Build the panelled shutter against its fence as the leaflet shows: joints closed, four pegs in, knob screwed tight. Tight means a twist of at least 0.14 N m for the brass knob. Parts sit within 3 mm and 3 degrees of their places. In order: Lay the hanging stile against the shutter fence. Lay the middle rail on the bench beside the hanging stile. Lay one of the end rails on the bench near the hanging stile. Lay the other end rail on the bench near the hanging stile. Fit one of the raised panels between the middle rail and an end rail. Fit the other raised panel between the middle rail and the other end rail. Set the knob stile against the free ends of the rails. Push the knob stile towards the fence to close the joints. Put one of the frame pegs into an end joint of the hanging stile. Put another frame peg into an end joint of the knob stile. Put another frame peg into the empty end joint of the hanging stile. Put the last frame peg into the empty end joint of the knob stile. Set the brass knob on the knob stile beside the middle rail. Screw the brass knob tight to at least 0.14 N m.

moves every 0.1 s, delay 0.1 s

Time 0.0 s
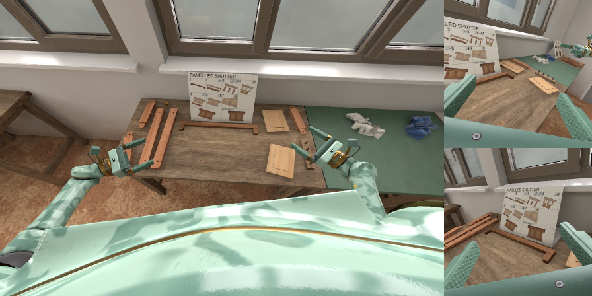C560 R579618338436510576576497564110e592598229 L426625327586507551551493414110e391591234

hold
L500500501
L499503505497500503500
L498508510492500507500e489491510
L493514516489498510500e483484515
L485518520486495514500e479479518
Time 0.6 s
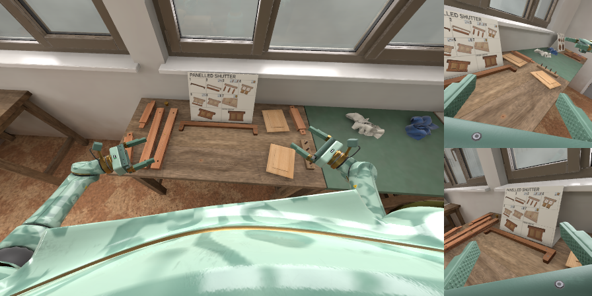C560 R579619338436510576576497564110e592598229 L424628332584519550553489416110e387587239

L473520521484492517500e476473518
L460520521484488519500e475468517
L448517518486484520500e475466514
L440512513489482519500e477466508
L437506509492481516500e481468504
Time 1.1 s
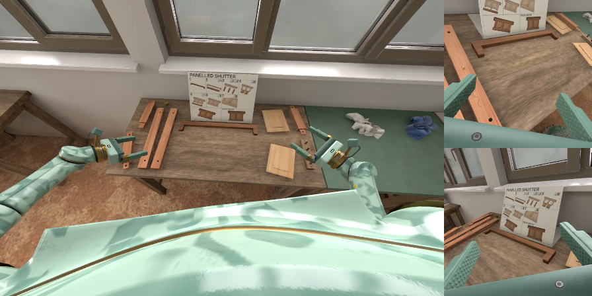C560 R579618338436510576576497564110e592598229 L402637342557558558575491435110e374571247

L443501505495483513500e485473502
L456499502497487510500e490480500
L475499500499492506500e494489499
L490499500e498495498
Le500499499
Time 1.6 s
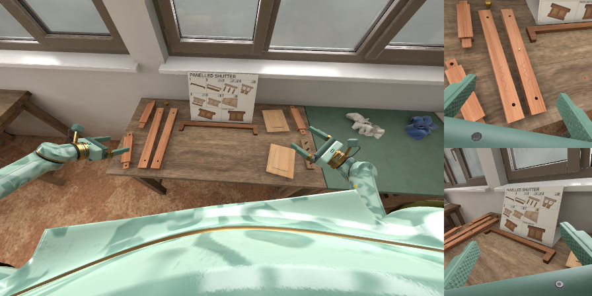C560 R580618338436510576576497564110e592598229 L382638344535568564588500452110e370562247

hold
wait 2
R500500500500500499500
R499503502501499496500
R497507505502499492500
R495511508503498487500e503500506
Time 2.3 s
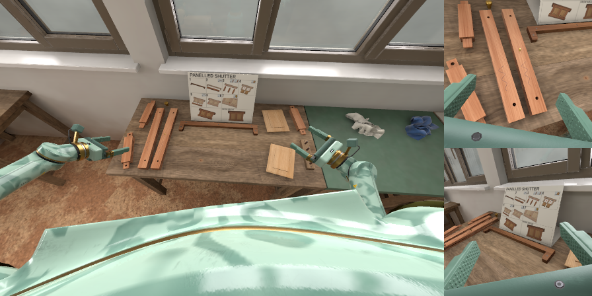C560 R579619338436511576576495565110e592598229 L382638344535568564588500452110e370562248

R494514510504497482500e506499509
R495517513505496478500e507499511
R496520515507495474500e507498513
R497521516509494469500e507498515
R499522518511492465500e508497516
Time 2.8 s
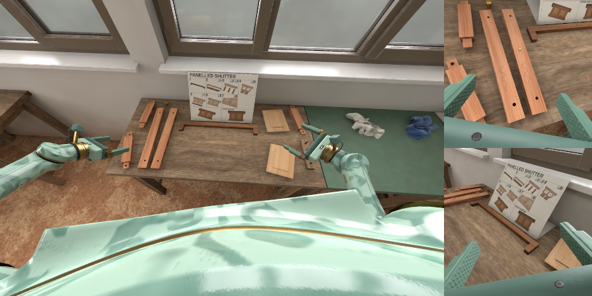C560 R576629345439530574561458567110e596598237 L382638344535568564588500452110e370562247

R502521520512490461500e509496518
R505519522515488457500e510495519
R508515524517486454500e511494520
R511511525519483450500e511493521
R514505527521480446500e512492522
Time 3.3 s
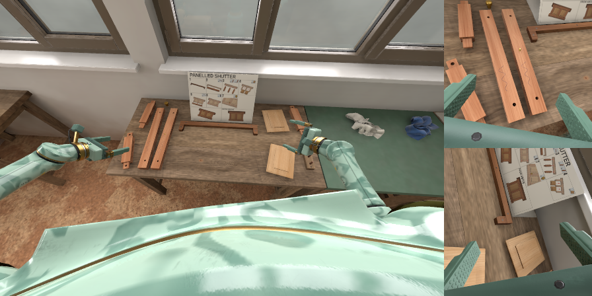C560 R578639356454550573501418557110e600596245 L382638344535568564588500452110e370562247

R515499529523478444500e512490522
R515492530524476443500e511489522
R513485530524473440500e511488522
R509480529525472438500e511487521
R504476527526470438500 L500499499
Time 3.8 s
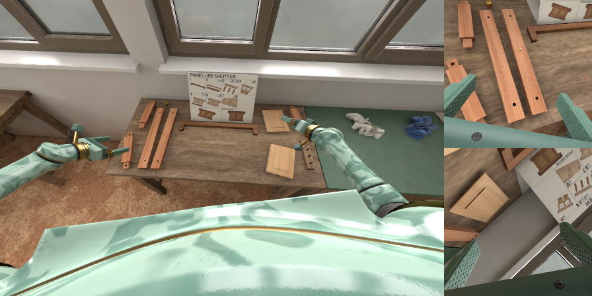C560 R585637372478552582409458502110e606590258 L382638344535568564588500452110e370562247

R499475523525469438500
R495476518525468437500
R491478513525467439500
R488483508523467441500
R487489502522467442500
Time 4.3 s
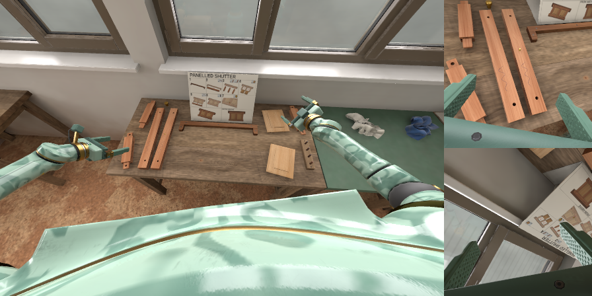C560 R584624384476534591446574459110e613582268 L382638344535568564588500452110e370562247

R489496496521467444500
R491502491519466447500
R495508488517467451500
R500512485515468454500
R505515483513470458500
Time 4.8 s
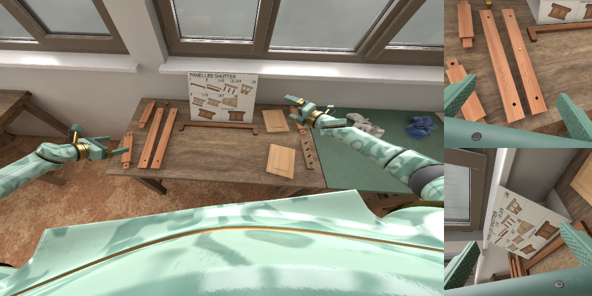C560 R578624381453538580564577501110e619570274 L382638344535568564588500452110e370562247

R509516482511472462500
R512517482508475467500
R514516483506477471500
R516514484505480475500
R515512487503483480500
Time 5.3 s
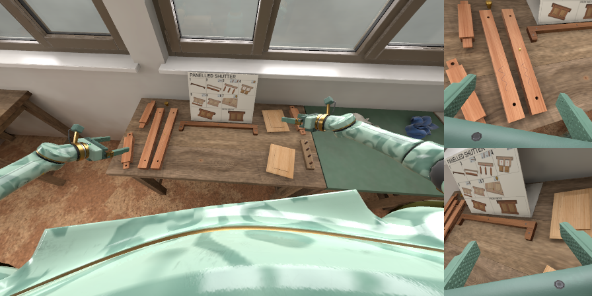C560 R583633372448557564585525546110e622564276 L382638344535568564588500452110e370562247

R513510489502486484500
R510507492501490489500
R507504495500495493500
R503502497500498497500
hold
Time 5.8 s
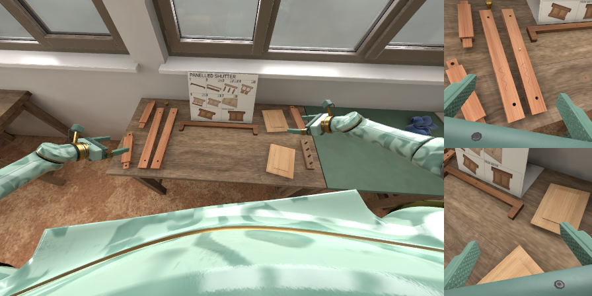C560 R590638367452568555576501565110e624561276 L382638344535568564588500452110e370562247

R500499500500500500500
R500499500
hold
hold
Re500503498 L500499500
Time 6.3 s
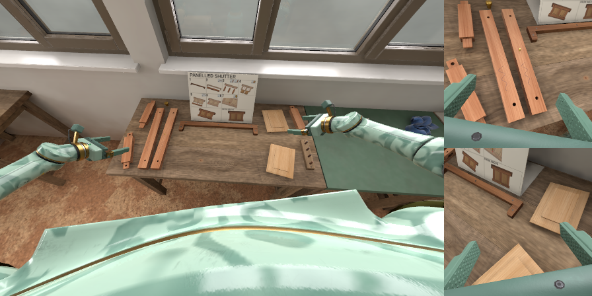C560 R590638366452568555575500566110e624561276 L382638344535568564588500452110e370562247

R500499500
Re502502499 Le498500499
Re503502499 Le497501499
Re504502499 Le496502498
Re504502499 Le496502498
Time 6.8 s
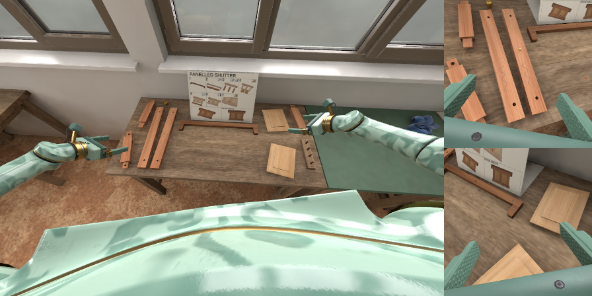C560 R590635366452568555575500566110e625559275 L382635343535568564588500452110e368560246

Re504502499 Le496502498
R500498500e504502499 Le496502498
Re505503499 Le496503498
Re505504499 Le495503497
Re505504499 L500499500e495504497
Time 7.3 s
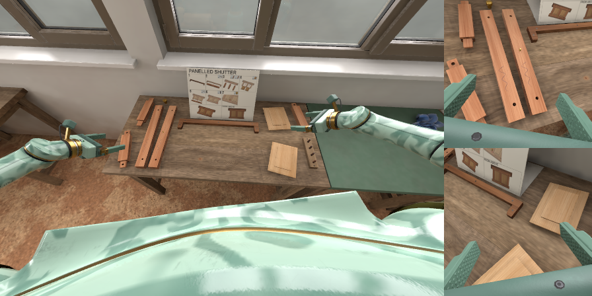C560 R590629365452568555575500566110e628555273 L382629342535568564588500452110e366555244

R500499500e505504499 Le495504497
Re505505498 Le495505497
Re505506498 Le495505497
R500498500e506506498 Le495506496
Re505506498 Le495506496
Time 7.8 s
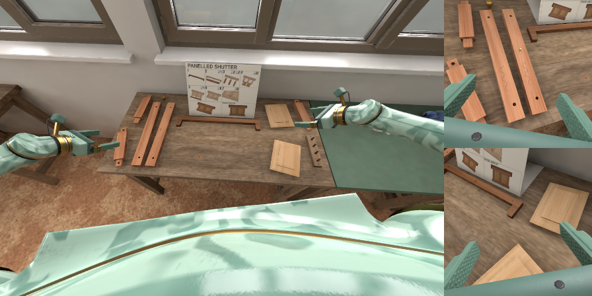C560 R590620363452568555575500566110e630549271 L382620341535568564588500452110e364549241

Re505507497 L500499500e496507496
Re504507497 Le496507496
Re504508498 Le496507497
Re504508497 Le496507496
Re504509497 Le497508496
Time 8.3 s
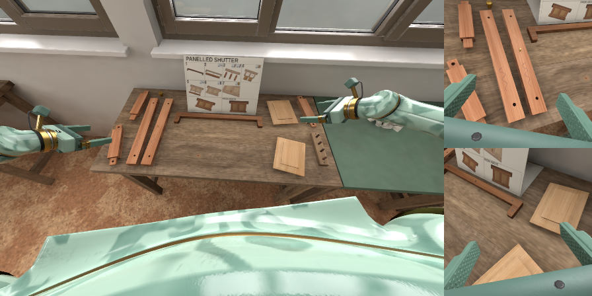C560 R590609360452568555575500566110e633541266 L383609338535568564588500452110e362541237

Re503509497 L500499500500500499500e497509496
Re503509497 Le498509496
Re503508497 Le498508497
Re502508497 Le498508497
R500499500e502509497 Le499508497
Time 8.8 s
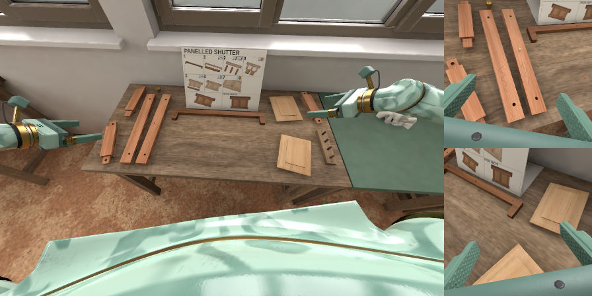C560 R591598357452568555575500566110e635534261 L383597334535568564588500452110e361535231

Re502509497 Le499508497
Re501509498 Le499509497
Re501509497 Le499509497
R499499500e501510497 Le500509497
Re501510497 Le500509497
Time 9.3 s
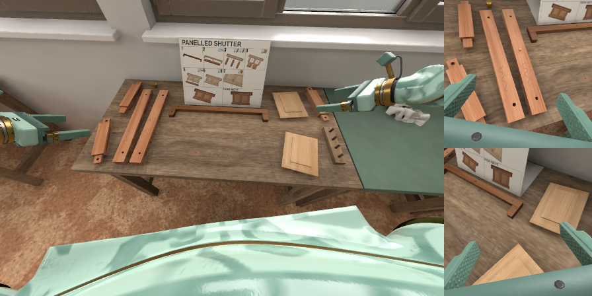C560 R591585352452568555575500566110e637528254 L384585329535568564588500452110e361527224

Re500509497 Le500509498
Re500509497 Le501509498
Re500510497 Le501510498
Re499510497 Le501509498
Re499510497 Le502510498
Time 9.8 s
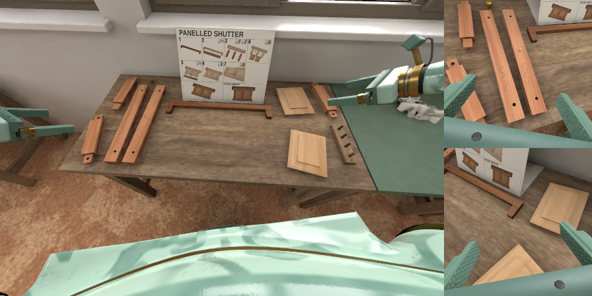C560 R592573347452569555575500566110e637521248 L384573324535568564588500452110e362521218

Re499511497 L500500500e502511498
Re498511497 Le502510498
Re498511497 Le503510499
R499500499e498510498 L500500500e502510499
Re498508498 Le502509499
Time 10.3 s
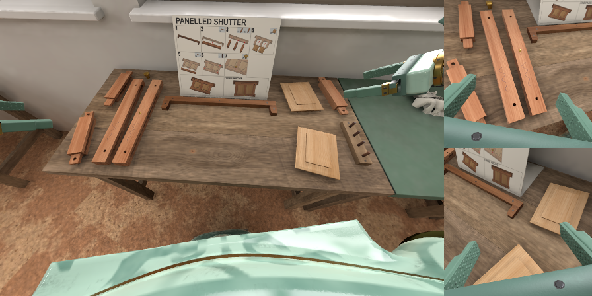C560 R592561341452569555575500566110e637515241 L385561318535568564588500452110e364514211

Re498507499 L500500500e502507499
R500501500500500501500e498508499 Le502507500
Re498507499 Le502507500
Re498506499 L500500500e502507499
Le501507500
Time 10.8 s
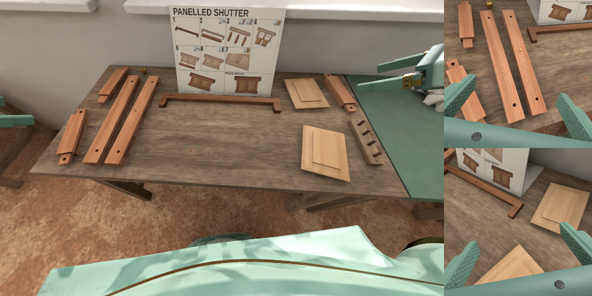C560 R593554337452568555575500566110e636511236 L385554314535568564588500452110e366510207

Re499506500 Le501505500
L500501500
Re499504500 Le501503500
hold
hold
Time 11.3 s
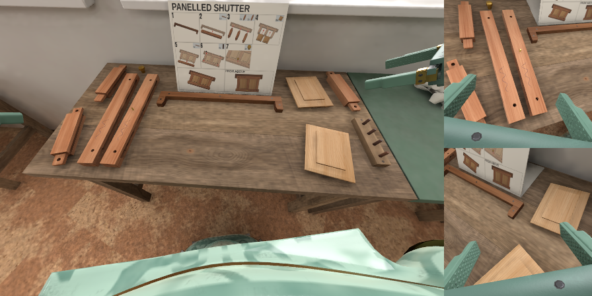C560 R593550335452568555575500566110e636510234 L386550312535568564587500452110e367509205

hold
hold
hold
hold
hold
B501501499
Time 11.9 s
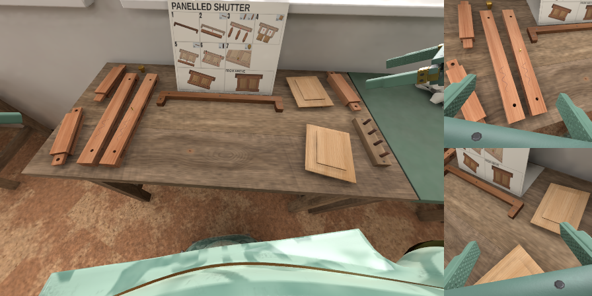C560 R593550335452568555575500566110e636510234 L386551312535568564587500452110e367509205

B504506491
B511515478
B517523465
B521527458
B522528458
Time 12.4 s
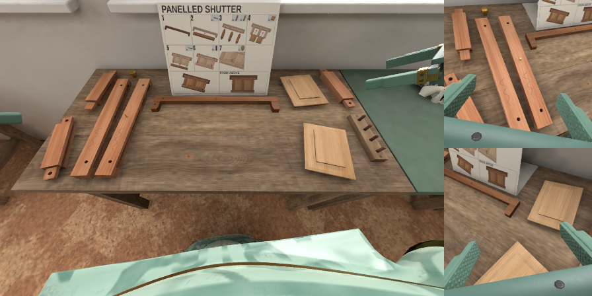C560 R593550335452568555575500566110e636510234 L386551312536568564587500452110e367509205

B519525462
B514519471
B507510485
hold
hold
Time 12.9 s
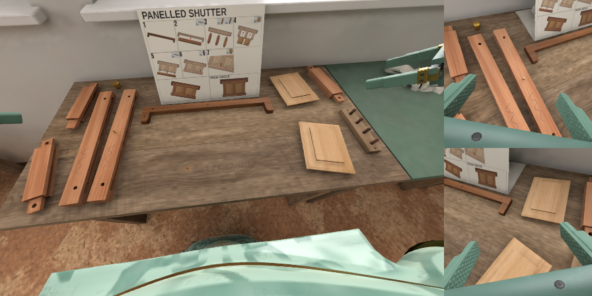C560 R593550335452568555575500566110e636510234 L386551312536568564587500451110e367509205

hold
hold
hold
hold
hold
L499504499499499500500
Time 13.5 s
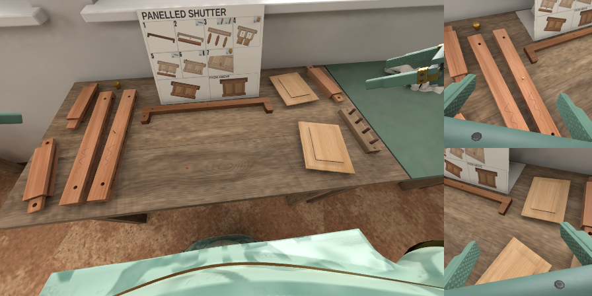C560 R593551335452568555575500566110e636510234 L386551312535568564587500452110e367509205

L498511498497496499500e498507501
L497520498494493498500e496515502
L496528498492491498500e495519505
L497535499490489498500e494521507
L498537502490486499500e494522512
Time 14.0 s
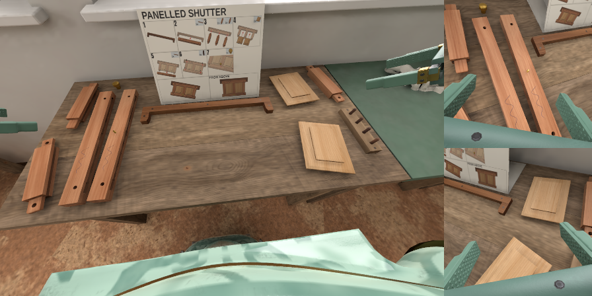C560 R593550335452568555575500566110e636510234 L384563312529575560593492465110e365517207

L500538505490484500500e494523516
L501535509492484502500e494523519
L502529513495484504500e495520522
Re501501500 L503522516498484505500e496516523
L503515518500485505500e497511523
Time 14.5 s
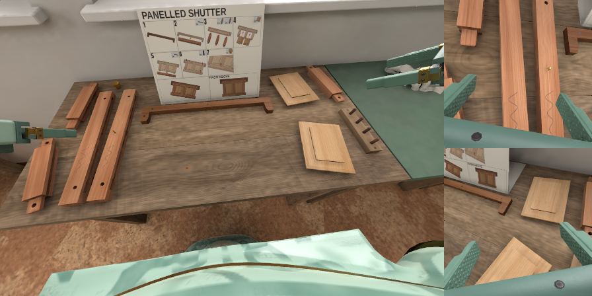C560 R593550335452568555575500566110e636510234 L385581317509582556600493495110e362528217

L502506519503487506500
L502504516504489505500
L502500514505492504500
L501498509504495503500
L501498504503497501500
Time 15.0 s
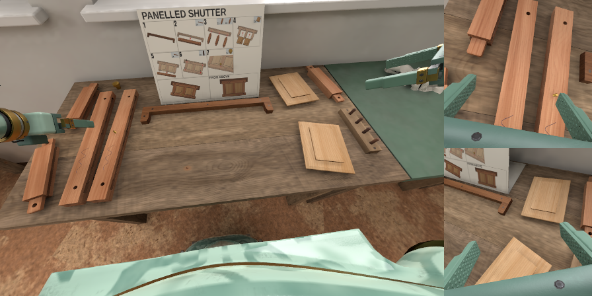C560 R593551335452568555575500566110e636510234 L386583326492578562599500513110e361530226

hold
hold
hold
hold
L499512501500500500464
L498524503
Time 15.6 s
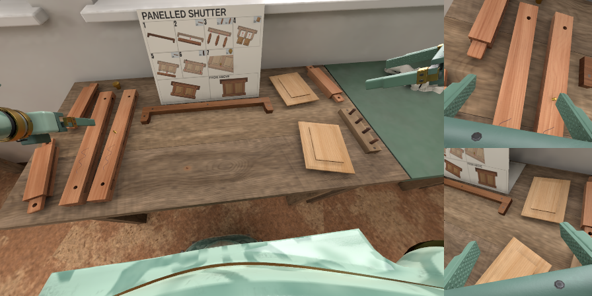C560 R593551335452568555575500566110e636510234 L386585327491577563599500514100e361531227

L499531505
L499532506500500501500
L499527506
L499519506
L499510504
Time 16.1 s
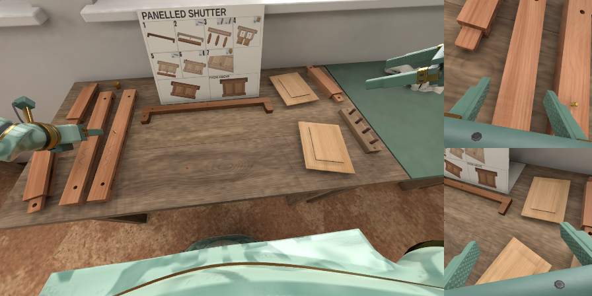C560 R593551335452568555575500566110e636510234 L385599330490577562599501514074e362534232

hold
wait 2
L500500500
L500500500500500500460
L500500500500500500460
L500499499500500500460
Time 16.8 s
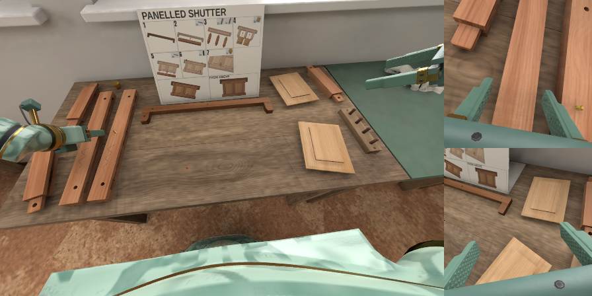C560 R593551335452568555575500566110e636510234 L385601331490577562599501515052e362535234

L500499499500500500490
L500492500500500500490
L500479500500500500490
L506467497500502500500
L516460492500506500500
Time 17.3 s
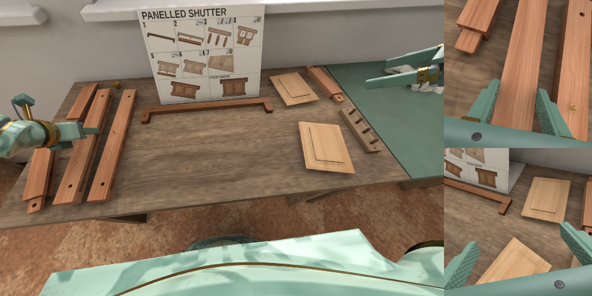C560 R593551335452568555575500566110e636510234 L385595330491578562599501514050e362534233

L528466486501511500500
L538480482501515500500
L544489479501517499500
L546494478500518499500
L545495479500518500500
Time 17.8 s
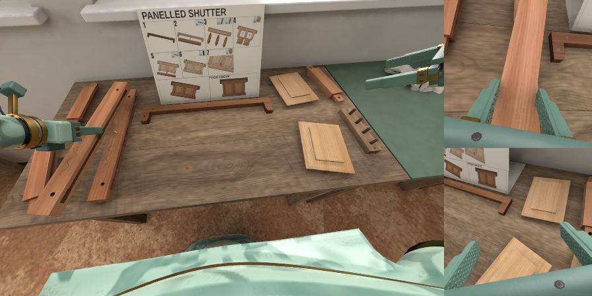C560 R593551335452568555575500566110e636510234 L403583321507578562599500489050e362531227

L546495480500519500500
L546496482500519500500
L545497485500518499500
L544497490500518499500
L543497494500519500500e502503526
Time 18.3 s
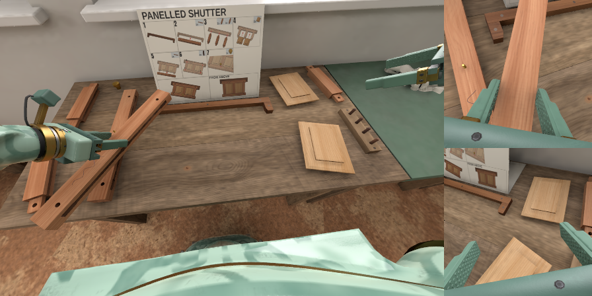C560 R593551335452568555575500566110e636510234 L428582312528578556590500455050e362532229

L543497498501519500500e505503532
L541498503501518499500e508506535
L540499508500517499500e511507540
L540500515500518500500e514505545
L539501522501518500500e519505547
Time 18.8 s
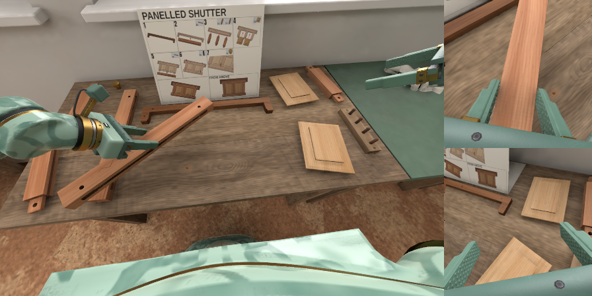C560 R593551335452568555575500566110e636510234 L453582315547579540565500424050e367535253

L538501528501517499500e523505547
L537502533501517499500e528505547
L536502535501517500500e532505545
L536502536501517500500e535503543
L536502536501517499500
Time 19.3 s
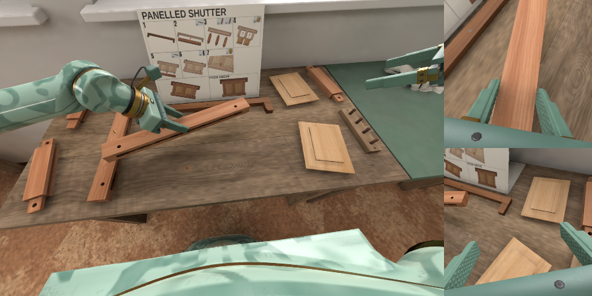C560 R593551335452568555575500566110e636510234 L473584330557578524538500408050e379537274

L534506535501517499500
L530511531501515500500
L522517523501510500500
L512522514500505500500
L503519505500501500500
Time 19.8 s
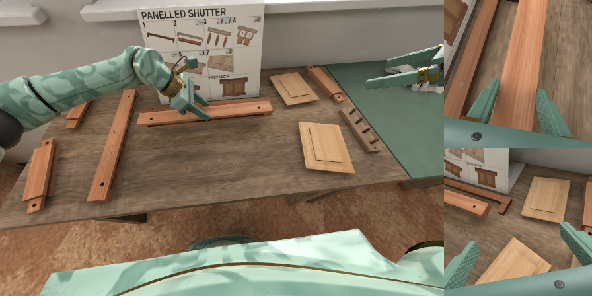C560 R593551335452568555575500566110e636510234 L489592346562578506511499401050e403543292

L499509501
hold
L499498500
hold
L500502500501500500500
L500509501
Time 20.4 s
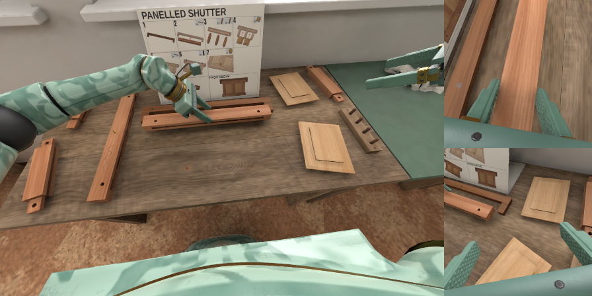C560 R593551335452568555575500566110e636510234 L489595347562578507511500401050e404544292

L499513503501501500500
L499511505
L499506508
L498501511
L498498514
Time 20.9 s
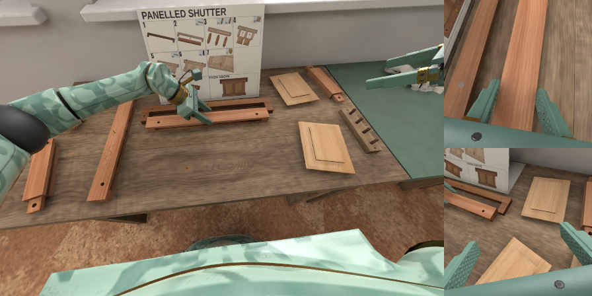C560 R593550335452568555575500566110e636510234 L489601350562578507510501400050e407547293

L498498515
L498498513
L498498511
L499498509
L498498508
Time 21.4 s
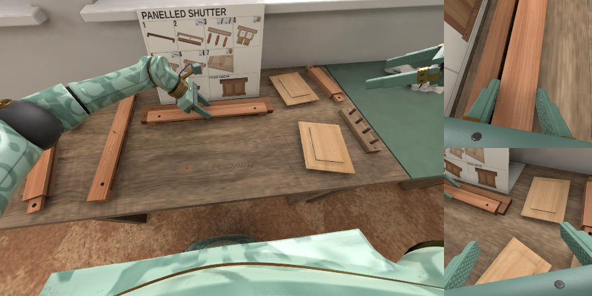C560 R593551335452568555575500566110e636510234 L488601357562578507510501400050e411547295

hold
L499498501
hold
hold
hold
L500498499500500500500
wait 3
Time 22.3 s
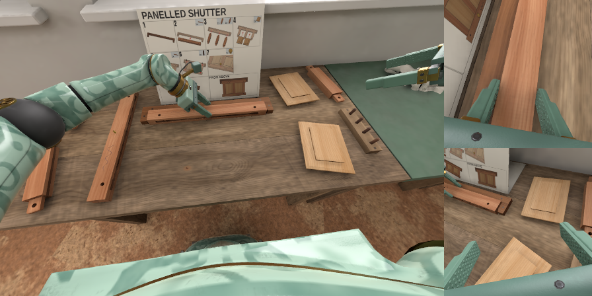C560 R593551335452568555575500566110e636510234 L488600358562578506510500400050e413547296

L500499500500500500524
hold
hold
hold
L498496499
L493484499501500500500
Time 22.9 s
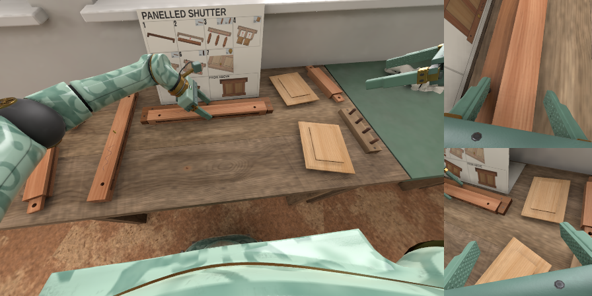C560 R593551335452568555575500566110e636510234 L488600358562578506510500400074e413547296

L486474499501498500500
L475471499499494501500
L464476499498490501500
L456486500499486500500
L451493500499483500500
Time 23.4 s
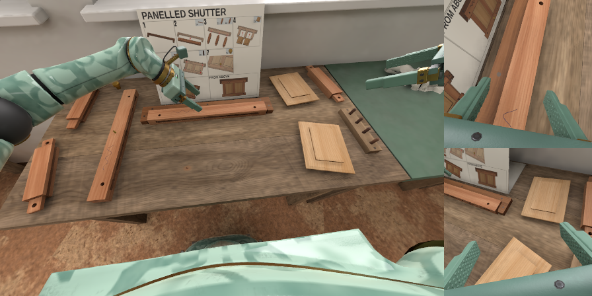C560 R593551335452568555575500566110e636510234 L477589358560579512519500402074e402540293

L450495501499482501500
L450495501499482501500
L450496500499482501500
L449497500499482501500
L450498500499483501500
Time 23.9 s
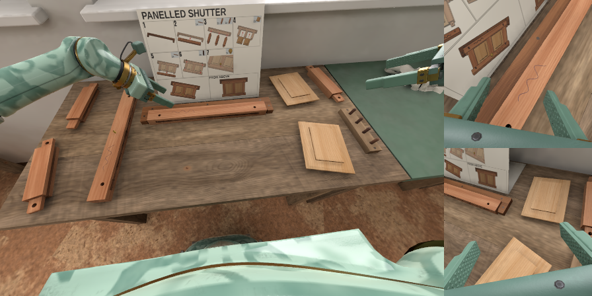C560 R593551335452568555575500566110e636510234 L450586359553580530551499414074e385538280

L450499501499483501500
L448500501499482501500
L449501500499482501500
L449502499499482501500
L448503500499481501500
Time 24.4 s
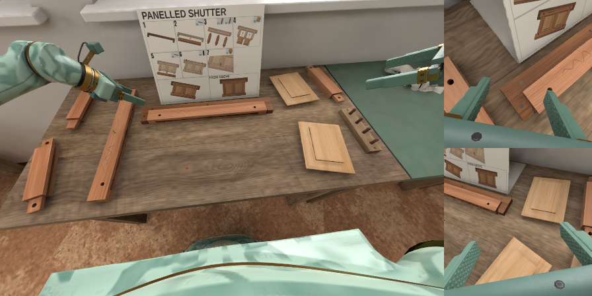C560 R593550335452568555575500566110e636510234 L419586360537581545579498438074e373536266

L449503500499482501500
L448503499499482501500
L448504499499482501500e494495489
L448505499499482501500
L448505499499482502500
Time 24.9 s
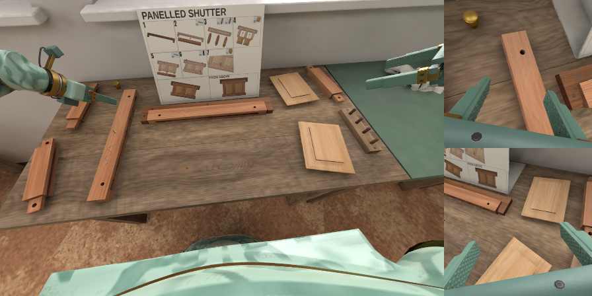C560 R593550335452568555575500566110e636510234 L393588360521582553594498466074e370535260

L448506499499481502500
L449505499499482501500
L452505498499483501500
L462505498499487501500
L475503499500491501500
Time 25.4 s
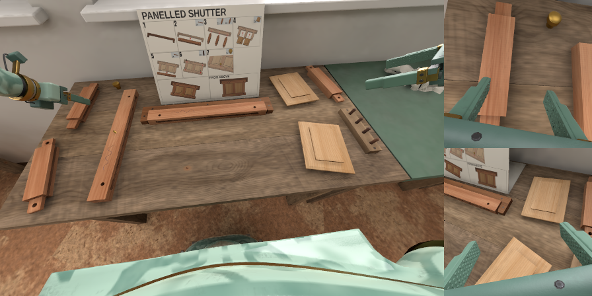C560 R593551335452568555575500566110e636510234 L363591359500584555600499501074e369536258

L488501500500495501500
hold
L500499500
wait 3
L501499499
hold
hold
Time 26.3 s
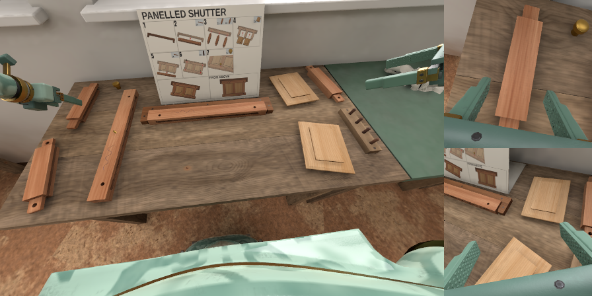C560 R593551335452568555575500566110e636510234 L358592359496584554600500507074e369536258

L500507502
L500516505
L499519506
L499519505
L500516504
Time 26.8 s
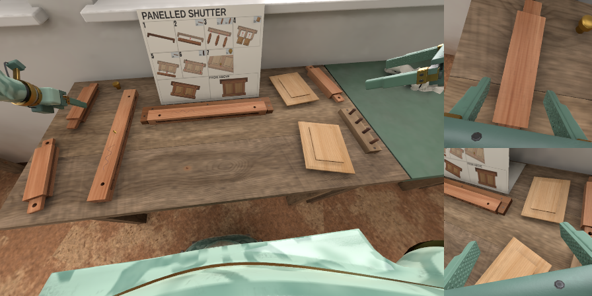C560 R593551335452568555575500566110e636510234 L358599361496584554600500507074e372539262

L500514503
L500508502
hold
hold
hold
L500499500500500500460
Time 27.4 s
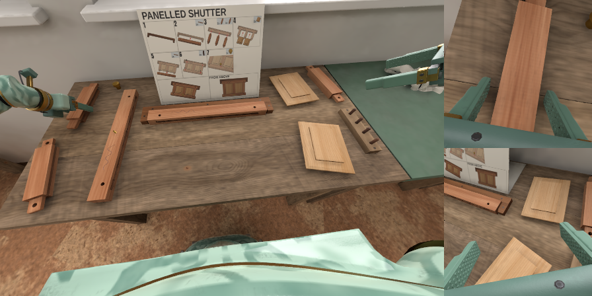C560 R593551335452568555575500566110e636510234 L358604363496584554600500508074e373541264

L500499500500500500460
L500499499500500500460
L500499499500500500490
L500494499500500500490
L500486500500500500490
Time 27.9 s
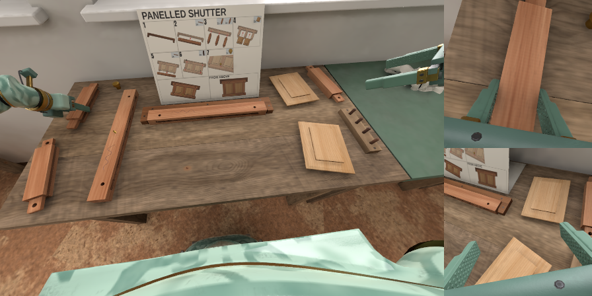C560 R593551335452568555575500566110e636510234 L358604363496584554600500508050e373541264

L500477500
L500470499
L500470499
L500475500
L500484500
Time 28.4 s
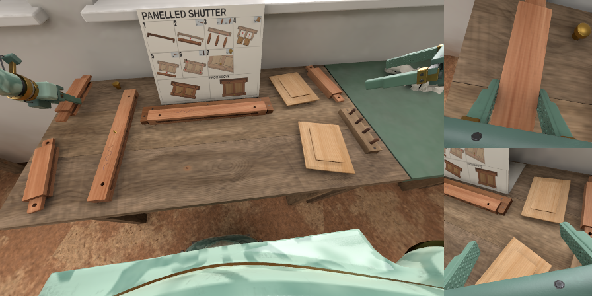C560 R593551335452568555575500566110e636510234 L358591363496584554600500508050e371536262

hold
hold
hold
B498498503
B494493513
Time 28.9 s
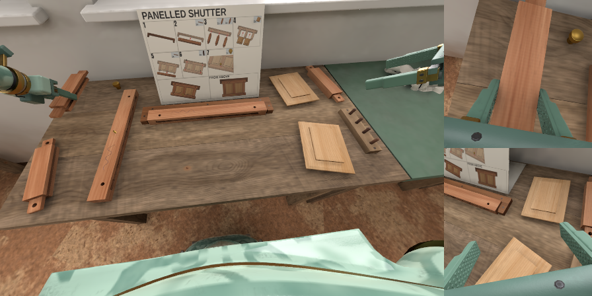C560 R593551335452568555575500566110e636510234 L358589363496584554600500508050e371535262

L501497499501500500500 B488485526
B483477539
B478470550
L500499499 B474464560
B471460566
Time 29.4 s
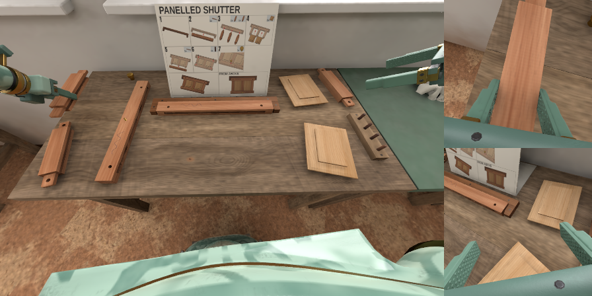C560 R593551335452568555575500566110e638510236 L358589363496584554600500507050e372535257

B470458569
B471459568
B471460566
B474464560
B477469552
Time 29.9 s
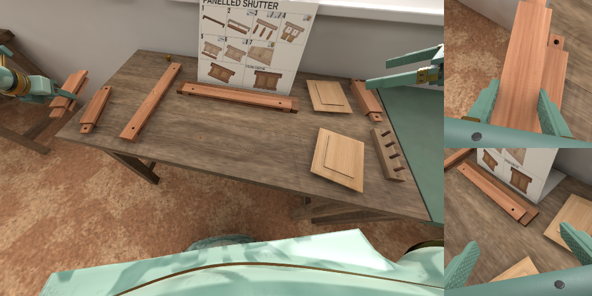C560 R593551335452568555575500566110e637510236 L358589363496584554600500507050e372535258

B481475542
B487483529
B493491515
hold
hold
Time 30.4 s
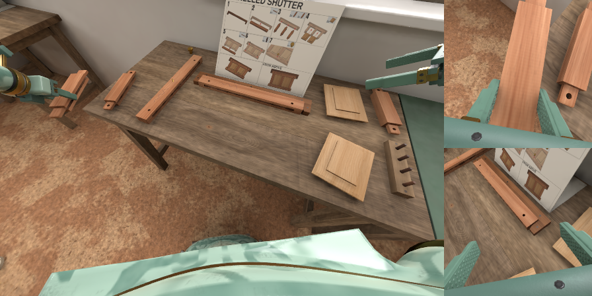C560 R593551335452568555575500566110e636510234 L358589363496584554600500507050e371535262

hold
hold
hold
L513498497500501500500
L528497495500502500500
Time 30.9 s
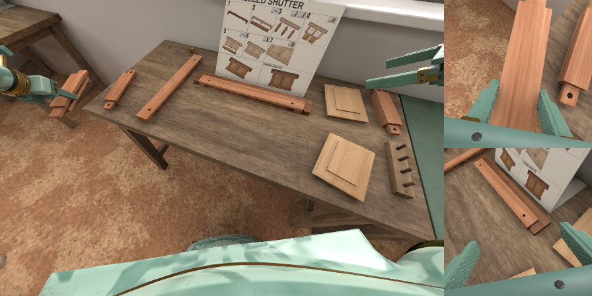C560 R593551335452568555575500566110e636510234 L360589362496584554600500507050e371535261

L541496494501504500500
L548496492501505500500
L551497491500505500500
L552497492500505499500
L553497492500505499500
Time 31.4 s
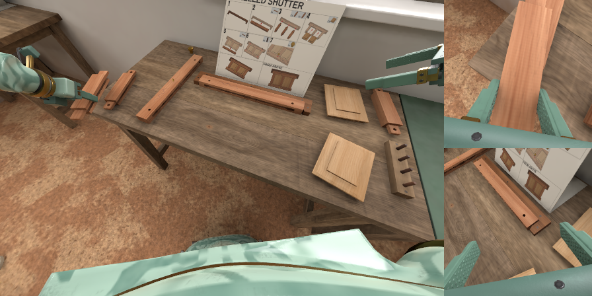C560 R593551335452568555575500566110e636510234 L383587359499584555600501500050e369534258

L552497492500505500500
L552497492500505500500
L552497492500505499500e506497512
L551497492500505499500
L551496492500505500500
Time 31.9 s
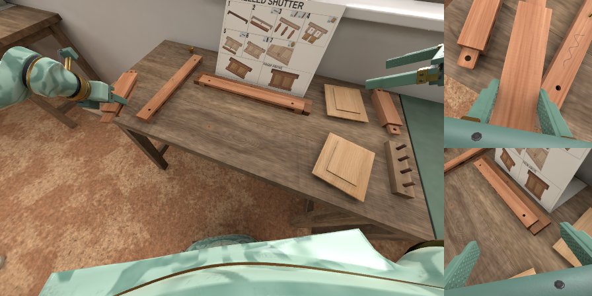C560 R593551335452568555575500566110e636510234 L411586355505584555600500491050e371534262

L551498491500505500500
L551498492500505500500
L551498492500505500500
L551498492501505500500
L551499492501505499500e520499524
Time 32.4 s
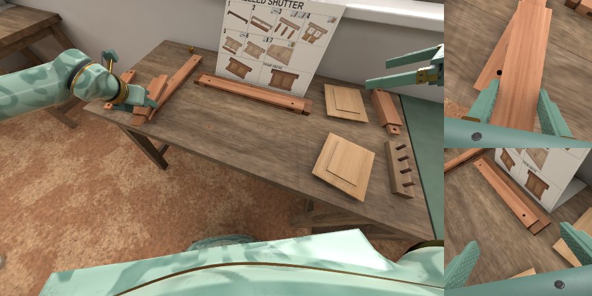C560 R593551335452568555575500566110e636510234 L439585350509584554598501482050e378534272

L551500492500505499500
L551500493500505500500
L551501492501505500500
L550502492501505500500
L551502492500505500500
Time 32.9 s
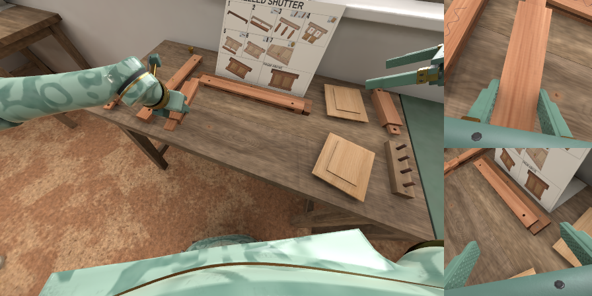C560 R593551335452568555575500566110e636510234 L470587345515584553596501473050e395535289

L551502492500505499500
L551502492501505499500
L550502492501505500500e540500518
L550504492500504500500e542500516
L545510493500504500500e538505512
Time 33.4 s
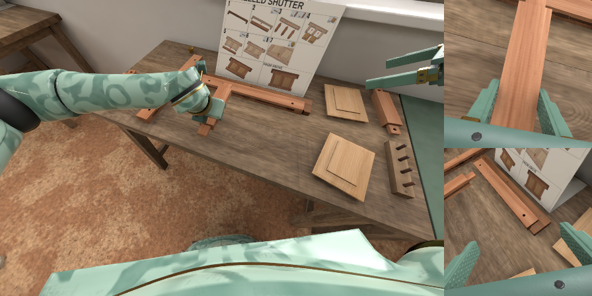C560 R593551335452568555575500566110e636510234 L495588341519584551594501465050e412536298

L536518494501504499500e532503508
L521522496e520505504
L509521498
L502514499
hold
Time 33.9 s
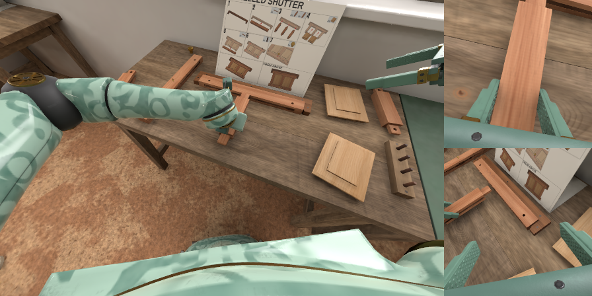C560 R593550335452568555575500566110e636510234 L509599339521584551592500461050e427539301

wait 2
L499499500
hold
L499499500
L499499500
hold
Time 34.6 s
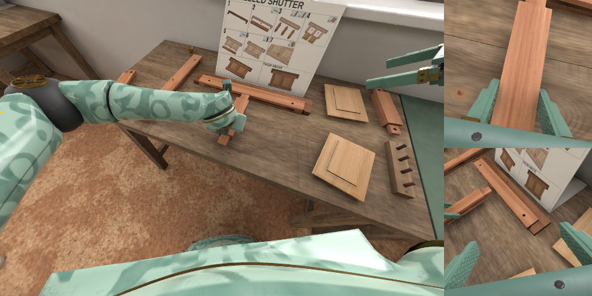C560 R593550335452568555575500566110e636510234 L509599339521583551592500461050e427540301

hold
L502506500e504498501
L503512502e507498501
L503511504e507501501
L503507505500500500500
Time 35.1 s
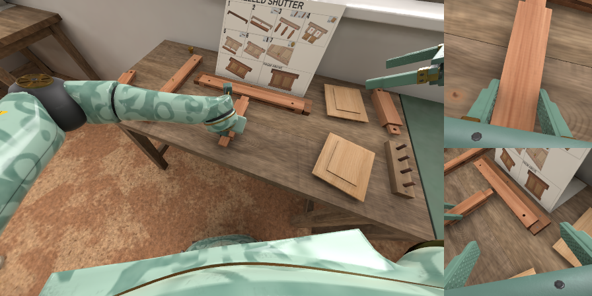C560 R593551335452568555575500566110e636510234 L510603341521584551592500461050e429540301

L503503507
L504500508
L504500510
L504500511
L505500514
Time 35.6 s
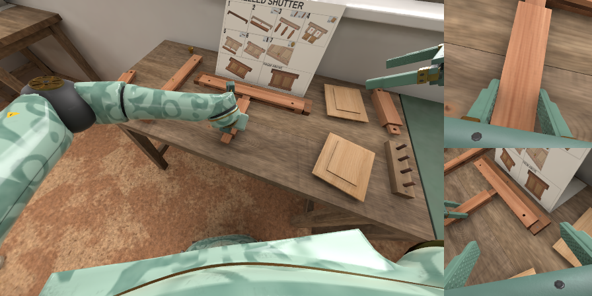C560 R593550335452568555575500566110e636510234 L512604345521584550592500461050e432541302

L506500515
L505499513
L504499510
L503499508
L502499506
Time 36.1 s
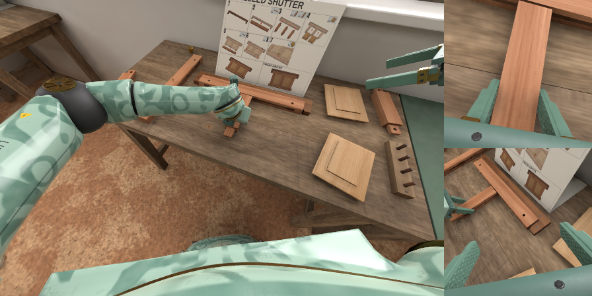C560 R593551335452568555575500566110e636510234 L515604352521584550592500461050e436542302

L501499502
L500498500
hold
hold
hold
hold
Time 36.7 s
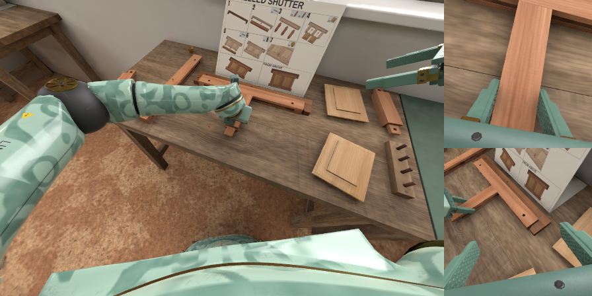C560 R593550335452568555575500566110e636510234 L515604352521584550592500461050e436542302

R500499499500500500464 L500499500501500500520
hold
hold
R500500500
R501501500 L499498499
R509506502498504499500 L498487497
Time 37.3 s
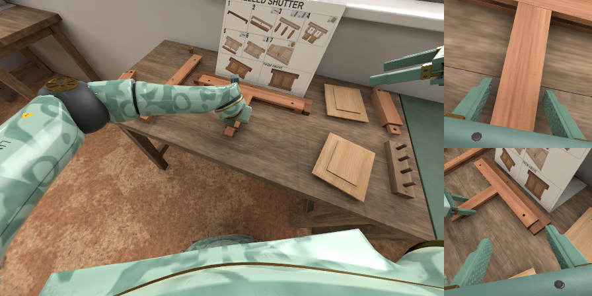C560 R593550335452568555575500566074e636510234 L515604352521584551592500461070e436542302

R520512505496508499500 L497474494
R530518507494512499500 L491467490
R536522509492514498500 L482466489
R538524510492515497500 L469474487501501499500
R539525510492516497500 L457484486
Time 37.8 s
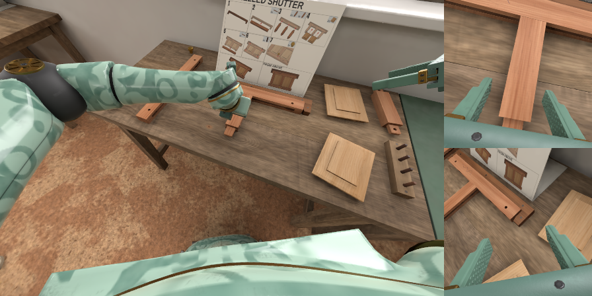C560 R605558338462574555585504553074e636509236 L511591348521583551592500461070e430534302

R539524509492516498500 L451490485502501499500
R539523509491516498500 L450492485502501499500
R539523509491516497500 L451493485502501499500e451493477
R539524509492516497500 L451493485502501499500
R539524508492515497500 L451492485502501499500
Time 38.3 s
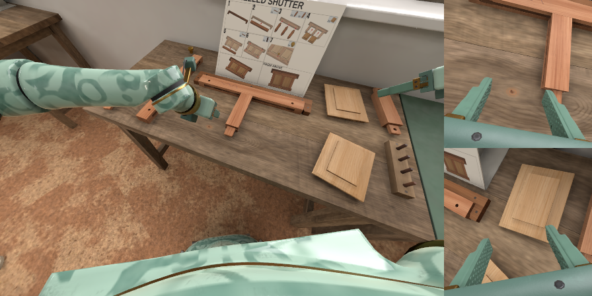C560 R629573344482585550597507522074e637515246 L483584340525580555591500459070e397529290

R540524508492515497500 L450492485502501499500
R540524509492516497500 L450492485502501499500
R539524508492516497500e496549524 L451492486502501499500e460497454
R539525507491516497500e491547528 L451492486502501499500e464496450
R537523508492516498500 L450492485502501499500e467498446
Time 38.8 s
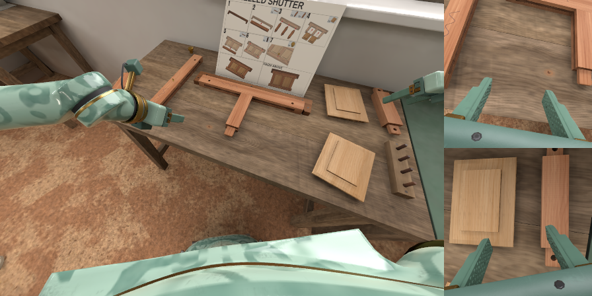C560 R648585348498592540600505496074e636532255 L458580333527577557590500457070e378528273

R529519507493513498500 L450492485502501499500e472499444
R521513505495509498500 L451492485502501499500
R511506502497505498500 L451491485502501499500
L452491486502501499500
R501499500 L452492486502500499500
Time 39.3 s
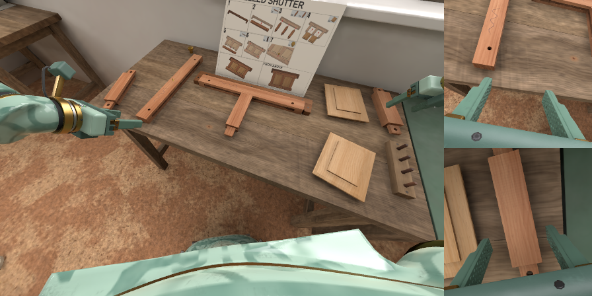C560 R662594351507595529597501475074e630544268 L431575325530574560589500455070e363528241

L451492486503501499500
L451492486503501499500
L451492486502501499500
R500499500 L451492485502501499500
L454492486502501499500
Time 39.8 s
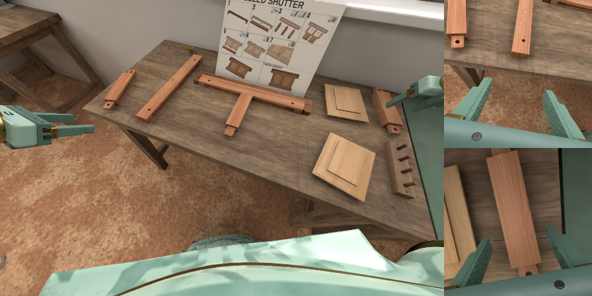C560 R663594351508595529597500475074e630544269 L401570317533570563589500454070e363530211

L462493488502501499500
L472495492e502506487
L485497496501501500500e502505494
hold
hold
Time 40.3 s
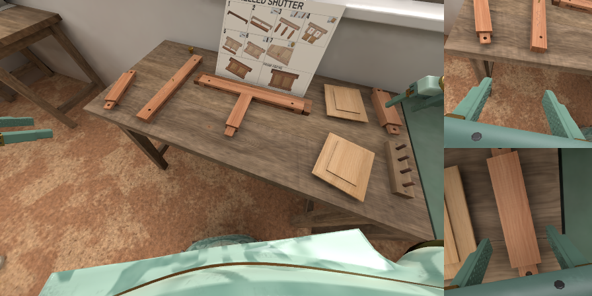C560 R663594352508595529597500475074e630544269 L386568313535568565588500452070e364532205

hold
L500500499
hold
R500499499
hold
hold
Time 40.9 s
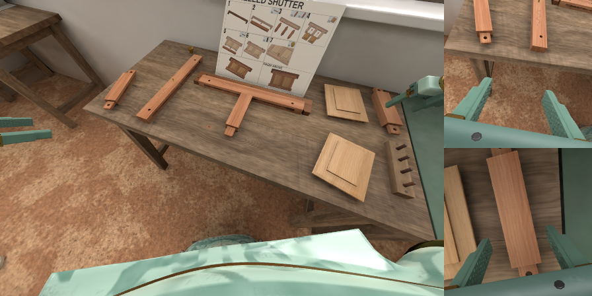C560 R663594351508595529597500475074e630544269 L386568313535568565588500452070e364532205

hold
R500507500
R500516500
R500520499
R500519499
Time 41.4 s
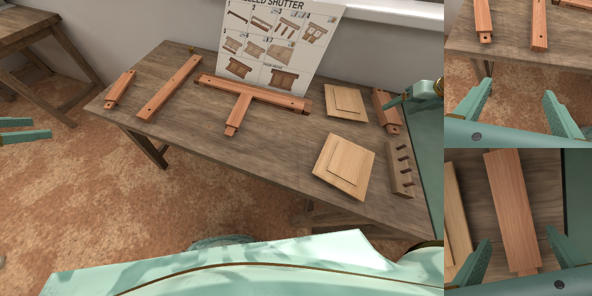C560 R663600351508595529597500475074e630546269 L386568313535568565588500452070e364532205

R500517499
R500514500
R500508500
hold
hold
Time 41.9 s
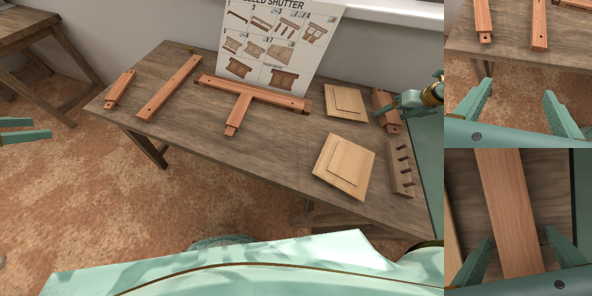C560 R663606351508595529597500475074e629548269 L386568313535568565588500452070e364532205

hold
R500499500500500500460
R500499500500500500460
R500500499500500500460
R500500499500500500490
R500497500500500500490
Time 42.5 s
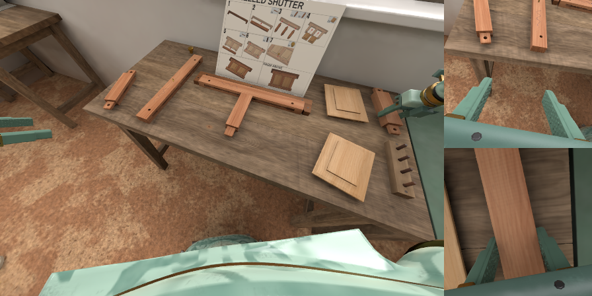C560 R663606351508595529597500475049e629548269 L386568313535568565588500452070e364532205

R500486500500500500490
R499472499500499500500
R494463498501494500500
R489462497501489501500
R485475496500485501500
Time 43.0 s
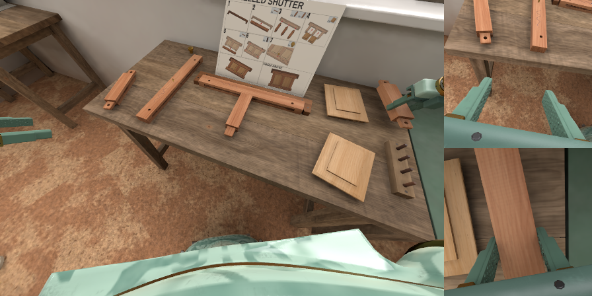C560 R660592351505595530599500484050e631542267 L386568313535568565588500452070e364532205

R482489496500483500500
R480496496501482500500
R480496496501481500500
R480496496500481501500
R481497495500481501500
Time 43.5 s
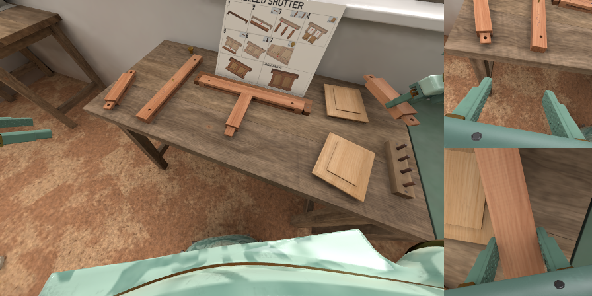C560 R650589349495595530599500515050e633539263 L386568313535568565588500452070e364532205

R481497495500481500500
R481497495500481500500
R481497495501482501500
R480497495501482501500
R479497495500481500500
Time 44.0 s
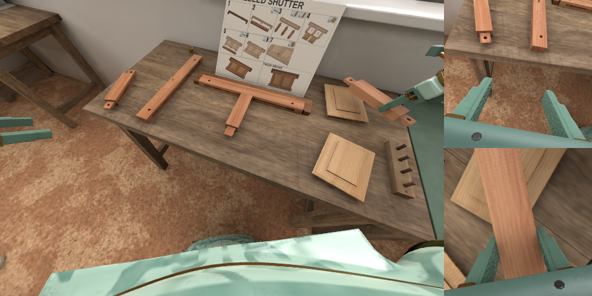C560 R639588346484595526585501552050e634537260 L386568313535568565588500452070e364532205

R479497495500481500500
R480497495500482501500
R480497495500482501500
R479498495500481500500
R479498496500481500500
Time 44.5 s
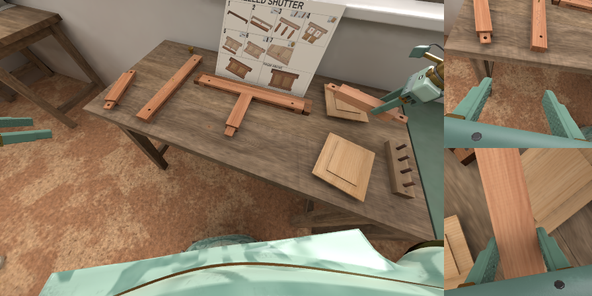C560 R629587344476595519564501576050e634537261 L386568313535568565588500452070e364532205

R478498496500481501500
R478499495500482501500
R478499495500481500500
R478499495500481500500
R477498496500482501500
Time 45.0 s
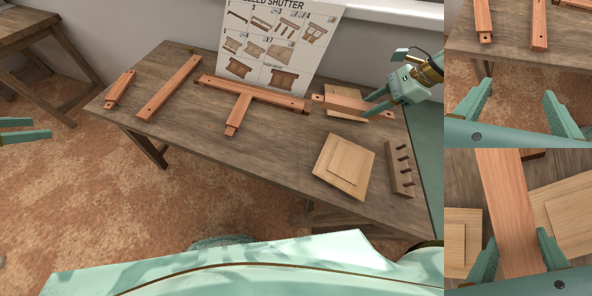C560 R616587341471595509532501595050e633539264 L386568313535568565588500452070e364532205

R477499495500482501500
R476499496500481501500
R476500496500481501500
R476500497500482500500
R476500496500482500500
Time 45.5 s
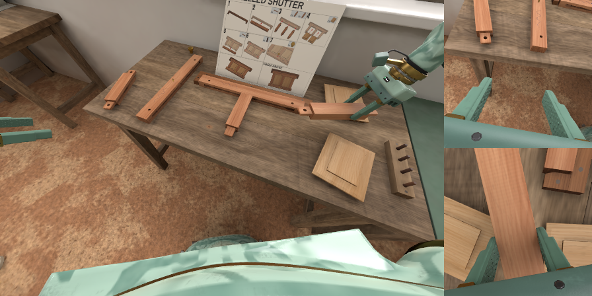C560 R602587339470595497494501600050e630542269 L386568313535568565588500452070e364532205

R474500496500481501500
R474501497500481501500
R474501498500482501500
R473501497500482501500
R473501497500481501500
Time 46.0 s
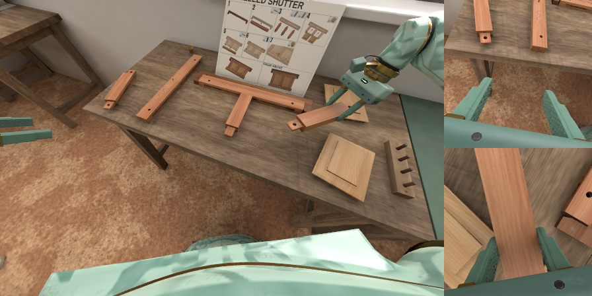C560 R589588338471595487462501593050e627544275 L386568313535568565588500452070e364532205

R474501497500481501500
R474501497500482500500
R474501497500482500500
R474501498500481501500
R474501498500481501500
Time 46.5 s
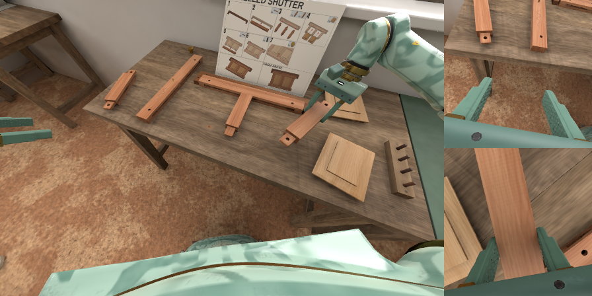C560 R574589337478595477429501571050e620545285 L386568313535568565588500452070e364532205

R474501497500482500500
R475503497500482500500
R476509498500482500500
R478515498500484501500
R486522498500490501500e488514506
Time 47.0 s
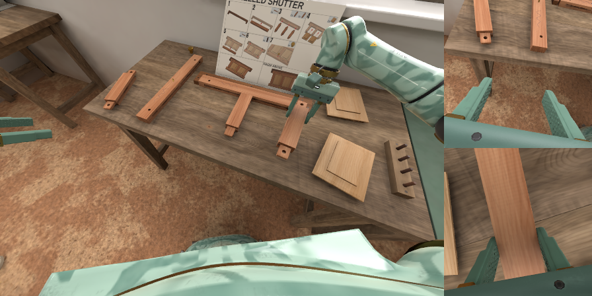C560 R561593336486595472411501545050e613546293 L386568313535568565588500452070e364532205

R494524499500496500500
R499515499
hold
R500499500
hold
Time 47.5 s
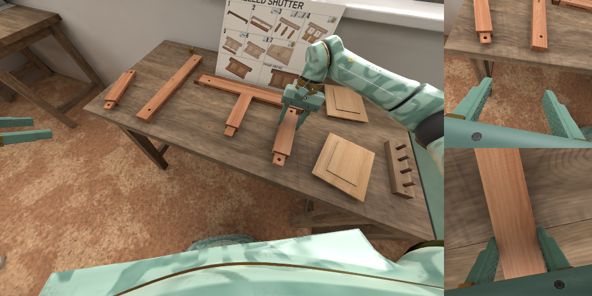C560 R559601335488595471408500539050e610551294 L386568313535568565588500452070e364532205

R500500500
R501505501
R501510503
R502510505501500500500
R503507506
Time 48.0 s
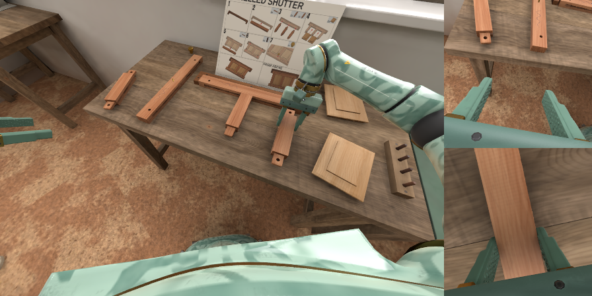C560 R559604337488595471408500539050e609552294 L386568313535568565588500452070e364532205

R503503507
R503500509
R504499510
R505499511
R506499513500499500500e495492507
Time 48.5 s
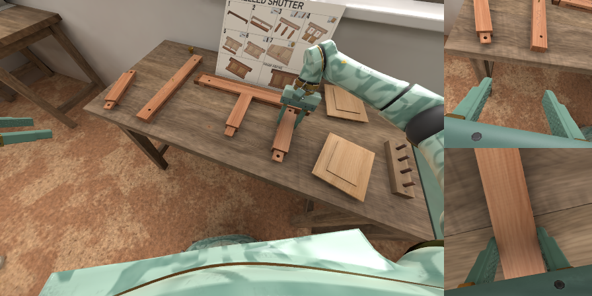C560 R561606342488595472408500539050e607552296 L386568313535568565588500452070e364532205

R507499514e494491508
R506498512
R504498509
R503499507
R503499506
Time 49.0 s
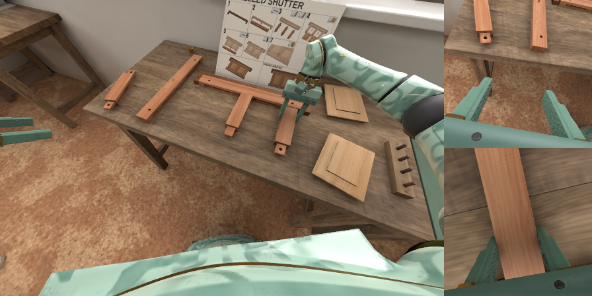C560 R564606348488595471408500539050e604549299 L386568313535568565588500452070e364532205

R501498501
R500498499
hold
hold
L500499499
hold
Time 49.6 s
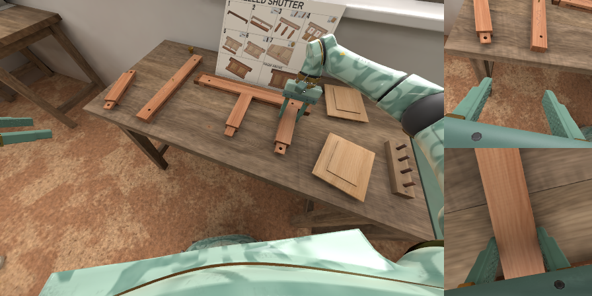C560 R564606348488595471408500539050e604548300 L386568313535568565588500452070e364532205

R500499500500500500520 L500499499500500500504
hold
hold
hold
R501497499 L500500502500499500500
R501486500 L500504511500498500500
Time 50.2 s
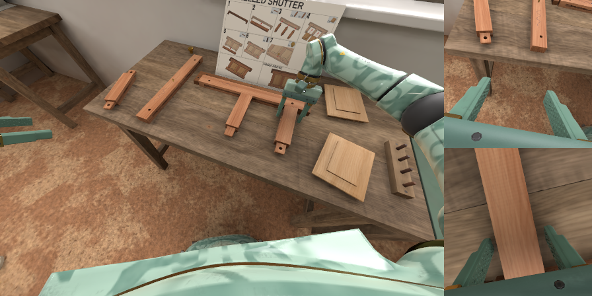C560 R564605348488595471408500539070e604548300 L386568313534568565588500453074e364531205

R501475502 L500508522500497500500
R503467502500503501500 L500511533499495500500
R505465501499507502500 L500513541499493501500
R506474498499512504500 L501514545500493501500
R506487495499516505500 L500515545500493501500
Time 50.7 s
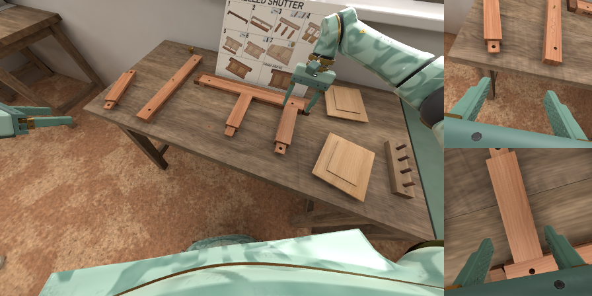C560 R566590349482594473412497548070e607541299 L386574332528569567592500461074e362529224

R507493494499517505500 L500515545500493501500
R508493494499517505500 L500514546500493500500
R507493494499517505500 L500515545500492500500e508498546
R507493494499517506500 L499515545500492501500
R507493494499517506500 L499513546500493501500
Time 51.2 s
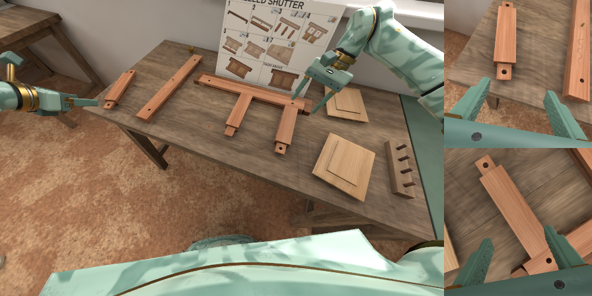C560 R570586346465592480433491574070e616544290 L386583357519569569596500474074e365529249

R508493494499517505500e513508482 L500514545499493501500
R508493494499517505500 L499514545499492501500
R508493495499517506500 L499513544500493501500
R507493495499517506500 L500510536501494501500
R507493495499517505500 L500508525500495500500
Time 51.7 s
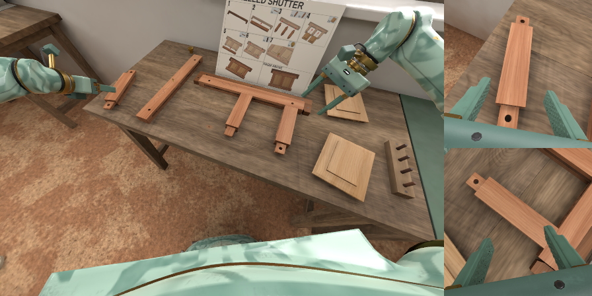C560 R573583343452587491458487590070e622547282 L387590378512571570599500484074e375532268

R508492494499517505500 L499503513
R508493495499517505500
R508493495499517506500
R509493495499517506500
R510493495499517505500
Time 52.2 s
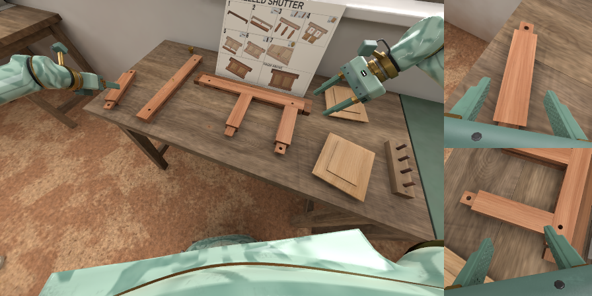C560 R578579341443582506491487599070e629547271 L387592383509571570599499487074e380534275

R509493495499517505500
R509492495499517505500
R509492495499517505500
R509492496500516505500
R509492496500516506500
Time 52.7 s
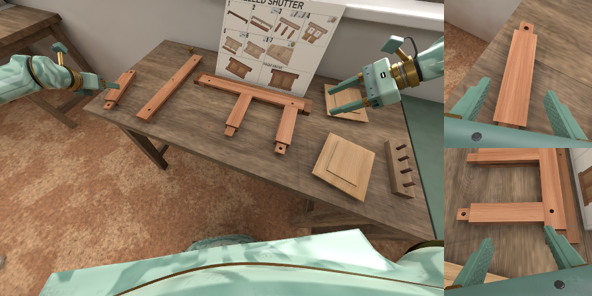C560 R582576338441577524525490596070e635537257 L387592383509571570599499487074e380534275

R509492496499517506500e501440482
R510493496499517505500
R510493496499517505500
R511492496500518505500
R511492495500517505500
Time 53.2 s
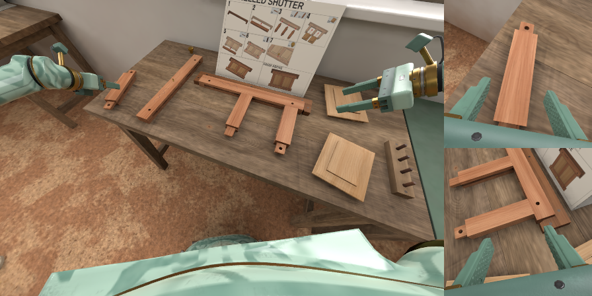C560 R588572336445572543558496581070e635509246 L387592384509571570599499487074e380535275

R510493495499516505500
R508495496499513504500
R506496497500510503500
R503497498500505502500
hold
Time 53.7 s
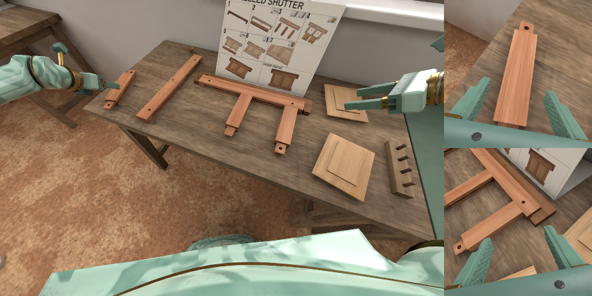C560 R592569334451568554575501566070e634502240 L387592384509571570599499487074e380535275

hold
L500508503
L501516505
L501520506500500501500
L501519507
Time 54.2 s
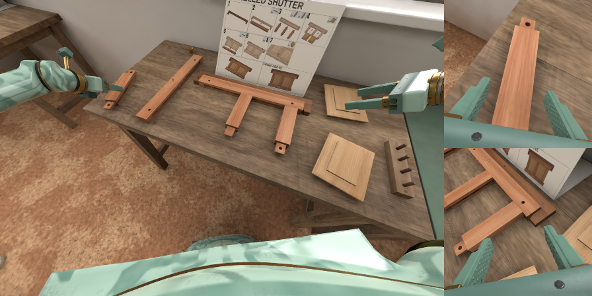C560 R592569334451569554575501567070e634503240 L387597385509571570599499487074e382537277

L501517506
L501513505
L500507503
hold
hold
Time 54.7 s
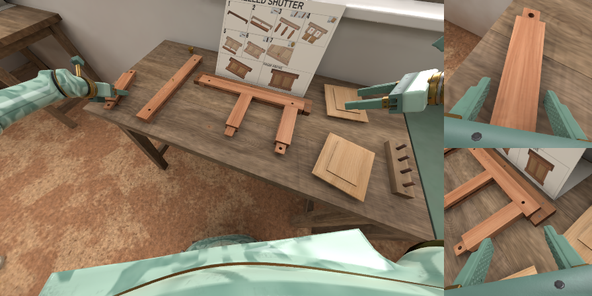C560 R592569334451569554575501567070e634503240 L387604388509571570599500488074e387543280

hold
hold
L500500499
hold
L500499499
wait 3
L500499499500500500460
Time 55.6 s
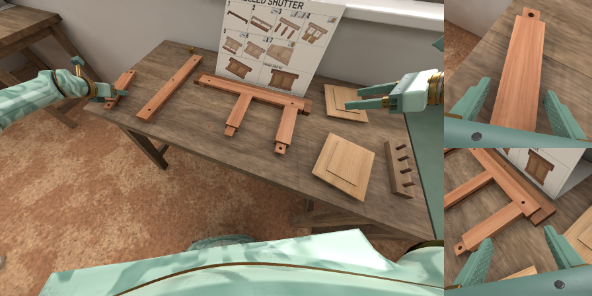C560 R592569334451569554575501567070e634503240 L387604388509571570599500488074e386543280

L500499499500500500460
L500500500501500500460
L500500500501500500490
L500493499500500500490
L501480499500500500490
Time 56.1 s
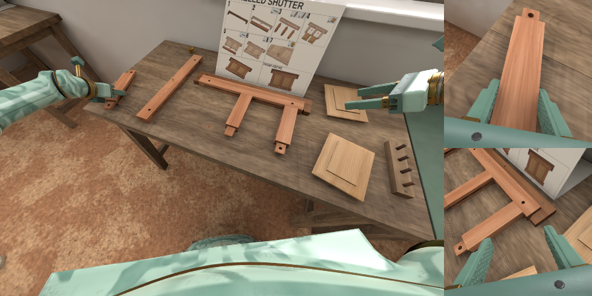C560 R592569334451569554575501567070e634503240 L387604388509571570599500487050e386543280

R501499499 L506467498
L516461494500502499500
L528467489500503499500
L540479485500504500500
L548489482501505500500
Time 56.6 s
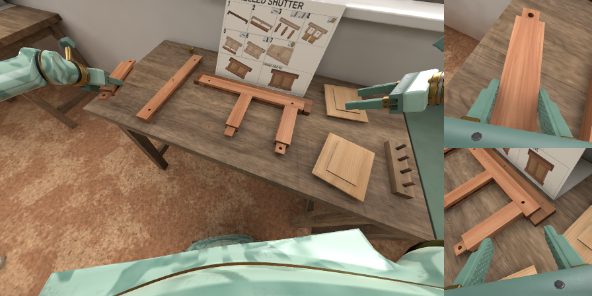C560 R592569334451569554575501567070e634503240 L396588384511571570599500485050e381533277

L551493481500505500500
L551495481500506499500e500492501
L551496482500506499500e502493502
L552498481500505500500e504497505
L551499481500505500500e506499507
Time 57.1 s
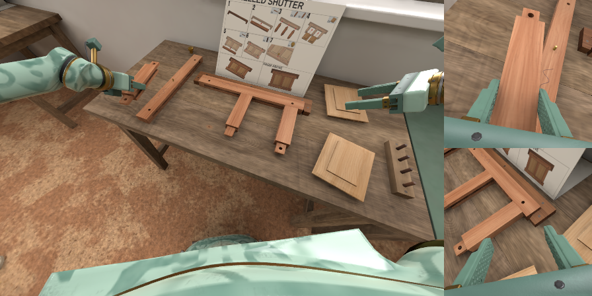C560 R592569334451569554575501567070e634503240 L426585373517571568597500475050e380527276

L550501481500506500500e508501509
L550502481500505500500e510503511
L551504481501505499500e513504514
L551505482501506499500
L546509483500505500500
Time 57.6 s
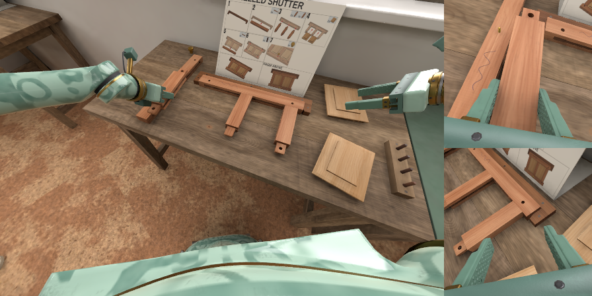C560 R592569334451569554575501567070e634503240 L454587363524570567594500465050e387528282

L540516484500504500500
L529522489500503500500
L516525494500502499500
L506519497e505511503
L501508498e502503501
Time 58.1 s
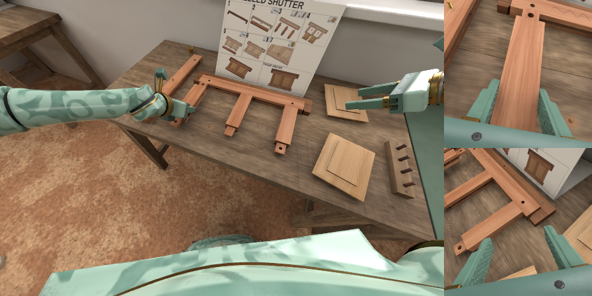C560 R592569334451569554575501567070e634502240 L467598358528571565592500461050e393536287

hold
hold
hold
L500505501501500501500
L501510503502500501500
L502511504
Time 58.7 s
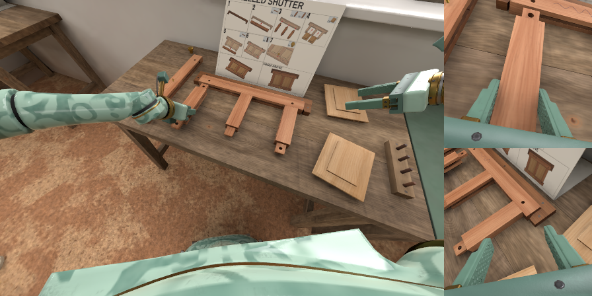C560 R592569334451569554575501567070e634503240 L467600358527571565592500461050e394537287

L502507506
L503503507
L504499508
L504499509
L505499511
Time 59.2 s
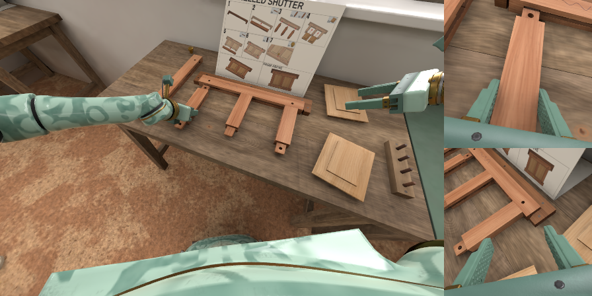C560 R592569334451569554575501567070e634503240 L469604362527570566592501461050e397540289

L505499514501501500500
L505499515
L504499513
L504499510
L503499508
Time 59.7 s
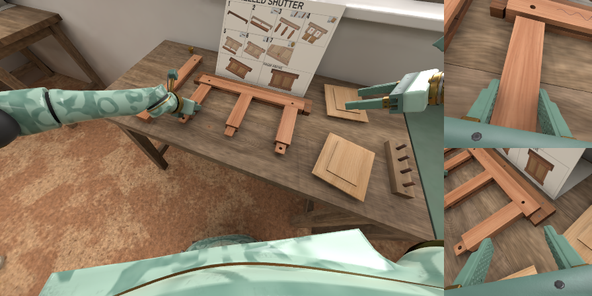C560 R592569334451569554575501567070e634503240 L472604369528570566592501460050e402540293

L502499506
L501499502
L499499499
hold
hold
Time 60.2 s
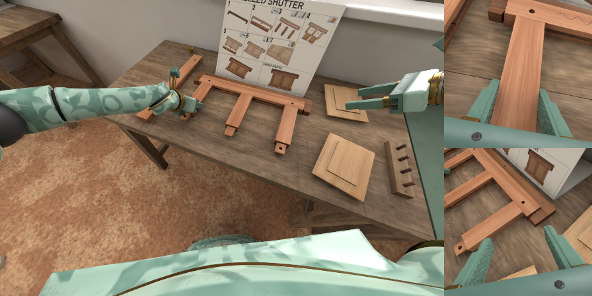C560 R592569334451569554575501567070e634503240 L472604370528570566592501460050e403540293

hold
L500499499500500501520
hold
hold
hold
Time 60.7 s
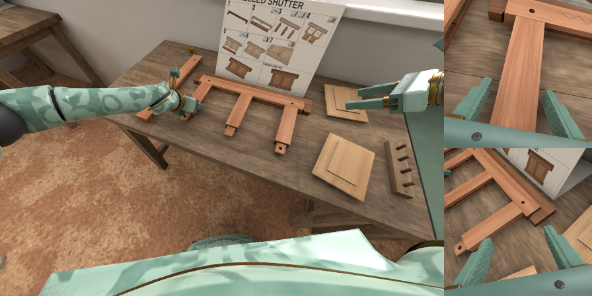C560 R592569334451569554575501567070e634503240 L472604370527570566592502460070e403540293

L499492498e498492500
L498480494e494484499
L494469489e487479495
L488464485e480476490
L478468480500501499500e472478482
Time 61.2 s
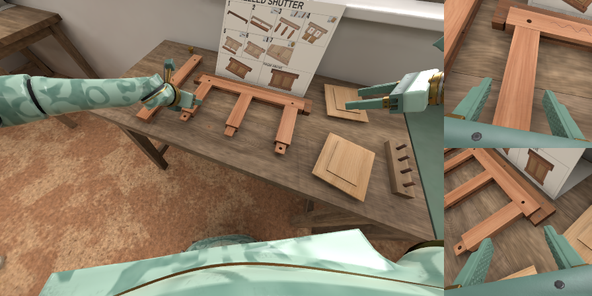C560 R592569334451569554575502567070e634503240 L470594367527570566592502460070e400534292

L467479475
L459485472
L457489472500501500500
L456489471500502500500e464491458
L456489471e468491455
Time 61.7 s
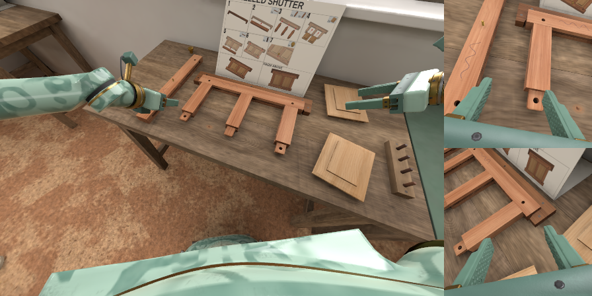C560 R592569334451568554575502567070e634503240 L451584354529569566591501459070e381526277

L455489471500501499500e470494450
L456489471500502499500
L456490471
L457490471500501500500
L456489471500501500500
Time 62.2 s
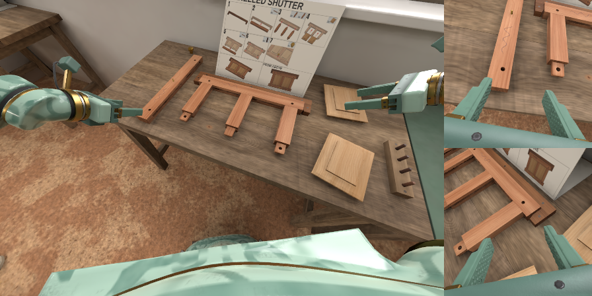C560 R592570335451568554575502567070e634503240 L426578339531569566590501456070e366524250

L455489471500502500500
L456489471
L456489471500501499500
L456489472500501499500e504516454
L455489472500502500500e506518458
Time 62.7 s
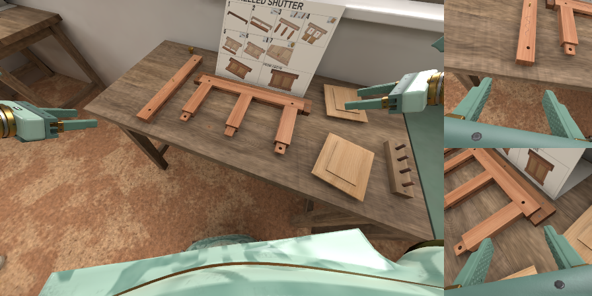C560 R592569334451568554575501567070e634503240 L400571321533568565589501454070e362532216

L460490475
L469492480500501500500
L480495487
L491498494
hold
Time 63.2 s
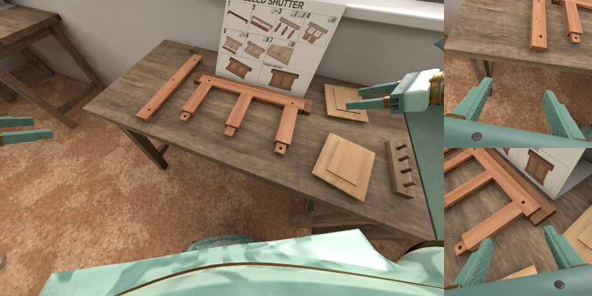C560 R592569334451569554575501567070e634502240 L386568312534568565588501453070e364536205

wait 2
R500500500
R502502502499501500500e502504502
R505504505498502500500e503509504
R509506507496503500500e505516504
R512508510495505500500e506523505
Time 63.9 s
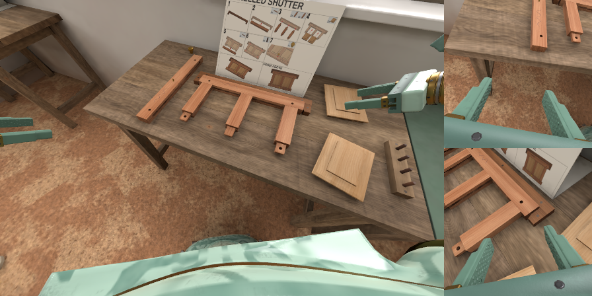C560 R594571336452570553576503565070e635507241 L386568312534568564588501453070e364536205

R515511514494507499500e505524510
R519514517493510498500e504527514
R523515521492514497500e504532514
R526515524492517496500e502532518 Le500502500
R528515526493520496500e499530521 Le501503500
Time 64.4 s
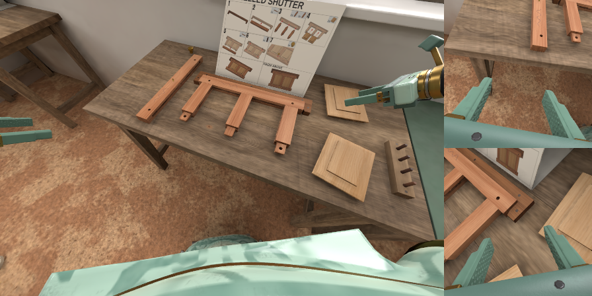C560 R603577344461577551585508552070e637519246 L386568312534568564588501453070e364536205

R529514528493523496500
R529510529495525495500
R527507527497525495500
R525504525498526496500
R522502523499524496500
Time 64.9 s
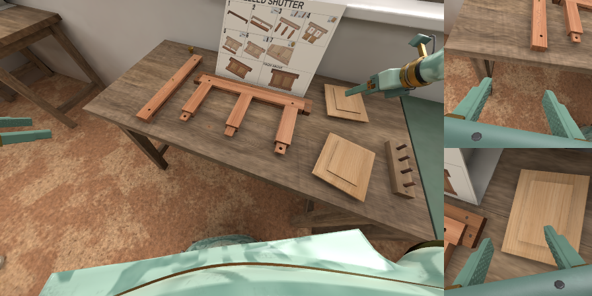C560 R619584360493585552600504507070e634537261 L386568312534568564588501453070e364536205

R518499519501521497500
R513498514501517498500
R509498510501512498500
R505498506501507498500
R502498502501503499500
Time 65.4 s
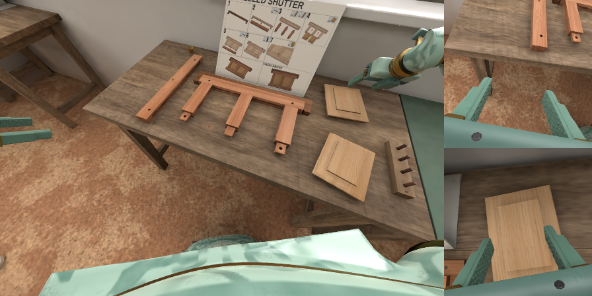C560 R627584369513585552597500475070e630542269 L386568312534569564588501453070e364536205

hold
hold
R500512500500500500534
R500525501
R501532503e497508503
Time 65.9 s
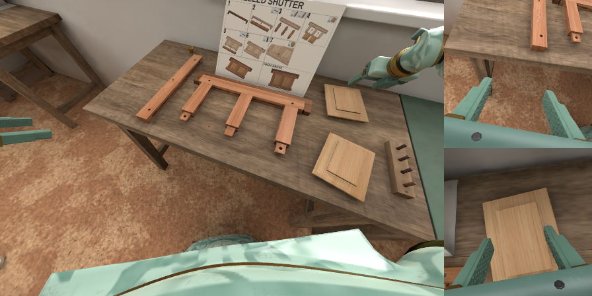C560 R627587369514584552596500474070e630544269 L386568312534568564588501453070e364536205

R501533505
R501527506
R501521505
R501511503
hold
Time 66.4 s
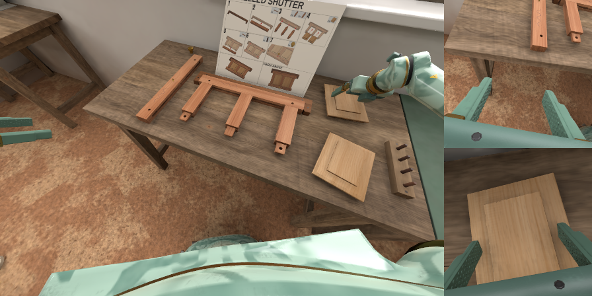C560 R628601372514584552596500474103e628548272 L386568312534569564588501453070e364536205

hold
hold
hold
R501499500500500500460
R500499500500500500460
R500500499500500500460
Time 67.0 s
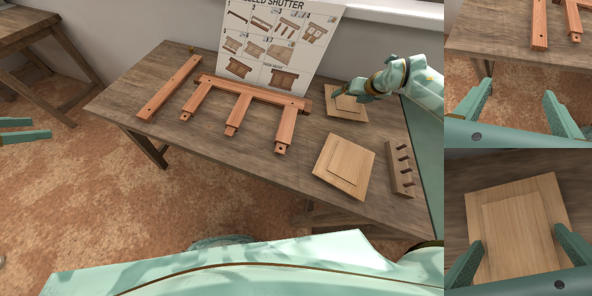C560 R628602372514584552596500474087e627549272 L386568312534569564588501453070e364536205

R500500499500500500490
R500495499500500500490
R500487499500500500490
R500476500
R500468500
R500468499
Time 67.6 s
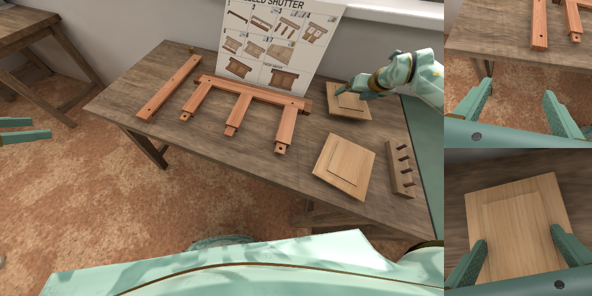C560 R628596372514584552596500474087e628546272 L386568312534569564588501453070e364536205

R500475499
R500484499
R500492499
hold
hold
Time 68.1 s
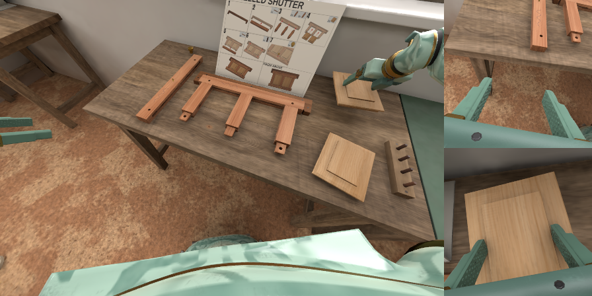C560 R628587372514584552596500474087e629543272 L386568312534569564588501453070e364536205

hold
B500504498
B499510494
B499518488
B499525484
B498532480
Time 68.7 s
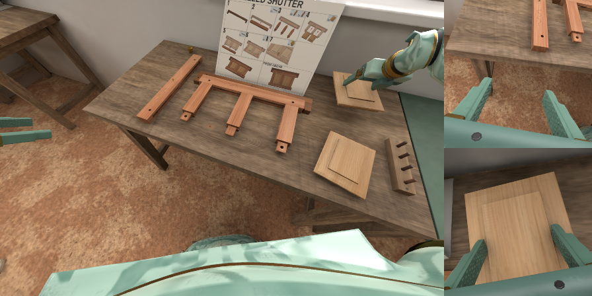C560 R628587372514584552596500474087e629543272 L386568312534569564588501453070e364536205

B498538476
R499497499 B498544472
B498549469
B498553466
B498556465
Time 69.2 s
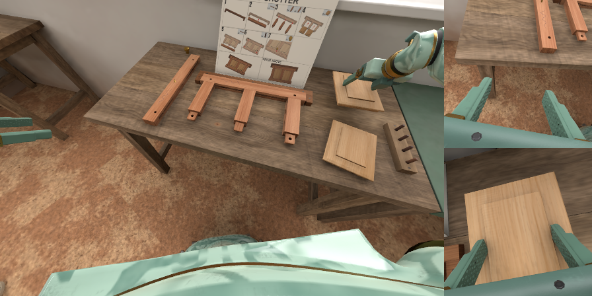C560 R628587372514584552596500474087e629543272 L386568312534569564588501453070e364536205

B498560462
B498562461
B497563460
B497563460
B498561461
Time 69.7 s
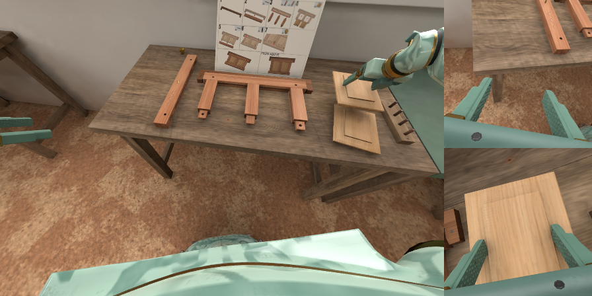C560 R628587372514584552596500474087e627543269 L386568312534569564588501453070e361536206

B498559463
B498557464
B498554466
B498551468
B498545472
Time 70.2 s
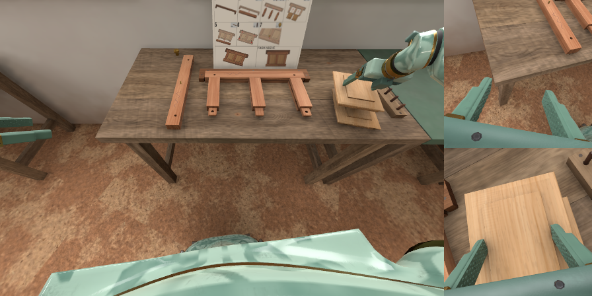C560 R628587372514584552596500474087e627543270 L386568312534569564588501453070e362536206

B498539475
B498532479
B498526483
B499519488
B500513493
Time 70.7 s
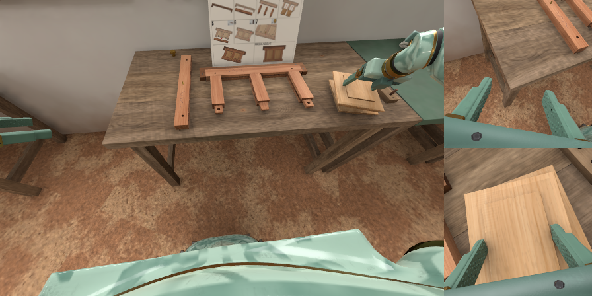C560 R628587372514584552596500474087e629543271 L386568312534569564588501453070e364536205

hold
hold
hold
hold
L499500499
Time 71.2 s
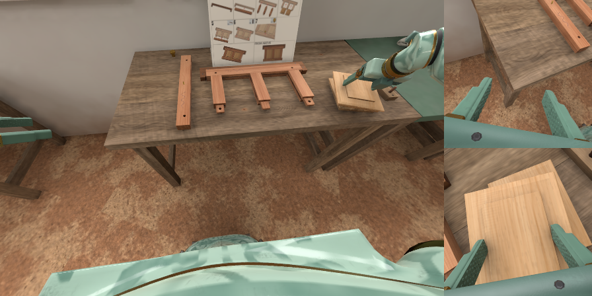C560 R628587372514584552596500474087e629543272 L386568312534569564588501453070e364536205

hold
hold
R489497493500498500500
R477496486500496500500
R467494479500494500500
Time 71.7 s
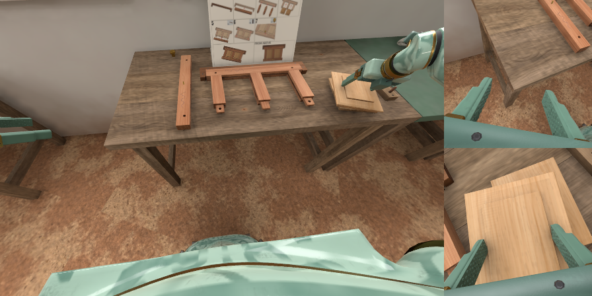C560 R625587370513584552597500475087e629543271 L386568312534569564588501453070e364536204

R461494476501493500500
R458495475500492500500
R457496474500491501500
R457496474500492501500
R457497474500492500500
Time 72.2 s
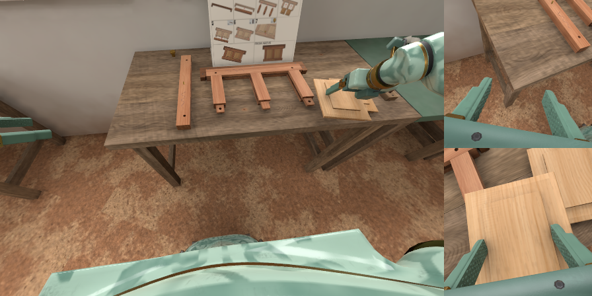C560 R601585356505584554600500490087e633539263 L386568312534569564588501453070e364536205

R456499474500492500500
R456501474500492500500
R457504474500492501500
R459507475500492501500
R466515479500493500500
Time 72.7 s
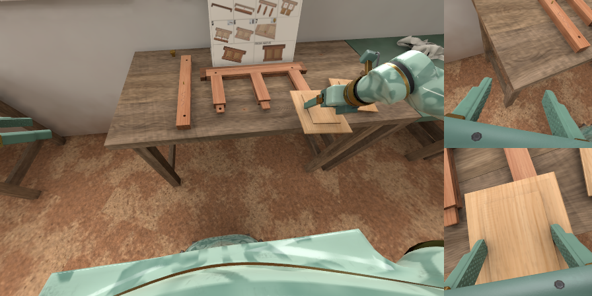C560 R577587342497584554600501505087e633541264 L386568312534569564588501453070e364536205

R475522485500495500500
R485526491
R494522496500499500500
R499512498500499500500
hold
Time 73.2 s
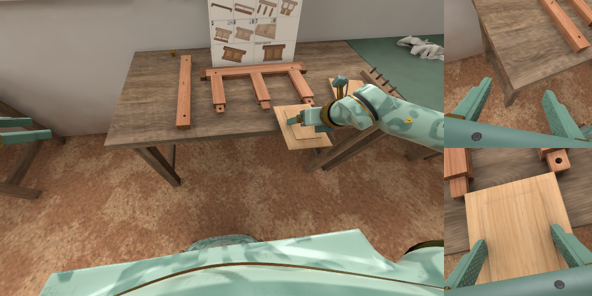C560 R570598338494584554599501510087e631547265 L386568312534569564588501453070e364536204

hold
hold
R499502500
R499506502
R499505505
R499502509
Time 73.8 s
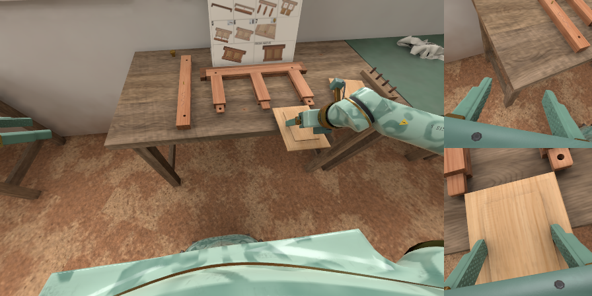C560 R570600339494584554599500510087e630548266 L386568312534569564588501453070e364536205

R498500512
R498499513
R498498512
R499498510
R499498506
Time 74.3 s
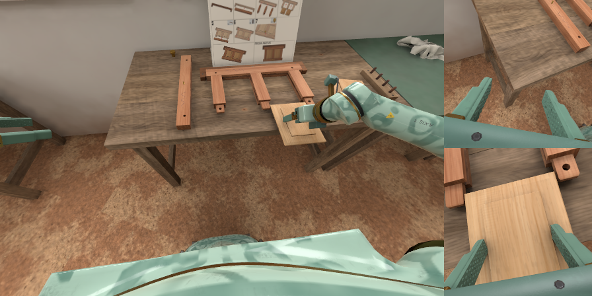C560 R569601346494584553599501510087e628552270 L386568312534569564588501453070e364536205

hold
R500498499
hold
hold
R501495498
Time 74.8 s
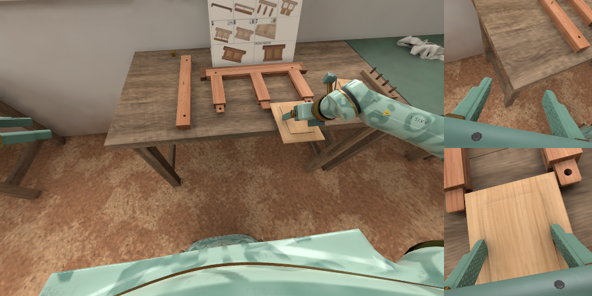C560 R569601347494584554599501510087e627552270 L386568312534569564588501453070e364536205

R501492498
R501493499
R500497501
R500502501
R500506500e500499501
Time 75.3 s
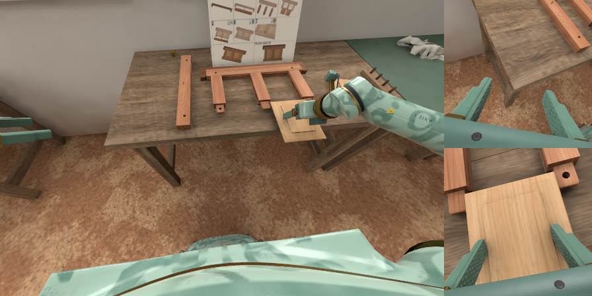C560 R569600347494584554599500510087e628551270 L386568312534569564588501453070e364536205

R500504499
hold
hold
R500495498
R500492498
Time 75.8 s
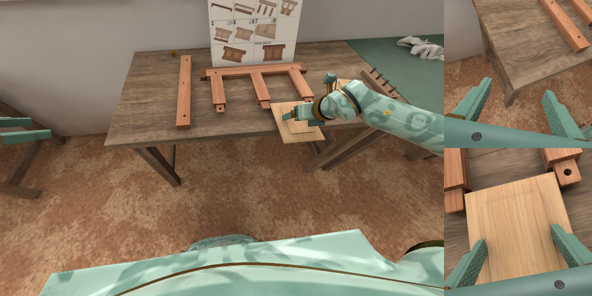C560 R569601347494584554599501510087e628551270 L386568312534569564588501453070e364536205

R500493499
hold
R500502501
R500506500
R500504499
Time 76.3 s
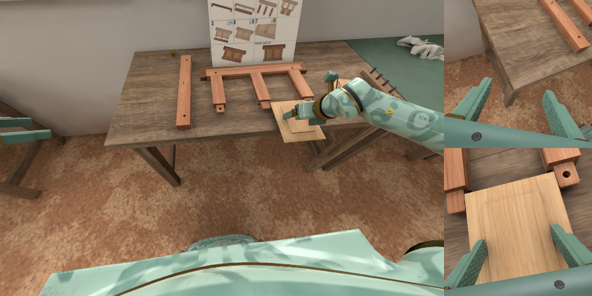C560 R569601347494584554599501510087e628551270 L386568312534569564588501453070e364536204

hold
hold
R500494498
R500491497
R500493499
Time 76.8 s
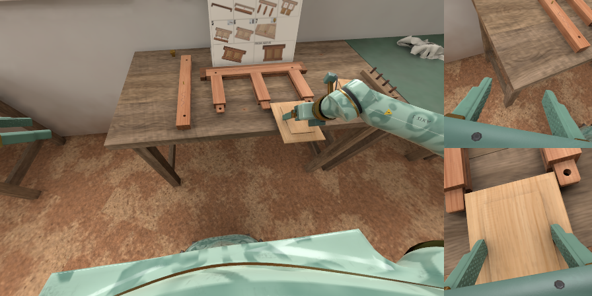C560 R569600346494584554599500510087e628551270 L386568312534569564588501453070e364536204

R500497501
R500502501
R500506500
hold
hold
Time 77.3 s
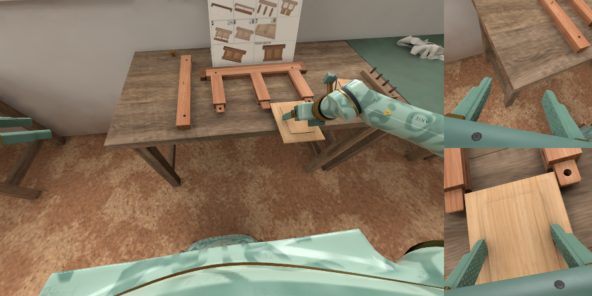C560 R569602347494584554599501510087e628551270 L386568312534569564588501453070e364536205

hold
R500499500
R500499503
R500498505
R499498505
R499498504
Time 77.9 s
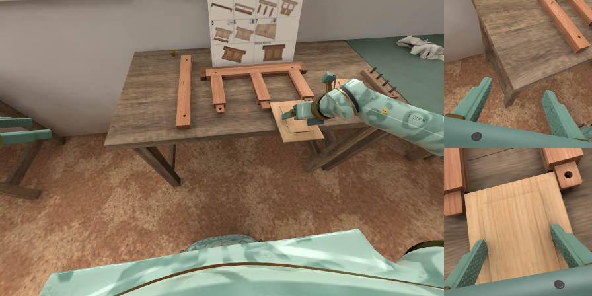C560 R569602349494584554599501510087e627552271 L386568312534569564588501453070e364536204

R499498505
R500498505
R500499505
R499498505
R499498505
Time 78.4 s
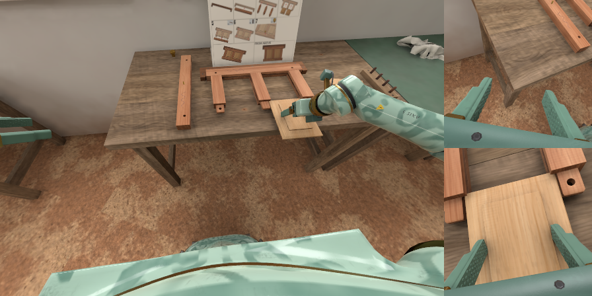C560 R569602352494584554599501510087e626553273 L386568312534569564588501453070e364536205

R499498504
R500498503
hold
hold
hold
R499498506
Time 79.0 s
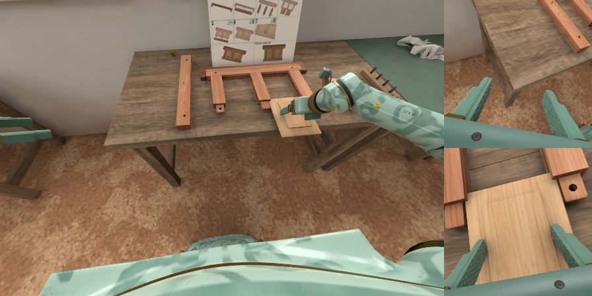C560 R569602353494584554599500510087e625553274 L386568312534569564588501453070e364536205

R498498514
R497498523
R497498529
R496498532
R496498534
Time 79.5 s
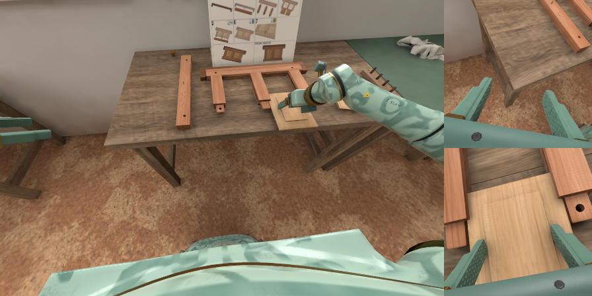C560 R568602363494584553599500510087e620556280 L386568312534569564588501453070e364536204

R496498535
R496498535
R496498533
R497498530
R497498528
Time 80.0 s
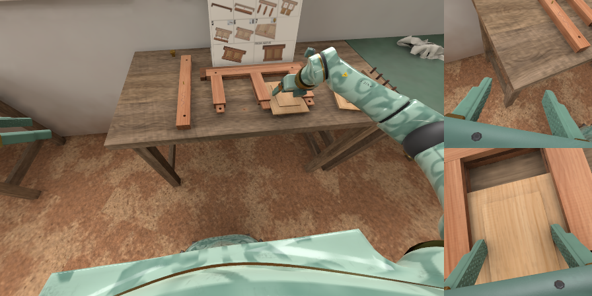C560 R566602382494584553599500510088e608558292 L386568312534569564588501453070e364536204

R497498525
R497498520
R498498516
R499498512
R499498509e493494506
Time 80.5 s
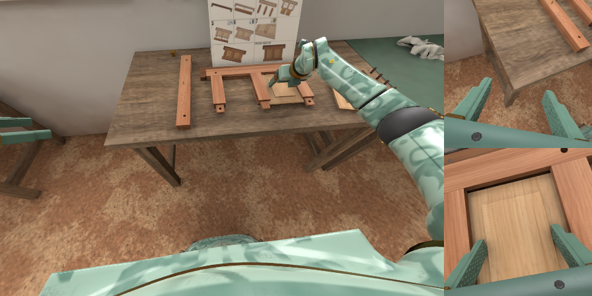C560 R564602396494584554599500510088e597557301 L386568312534569564588501453070e364536204

Re499493504
R500498501
hold
R500498500
hold
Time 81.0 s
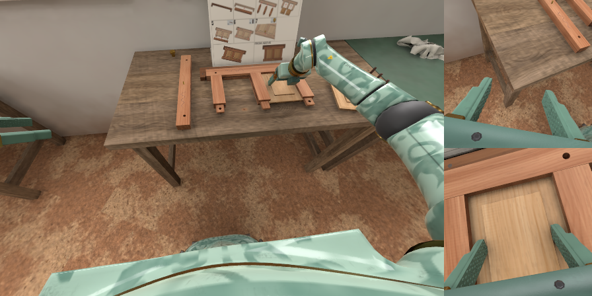C560 R564602397494584553599500510087e597555301 L386568312534569564588501453070e364536205

hold
R500499501501500500512
hold
hold
hold
R501493497
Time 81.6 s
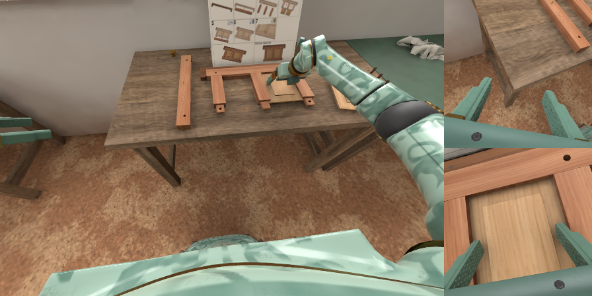C560 R564602398494584554599500510099e597555301 L386568312534569564588501453070e364536205

R501482493
R501474491
R501474491
R501481494
R500491497
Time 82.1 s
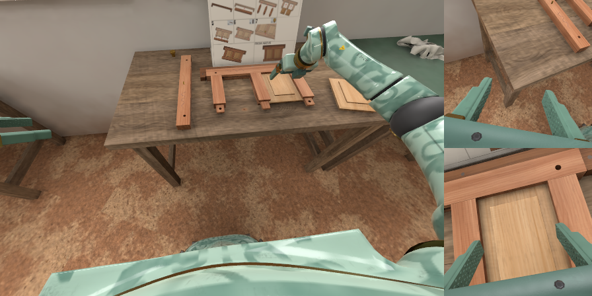C560 R565591394494584554599500510099e602551300 L386568312534568564588501453070e364536205

R500498499499500500500
hold
hold
R501499500
R504499500e503495500
R510499500500499499500e506489499
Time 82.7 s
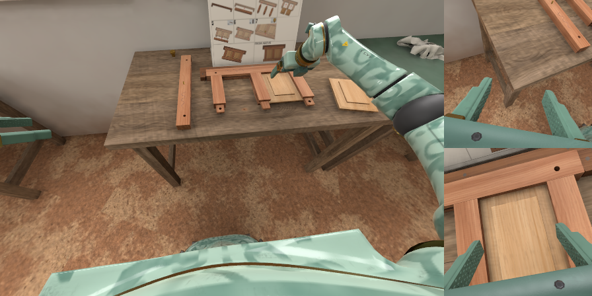C560 R565590394494584553599500510099e602549300 L386568312534569564588501453070e364536205

R518498500499498497500e509484498
R527497499498497497500e512480497
R536497499498498497500e515477495
R547496498498500497500e517474492
R556495495498503498500e519473489
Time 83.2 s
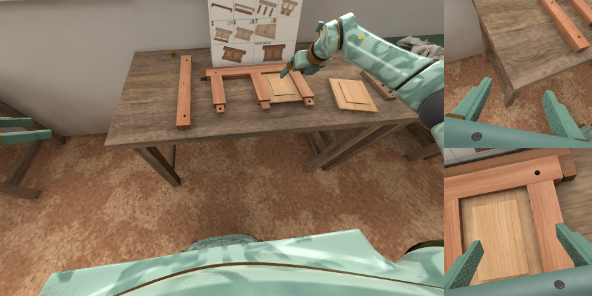C560 R577590394496586551599496514099e607541299 L386568312534568564588501453070e364536205

R563492492499505499500e521473485
R568491490499506500500e520476483
R570491487500508501500e519479481
R568492484502510502500e519482479
R563493483503510503500e517486479
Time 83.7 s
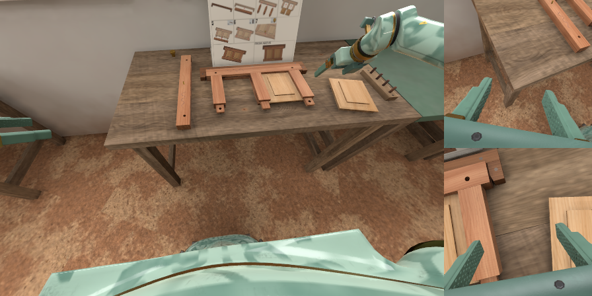C560 R611586389502587550600495504099e618528291 L386568312534569564588501453070e364536204

R555495483502509503500e513491482
R543496485502507502500e510493486
R531497489502506501500e507495488
R518498493501504501500e503496494
R506499497
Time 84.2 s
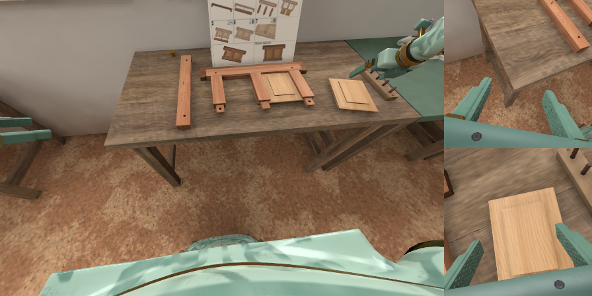C560 R638584381506585553599500488099e625523282 L386568312534568564588501453070e364536205

hold
hold
hold
R500512501500500500504
R500525502501500500500
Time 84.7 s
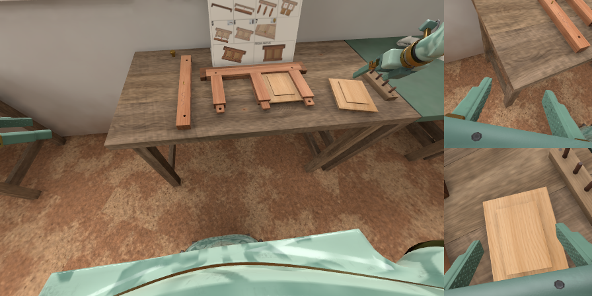C560 R640586381506585553599500487102e624523282 L386568312534568564588501453070e364536205

R500533504
R501533505
R501528506
R501521506
R500511503
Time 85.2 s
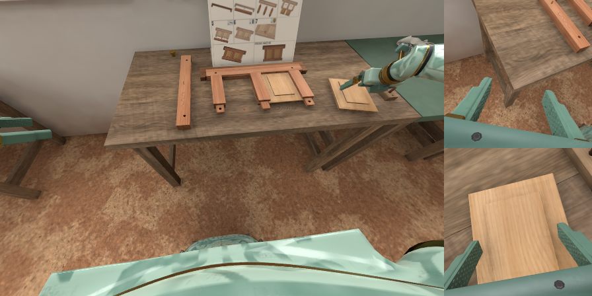C560 R640601383506584553599501487103e621530287 L386568312534569564588501453070e364536205

hold
hold
R500500500500500500460
R500500500500500500460
R499500500500500500460
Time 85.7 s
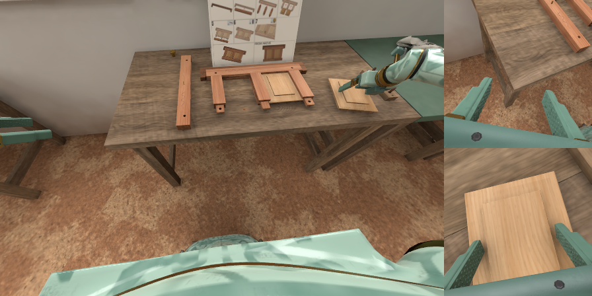C560 R640603384507584554599500487087e620532288 L386568312534568564588501453070e365536205

R499501500500500500490
R499494500500500500490
R499481500500500500490
R495468497
R486461492500499500500
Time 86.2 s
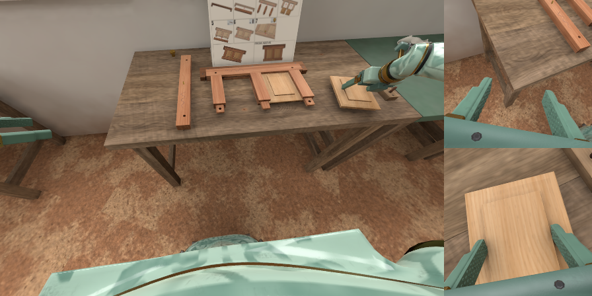C560 R640598384507584553599500487087e620530287 L386568312534569564588501453070e364536204

R474467488
R462478483500498500500
R456488480500497501500
R452492479500497501500e511502481
R452495479500497501500
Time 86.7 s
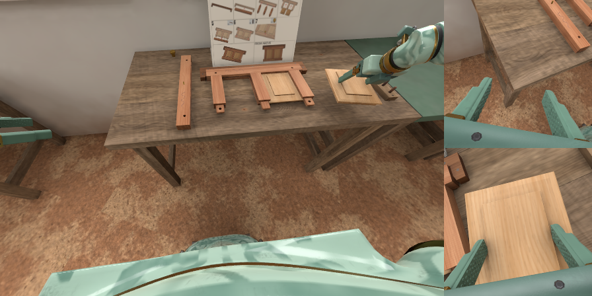C560 R622586376505584553600500490087e627521277 L386568312534569564588501453070e364536205

R452495479501497500500
R451495478501496500500
R451495478500496501500
R452496479499497501500
R452497479500497500500
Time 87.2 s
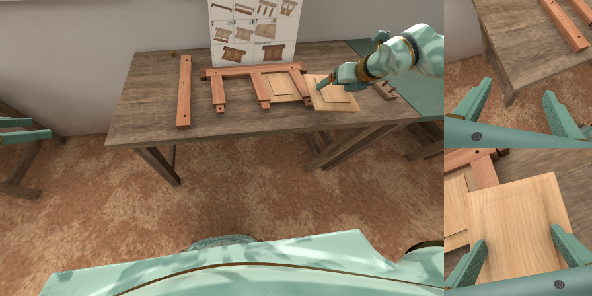C560 R596584364502584554600500496087e630523273 L386568312534569564588501453070e364536205

R451498478500497500500
R452498478500497501500e492494513
R452499479500496501500e489491516
R452500479500496500500
R452501478500497500500
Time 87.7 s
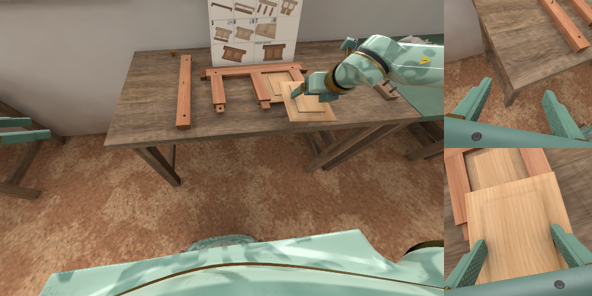C560 R567584352499584554600500502087e625519281 L386568312534569564588501453070e364536205

R452503478500497500500
R452503479500497500500e477494527
R453503478500497500500e473493528
R453503478500496501500e467492528
R453503479e461492529
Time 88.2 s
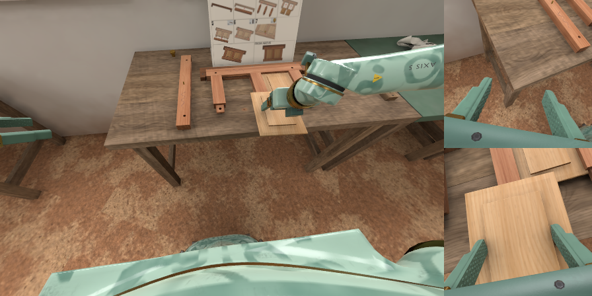C560 R541586341496584554600500507087e610516296 L386568312534569564588501453070e364536205

R457509480500497500500e462497527
R465519484500497500500e464507523
R476524488
R489525494499499500500
R497519498
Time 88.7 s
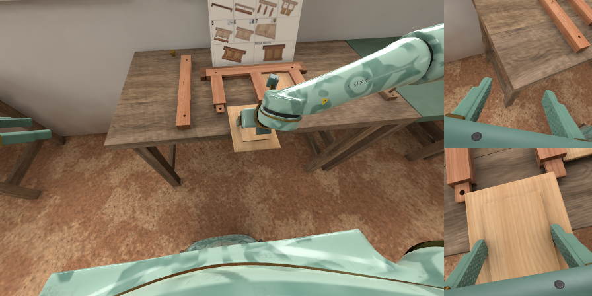C560 R525596333494584554599500510087e594520308 L386568312534569564588501453070e365536204

R500508498
hold
R501498499
hold
R500501500501500500500
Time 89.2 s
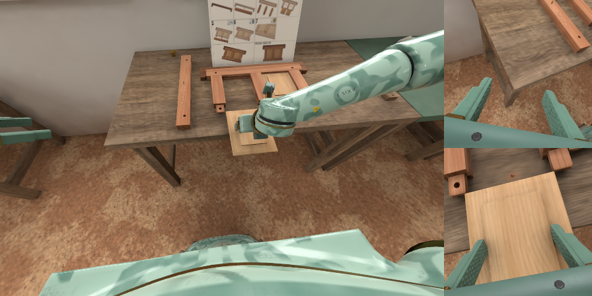C560 R525599333494585553599500511087e594521308 L386568312534569564588501453070e364536204

R499504499
R499505501501500500500
R499503507
R499501511
R499500513
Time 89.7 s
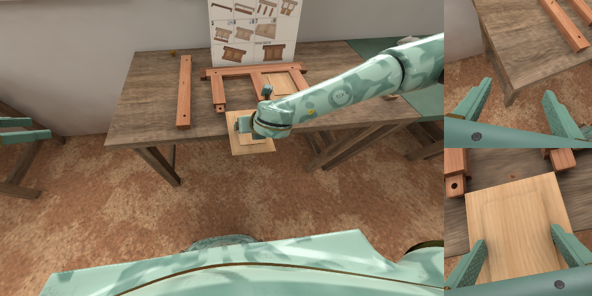C560 R524601335494584554599500511087e593523309 L386568312534569564588501453070e364536204

R499499513
R499498511
R499497508
hold
hold
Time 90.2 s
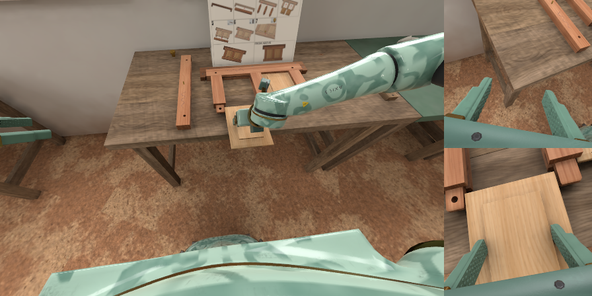C560 R524601341494584554599500511087e592524309 L386568312534569564588501453070e364536204

hold
R501499501
R500499503
R500499504
R500499504
R500498505
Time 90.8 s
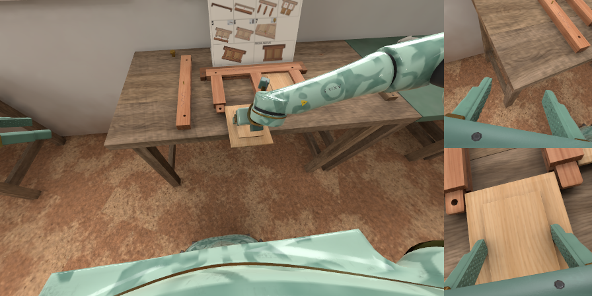C560 R524602343494584554599500511087e592524309 L386568312534569564588501453070e364536204

R499498505e497497501
R499498505e497497501
R500498505e499499500
R500498505
R500498505
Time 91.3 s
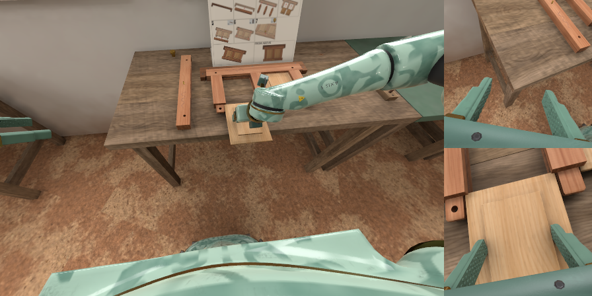C560 R523602346494584554599500511087e592524309 L386568312534568564588501453070e365536204

R499498504
hold
R500498500
hold
hold
R499499506
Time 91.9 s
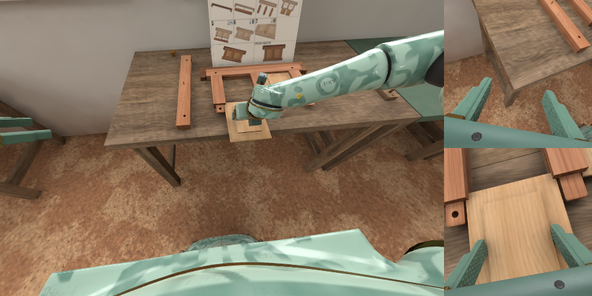C560 R523602348494584554599500511087e591524309 L386568312534569564588501453070e364536205

R499499515
R498498522
R497498528
R497498532e490502504
R497498535e487502505
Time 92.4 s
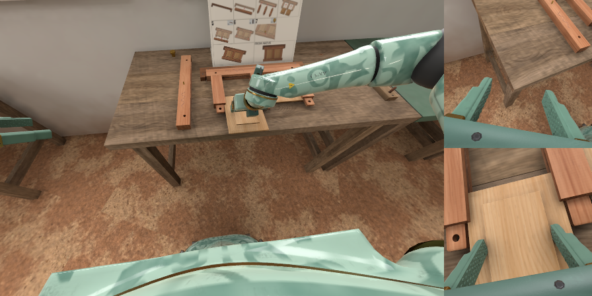C560 R522602359494584554599500511087e589526310 L386568312534569564588501453070e364536205

R496498535e486504505
R497498535e485505505
R497498533e484505505
R497498530e485506504
R497498528e485505503
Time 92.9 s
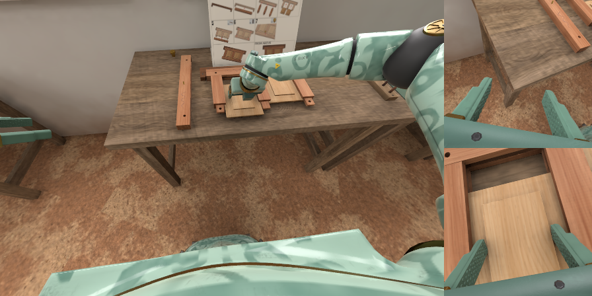C560 R520602380494584554599500511088e580529313 L386568312534569564588501453070e364536204

R498498524
R498498520
R498498517
R499499513
R499498509
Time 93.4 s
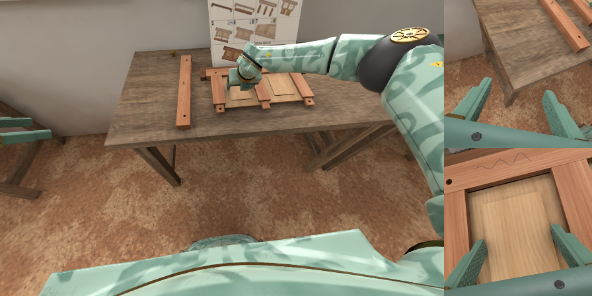C560 R519603391494584554599500511088e572532315 L386568312534569564588501453070e364536205

hold
R500498500
hold
hold
R501499500501500500512
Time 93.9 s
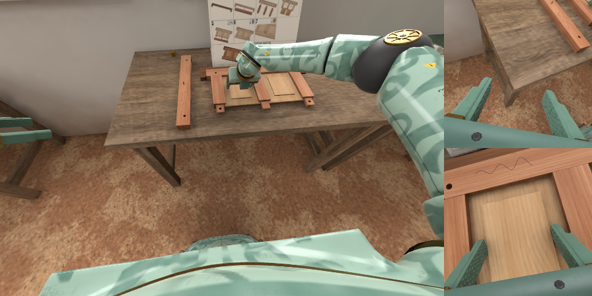C560 R519603392494584554599500510087e572532315 L386568312534569564588501453070e364536205

hold
R500500499
hold
R500498498
R500488496
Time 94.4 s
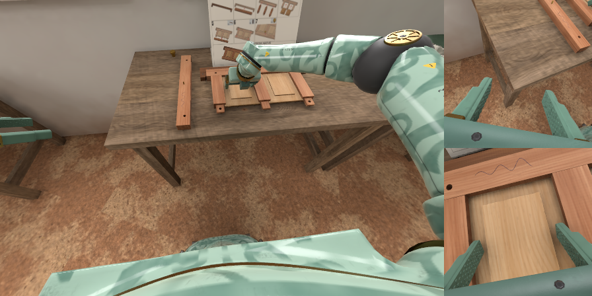C560 R519603392494584555599500510099e572532315 L386568312534569564588501453070e364536205

R501477493
R501473492499500500500
R501476493
R500486495
R500495498
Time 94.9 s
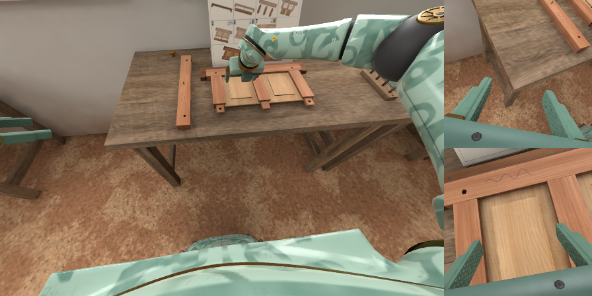C560 R519592389494584554599500511099e575525315 L386568312534568564588501453070e364536205

hold
hold
hold
B501500500
B504499500
B506499500
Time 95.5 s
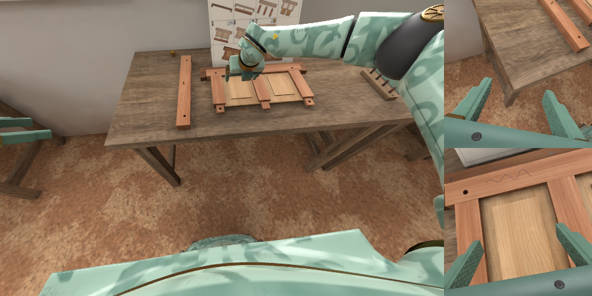C560 R519591389494584554599500511099e576524315 L386568312534568564588501453070e365536205

B509499500
B511499499
B513498499
B515497499
B517497500
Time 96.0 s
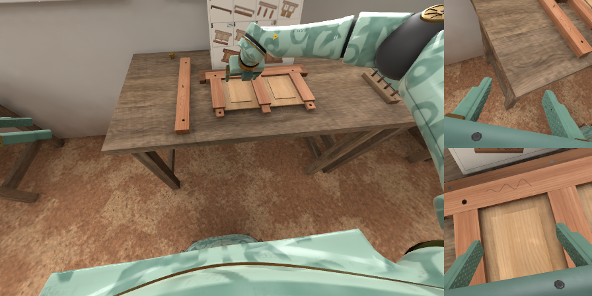C560 R519591389494584554599500511099e576524314 L386568312534568564588501453070e364536204

B519497500
B520497499
B521497499
B522497499
B523497499
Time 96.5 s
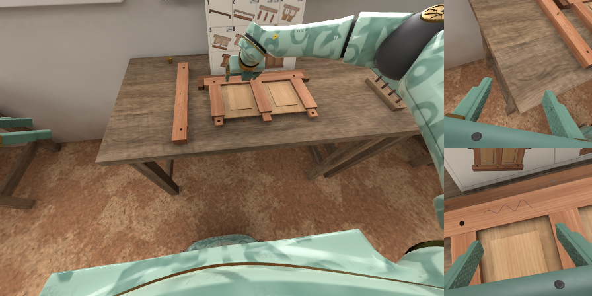C560 R519591389494584554599500511099e576524313 L386568312534568564588501453070e364536203

B523497499
B523496499
B522496499
B521497499
B521497499
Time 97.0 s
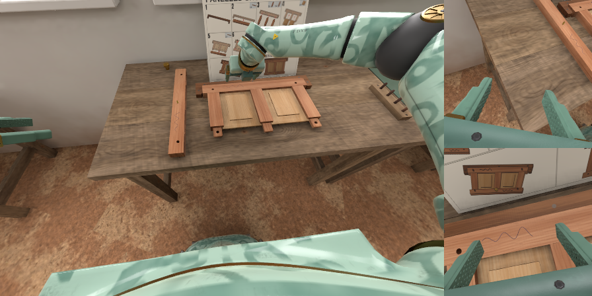C560 R519591389494584554599500511099e576524314 L386568312534569564588501453070e364536205

B520497499
B519497499
B517498499
B515498500
B513498500
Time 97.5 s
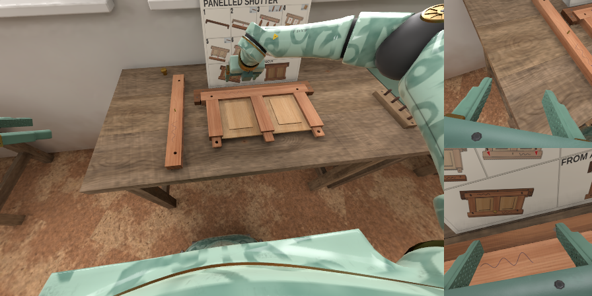C560 R519591389494584554599500511099e576524314 L386568312534569564588501453070e365536205

B511498499
B509499499
B506499500
B503499500
hold
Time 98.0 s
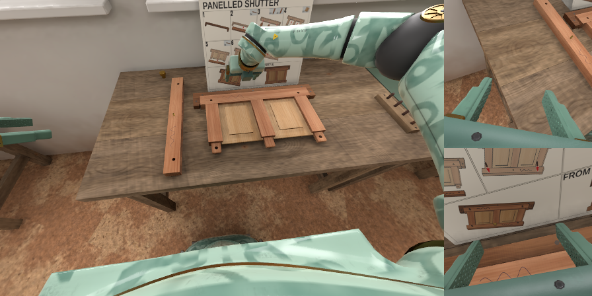C560 R519591389494584554599500511099e576524314 L386568312534569564588501453070e365536204

hold
hold
hold
R497499499
R485497496
R467495491501500499500
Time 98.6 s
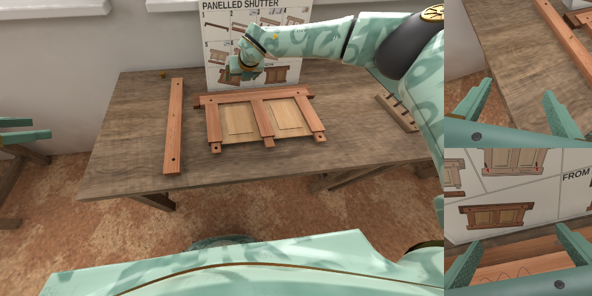C560 R517591388494584554599500511099e574524315 L386568312534569564588501453070e364536205

R449493485502500499500
R435492477502500499500
R425491469503500500500
R422490462504500500500
R426490457504500501500e444500490
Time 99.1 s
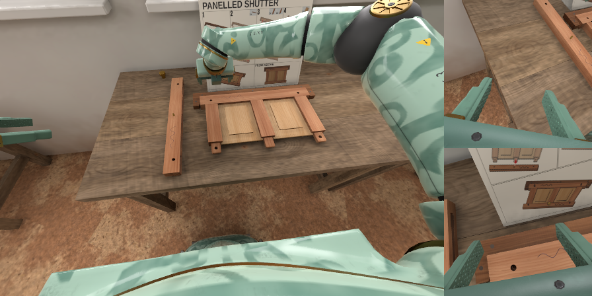C560 R485587377495582557599498511099e547522315 L386568312534569564588501453070e364536205

R434492456504500501500e450502487
R446494459503500501500
R462495468502500502500
R479496481
R492498493501500501500
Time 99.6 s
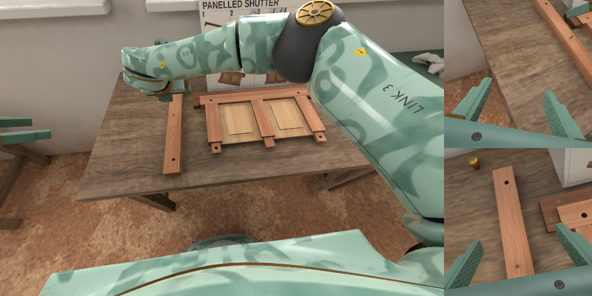C560 R457584358494579562600499510099e529522309 L386568312534569564588501453070e365536205

hold
R501500500
hold
R501501500500500500475
R501510501
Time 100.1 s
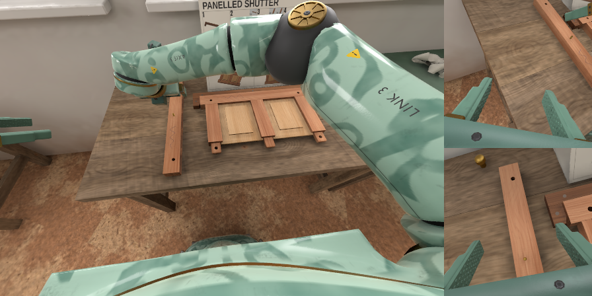C560 R454583356494578562600500510099e527522308 L386568312534568564588501453070e365536205

R500520501499499500500
R500528502
R501532503
R501530504
R500525505
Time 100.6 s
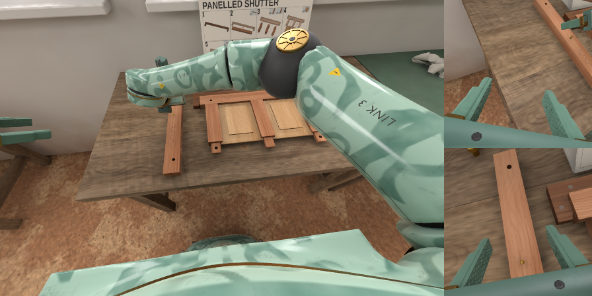C560 R455595357493579561599500511074e526530308 L386568312534569564588501453070e365536204

R500520505
R500516504
R500509502
hold
R500499500
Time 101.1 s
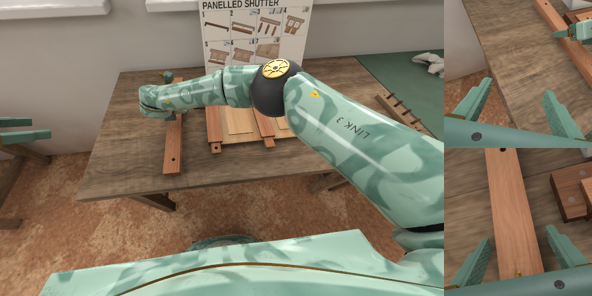C560 R454606359493579561599500511074e524538307 L386568312534569564588501453070e365536204

hold
R500499499500500500460
R500499499500500500460
R500499500500500500460
R501499500500500500490
R501497500500500500490
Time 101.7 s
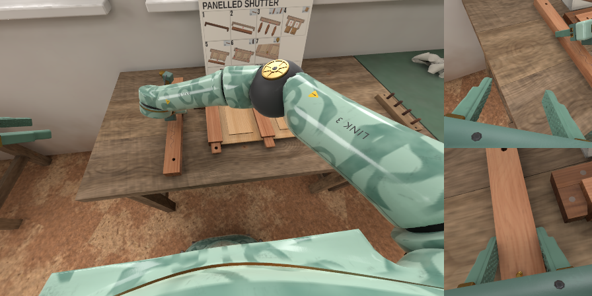C560 R454606360493579561599500511050e524538307 L386568312534568564588501453070e365536205

R501486500500500500490
R501472498500499500500
R506462494500496500500
R513458491500492500500
R520464487500488500500
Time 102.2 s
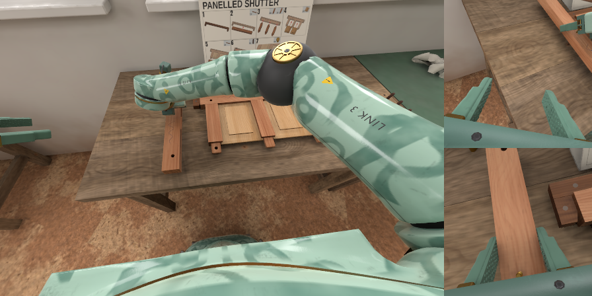C560 R456594358490578561599500515050e532527311 L386568312534568564588501453070e365536204

R527474482499484500500
R530480480499482500500
R531482480500482500500
R530484479500483500500
R530485478500483500500
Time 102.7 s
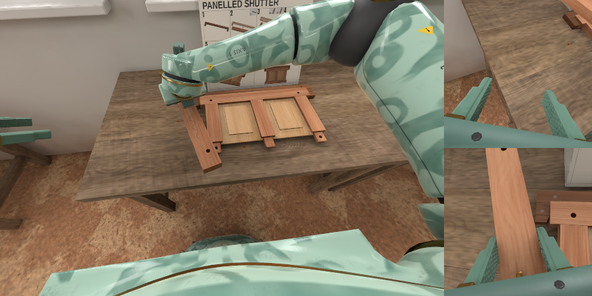C560 R471581348471578555589501545050e559517315 L386568312534568564588501453070e364536204

R530487478500482499500
R531489478499482499500
R531491478499482500500
R531493478500482500500
R532496478500483500500
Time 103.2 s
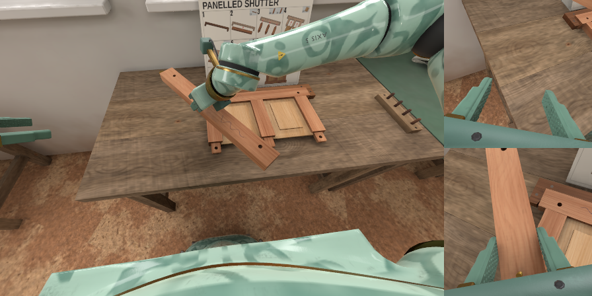C560 R487576336454578542568501573050e585514310 L386568312534568564588501453070e364536204

R533499477500483500500e543498481
R533503477500482499500
R533506477499482499500
R533510476499482499500
R533512476500483500500
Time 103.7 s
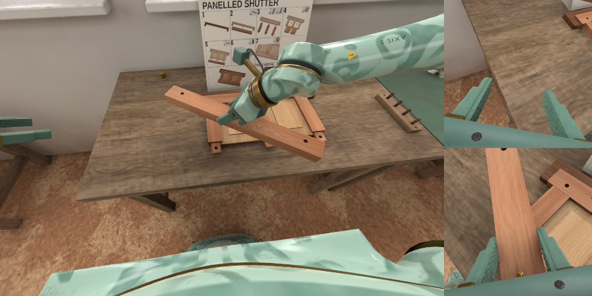C560 R505577324442578524539501592050e608516299 L386568312534568564588501453070e364536204

R534514476500483500500
R534515476499483499500
R534516476499482499500
R534517476500482500500e522509473
R532521477500484500500
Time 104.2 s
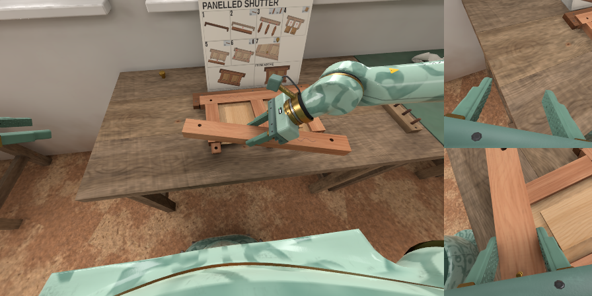C560 R521584312438578505509501600050e621521286 L386568312534568564588501453070e364536204

R528525481500487499500
R518528488500492499500
R509525494500496499500
R504514497
hold
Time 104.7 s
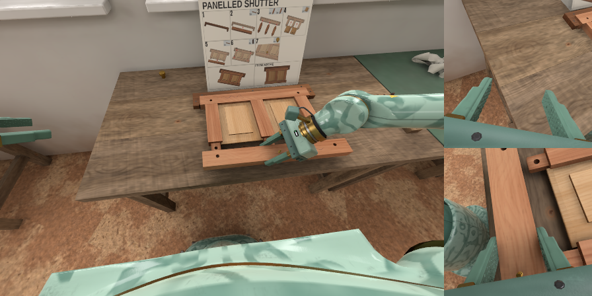C560 R532599303438578491487501599050e627527279 L386568312534569564588501453070e364536204

R500499500
hold
hold
R500501499500501500500
R500503499
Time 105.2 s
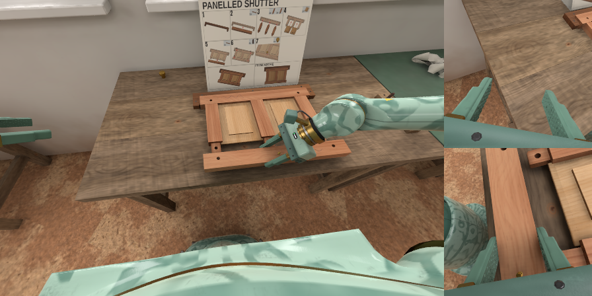C560 R532599304438578492488501599050e626527279 L386568312534569564588501453070e364536204

R500504500500501499500
R499504501
R499504500501501499500
R500504500501501499500
R500504500500501499500
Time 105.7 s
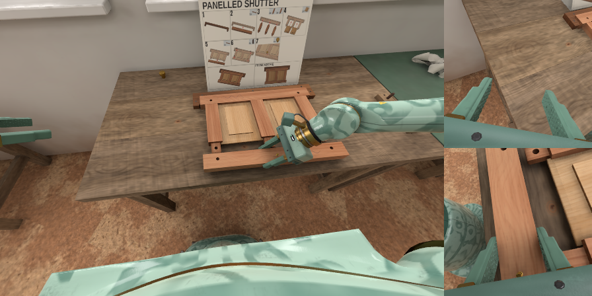C560 R532602304438578493490500599050e626528280 L386568312534569564588501453070e364536204

R500504501500501499500
R500504502
R500503502500501500500
R500501504
R500499505
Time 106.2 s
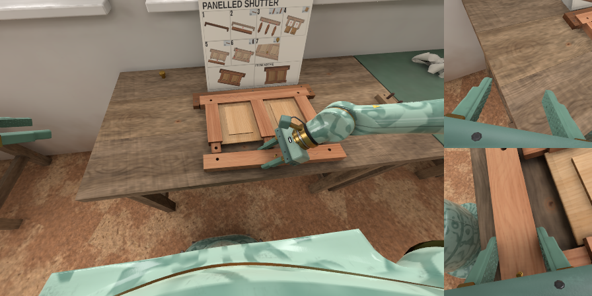C560 R532605305439579494492501600050e625529282 L386568312534569564588501453070e364536205

R500499505
R501499505
R501499505
R502499503
R502499502
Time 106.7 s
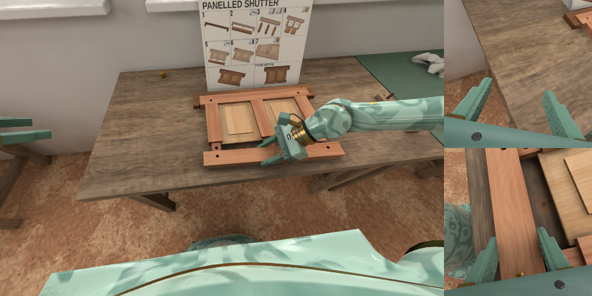C560 R532605308439579494492501600050e624529283 L386568312534569564588501453070e364536205

R501499503
R500499505
R500499505
R500499504501499500500
R500498504501498499500
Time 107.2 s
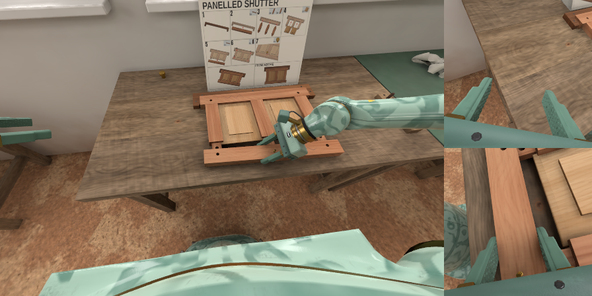C560 R532605309439579494491501600050e624529283 L386568312534569564588501453070e364536205

R500498503500497499500
R500498502500497500500
R500498501
hold
hold
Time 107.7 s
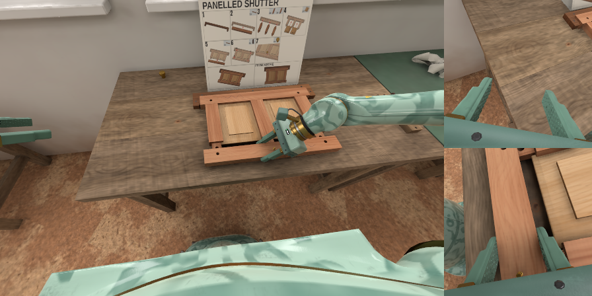C560 R532605311439579492488500599050e622529285 L386568312534569564588501453070e364536204

R500499500500500500512
hold
hold
hold
R501499499502500500500
R506495500508500501500
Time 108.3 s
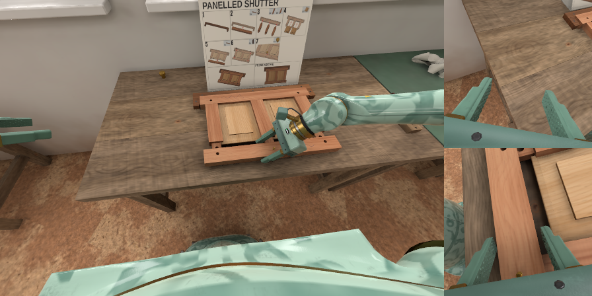C560 R532605311439579492487500599062e623529285 L386568312534569564588501453070e364536205

R511491501514500502500
R518491500516500502500e521506466
R522493501515500502500
R514496506509500501500
R503498511
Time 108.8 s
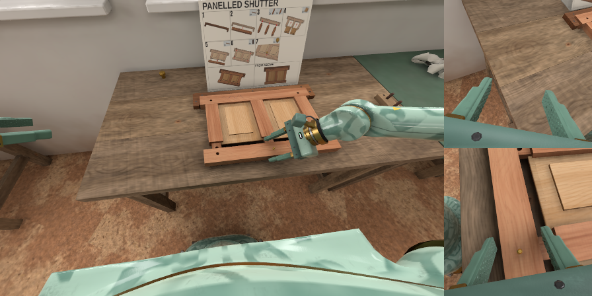C560 R540602312437576512488475596062e631531271 L386568312534568564588501453070e364536205

R499500513500500500500
R499500513
R499499512
R499499511
R499500508
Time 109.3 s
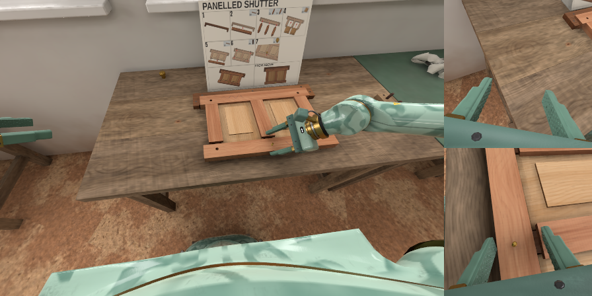C560 R539601319437576512488475596062e629531275 L386568312534569564588501453070e364536205

R499500506
hold
R500499502
R501498498
R501495495
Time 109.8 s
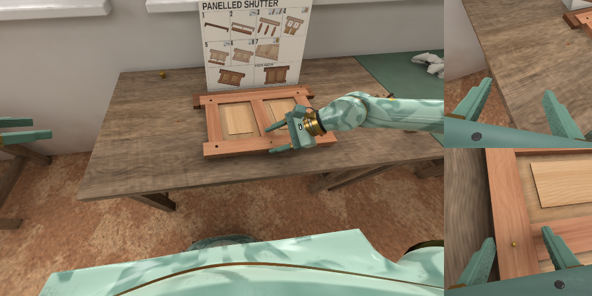C560 R539602320437577511488476596063e629531276 L386568312534568564588501453070e364536205

R501486493
R501476492
R501471492
R501474493
R500484496
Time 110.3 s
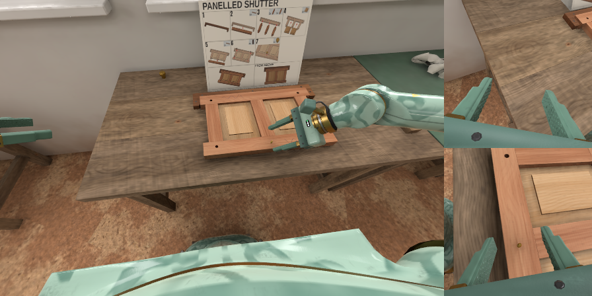C560 R540591316437576513488474596062e632528269 L386568312534568564588501453070e364536205

hold
hold
R502500501500501500472
R512499506500505501500
R524498511500510502500
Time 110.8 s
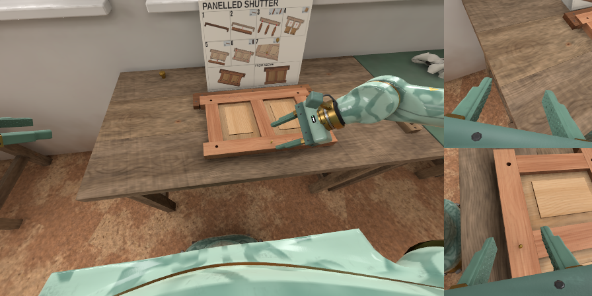C560 R540589316437577513488475596049e632528268 L386568312534569564588501453070e364536205

R536497515500514502500
R543497518500517503500
R545497518499518503500
R545497518499519503500
R545498518500519503500
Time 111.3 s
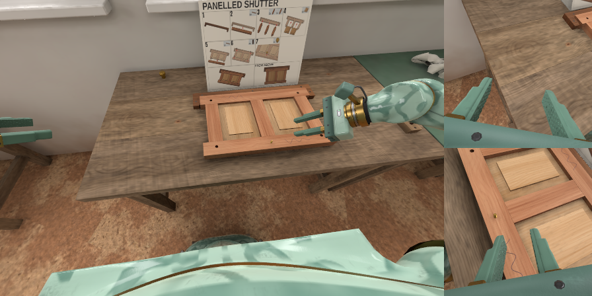C560 R562587325440573531519476595034e637531250 L386568312534568564588501453070e364536205

R545498517500518503500e502506476
R544498515500518502500e501507479
R543498514500519502500e500505482
R544498514499519503500e500504484
R543499512499519503500e500504487
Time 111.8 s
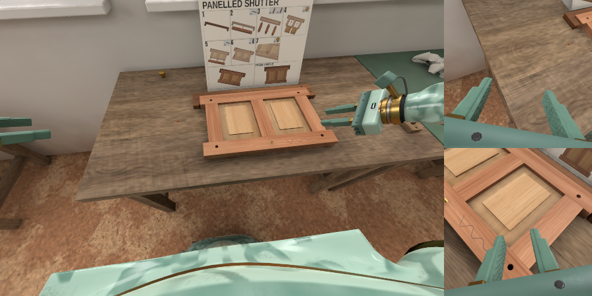C560 R584586333449571549549478584034e638533240 L386568312534568564588501453070e364536204

R543500512500519503500e500503488
R543500511500519502500e499502490
R543499509500519502500e500502492
R542500508500518503500e499501493
R541501507500518503500e500501495
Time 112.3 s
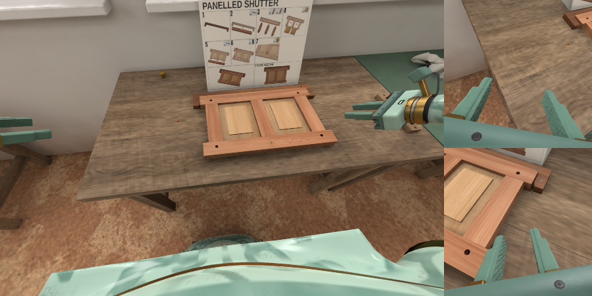C560 R607586340465569563577482562034e638535234 L386568312534568564588501453070e364536205

R541500506499519503500e500500496
R541501505499519503500e499500497
R540501504500519502500e500500498
R539502503500518502500e501500499
R540502502500519503500
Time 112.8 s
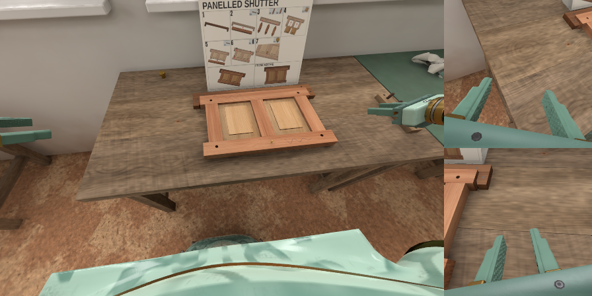C560 R632587343487568572595488528034e638535232 L386568312534569564588501453070e364536205

R538502500499519503500
R538502499499519503500
R538503498500518502500e500502502 Le501500500
R538503497500519502500e500503502
R537504495500519503500
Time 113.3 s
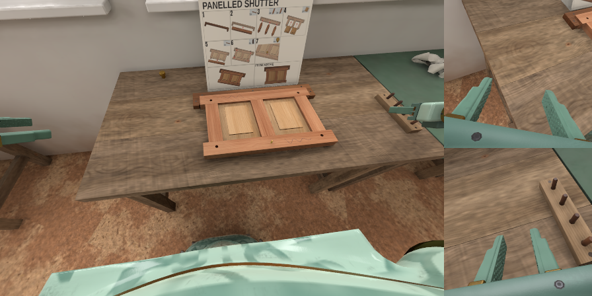C560 R653589343509569572600494493034e638535233 L386568312534568564588501453070e364537205

R535505494499519503500
R535504494499519503500
R534504493500518502500
R528504493500515502500
R520503494500511502500
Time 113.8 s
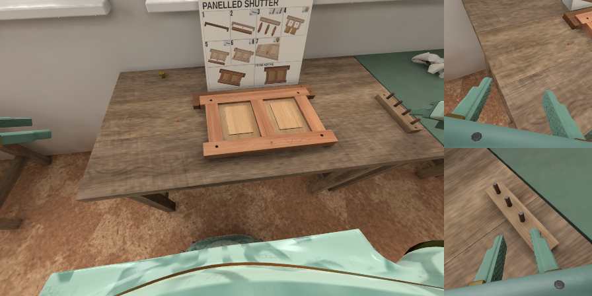C560 R671591340527570566593499462034e638534236 L386568312534568564588501453070e364537205

R511501496500506501500
hold
R500499500
hold
hold
hold
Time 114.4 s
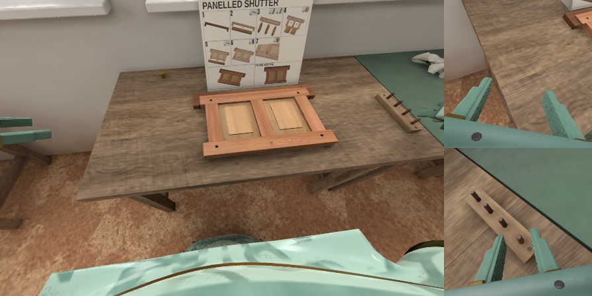C560 R676592338533571562588501453034e638534237 L386568312534568564588501453070e364537205

R502507504
R503514508
R504516509499501500500
R504513507
R502507504
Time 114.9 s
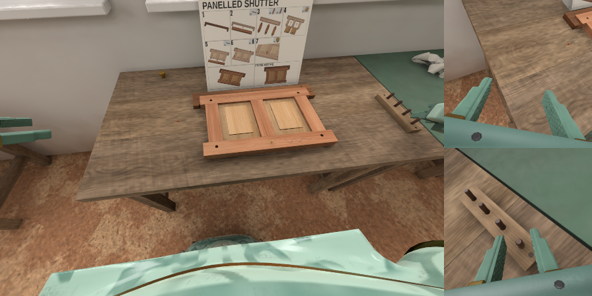C560 R678598342533572562588500452034e638533244 L386568312534569564588501453070e364537205

hold
hold
R500499499
R500499499500500500466
hold
hold
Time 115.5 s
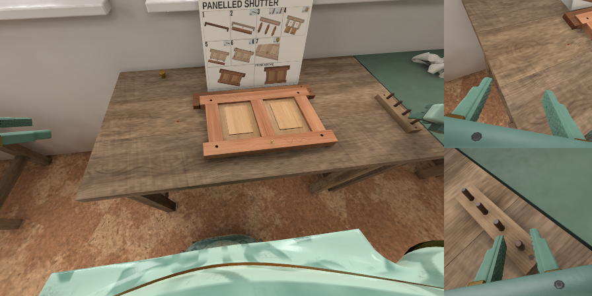C560 R678599342533572562588500452021e638533244 L386568312534568564588501453070e364537205

hold
R500498500
R500491500
R500482500501499500500
R497472500
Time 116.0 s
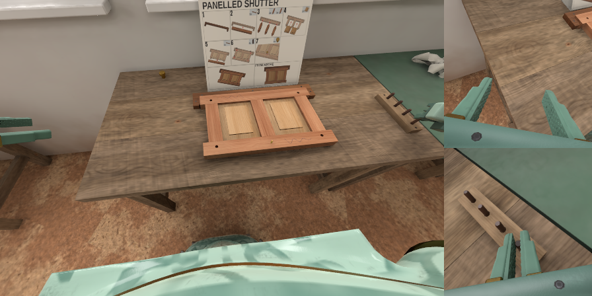C560 R678596342533571562588500453008e638533244 L386568312534569564588501453070e364537205

R492468501500498500500e499503489
R475474504500495500500
R458485507500492500500
R450493508500490500500
R446496509500489500500
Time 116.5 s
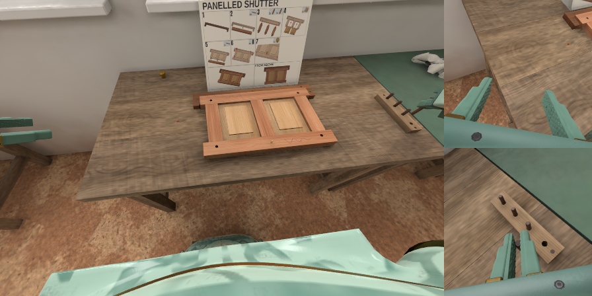C560 R662584345526571565593500463008e638534238 L386568312534569564588501453070e364537205

R446497508500489500500
R446498508500488500500e499500504
R446498508500488501500e500500507
R446497508500489501500e499499510
R446497508500489500500e499498514
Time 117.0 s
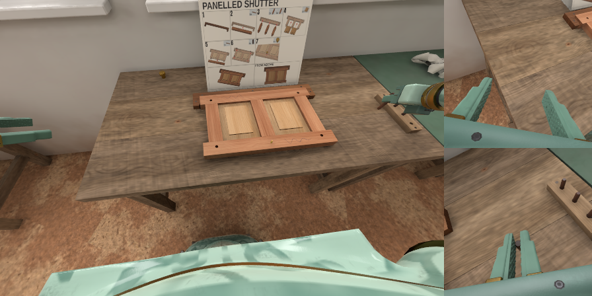C560 R632582350512571569599500483008e638533241 L386568312534569564588501453070e364537205

R447497508500489500500
R446498508500489501500
R446498508500489501500
R446498508500489500500
R445498508500488500500
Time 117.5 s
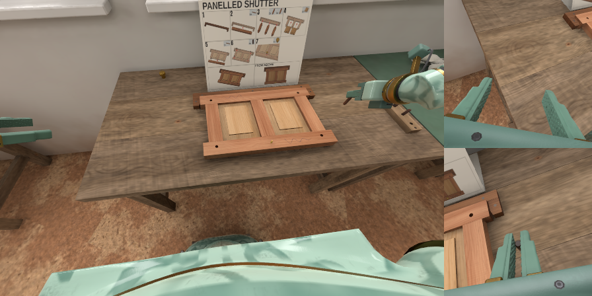C560 R605581354499571570600500501009e637531249 L386568312534569564588501453070e364537205

R446499508500488500500
R446499507500489500500
R446499507500489500500e488491534
R447499507500489501500e485490535
R447499507500489501500
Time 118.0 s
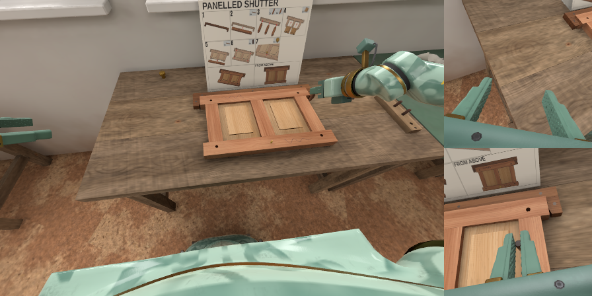C560 R573581359483571568597500525009e631526270 L386568312534569564588501453070e364537205

R446501507500489500500
R446501507500489500500
R447501507500489500500
R446501507500489501500e473495533
R446502507500489501500e470495532
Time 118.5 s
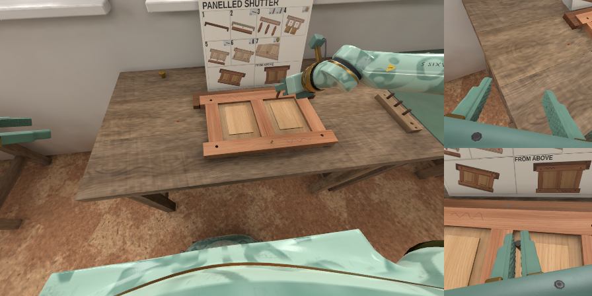C560 R543582363469572563590501544009e619523289 L386568312534569564588501453070e364537205

R447502507501489500500e467498531
R447502507501489500500e467500528
R447502507500489500500e465501526
R447502507500489500500e463501524
R447502507500489501500e462502522
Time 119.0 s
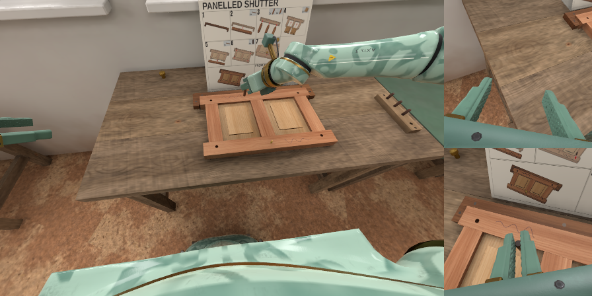C560 R514584367457572555579500562009e599523305 L386568312534569564588501453070e364537205

R448502507500489501500e461503519
R450504507501489500500e461504516
R454508506501490500500e462506513
R468515504500494500500
R483518502500497500500
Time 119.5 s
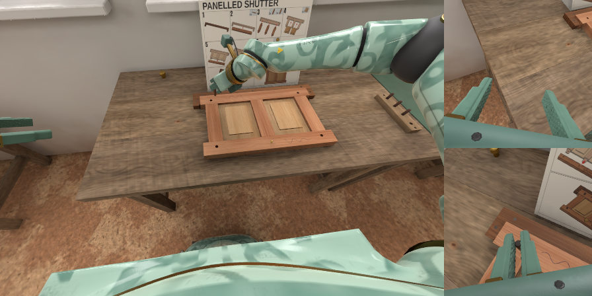C560 R489589371447572546566501575009e579526314 L386568312534569564588501453070e365537205

R495512501
hold
R501500499
hold
hold
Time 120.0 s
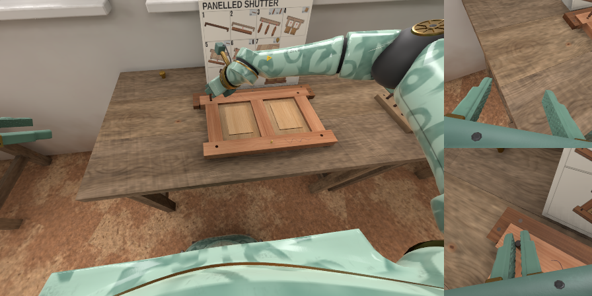C560 R487592371447571546566501575009e577529314 L386568312534569564588501453070e364537205

hold
hold
R501499500
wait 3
R501500500
R501501499
R501503499
R500504499
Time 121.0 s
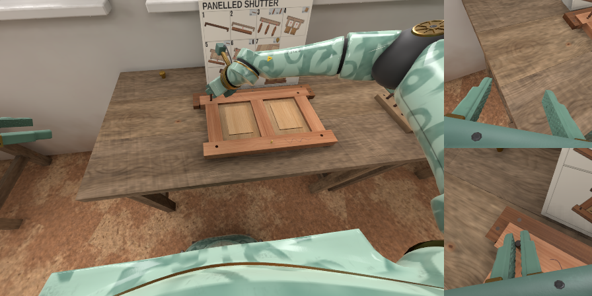C560 R488592371447571546566501575009e578529314 L386568312534568564588501453070e364537205

R500505500
R500505500
R501506500
R501506500
R501505500
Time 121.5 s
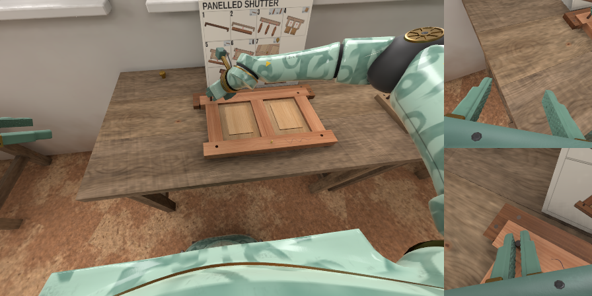C560 R488595371447571545566501575009e577531314 L386568312534569564588501453070e365537205

R501505500
R501505500
R501506500
R501506500
R500506499
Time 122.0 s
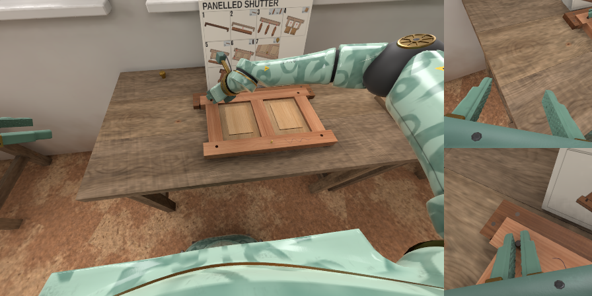C560 R488599371447571546566501575009e577533314 L386568312534568564588501453070e365537205

hold
R500500500
hold
hold
R501500500500500500523
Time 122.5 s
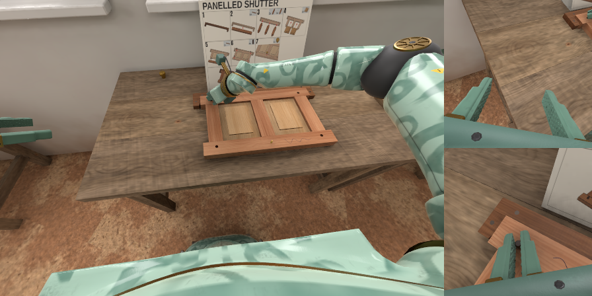C560 R488600371447571546566501575009e577534314 L386568312534568564588501453070e365537205

hold
hold
R499498499
R501493497
R505484495
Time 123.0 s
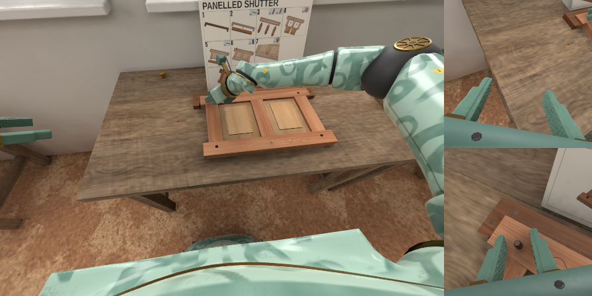C560 R488599370447571546566501575032e577533314 L386568312534568564588501453070e365537205

R508478494
R508478493e510484498
R505484495e508487498
R502493497e503494499
hold
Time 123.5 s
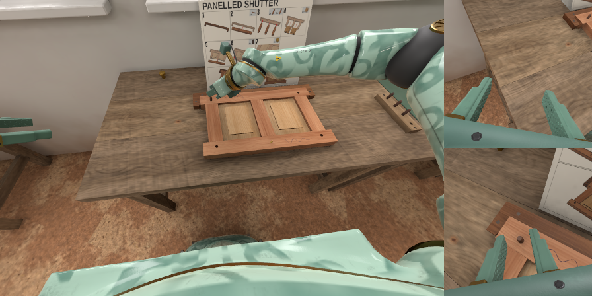C560 R491590368447571546566501575032e582527313 L386568312534568564588501453070e365536205

hold
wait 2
B500500499
B502497490
B506491473
B510486456
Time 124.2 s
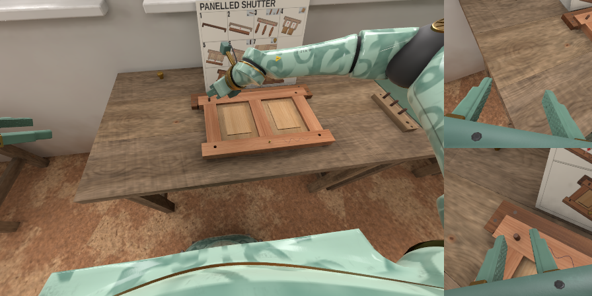C560 R491590368447571546566501575032e583527313 L386568312534568565588501453070e365537205

B512482444
B513480440
B513481443
B510485452
B507490468
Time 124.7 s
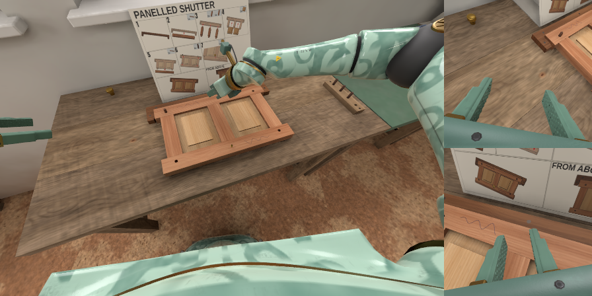C560 R491590368447571546566501575032e579527313 L386568312534569564588501453070e363536201

B503495486
hold
hold
R500499500501500500500
hold
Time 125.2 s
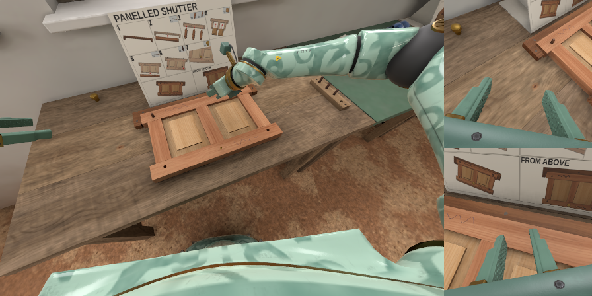C560 R491590368447571546566501575032e582527313 L386568312534568564588501453070e365537205

hold
hold
hold
R505499503500501500500
R517498509500504501500
R535496518500508501500
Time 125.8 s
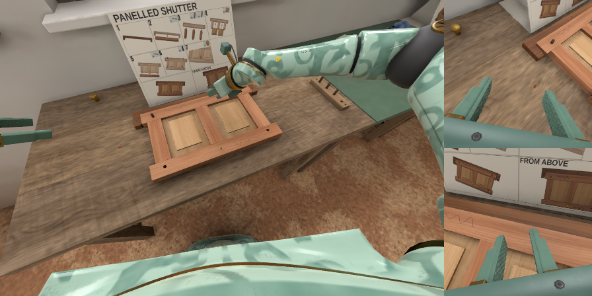C560 R493590369447571547567501574032e584527312 L386568312534568564588501453070e365537205

R553496525499512502500e530507489
R571495530499516502500e539510483
R590496531499520502500e545510477
R603496526499522501500e548508470
R616495519500523500500e549507464
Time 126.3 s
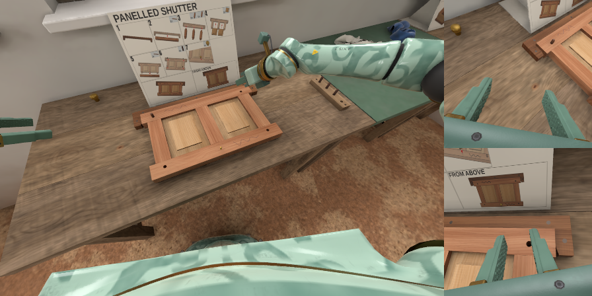C560 R530588384460570559585504552032e606532301 L386568312534568564588501453070e365536205

R621494510500523500500e547505459
R620494500500523499500e542503457
R614493491500522498500e536501456
R603492483499520498500e529499459
R587491480500516498500
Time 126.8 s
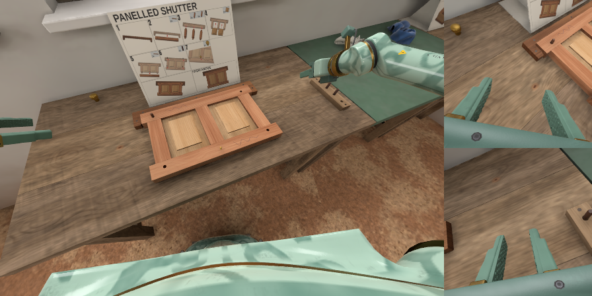C560 R588585385486571569599503516032e624533282 L386568312534568564588501453070e364537205

R565493481500512498500
R543495486500509498500
R520497493
R506499498
hold
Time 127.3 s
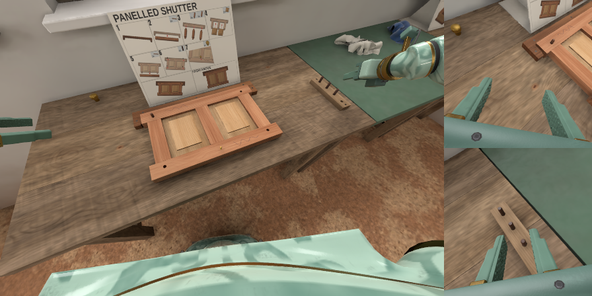C560 R619582377502571570600501496032e632532268 L386568312534568564588501453070e364537205

hold
R499499500
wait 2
R499499500
hold
R499499499
hold
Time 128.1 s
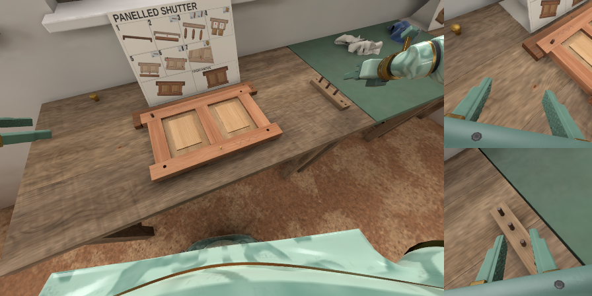C560 R619582377503571570600500496032e632532268 L386568312534569564588501453070e364537205

hold
R500511502
R500522504
R500530505499501500500
R501531506
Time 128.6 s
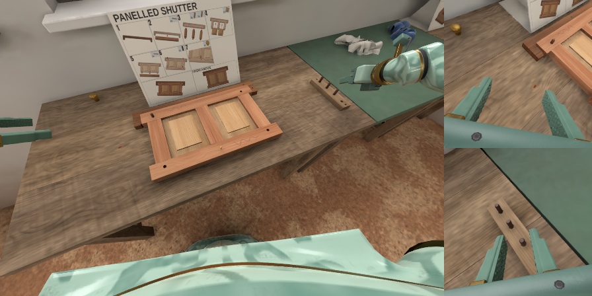C560 R619588378503571570600500496032e631533270 L386568312534569564588501453070e364537205

R501526508
R500518508
R500510505
hold
hold
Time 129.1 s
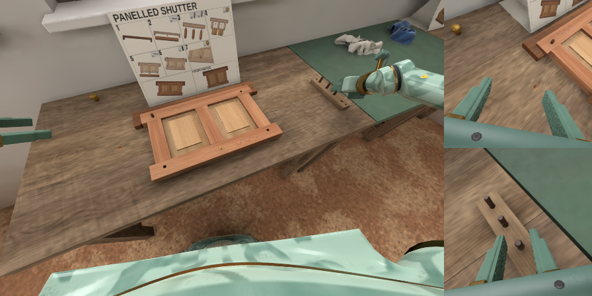C560 R619599382503572570600501495032e628537275 L386568312534568564588501453070e364537205

hold
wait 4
R501500499500500500468
hold
hold
R500499500
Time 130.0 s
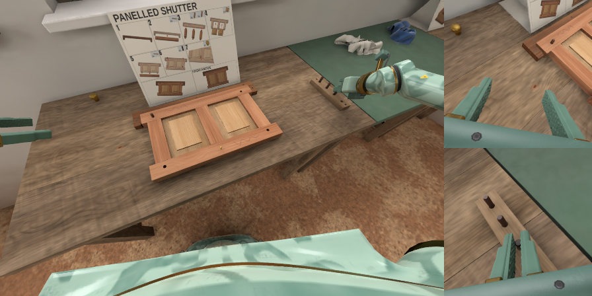C560 R620599382503572570600501495009e628537275 L386568312534568564588501453070e364537205

R500494500
R500486500
R498476499501499500500
R495467497501498500500
R484469492500495500500
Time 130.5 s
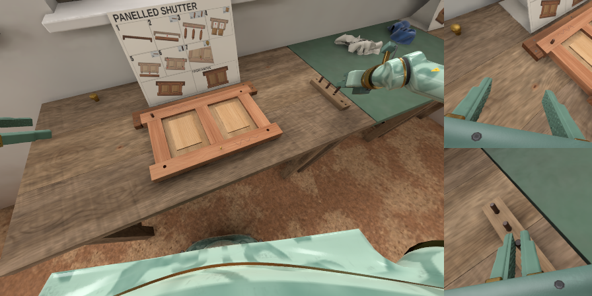C560 R619592382503571570600500496009e629535274 L386568312534569564588501453070e364537205

R466480484500490501500
R455490478500486501500
R451495475500484500500
R450497475500484500500
R449497475499484500500
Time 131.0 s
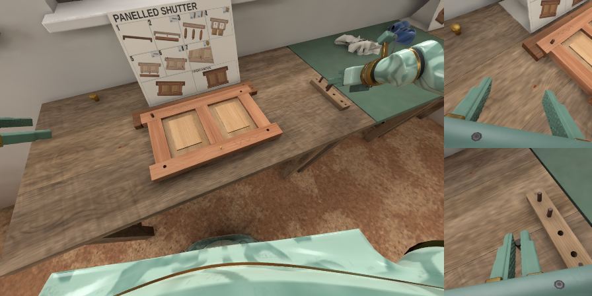C560 R596583370485571569598500520009e633532267 L386568312534568564588501453070e364537205

R448497474499484500500
R449497474500484501500
R449498474500483501500e500497501
R449499474500484501500
R449498474500484500500
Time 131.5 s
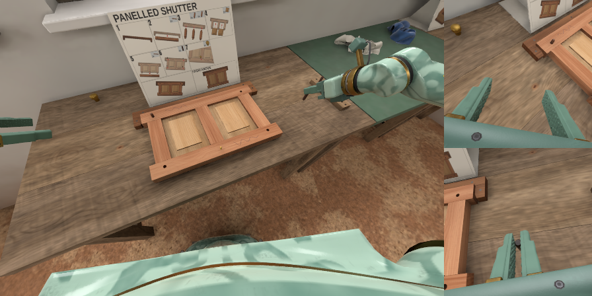C560 R568582357466571562588500548009e632532267 L386568312534568564588501453070e364537205

R449499474499484500500
R449498474499484500500
R449498474500484501500
R450499473500484501500e490501519
R451499473500484500500e486500523
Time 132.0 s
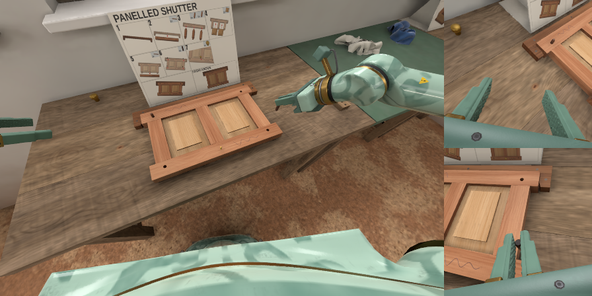C560 R543581344450571550571501570009e629534273 L386568312534569564588501453070e364537205

R450499474500484500500e483501526
R450500474500485500500
R451501474500485500500
R451501474500484501500
R451501474499484501500
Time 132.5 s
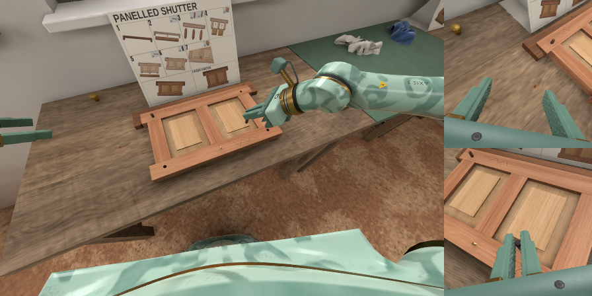C560 R516581330438571533548500588009e620535288 L386568312534569564588501453070e364537205

R450502473499485500500e467504530
R451502473500485500500e464502529
R451502473500484500500e461503527
R451502473500484501500e458504524
R452502474500485501500
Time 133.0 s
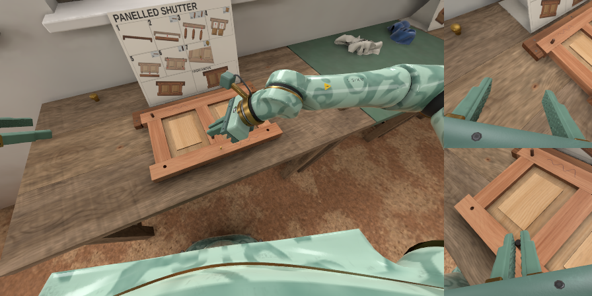C560 R488583315431571513520501598009e601537304 L386568312534569564588501453070e364537205

R453502474500485500500
R452503474500485500500
R453504474500485501500
R455506474500485501500
R464511480500488500500
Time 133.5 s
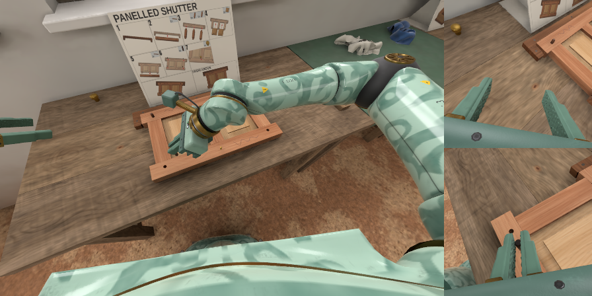C560 R460585300430571490488502599009e570541315 L386568312534569564588501453070e364537205

R478517488500493500500e475508501
R490516495500497501500
R498509498
hold
hold
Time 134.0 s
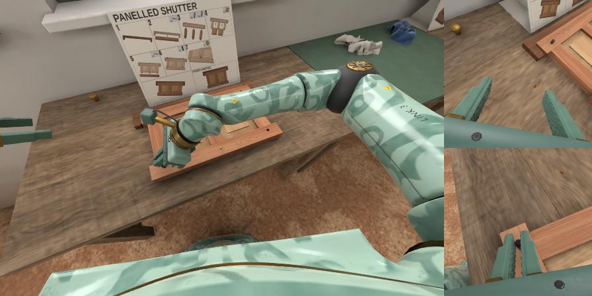C560 R453591296431571485481502598009e563544315 L386568312534569564588501453070e365537205

hold
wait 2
R501501501
R502503502
R501505501
R500505500
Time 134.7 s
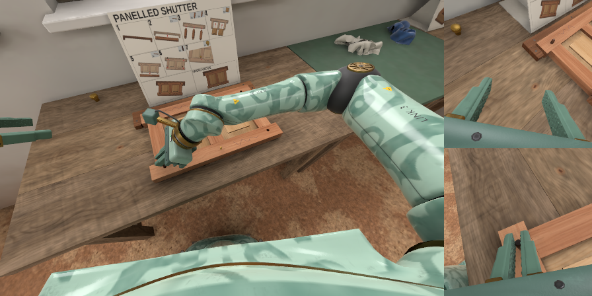C560 R454592297431571486481502598009e563545314 L386568312534569564588501453070e364537205

R500505499
R501506499
R501506500
R500505500
R500505500
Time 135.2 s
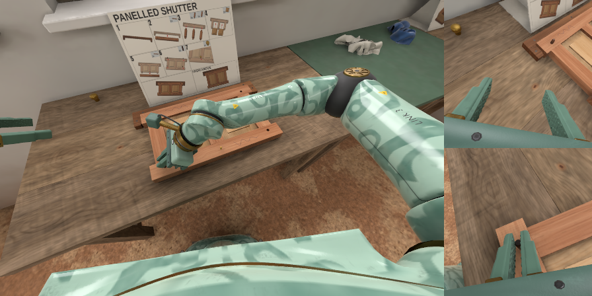C560 R454595297430570485481502598009e564546314 L386568312534568564588501453070e365537205

R500505499
R501505500
R501505500
R501506500
R500505500
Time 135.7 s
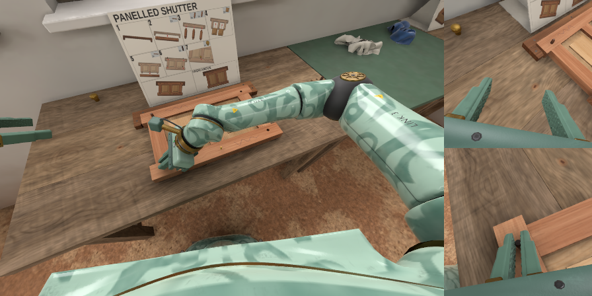C560 R454599297430570485481502598009e563549313 L386568312534568564588501453070e365537205

hold
hold
R500500500
hold
hold
R500500500500500500525
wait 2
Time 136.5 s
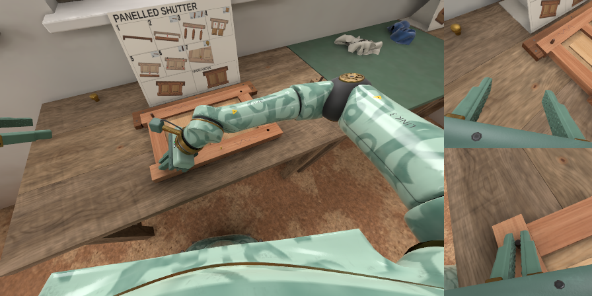C560 R454599297431570485481502598012e563549313 L386568312534568564588501453070e365537205

hold
R504493500
R509482502
R518476507500503500500
R530477514500507500500
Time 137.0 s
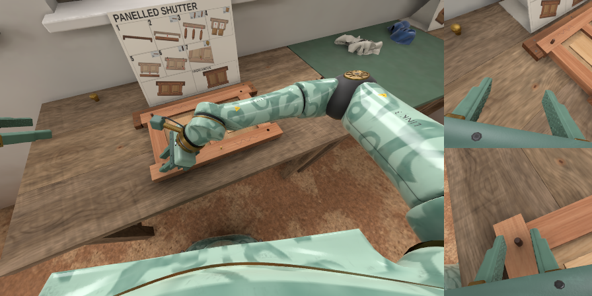C560 R456596297430570486481502598034e565547314 L386568312534568564588501453070e365537205

R538483520500510500500
R543490525500513500500e545490491
R545495527500515500500
R546496528500515500500
R546497528500515500500
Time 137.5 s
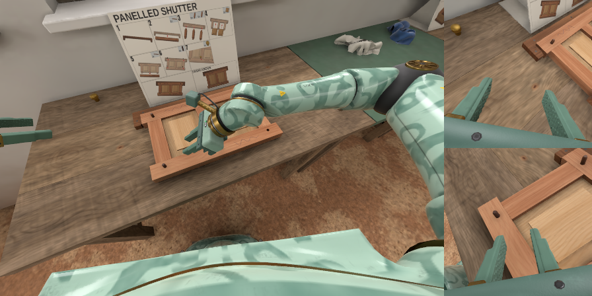C560 R476588309429570500502501600034e587541310 L386568312534568564588501453070e365537205

R546497528500515499500
R546496527500515499500
R545496527500515500500e534492477
R546497528500515500500e532491476
R546497527500515500500
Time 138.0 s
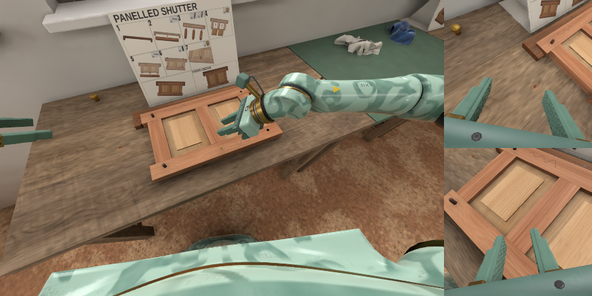C560 R504586326433570522533502594034e613538295 L386568312534568564588501453070e364537205

R547498527500515499500
R546498527500515499500
R546499528500515500500
R547500528500515500500
R548500527500515500500
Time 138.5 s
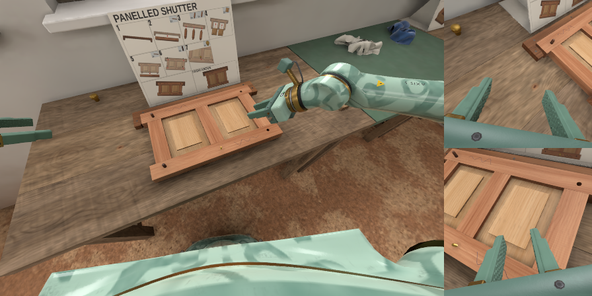C560 R530585341442571540558502581034e625536282 L386568312534568564588501453070e365537205

R547499527501515499500e512493483
R547501527501516499500
R547501527500516500500
R547502526500515500500
R548503526500515500500
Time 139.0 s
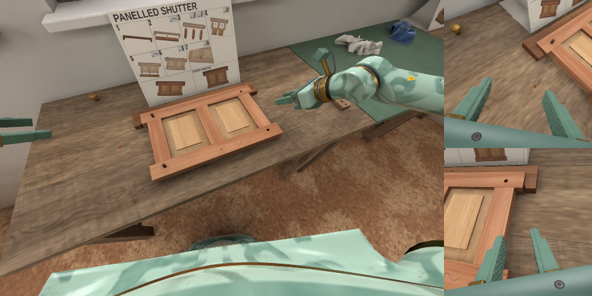C560 R555586356456571555579502561034e630534273 L386568312534568564588501453070e364537205

R548504526500515499500
R548504526500515499500
R547505526500515500500
R547505526501516500500
R547504526501516499500e497498506
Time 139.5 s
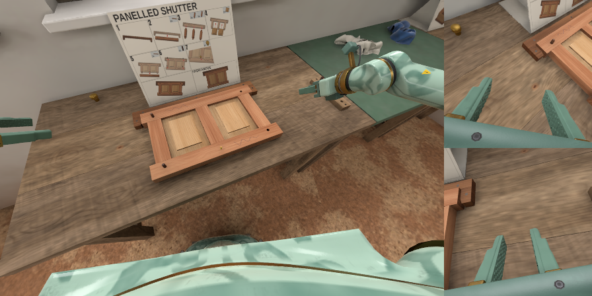C560 R579588369471572564592502539034e630534272 L386568312534568564588501453070e364537205

R547504525500515499500
R548504526500515499500
R548506525500515500500
R542507524501514500500
R532511523501511499500
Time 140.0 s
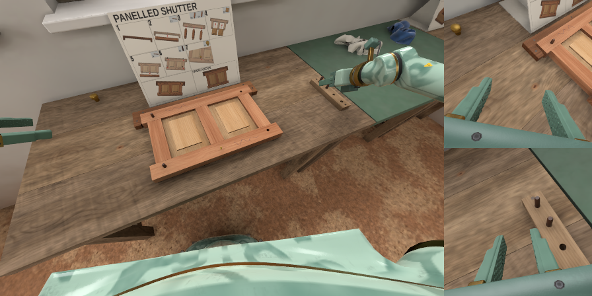C560 R608592384493572569600501509034e627536278 L386568312534569564588501453070e364537205

R520515520500507499500
R508517515
R501512510
R499505504
hold
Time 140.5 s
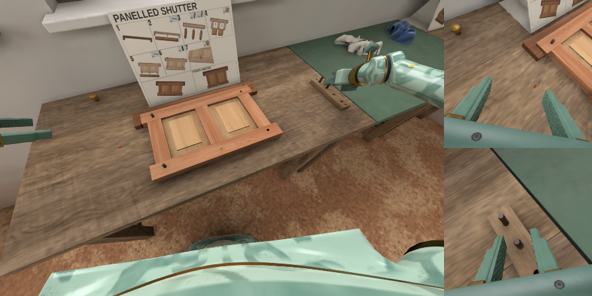C560 R615599392499572570600501500034e622540284 L386568312534569564588501453070e364537205

hold
hold
R500500500500500500466
hold
hold
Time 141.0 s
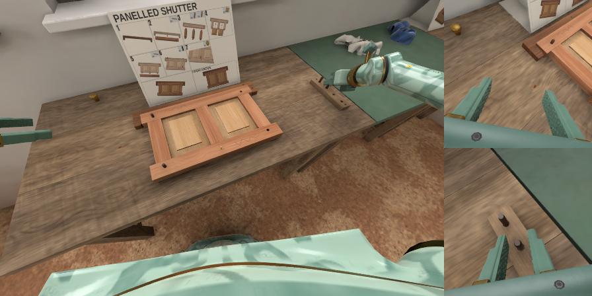C560 R615599393499572570600501500009e622540285 L386568312534569564588501453070e364537205

hold
R499494499
R499486499
R499476500
R496468499500499500500
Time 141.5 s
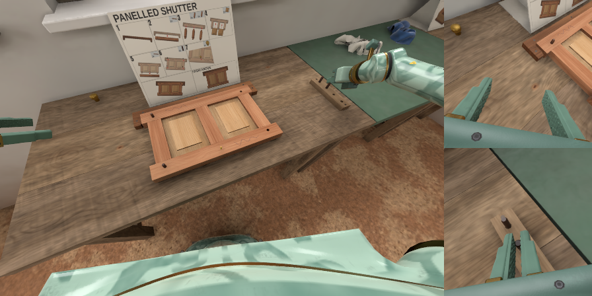C560 R615595392499572570600500500009e622539284 L386568312534569564588501453070e364537205

R484469498500497500500
R465478497500494500500
R453487496500491500500e498493503
R447492496500490500500e496495506
R446494495500490501500e494498508
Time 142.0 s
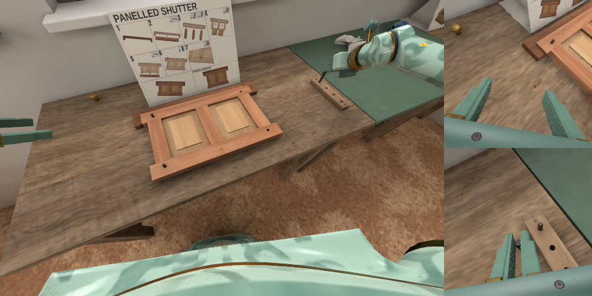C560 R599583391492571570599500511009e623534284 L386568312534569564588501453070e364537205

R446496495500490501500e493499509
R447496495500490500500
R446498495500490500500
R446498495500489500500
R447499494500490500500
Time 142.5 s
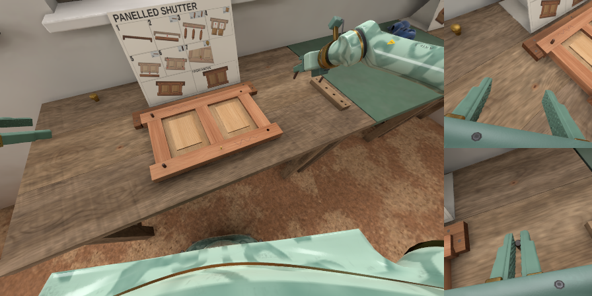C560 R566582388478571566595500531009e617534291 L386568312534569564588501453070e365537205

R447501495500490501500
R446503495500490501500e480501518
R447505495500490500500
R447504494500490500500
R448506494500490500500
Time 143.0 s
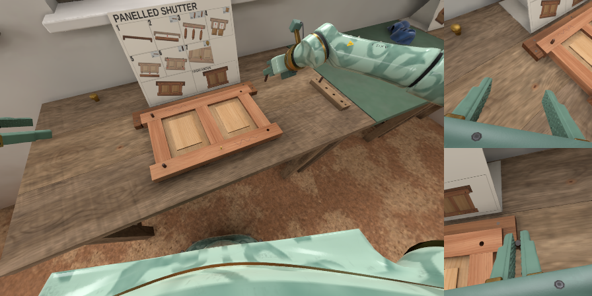C560 R540583386467571562588501547009e609534299 L386568312534569564588501453070e364537205

R450509495500491500500
R460514496500493500500
R476519497501495501500
R490516498
R496508499500499500500
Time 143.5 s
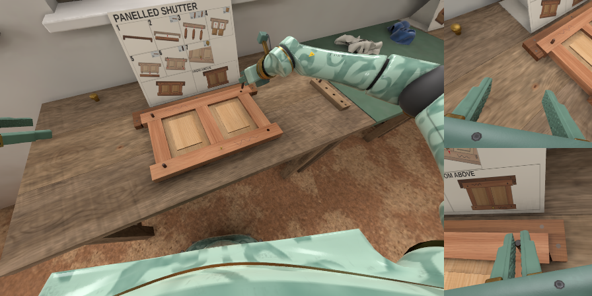C560 R519591384459571557581501558009e597539306 L386568312534569564588501453070e365537205

hold
hold
hold
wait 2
R501501499
R502502499
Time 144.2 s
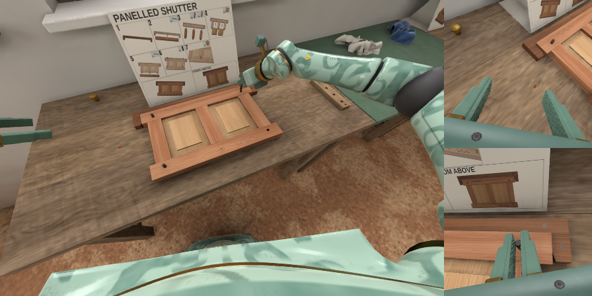C560 R519592384459571557581501559009e596541306 L386568312534568564588501453070e364537205

R502504500
R501505500
R500505499
R500505499
R500506499e498499501
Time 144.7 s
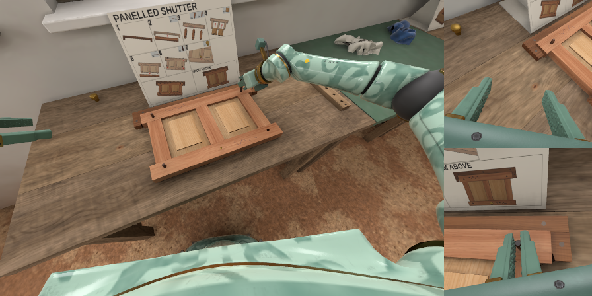C560 R519594384458571557581501558009e596542306 L386568312534568564588501453070e365537205

R500506500
R500504500
R500505499
R500505499
R500505499
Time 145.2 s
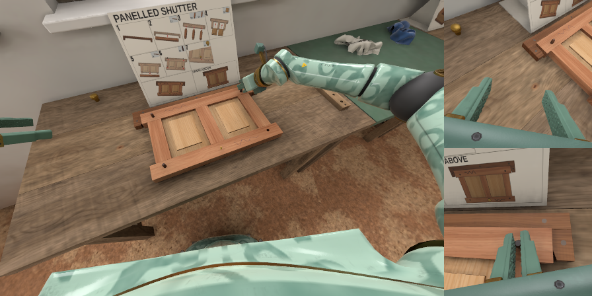C560 R519598384459571557581501558009e595543306 L386568312534569564588501453070e364537205

R501505500
R501505500
hold
R500500499
hold
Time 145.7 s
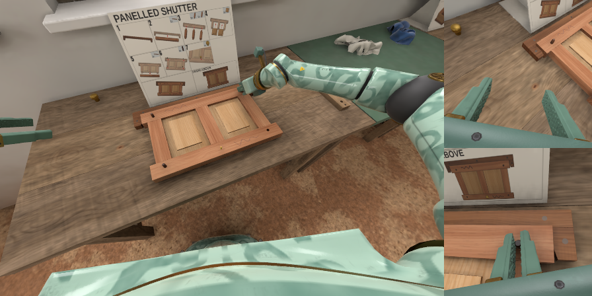C560 R519600385458571557581501559009e595544306 L386568312534568564588501453070e364537205

hold
hold
R501500499499500500525
hold
R500499500500500500500
hold
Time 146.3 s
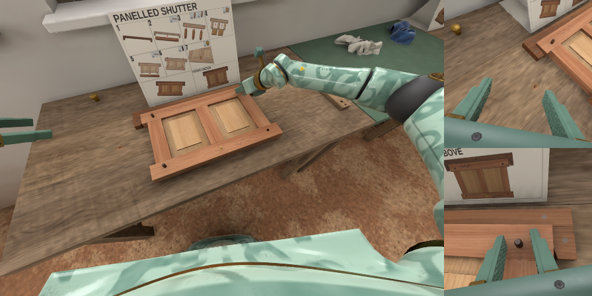C560 R519600384459572556581501558034e595544306 L386568312534569564588501453070e364537205

R502492497
R507480493
R518473493501502500500
R534476498500505500500
R546481505500508500500
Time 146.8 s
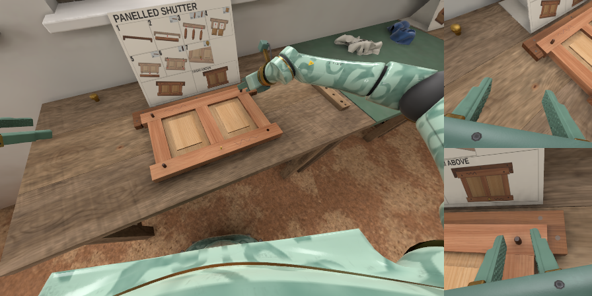C560 R523593382459571557582501557034e599541304 L386568312534568564588501453070e365537205

R552487509500510500500
R554491510500510500500
R555493511500510500500e520492485
R556495511500510500500
R555496511500510500500
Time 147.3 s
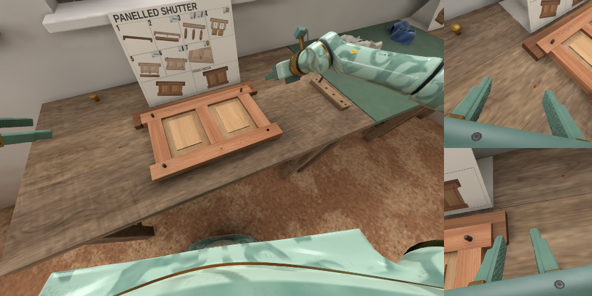C560 R554586387471571564591501540034e614535294 L386568312534568564588501453070e364537205

R554499511500510500500
R554501510500510500500
R555505510500510500500
R555508510500510500500
R554509511500511500500
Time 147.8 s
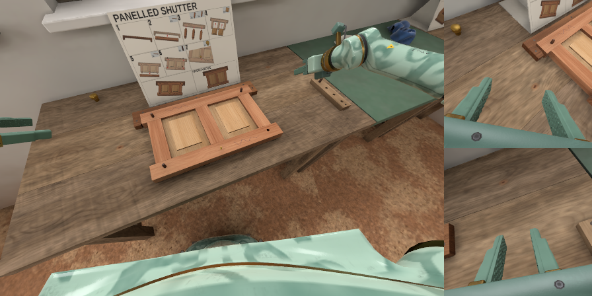C560 R581587393482571568597501525034e619536289 L386568312534568564588501453070e365537205

R554509510500511499500e500501499
R549512511501509499500e497502503
R540515513501507500500
R526518513500505500500
R511518512
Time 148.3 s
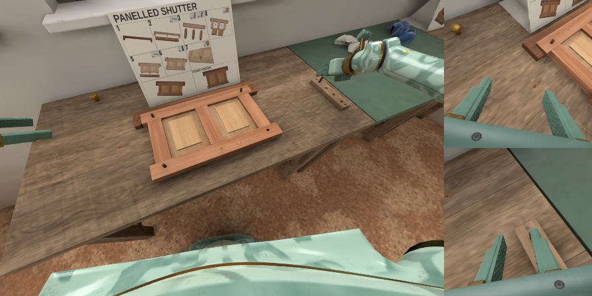C560 R608593399494571570600501507034e617538290 L386568312534569564588501453070e364537205

R501513509
R499506504
hold
hold
hold
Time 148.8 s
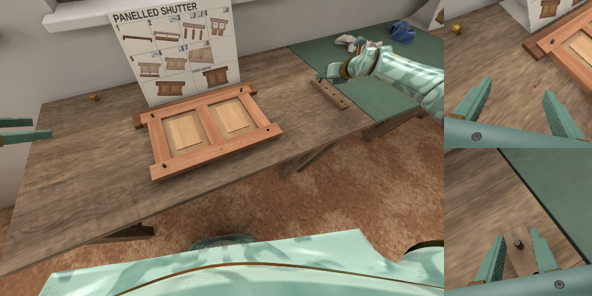C560 R611599403496571570600501505034e613542294 L386568312534569564588501453070e364537205

hold
R500500500500501500466
hold
hold
R500499499
R500497499
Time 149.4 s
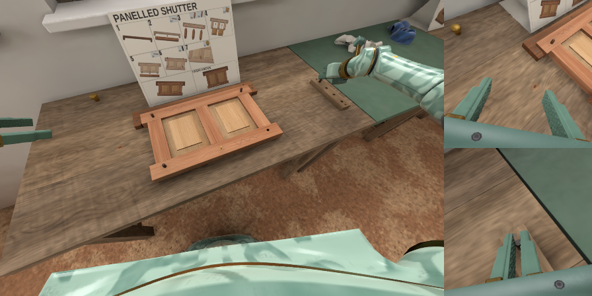C560 R611599403496571570600501504008e613542294 L386568312534569564588501453070e364537205

R500490499
R499481499
R498471497500499500500
R494467493500497500500
R481473481500493500500
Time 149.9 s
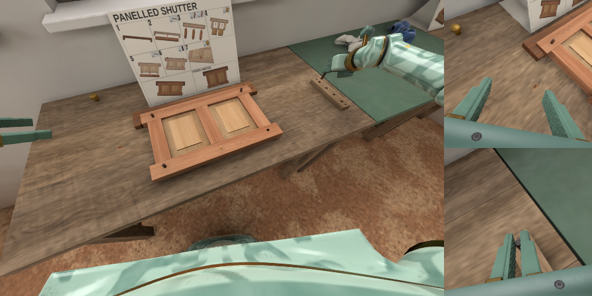C560 R610590402496571570600501506008e615538293 L386568312534569564588501453070e364537205

R469483469500489500500
R463490463500487500500
R460494462500486501500
R459496461499486501500
R459496460499486500500
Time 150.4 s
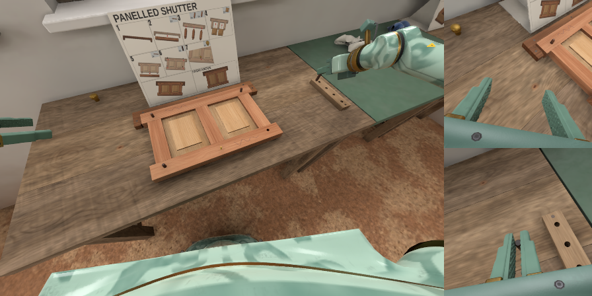C560 R590582383480571567596500529008e627533278 L386568312534568564588501453070e364537205

R460497460500486500500
R460499460500485501500
R459500460499485501500
R459501461499485500500
R459503460500485500500
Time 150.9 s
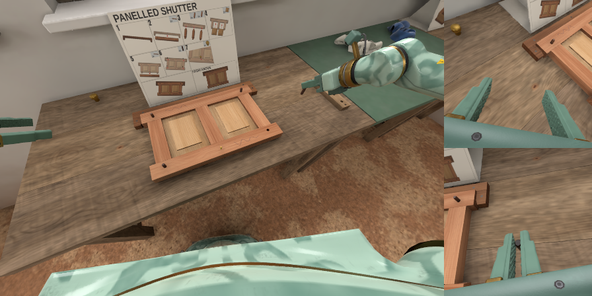C560 R568581361463571560585500553008e631533270 L386568312534568564588501453070e364537205

R460504460500486501500e502498495
R460505460499486501500
R460506461499486500500
R461509462500486500500
R464512465500487500500
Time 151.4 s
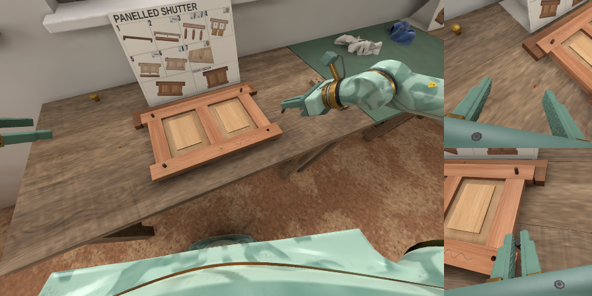C560 R549584342450571549570500571008e632533269 L386568312534569564588501453070e364537205

R475517474499491501500
R486520485499495501500
R495513494
R499504499
hold
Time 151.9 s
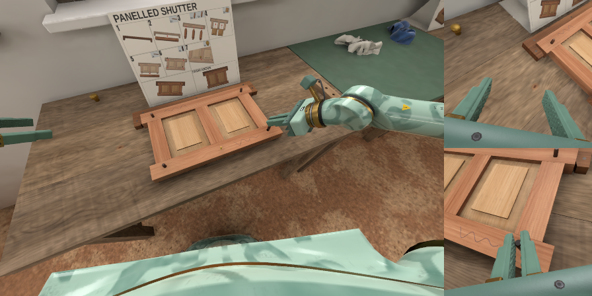C560 R539591332444571543562501579008e630536272 L386568312534569564588501453070e364537205

hold
R501501500
R501503501
R500504501
R500504500
R500505499
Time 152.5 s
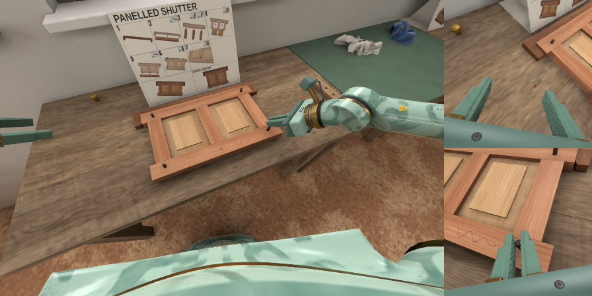C560 R539593333444571543562502579008e630537272 L386568312534568564588501453070e364537205

R500505499
R500505500
R500506500
R500505500
R500505499
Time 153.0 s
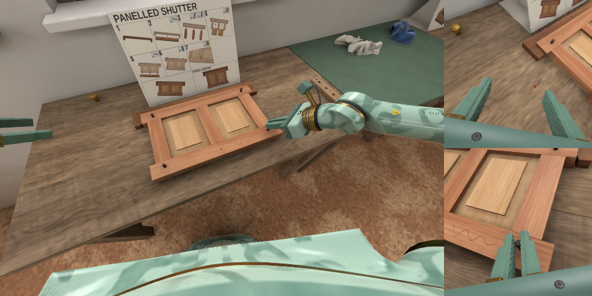C560 R539596333444571543562502579008e630538272 L386568312534569564588501453070e364537205

R500505499
R500505500
R500505500
R500506499
hold
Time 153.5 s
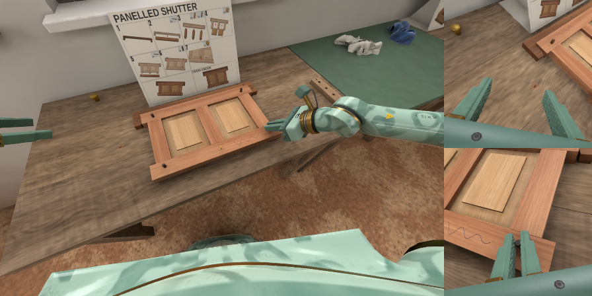C560 R539599333444571543562502579008e629539273 L386568312534569564588501453070e364537205

hold
R501500500
hold
hold
hold
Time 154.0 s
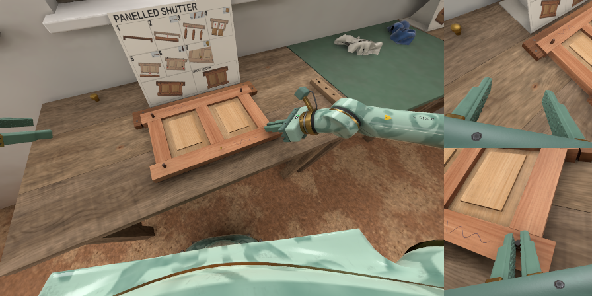C560 R539599333444571543562502579008e629539273 L386568312534568564588501453070e364537205

R500500499500500500523 L500499500500500500483
hold
hold
R500499500 L500500499
R502493498 L499502505500498500500
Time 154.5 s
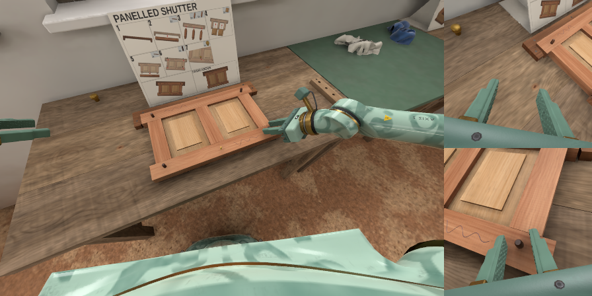C560 R539600333444571543562502579031e629540273 L386568312534569564588501453053e364537205

R506483495 L496506516499493500500
R515476495500501500500 L492510527498488500500
R525473496500502500500 L489513536497485500500
R534473498501503500500 L487514541496483500500
R541477501501504500500 L486515542496482500500
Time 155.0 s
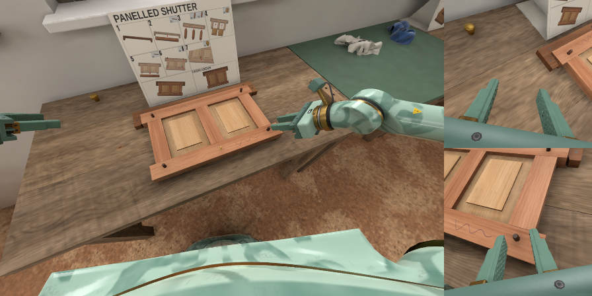C560 R546590331445571544563501578031e633535265 L383572324524570567594499467053e362532215

R544481503500504501500 L487515541497482501500
R545482504500504501500 L487515542497482501500
R545481504501504501500e505495469 L486515542497482500500e508488551
R545481504501504500500 L486515542497482500500
R544482504501505500500 L486514541497482501500
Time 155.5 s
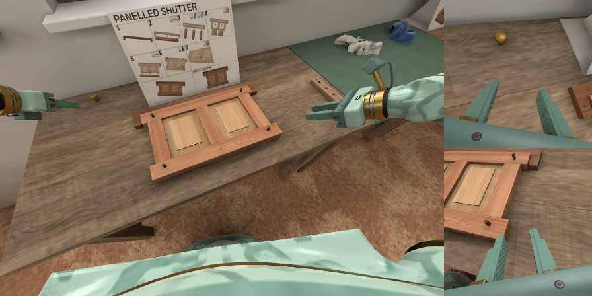C560 R569579332448570549569501572031e638529246 L376581347503575566600497499053e363525241

R543483503500505500500 L486515541497482501500
R538484503500504501500 L486514541497481501500
R530487502 L487514541497481501500
R519492501500502500500 L489512536498484501500
L491510527498488501500
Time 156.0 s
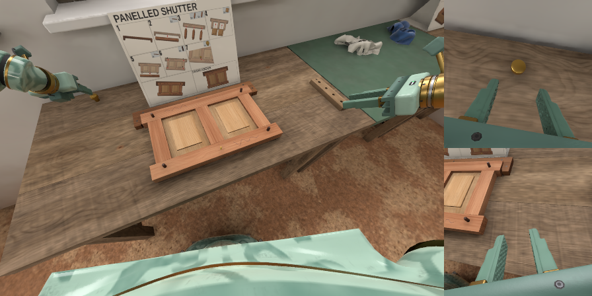C560 R591571334450569553574501567031e638528235 L369589370481579558595498533053e375525269

R501499500 L494506517499492500500
L497502507500496500500
hold
hold
R500500499
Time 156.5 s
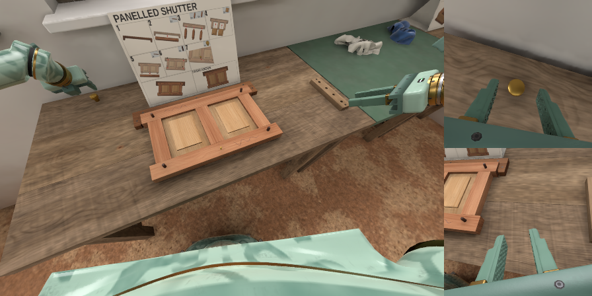C560 R593570335451569554575501566031e638527235 L366592378474580554590499544053e383528279

hold
L500501500
L499508502
L498516505
L497520506
L498521505
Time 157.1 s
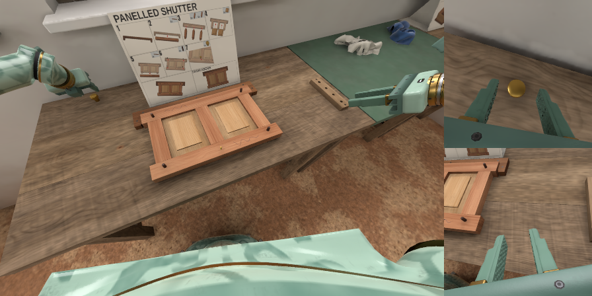C560 R593570334452569554575501566031e638527235 L366596379474580554590499544053e385531280

L498518504
L498514504
L498508502
hold
hold
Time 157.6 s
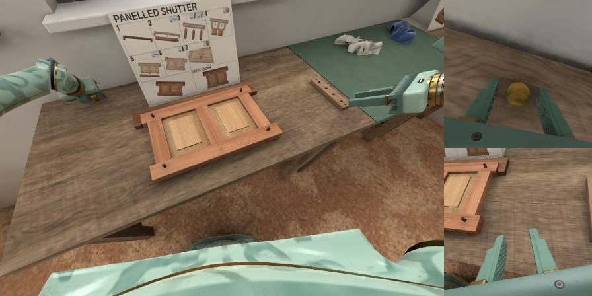C560 R593570334452569554575501566031e638527235 L365605382474580554590499544053e390538284

hold
L500499500500500500460
L500499499500500500460
L500499499500500500460
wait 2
L500500500500500500472
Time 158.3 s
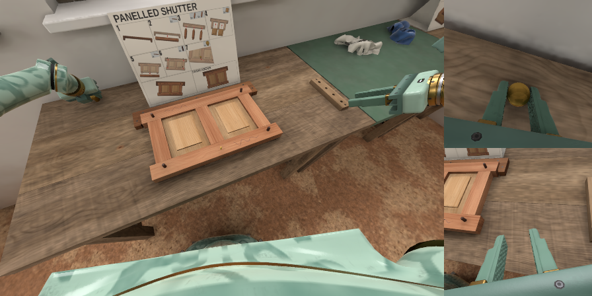C560 R593570334451569554575501566031e638527235 L365605382474580554590499544028e389538284

L500497500
L500486499
L501474497
L506468487e482470486
L513470477500501501500e476468476
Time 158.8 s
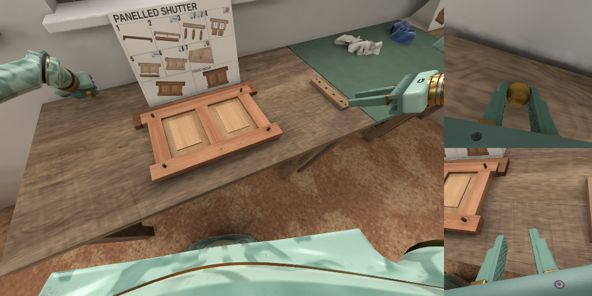C560 R593570334451569554575501566031e638527235 L366596379474580554590499544028e385530281

L525478471500505500500e475475472
R500499499 L536484472500509499500
L544491474499512499500
L549494477499514500500
L551495478500515500500
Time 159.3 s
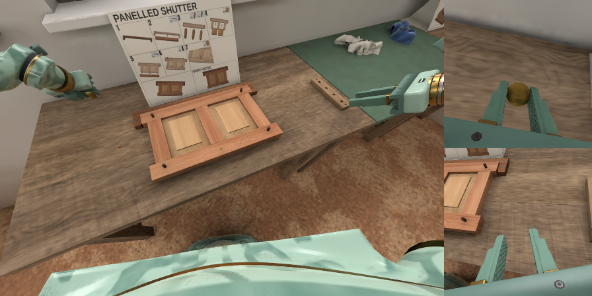C560 R593569334451569554575501566031e638527235 L385588365483580558596500528028e375521268

L551495479500516499500
L552495479499516499500e497495494
L552495479499515500500e500492498
L552496479500516500500
L552497478500516499500
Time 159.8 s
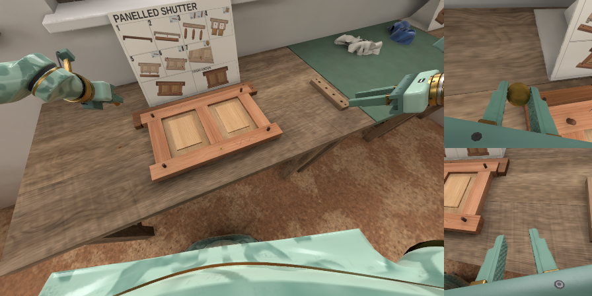C560 R593570334451569554575501566031e638527235 L413585354500580560600501499028e373518265

L552497478500516499500
L551497479500516500500e506494508
L551498478500516500500
L552499477500516500500
L551500478499515499500
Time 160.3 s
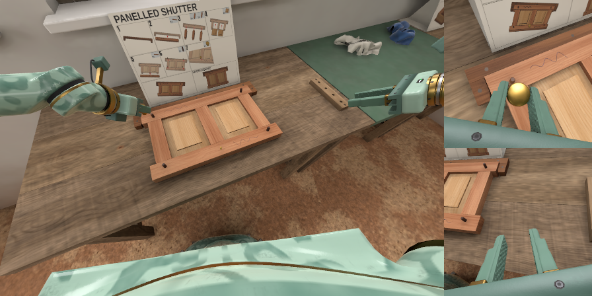C560 R593570335451569554575501566031e638527235 L438585343516579559596501473028e375517268

L551500479499515499500e513497518
L551500478500515500500e517496521
L551501478500515500500e519498522
L550502478500516499500e521500522
L551503477500516499500e523501523
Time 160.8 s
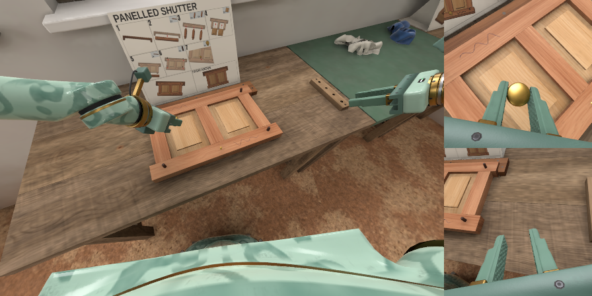C560 R593570334452569554575501566031e638527235 L469585329533580550583501444028e387516281

L550503478500515500500e527502524
L550502478500515500500e530501524
L548504478500515500500e531504522
L544508480500514499500e532507520
L531514486500510499500
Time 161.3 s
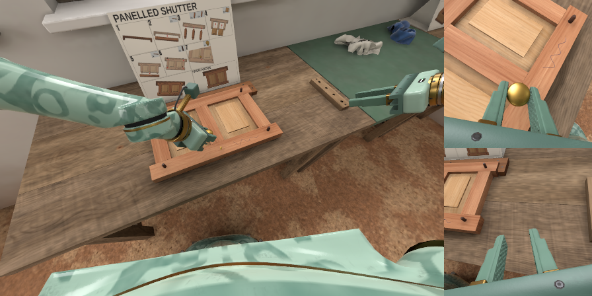C560 R593570334452569554575501566031e638527235 L496588318546580539564501423028e403517293

L517518491500506500500
L506512497
hold
L500500499
hold
hold
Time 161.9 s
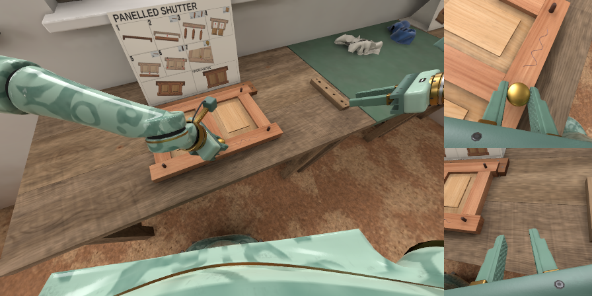C560 R593569334452569554575501566031e638527235 L501593315548580537560501420028e408521296

L500499500
L500499501501500499500
L500501501
L499504500
L500504499
L500504499
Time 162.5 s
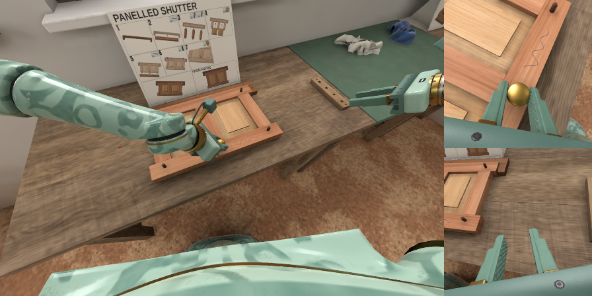C560 R593569334451569554575501566031e638527235 L501594315548579537560501420028e407523296

L500505499
L500505500
hold
hold
hold
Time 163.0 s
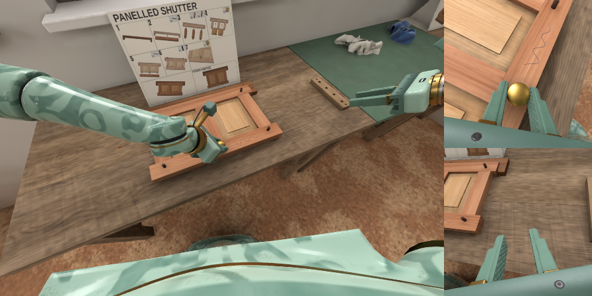C560 R593569334451569554575501566031e638527235 L501596315548579537560501420028e407525296

hold
hold
L500500500500500500514
hold
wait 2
L500499499499500502500
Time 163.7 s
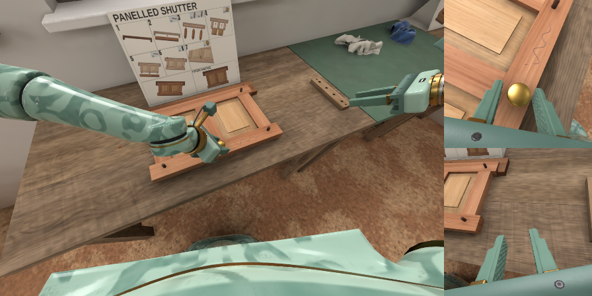C560 R593569334451569554575501566031e638527235 L501597316548579537560501420042e407525296

L499499499497500505500
L499500499494500508500
L499501499491500511500
L499500499490500513500e528476506
L499500499490500514500
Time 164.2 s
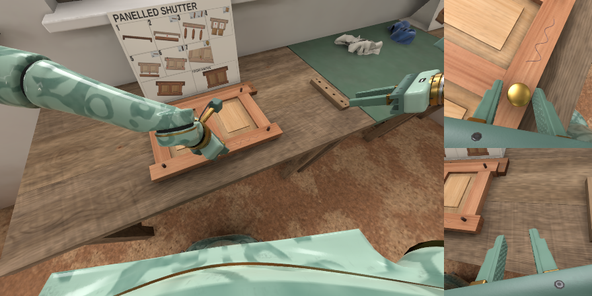C560 R593569334452569554575501566031e638527235 L500597315539587530560501420042e413519298

L498500498490500514500
L498501498489500514500
L498500499489499513500
L499500498490499513500
L499501498491500512500
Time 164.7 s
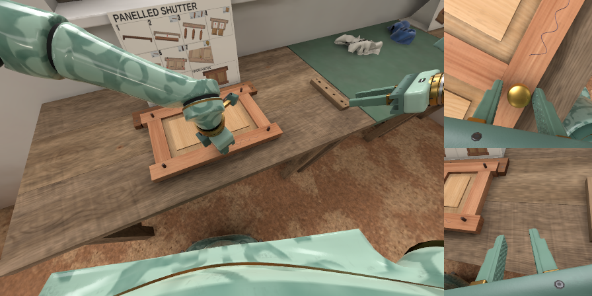C560 R593569334452569554575501566031e638527235 L500597315515598511560500420042e428511300

L499501498493500510500
L499500499495500506500
hold
hold
hold
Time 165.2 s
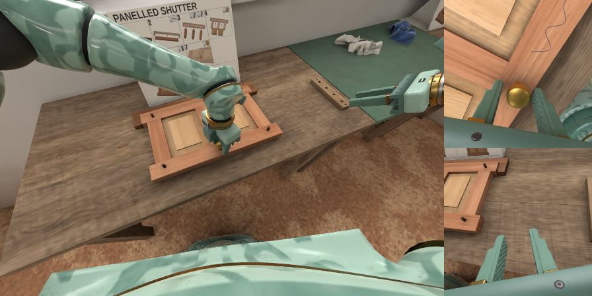C560 R593569334452569554575501566031e638527235 L499598314500600500560500420042e436510301

L500499499500500500477
hold
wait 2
L500500500
L500501500
L500502500500510500500
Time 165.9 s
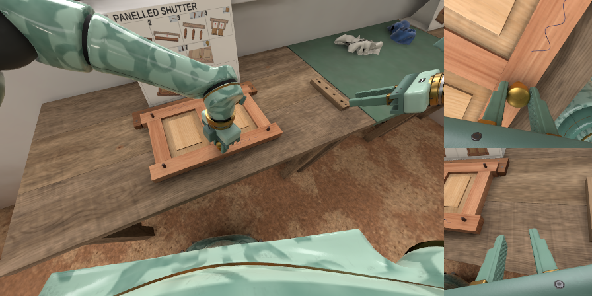C560 R593569334451569554575501566031e638527235 L499598314500600500560500420028e436510301

L500502500500530500500
L500502500500545500500
L500502500500549500500
L500502499500550500500
L500502499500551500500
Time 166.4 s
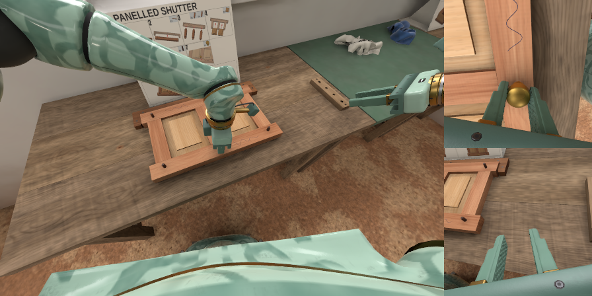C560 R593569334452569554575501566031e638527235 L499598314500600500498500400028e437510301

L500502499499551500500
L500502499499551500500
L500502499499552499500
L500502498499552500500
L500502498499550500500
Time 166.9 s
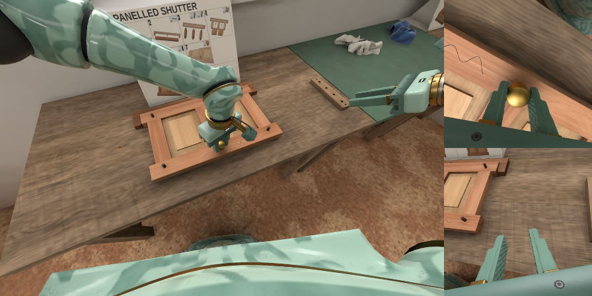C560 R593569334451569554575501566031e638527235 L500598314500600501412500453028e437508300

L499502498499550500500
L499502498499551500500
L499502498499552500500
L499502498499552500500e504496499
L499502498499551500500
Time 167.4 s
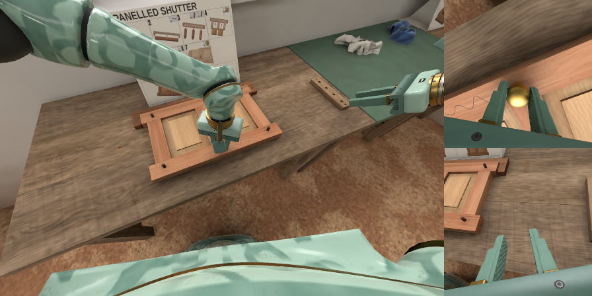C560 R593569334451569554575501566031e638527235 L500598314500600500410500544028e438507300

L499502498499541500500
L498502498500521500500
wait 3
L500500500500500500500
hold
hold
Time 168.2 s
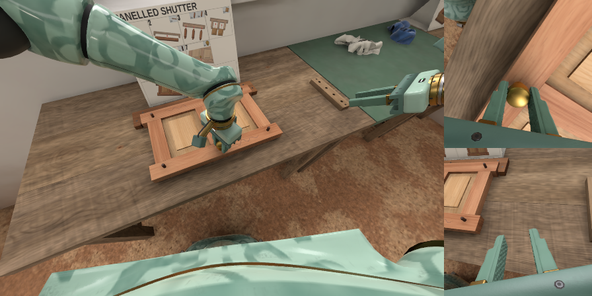C560 R593569334451569554575501566031e638527235 L500598314501600500433500574028e439507300

hold
L499500499500500500511
hold
hold
L500499500
L500499500500494500500
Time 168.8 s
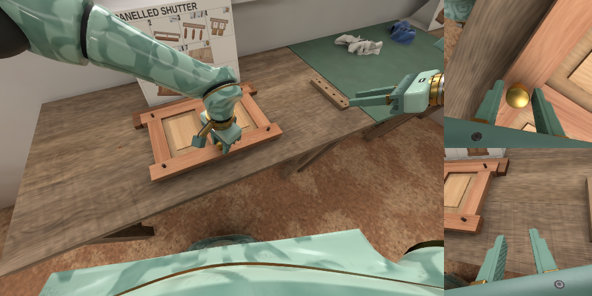C560 R593569334451569554575501566031e638527235 L500598314500600500433500574039e438507300

L500501499499474500500
L499502498499455500500
L499501499500448500500
L500500500500446500500
L500499499500447500500
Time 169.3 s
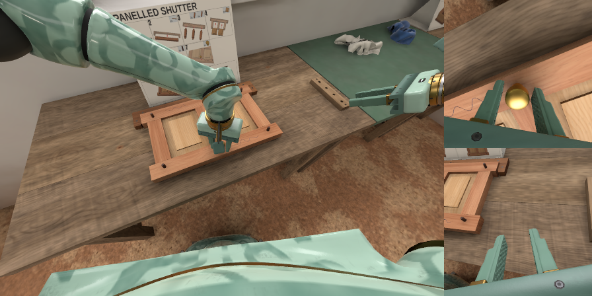C560 R593569334451569554575501566031e638527235 L500599314501600499400501506039e438508300

L500499499500447500500
L500500500500447500500
L500500500500447500500
L500499500500447500500e500500500
L500499499500447500500
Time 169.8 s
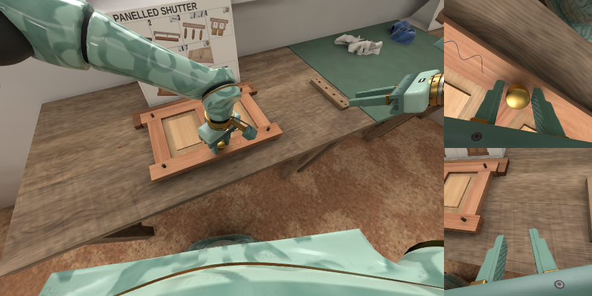C560 R593569334451569554575501566031e638527235 L500599314501600500441501419039e437509300

L500500499500446500500
L500500500500447500500
L500499500500447500500
L500499500500447500500
L500500499500447500500
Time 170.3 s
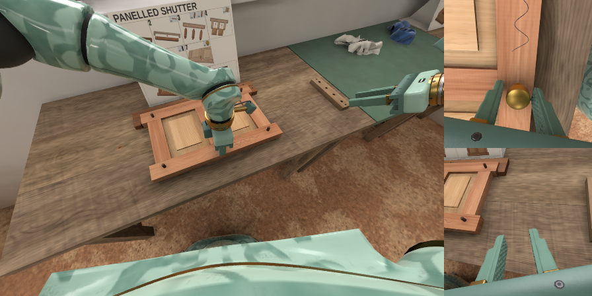C560 R593569334451569554575501566031e638527235 L500598314501600500538500407039e436510301

L500500500500447500500e500500500
L500499500500447500500
L500499499500447500500
L499500499500446500500
L499500500500446500500
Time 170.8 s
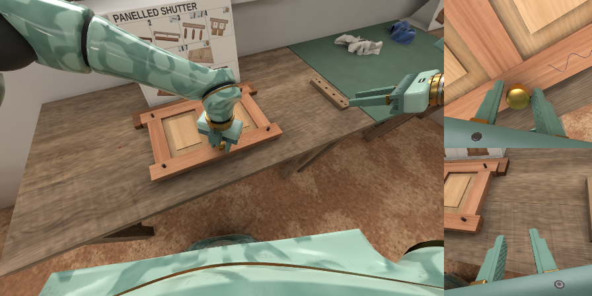C560 R593569334451569554575501566031e638527235 L500598314501600501596499473039e436511301

L500500500500447501500
L500500499500447501500
L500499499500447500500
L500499499500447500500
L500500499500447500500
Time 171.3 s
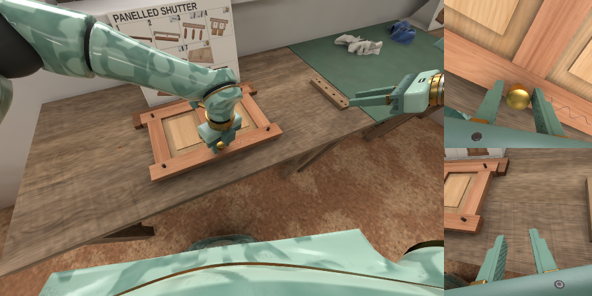C560 R593569334451569554575501566031e638527235 L499598314500600501574499568039e435513301

L500500500500447500500e498502500
L500499499500447500500
L500499499500453500500
L500500499500473500500
hold
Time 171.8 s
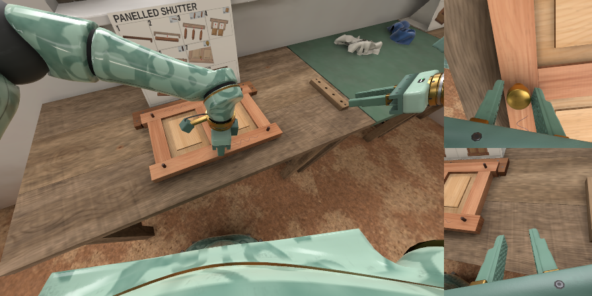C560 R593570334451569554575501566031e638527235 L499599314500600500489500599039e434516302

hold
L500499500500500500478
hold
hold
hold
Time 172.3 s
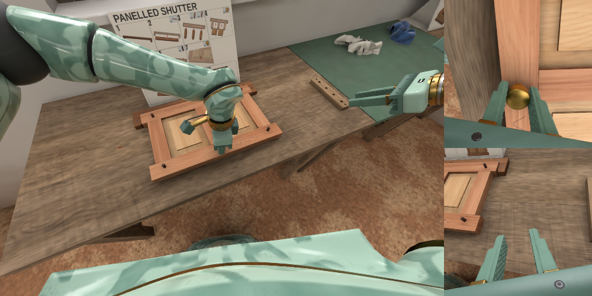C560 R593570334451569554575501566031e638527235 L500599314500600500489500599028e434516302

L500499499500501500500
L500500499500516500500
L500500500500538500500
L499500500500550500500
L499500500500552500500
L499500500500552500500
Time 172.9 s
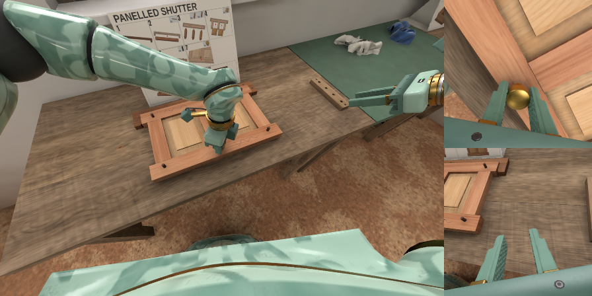C560 R593570334451569554575501566031e638527235 L499599314500600500553500585028e434514302

L500500500500552500500
L500500500500552500500
L500500500500553500500
L499500500500553500500
L499500500500553500500
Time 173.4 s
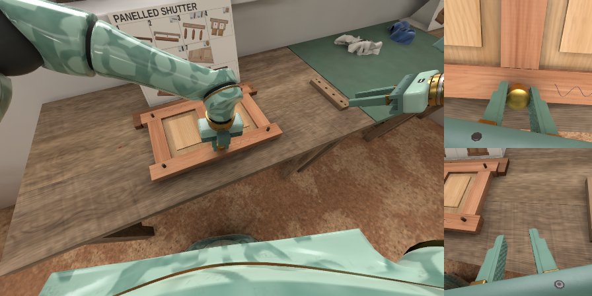C560 R593570334451569554575501566031e638527235 L500599314500600501599500511028e436513301

L499500500500553500500
L499500500500553500500
L500500500500552500500
L500500500499552500500
L499500500499552500500
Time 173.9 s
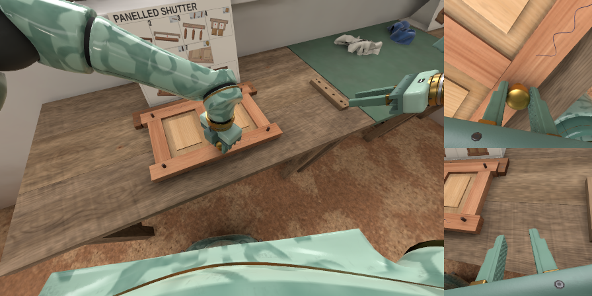C560 R593570334451569554575501566031e638527235 L500599314500600500555500417028e437511301

L499500500500552500500
L499500499500553500500
L499500499499553500500
L499500500499553500500
L499500499499553500500
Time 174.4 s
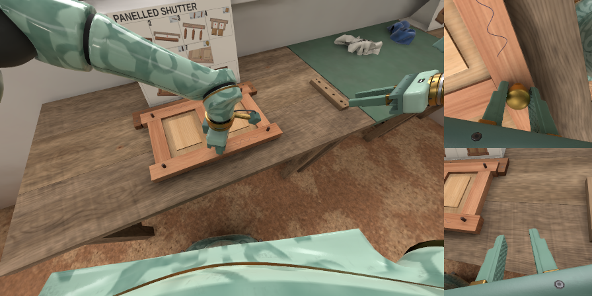C560 R593570334451569554575501566031e638527235 L500599314501600500460500408028e437509301

L499500499500553500500
L499500499500552500500
L499500499499553501500
L500500500499553501500
L499500500499553501500
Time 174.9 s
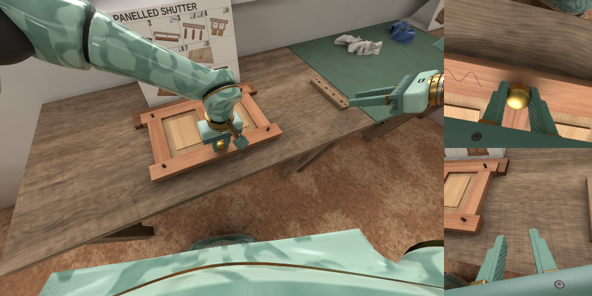C560 R593570334451569554575501566031e638527235 L500599314501600500401501485028e437509301

L499500500500552500500
L499500500500553500500
L499500500500553500500
L499500500500537500500
L499500500500515500500
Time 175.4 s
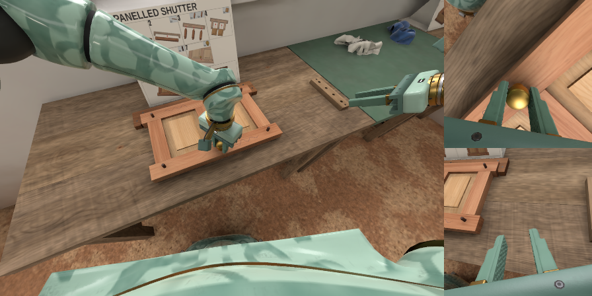C560 R593570334451569554575501566031e638527235 L499599314500600500427500568028e438508300

hold
hold
L499500500500499500511
hold
hold
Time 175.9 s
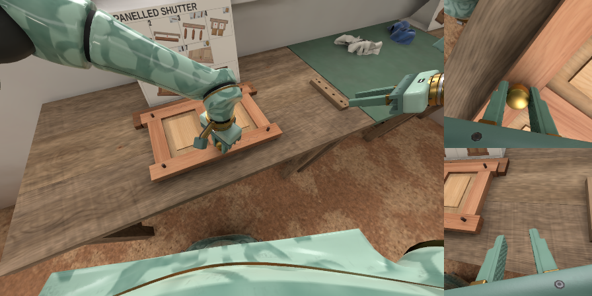C560 R593570334451569554575501566031e638527235 L499599314500600500429500570038e438508300

hold
hold
L501499499500484500500e502496499
L500499499500463501500
L500499500500450501500
L500500500501448500500
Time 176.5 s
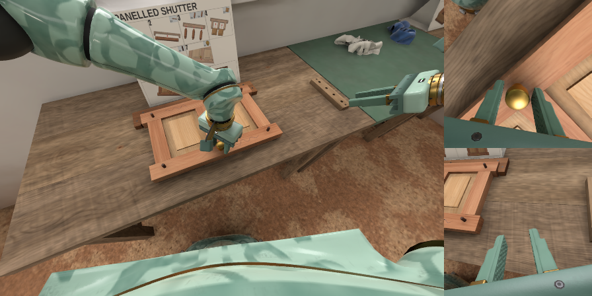C560 R593570334451569554575501566031e638527235 L499599314499600499408500540039e439507300

L500500499501448500500
L500499499500447500500
L500499500500447500500
L500500500500447500500
L500500499500448500500
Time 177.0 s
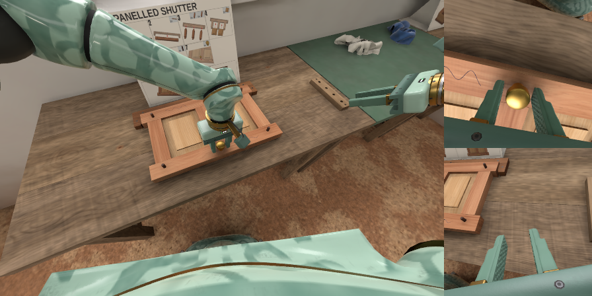C560 R593570334451569554575501566031e638527235 L499599314500600499417500444039e438509300

L500499499500447501500
L500499499500447501500
L500500499501447500500
L500500500501448500500
L500500500500447500500
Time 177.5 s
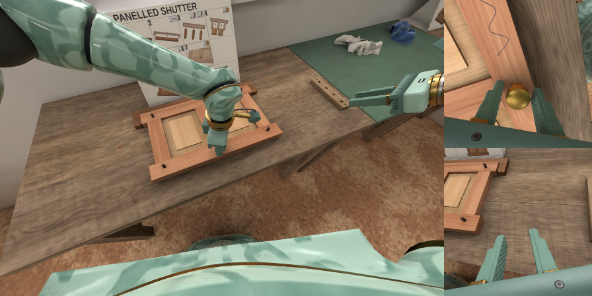C560 R593570334451569554575501566031e638527235 L499599314500600500502500400039e437510301

L500499500500447500500e500499500
L500499500500447501500
L500499499500447501500
L500500499501447500500
L499500499501448500500
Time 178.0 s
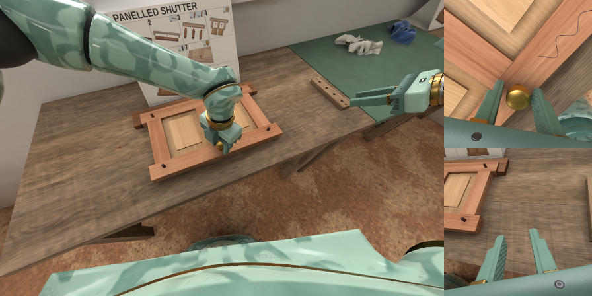C560 R593569334451569554575501566031e638527234 L500599314500600499580499440039e437510301

L500500500500447500500
L500499500500447501500
L500499499500447501500
L500500499500448500500
L500500499500448500500
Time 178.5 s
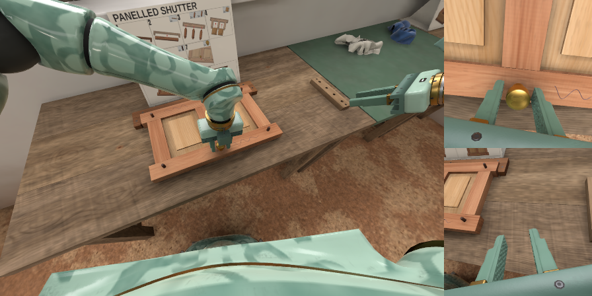C560 R593569334451569554575501566031e638527234 L499599314500600500594500535039e436512301

L500499500500448501500
L500499500501447501500
L500500499501447500500
L500500499500448500500e499503500
L500500500500463500500
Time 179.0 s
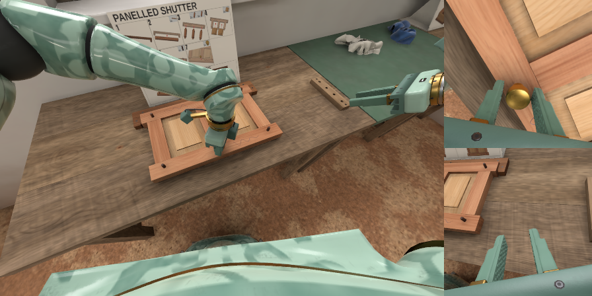C560 R593569334451569554575501566031e638527234 L500599314500600500512500599039e434515302

L500499499500484500500
hold
L499500500500500500500
L500500500500500500475
hold
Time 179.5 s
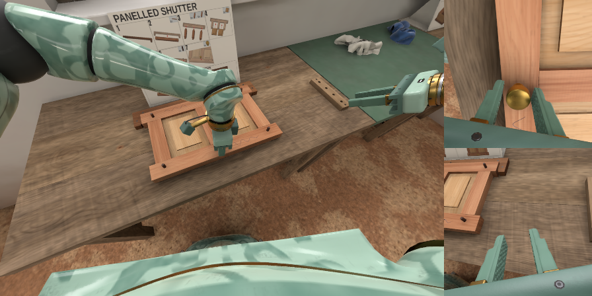C560 R593570334451569554575501566031e638527235 L499599314500600500487500599039e434515302

hold
hold
L500499499500501500500
L500499499500516500500
L500499499500537500500
L500499500500549500500
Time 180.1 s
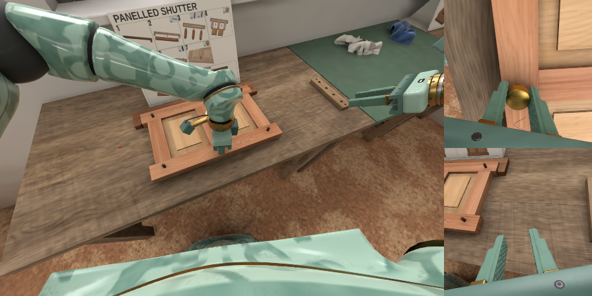C560 R593570334451569554575501566031e638527235 L500599314500600500497500600028e434515302

L500499500500553500500
L499499500500553500500
L499499500500553500500
L500499500500553500500
L500499500500553500500
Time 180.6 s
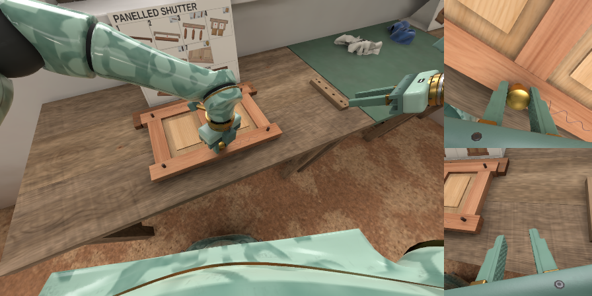C560 R593570334451569554575501566031e638527235 L499599314500600500587500550028e436513301

L500499500500552500500
L500499500500553500500
L500499500500553500500
L500499500500553500500
L500499500500552500500
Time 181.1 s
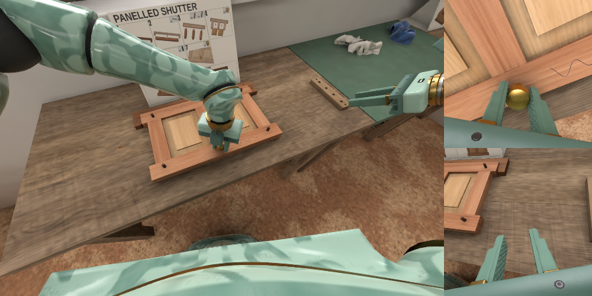C560 R593570334451569554575501566031e638527235 L500599314500600501589500454028e437511301

L500499500500553500500
L500499499500553500500
L500499499499553500500
L500500499499552500500
L500500500500552500500
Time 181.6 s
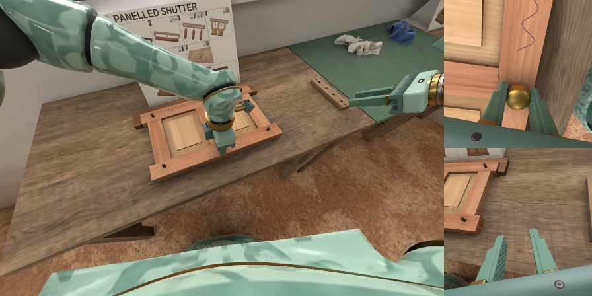C560 R593570334451569554575501566031e638527235 L500599314500600500519500402028e437510301

L500500500500552500500
L500500500499553500500
L500500499499553500500
L500500499500553500500
L499500499500552500500
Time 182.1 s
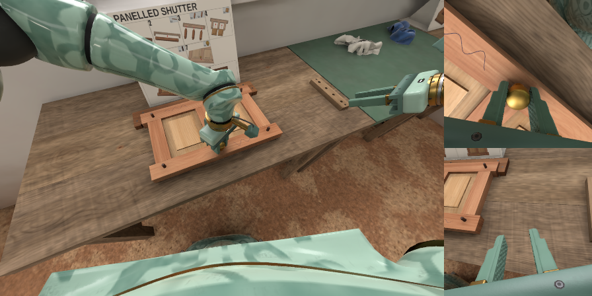C560 R593570334451569554575501566031e638527235 L500599314501600500428501431028e438509301

L499500499499553500500
L499500500499553501500
L500500500500553500500
L500500500500552500500
L499500500500552500500
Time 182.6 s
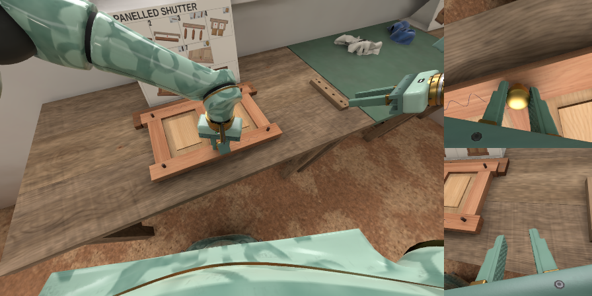C560 R593570334451569554575501566031e638527235 L500599314501600500403501523028e438509301

L499500500500537500500
L499500500500516500500
hold
hold
L499500500500500500511
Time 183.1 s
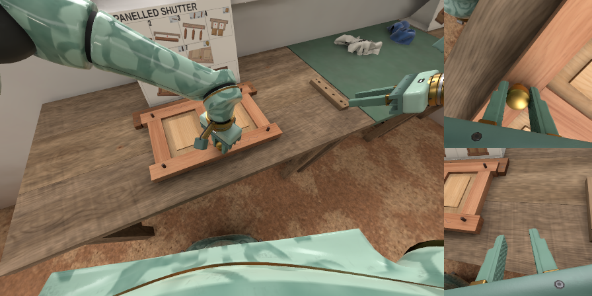C560 R593570334451569554575501566031e638527235 L499599314500600500428500569028e438508300

hold
hold
L501499499
L501499499500493500500
L500499499500473500500e501496499
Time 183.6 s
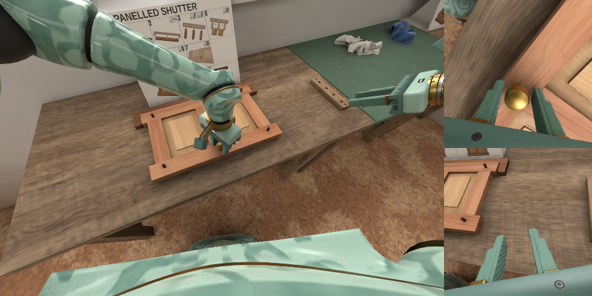C560 R593570334451569554575501566031e638527235 L499600314500600500427500569039e438508300

L500499500501455500500
L500499500501449501500
L500500499500447501500
L500500499500447500500
L500499500500448500500
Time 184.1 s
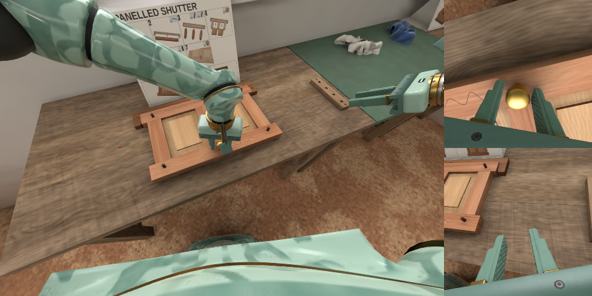C560 R593570334451569554575501566031e638527235 L499599314499600500400499499039e439508300

L500499500500447500500
L500500500501448500500
L499500499501447500500
L499499499500447500500
L500499499500448500500
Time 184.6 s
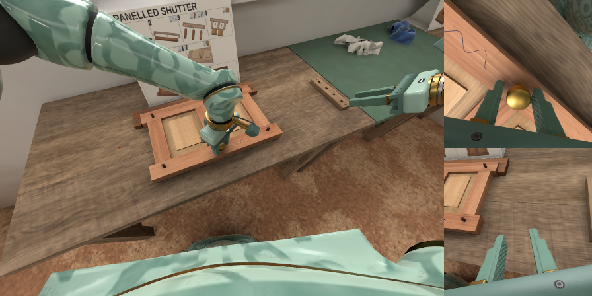C560 R593570334451569554575501566031e638527235 L499599314500600500446500416039e438509300

L501500499500448500500
L500500499500448501500
L500499500500448501500e501499500
L500499500501447500500
L500500500501447500500
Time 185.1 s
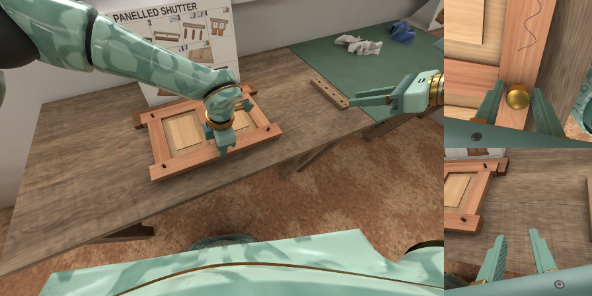C560 R593569334451569554575501566031e638527235 L500599314500600499550499413039e437509301

L500500499500447500500
L500500499500448501500
L500499500500447501500
L500499500500447500500
L499500500501447500500
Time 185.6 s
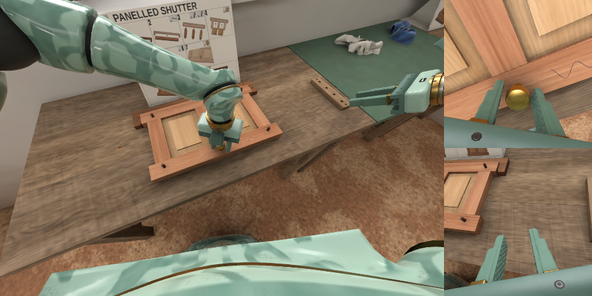C560 R593569334451569554575501566031e638527234 L500599314500600499600500496039e436511301

L500500499500447501500
L500499499500448501500
L500499499501448500500e499501500
L500500499501447500500
L500500500500447500500
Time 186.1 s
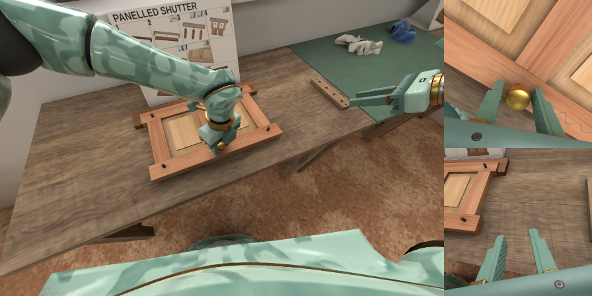C560 R593569334451569554575501566031e638527235 L499599314500600500558499582039e435513301

L500500500500447500500
L500499499500455500500
L500499499500475500500
L500500500500492500500
L500500500
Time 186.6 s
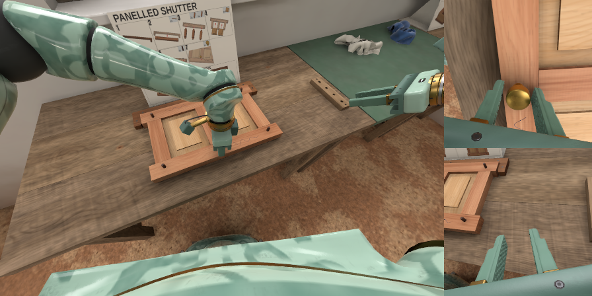C560 R593569334451569554575501566031e638527235 L500599314500600500488500599039e434515302

hold
L500499499500500500472
hold
hold
hold
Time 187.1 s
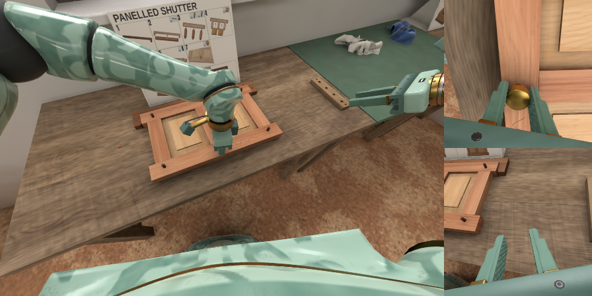C560 R593569334451569554575501566031e638527235 L500599314500600500488500599028e434515302

L500499499500507500500
L499499500500527500500
L499499500500545500500
L499499500500551500500e505493499
L500499500500552500500
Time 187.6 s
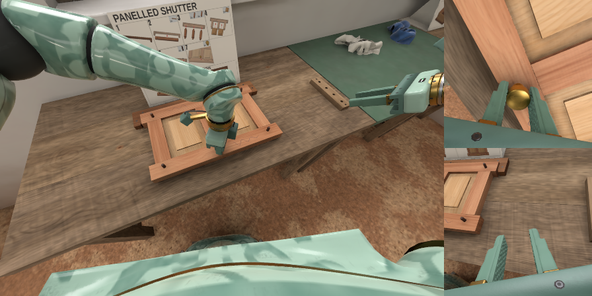C560 R593569334451569554575501566031e638527235 L499599314500600500535500594028e435514302

L500499500500553500500
L500499500500553500500
L500499500500553500500
L500500500501552500500
L500499500501552500500
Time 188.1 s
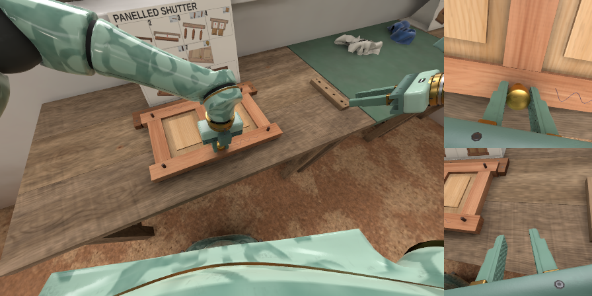C560 R593569334451569554575501566031e638527235 L500599314500600500599500512028e436511301

L500499500500552500500
L500499500500553500500
L500499500500553500500
L500500500500553500500
L500500500500553499500
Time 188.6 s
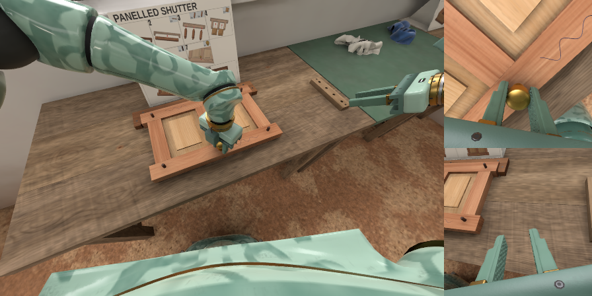C560 R593569334451569554575501566031e638527235 L500599314500600500572500430028e437510301

L500500500500553499500
L500500500500552500500
L500500499500553500500
L500500499500553500500
L500500499500552500500
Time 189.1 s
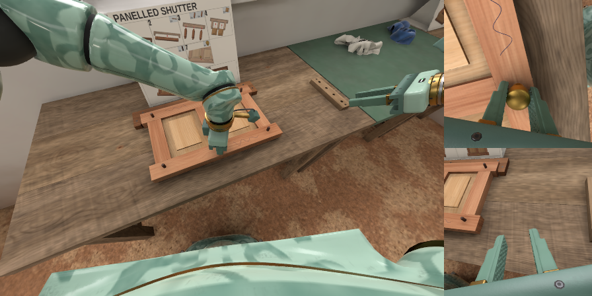C560 R593570334451569554575501566031e638527235 L500599314501600501479501402028e437509301

L500500499500552500500
L500500499500553500500
L500500499500553500500
L500500499500552500500
L500500499500552500500
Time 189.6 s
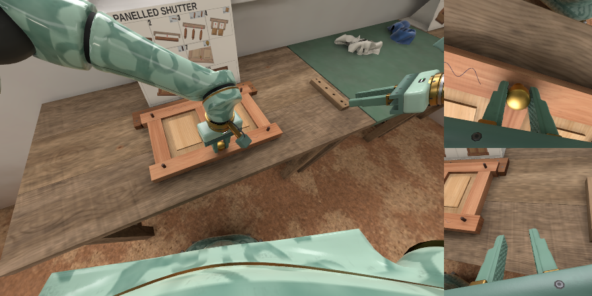C560 R593570334451569554575501566031e638527235 L500600314501600500403501474028e438508300

L500500499500552500500
L499500499500553500500
L499500499500553500500
L499500499500547500500
L500500500500526500500
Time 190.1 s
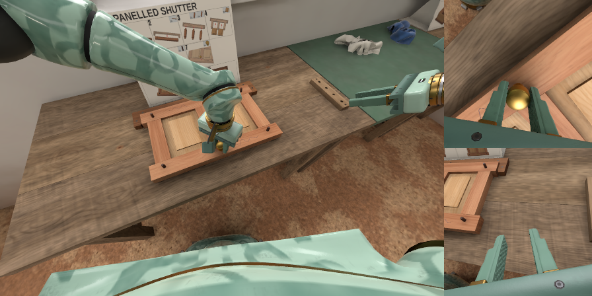C560 R593570334451569554575501566031e638527235 L499600314501600500424500565028e438508300

L500500500500508500500
hold
hold
L499500500500499500511
hold
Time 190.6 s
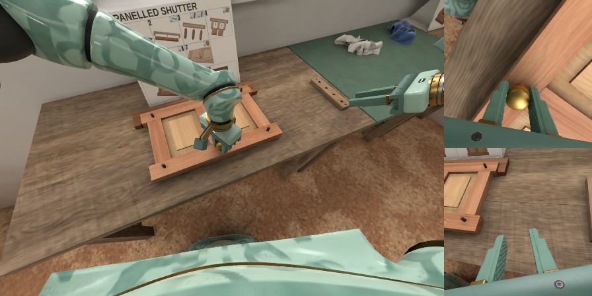C560 R593569334451569554575501566031e638527235 L500600314501600500429500570029e438508300

hold
L500499499
L500499499500494500500e503496499
L500499500500473500500
L500499500500454500500
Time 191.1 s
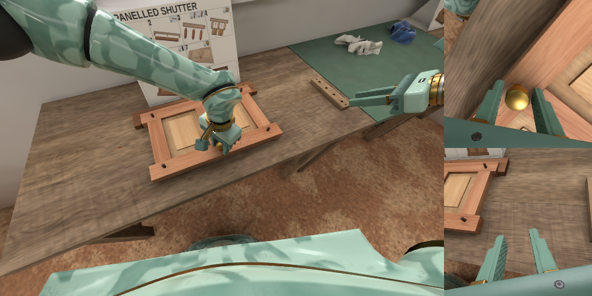C560 R593569334451569554575501566031e638527235 L499600314501600500417500556039e439507300

L500500499500447500500
L500500499500447500500
L500499499500446500500
L500499500500446500500
L500500500500446500500
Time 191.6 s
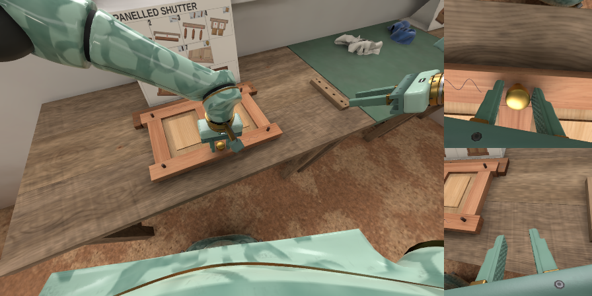C560 R593569334451569554575501566031e638527235 L499599314501600500405501468039e438508300

L500500500500446500500
L500499499500446500500
L500499499500446500500
L500500499500446500500
L500500500500446500500e500500500
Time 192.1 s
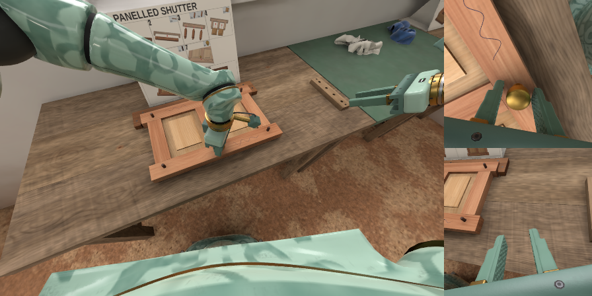C560 R593569334451569554575501566031e638527235 L500600314501600500489500401039e437509301

L500499500500447500500
L500499499500446500500
L500500499500446500500
L500500500500446500500
L500499500500446500500
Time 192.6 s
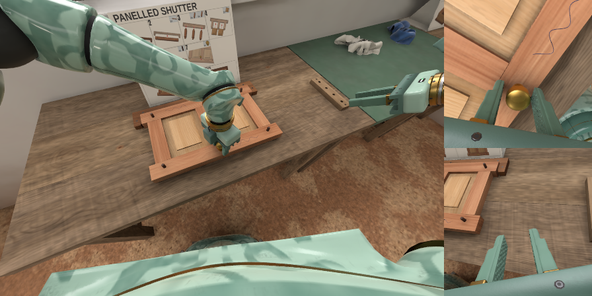C560 R593570334451569554575501566031e638527235 L500600314501600500572499431039e437510301

L500499499500447501500
L499500499500446501500
L500500500500446500500e500500500
L500500500500446500500
L500499499500447500500
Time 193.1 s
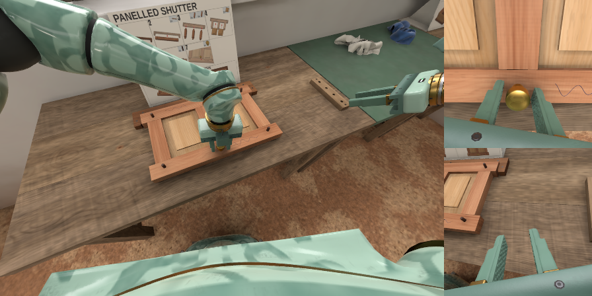C560 R593570334451569554575501566031e638527235 L500600314501600500594499535039e436511301

L500499499500446500500
L500500499500446500500
L500500500500446501500
L500499500500446501500
L500499499500446500500
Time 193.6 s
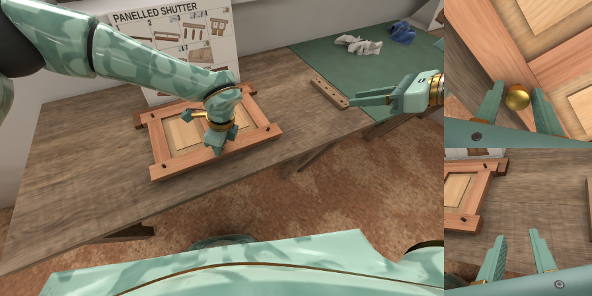C560 R593570334451569554575501566031e638527235 L500600314500600500519500598039e435514301

L500500499500452500500
L499500499500474500500
L499499500500492500500
L500499500
hold
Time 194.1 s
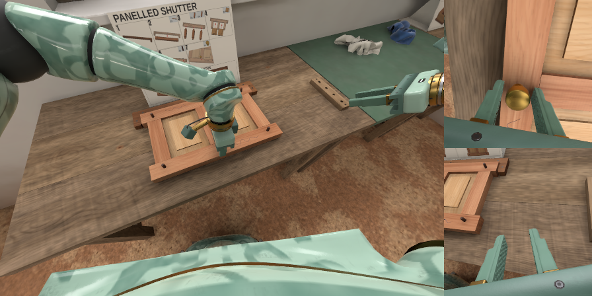C560 R593570334451569554575501566031e638527235 L499600314500600500474500597039e434515302

L500500499500501500470
hold
hold
hold
L500500499500506500500
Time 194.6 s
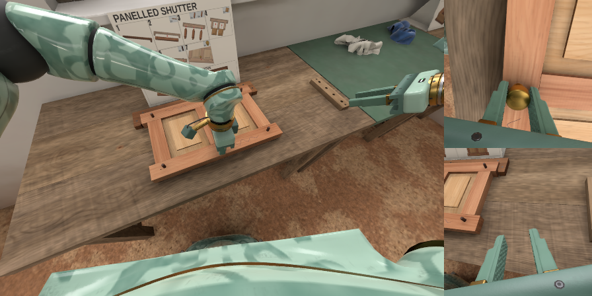C560 R593570334451569554575501566031e638527235 L499600314500600500475500597028e434515302

L500500499500527500500
L500500499500545500500
L500500500500552500500
L500500500500554499500
L500500500500554499500
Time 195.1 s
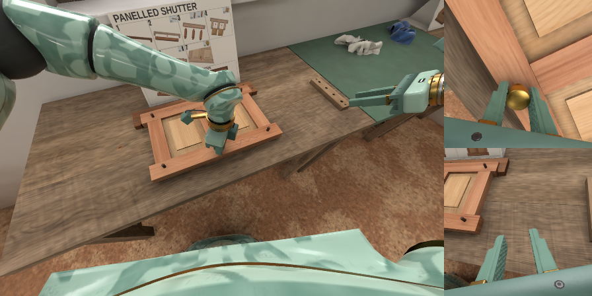C560 R593570334451569554575501566031e638527235 L499600314500600500550500587028e435513302

L500500500500552500500
L500500500500553500500e504494499
L500500500500553500500
L500500500500553500500
L500500500500553500500
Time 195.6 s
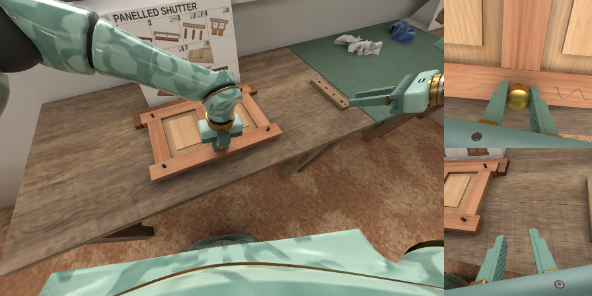C560 R593569334451569554575501566031e638527235 L500600314500600500600500504028e437511301

L500500500500553500500
L500500500500554499500
L500500500500554499500
L500500500499553500500
L500500500499552500500
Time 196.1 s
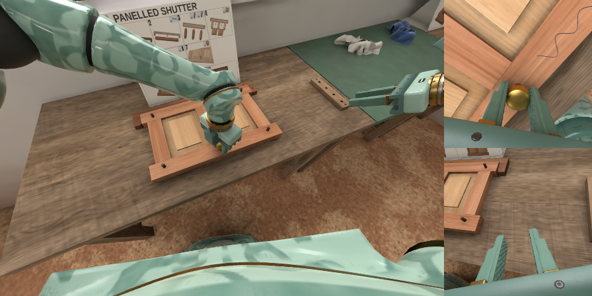C560 R593569334451569554575501566031e638527235 L499600314500600500556500417028e438510301

L500500500500552499500
L500500500500553499500
L500500500499554500500
L500500500499553500500
L500500499499554500500
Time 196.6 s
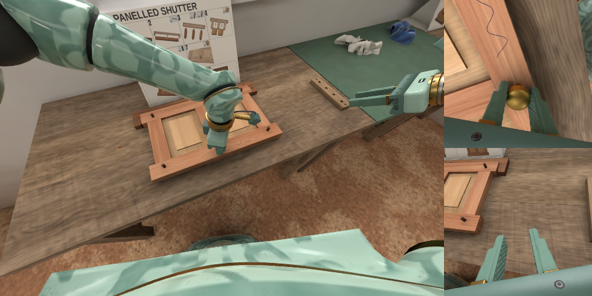C560 R593569334451569554575501566031e638527235 L499600314500600500470500404028e438509301

L500500499499554500500
L500500499499553500500
L500500500499553500500
L500500500499552500500
L499500500500545500500e503496499
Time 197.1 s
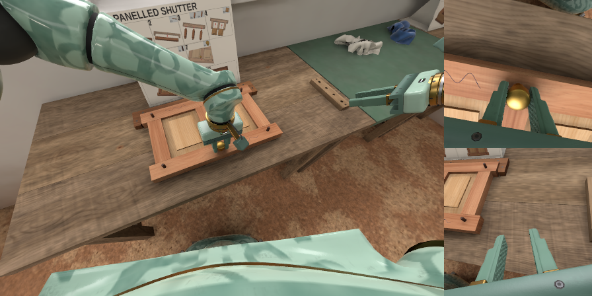C560 R593569334451569554575501566031e638527235 L500600314500600500401500484028e438509301

L499500500500537500500
L500500500500529500500
L500500500500523500500
L500500500500517500500
L500500500500512500500
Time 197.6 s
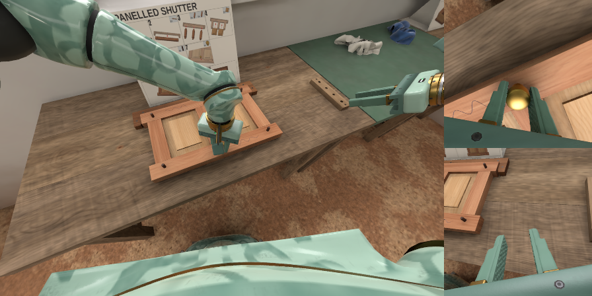C560 R593570334451569554575501566031e638527235 L500600314500600500406500534028e439508300

hold
L499500499
L499500499500501500500
hold
L499500499500501500523
hold
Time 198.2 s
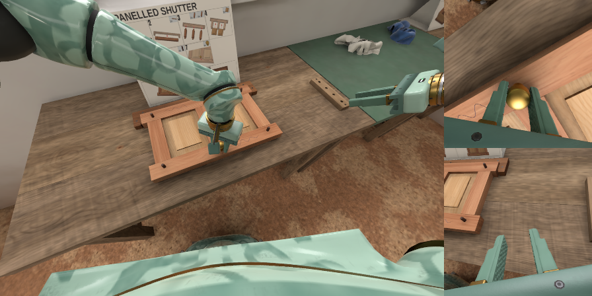C560 R593570334451569554575501566031e638527235 L500600314500600500408500538028e439508300

hold
hold
L500496499
L499485499
L494476499500498500500
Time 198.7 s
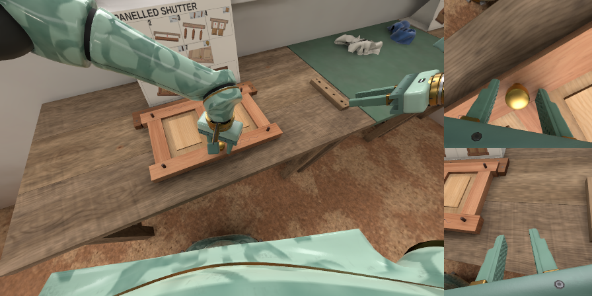C560 R593570334451569554575501566031e638527235 L499597314500600500408500539051e438506300

L480473498500493500500
L466477496500489500500
L459482494500487500500
L455485494500486500500
L454486494500485501500
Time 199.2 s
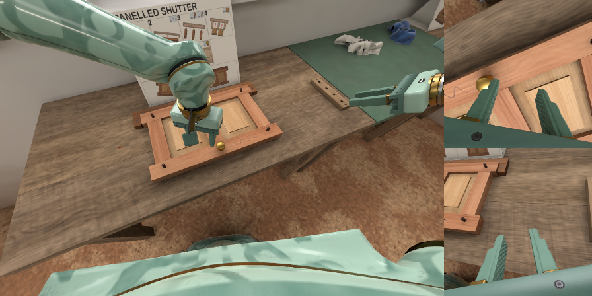C560 R593570334451569554575501566031e638527235 L481586312501600501402500520051e420496293

L453487494499485501500
L453487494499486501500
L454487494500486500500e464490473
L454487494500485500500e461494470
L453486493500485501500e460504470
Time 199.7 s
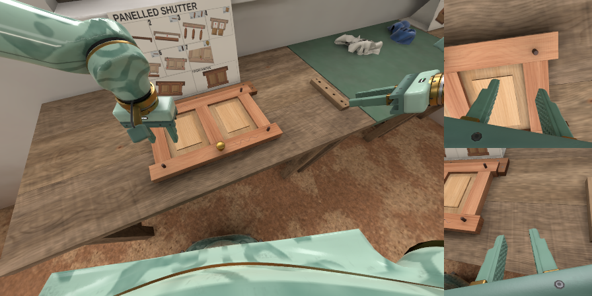C560 R593569334451569554575501566031e638527235 L456578309501600501400501493051e397492279

L454487494500486501500e458513469
L457488495500487501500e461519470
L465490496499489501500e471515475
L475493496499492501500e484508483
L488497498e493503492
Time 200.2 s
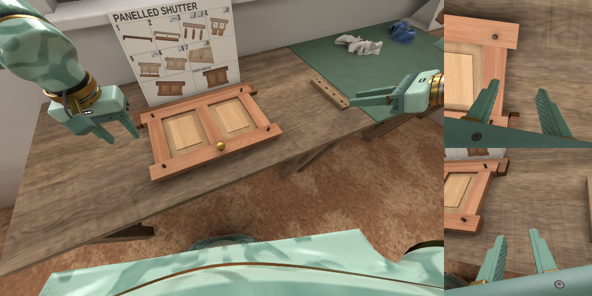C560 R593569334451569554575501566031e638527235 L437573307500600500404501472051e381498267

hold
hold
hold
hold
hold
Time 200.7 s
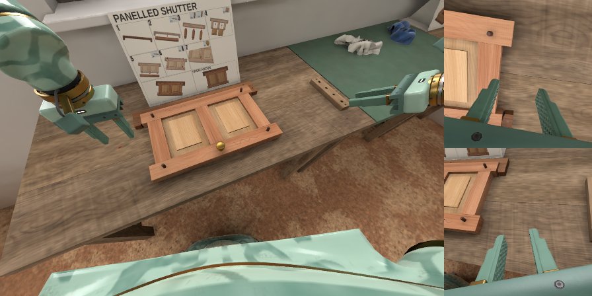C560 R593570334451569554575501566031e638527235 L435573307500600500404500471051e379499265

hold
hold
hold
hold
hold
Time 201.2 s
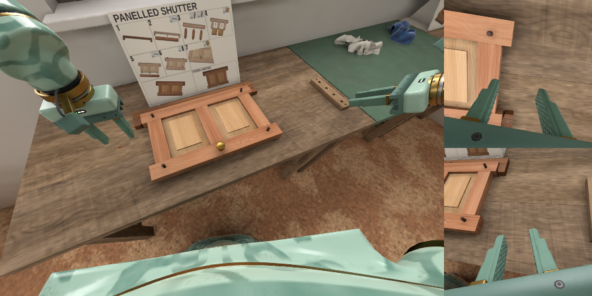C560 R593570334451569554575501566031e638527235 L435573307500600500404500471051e379499265

done
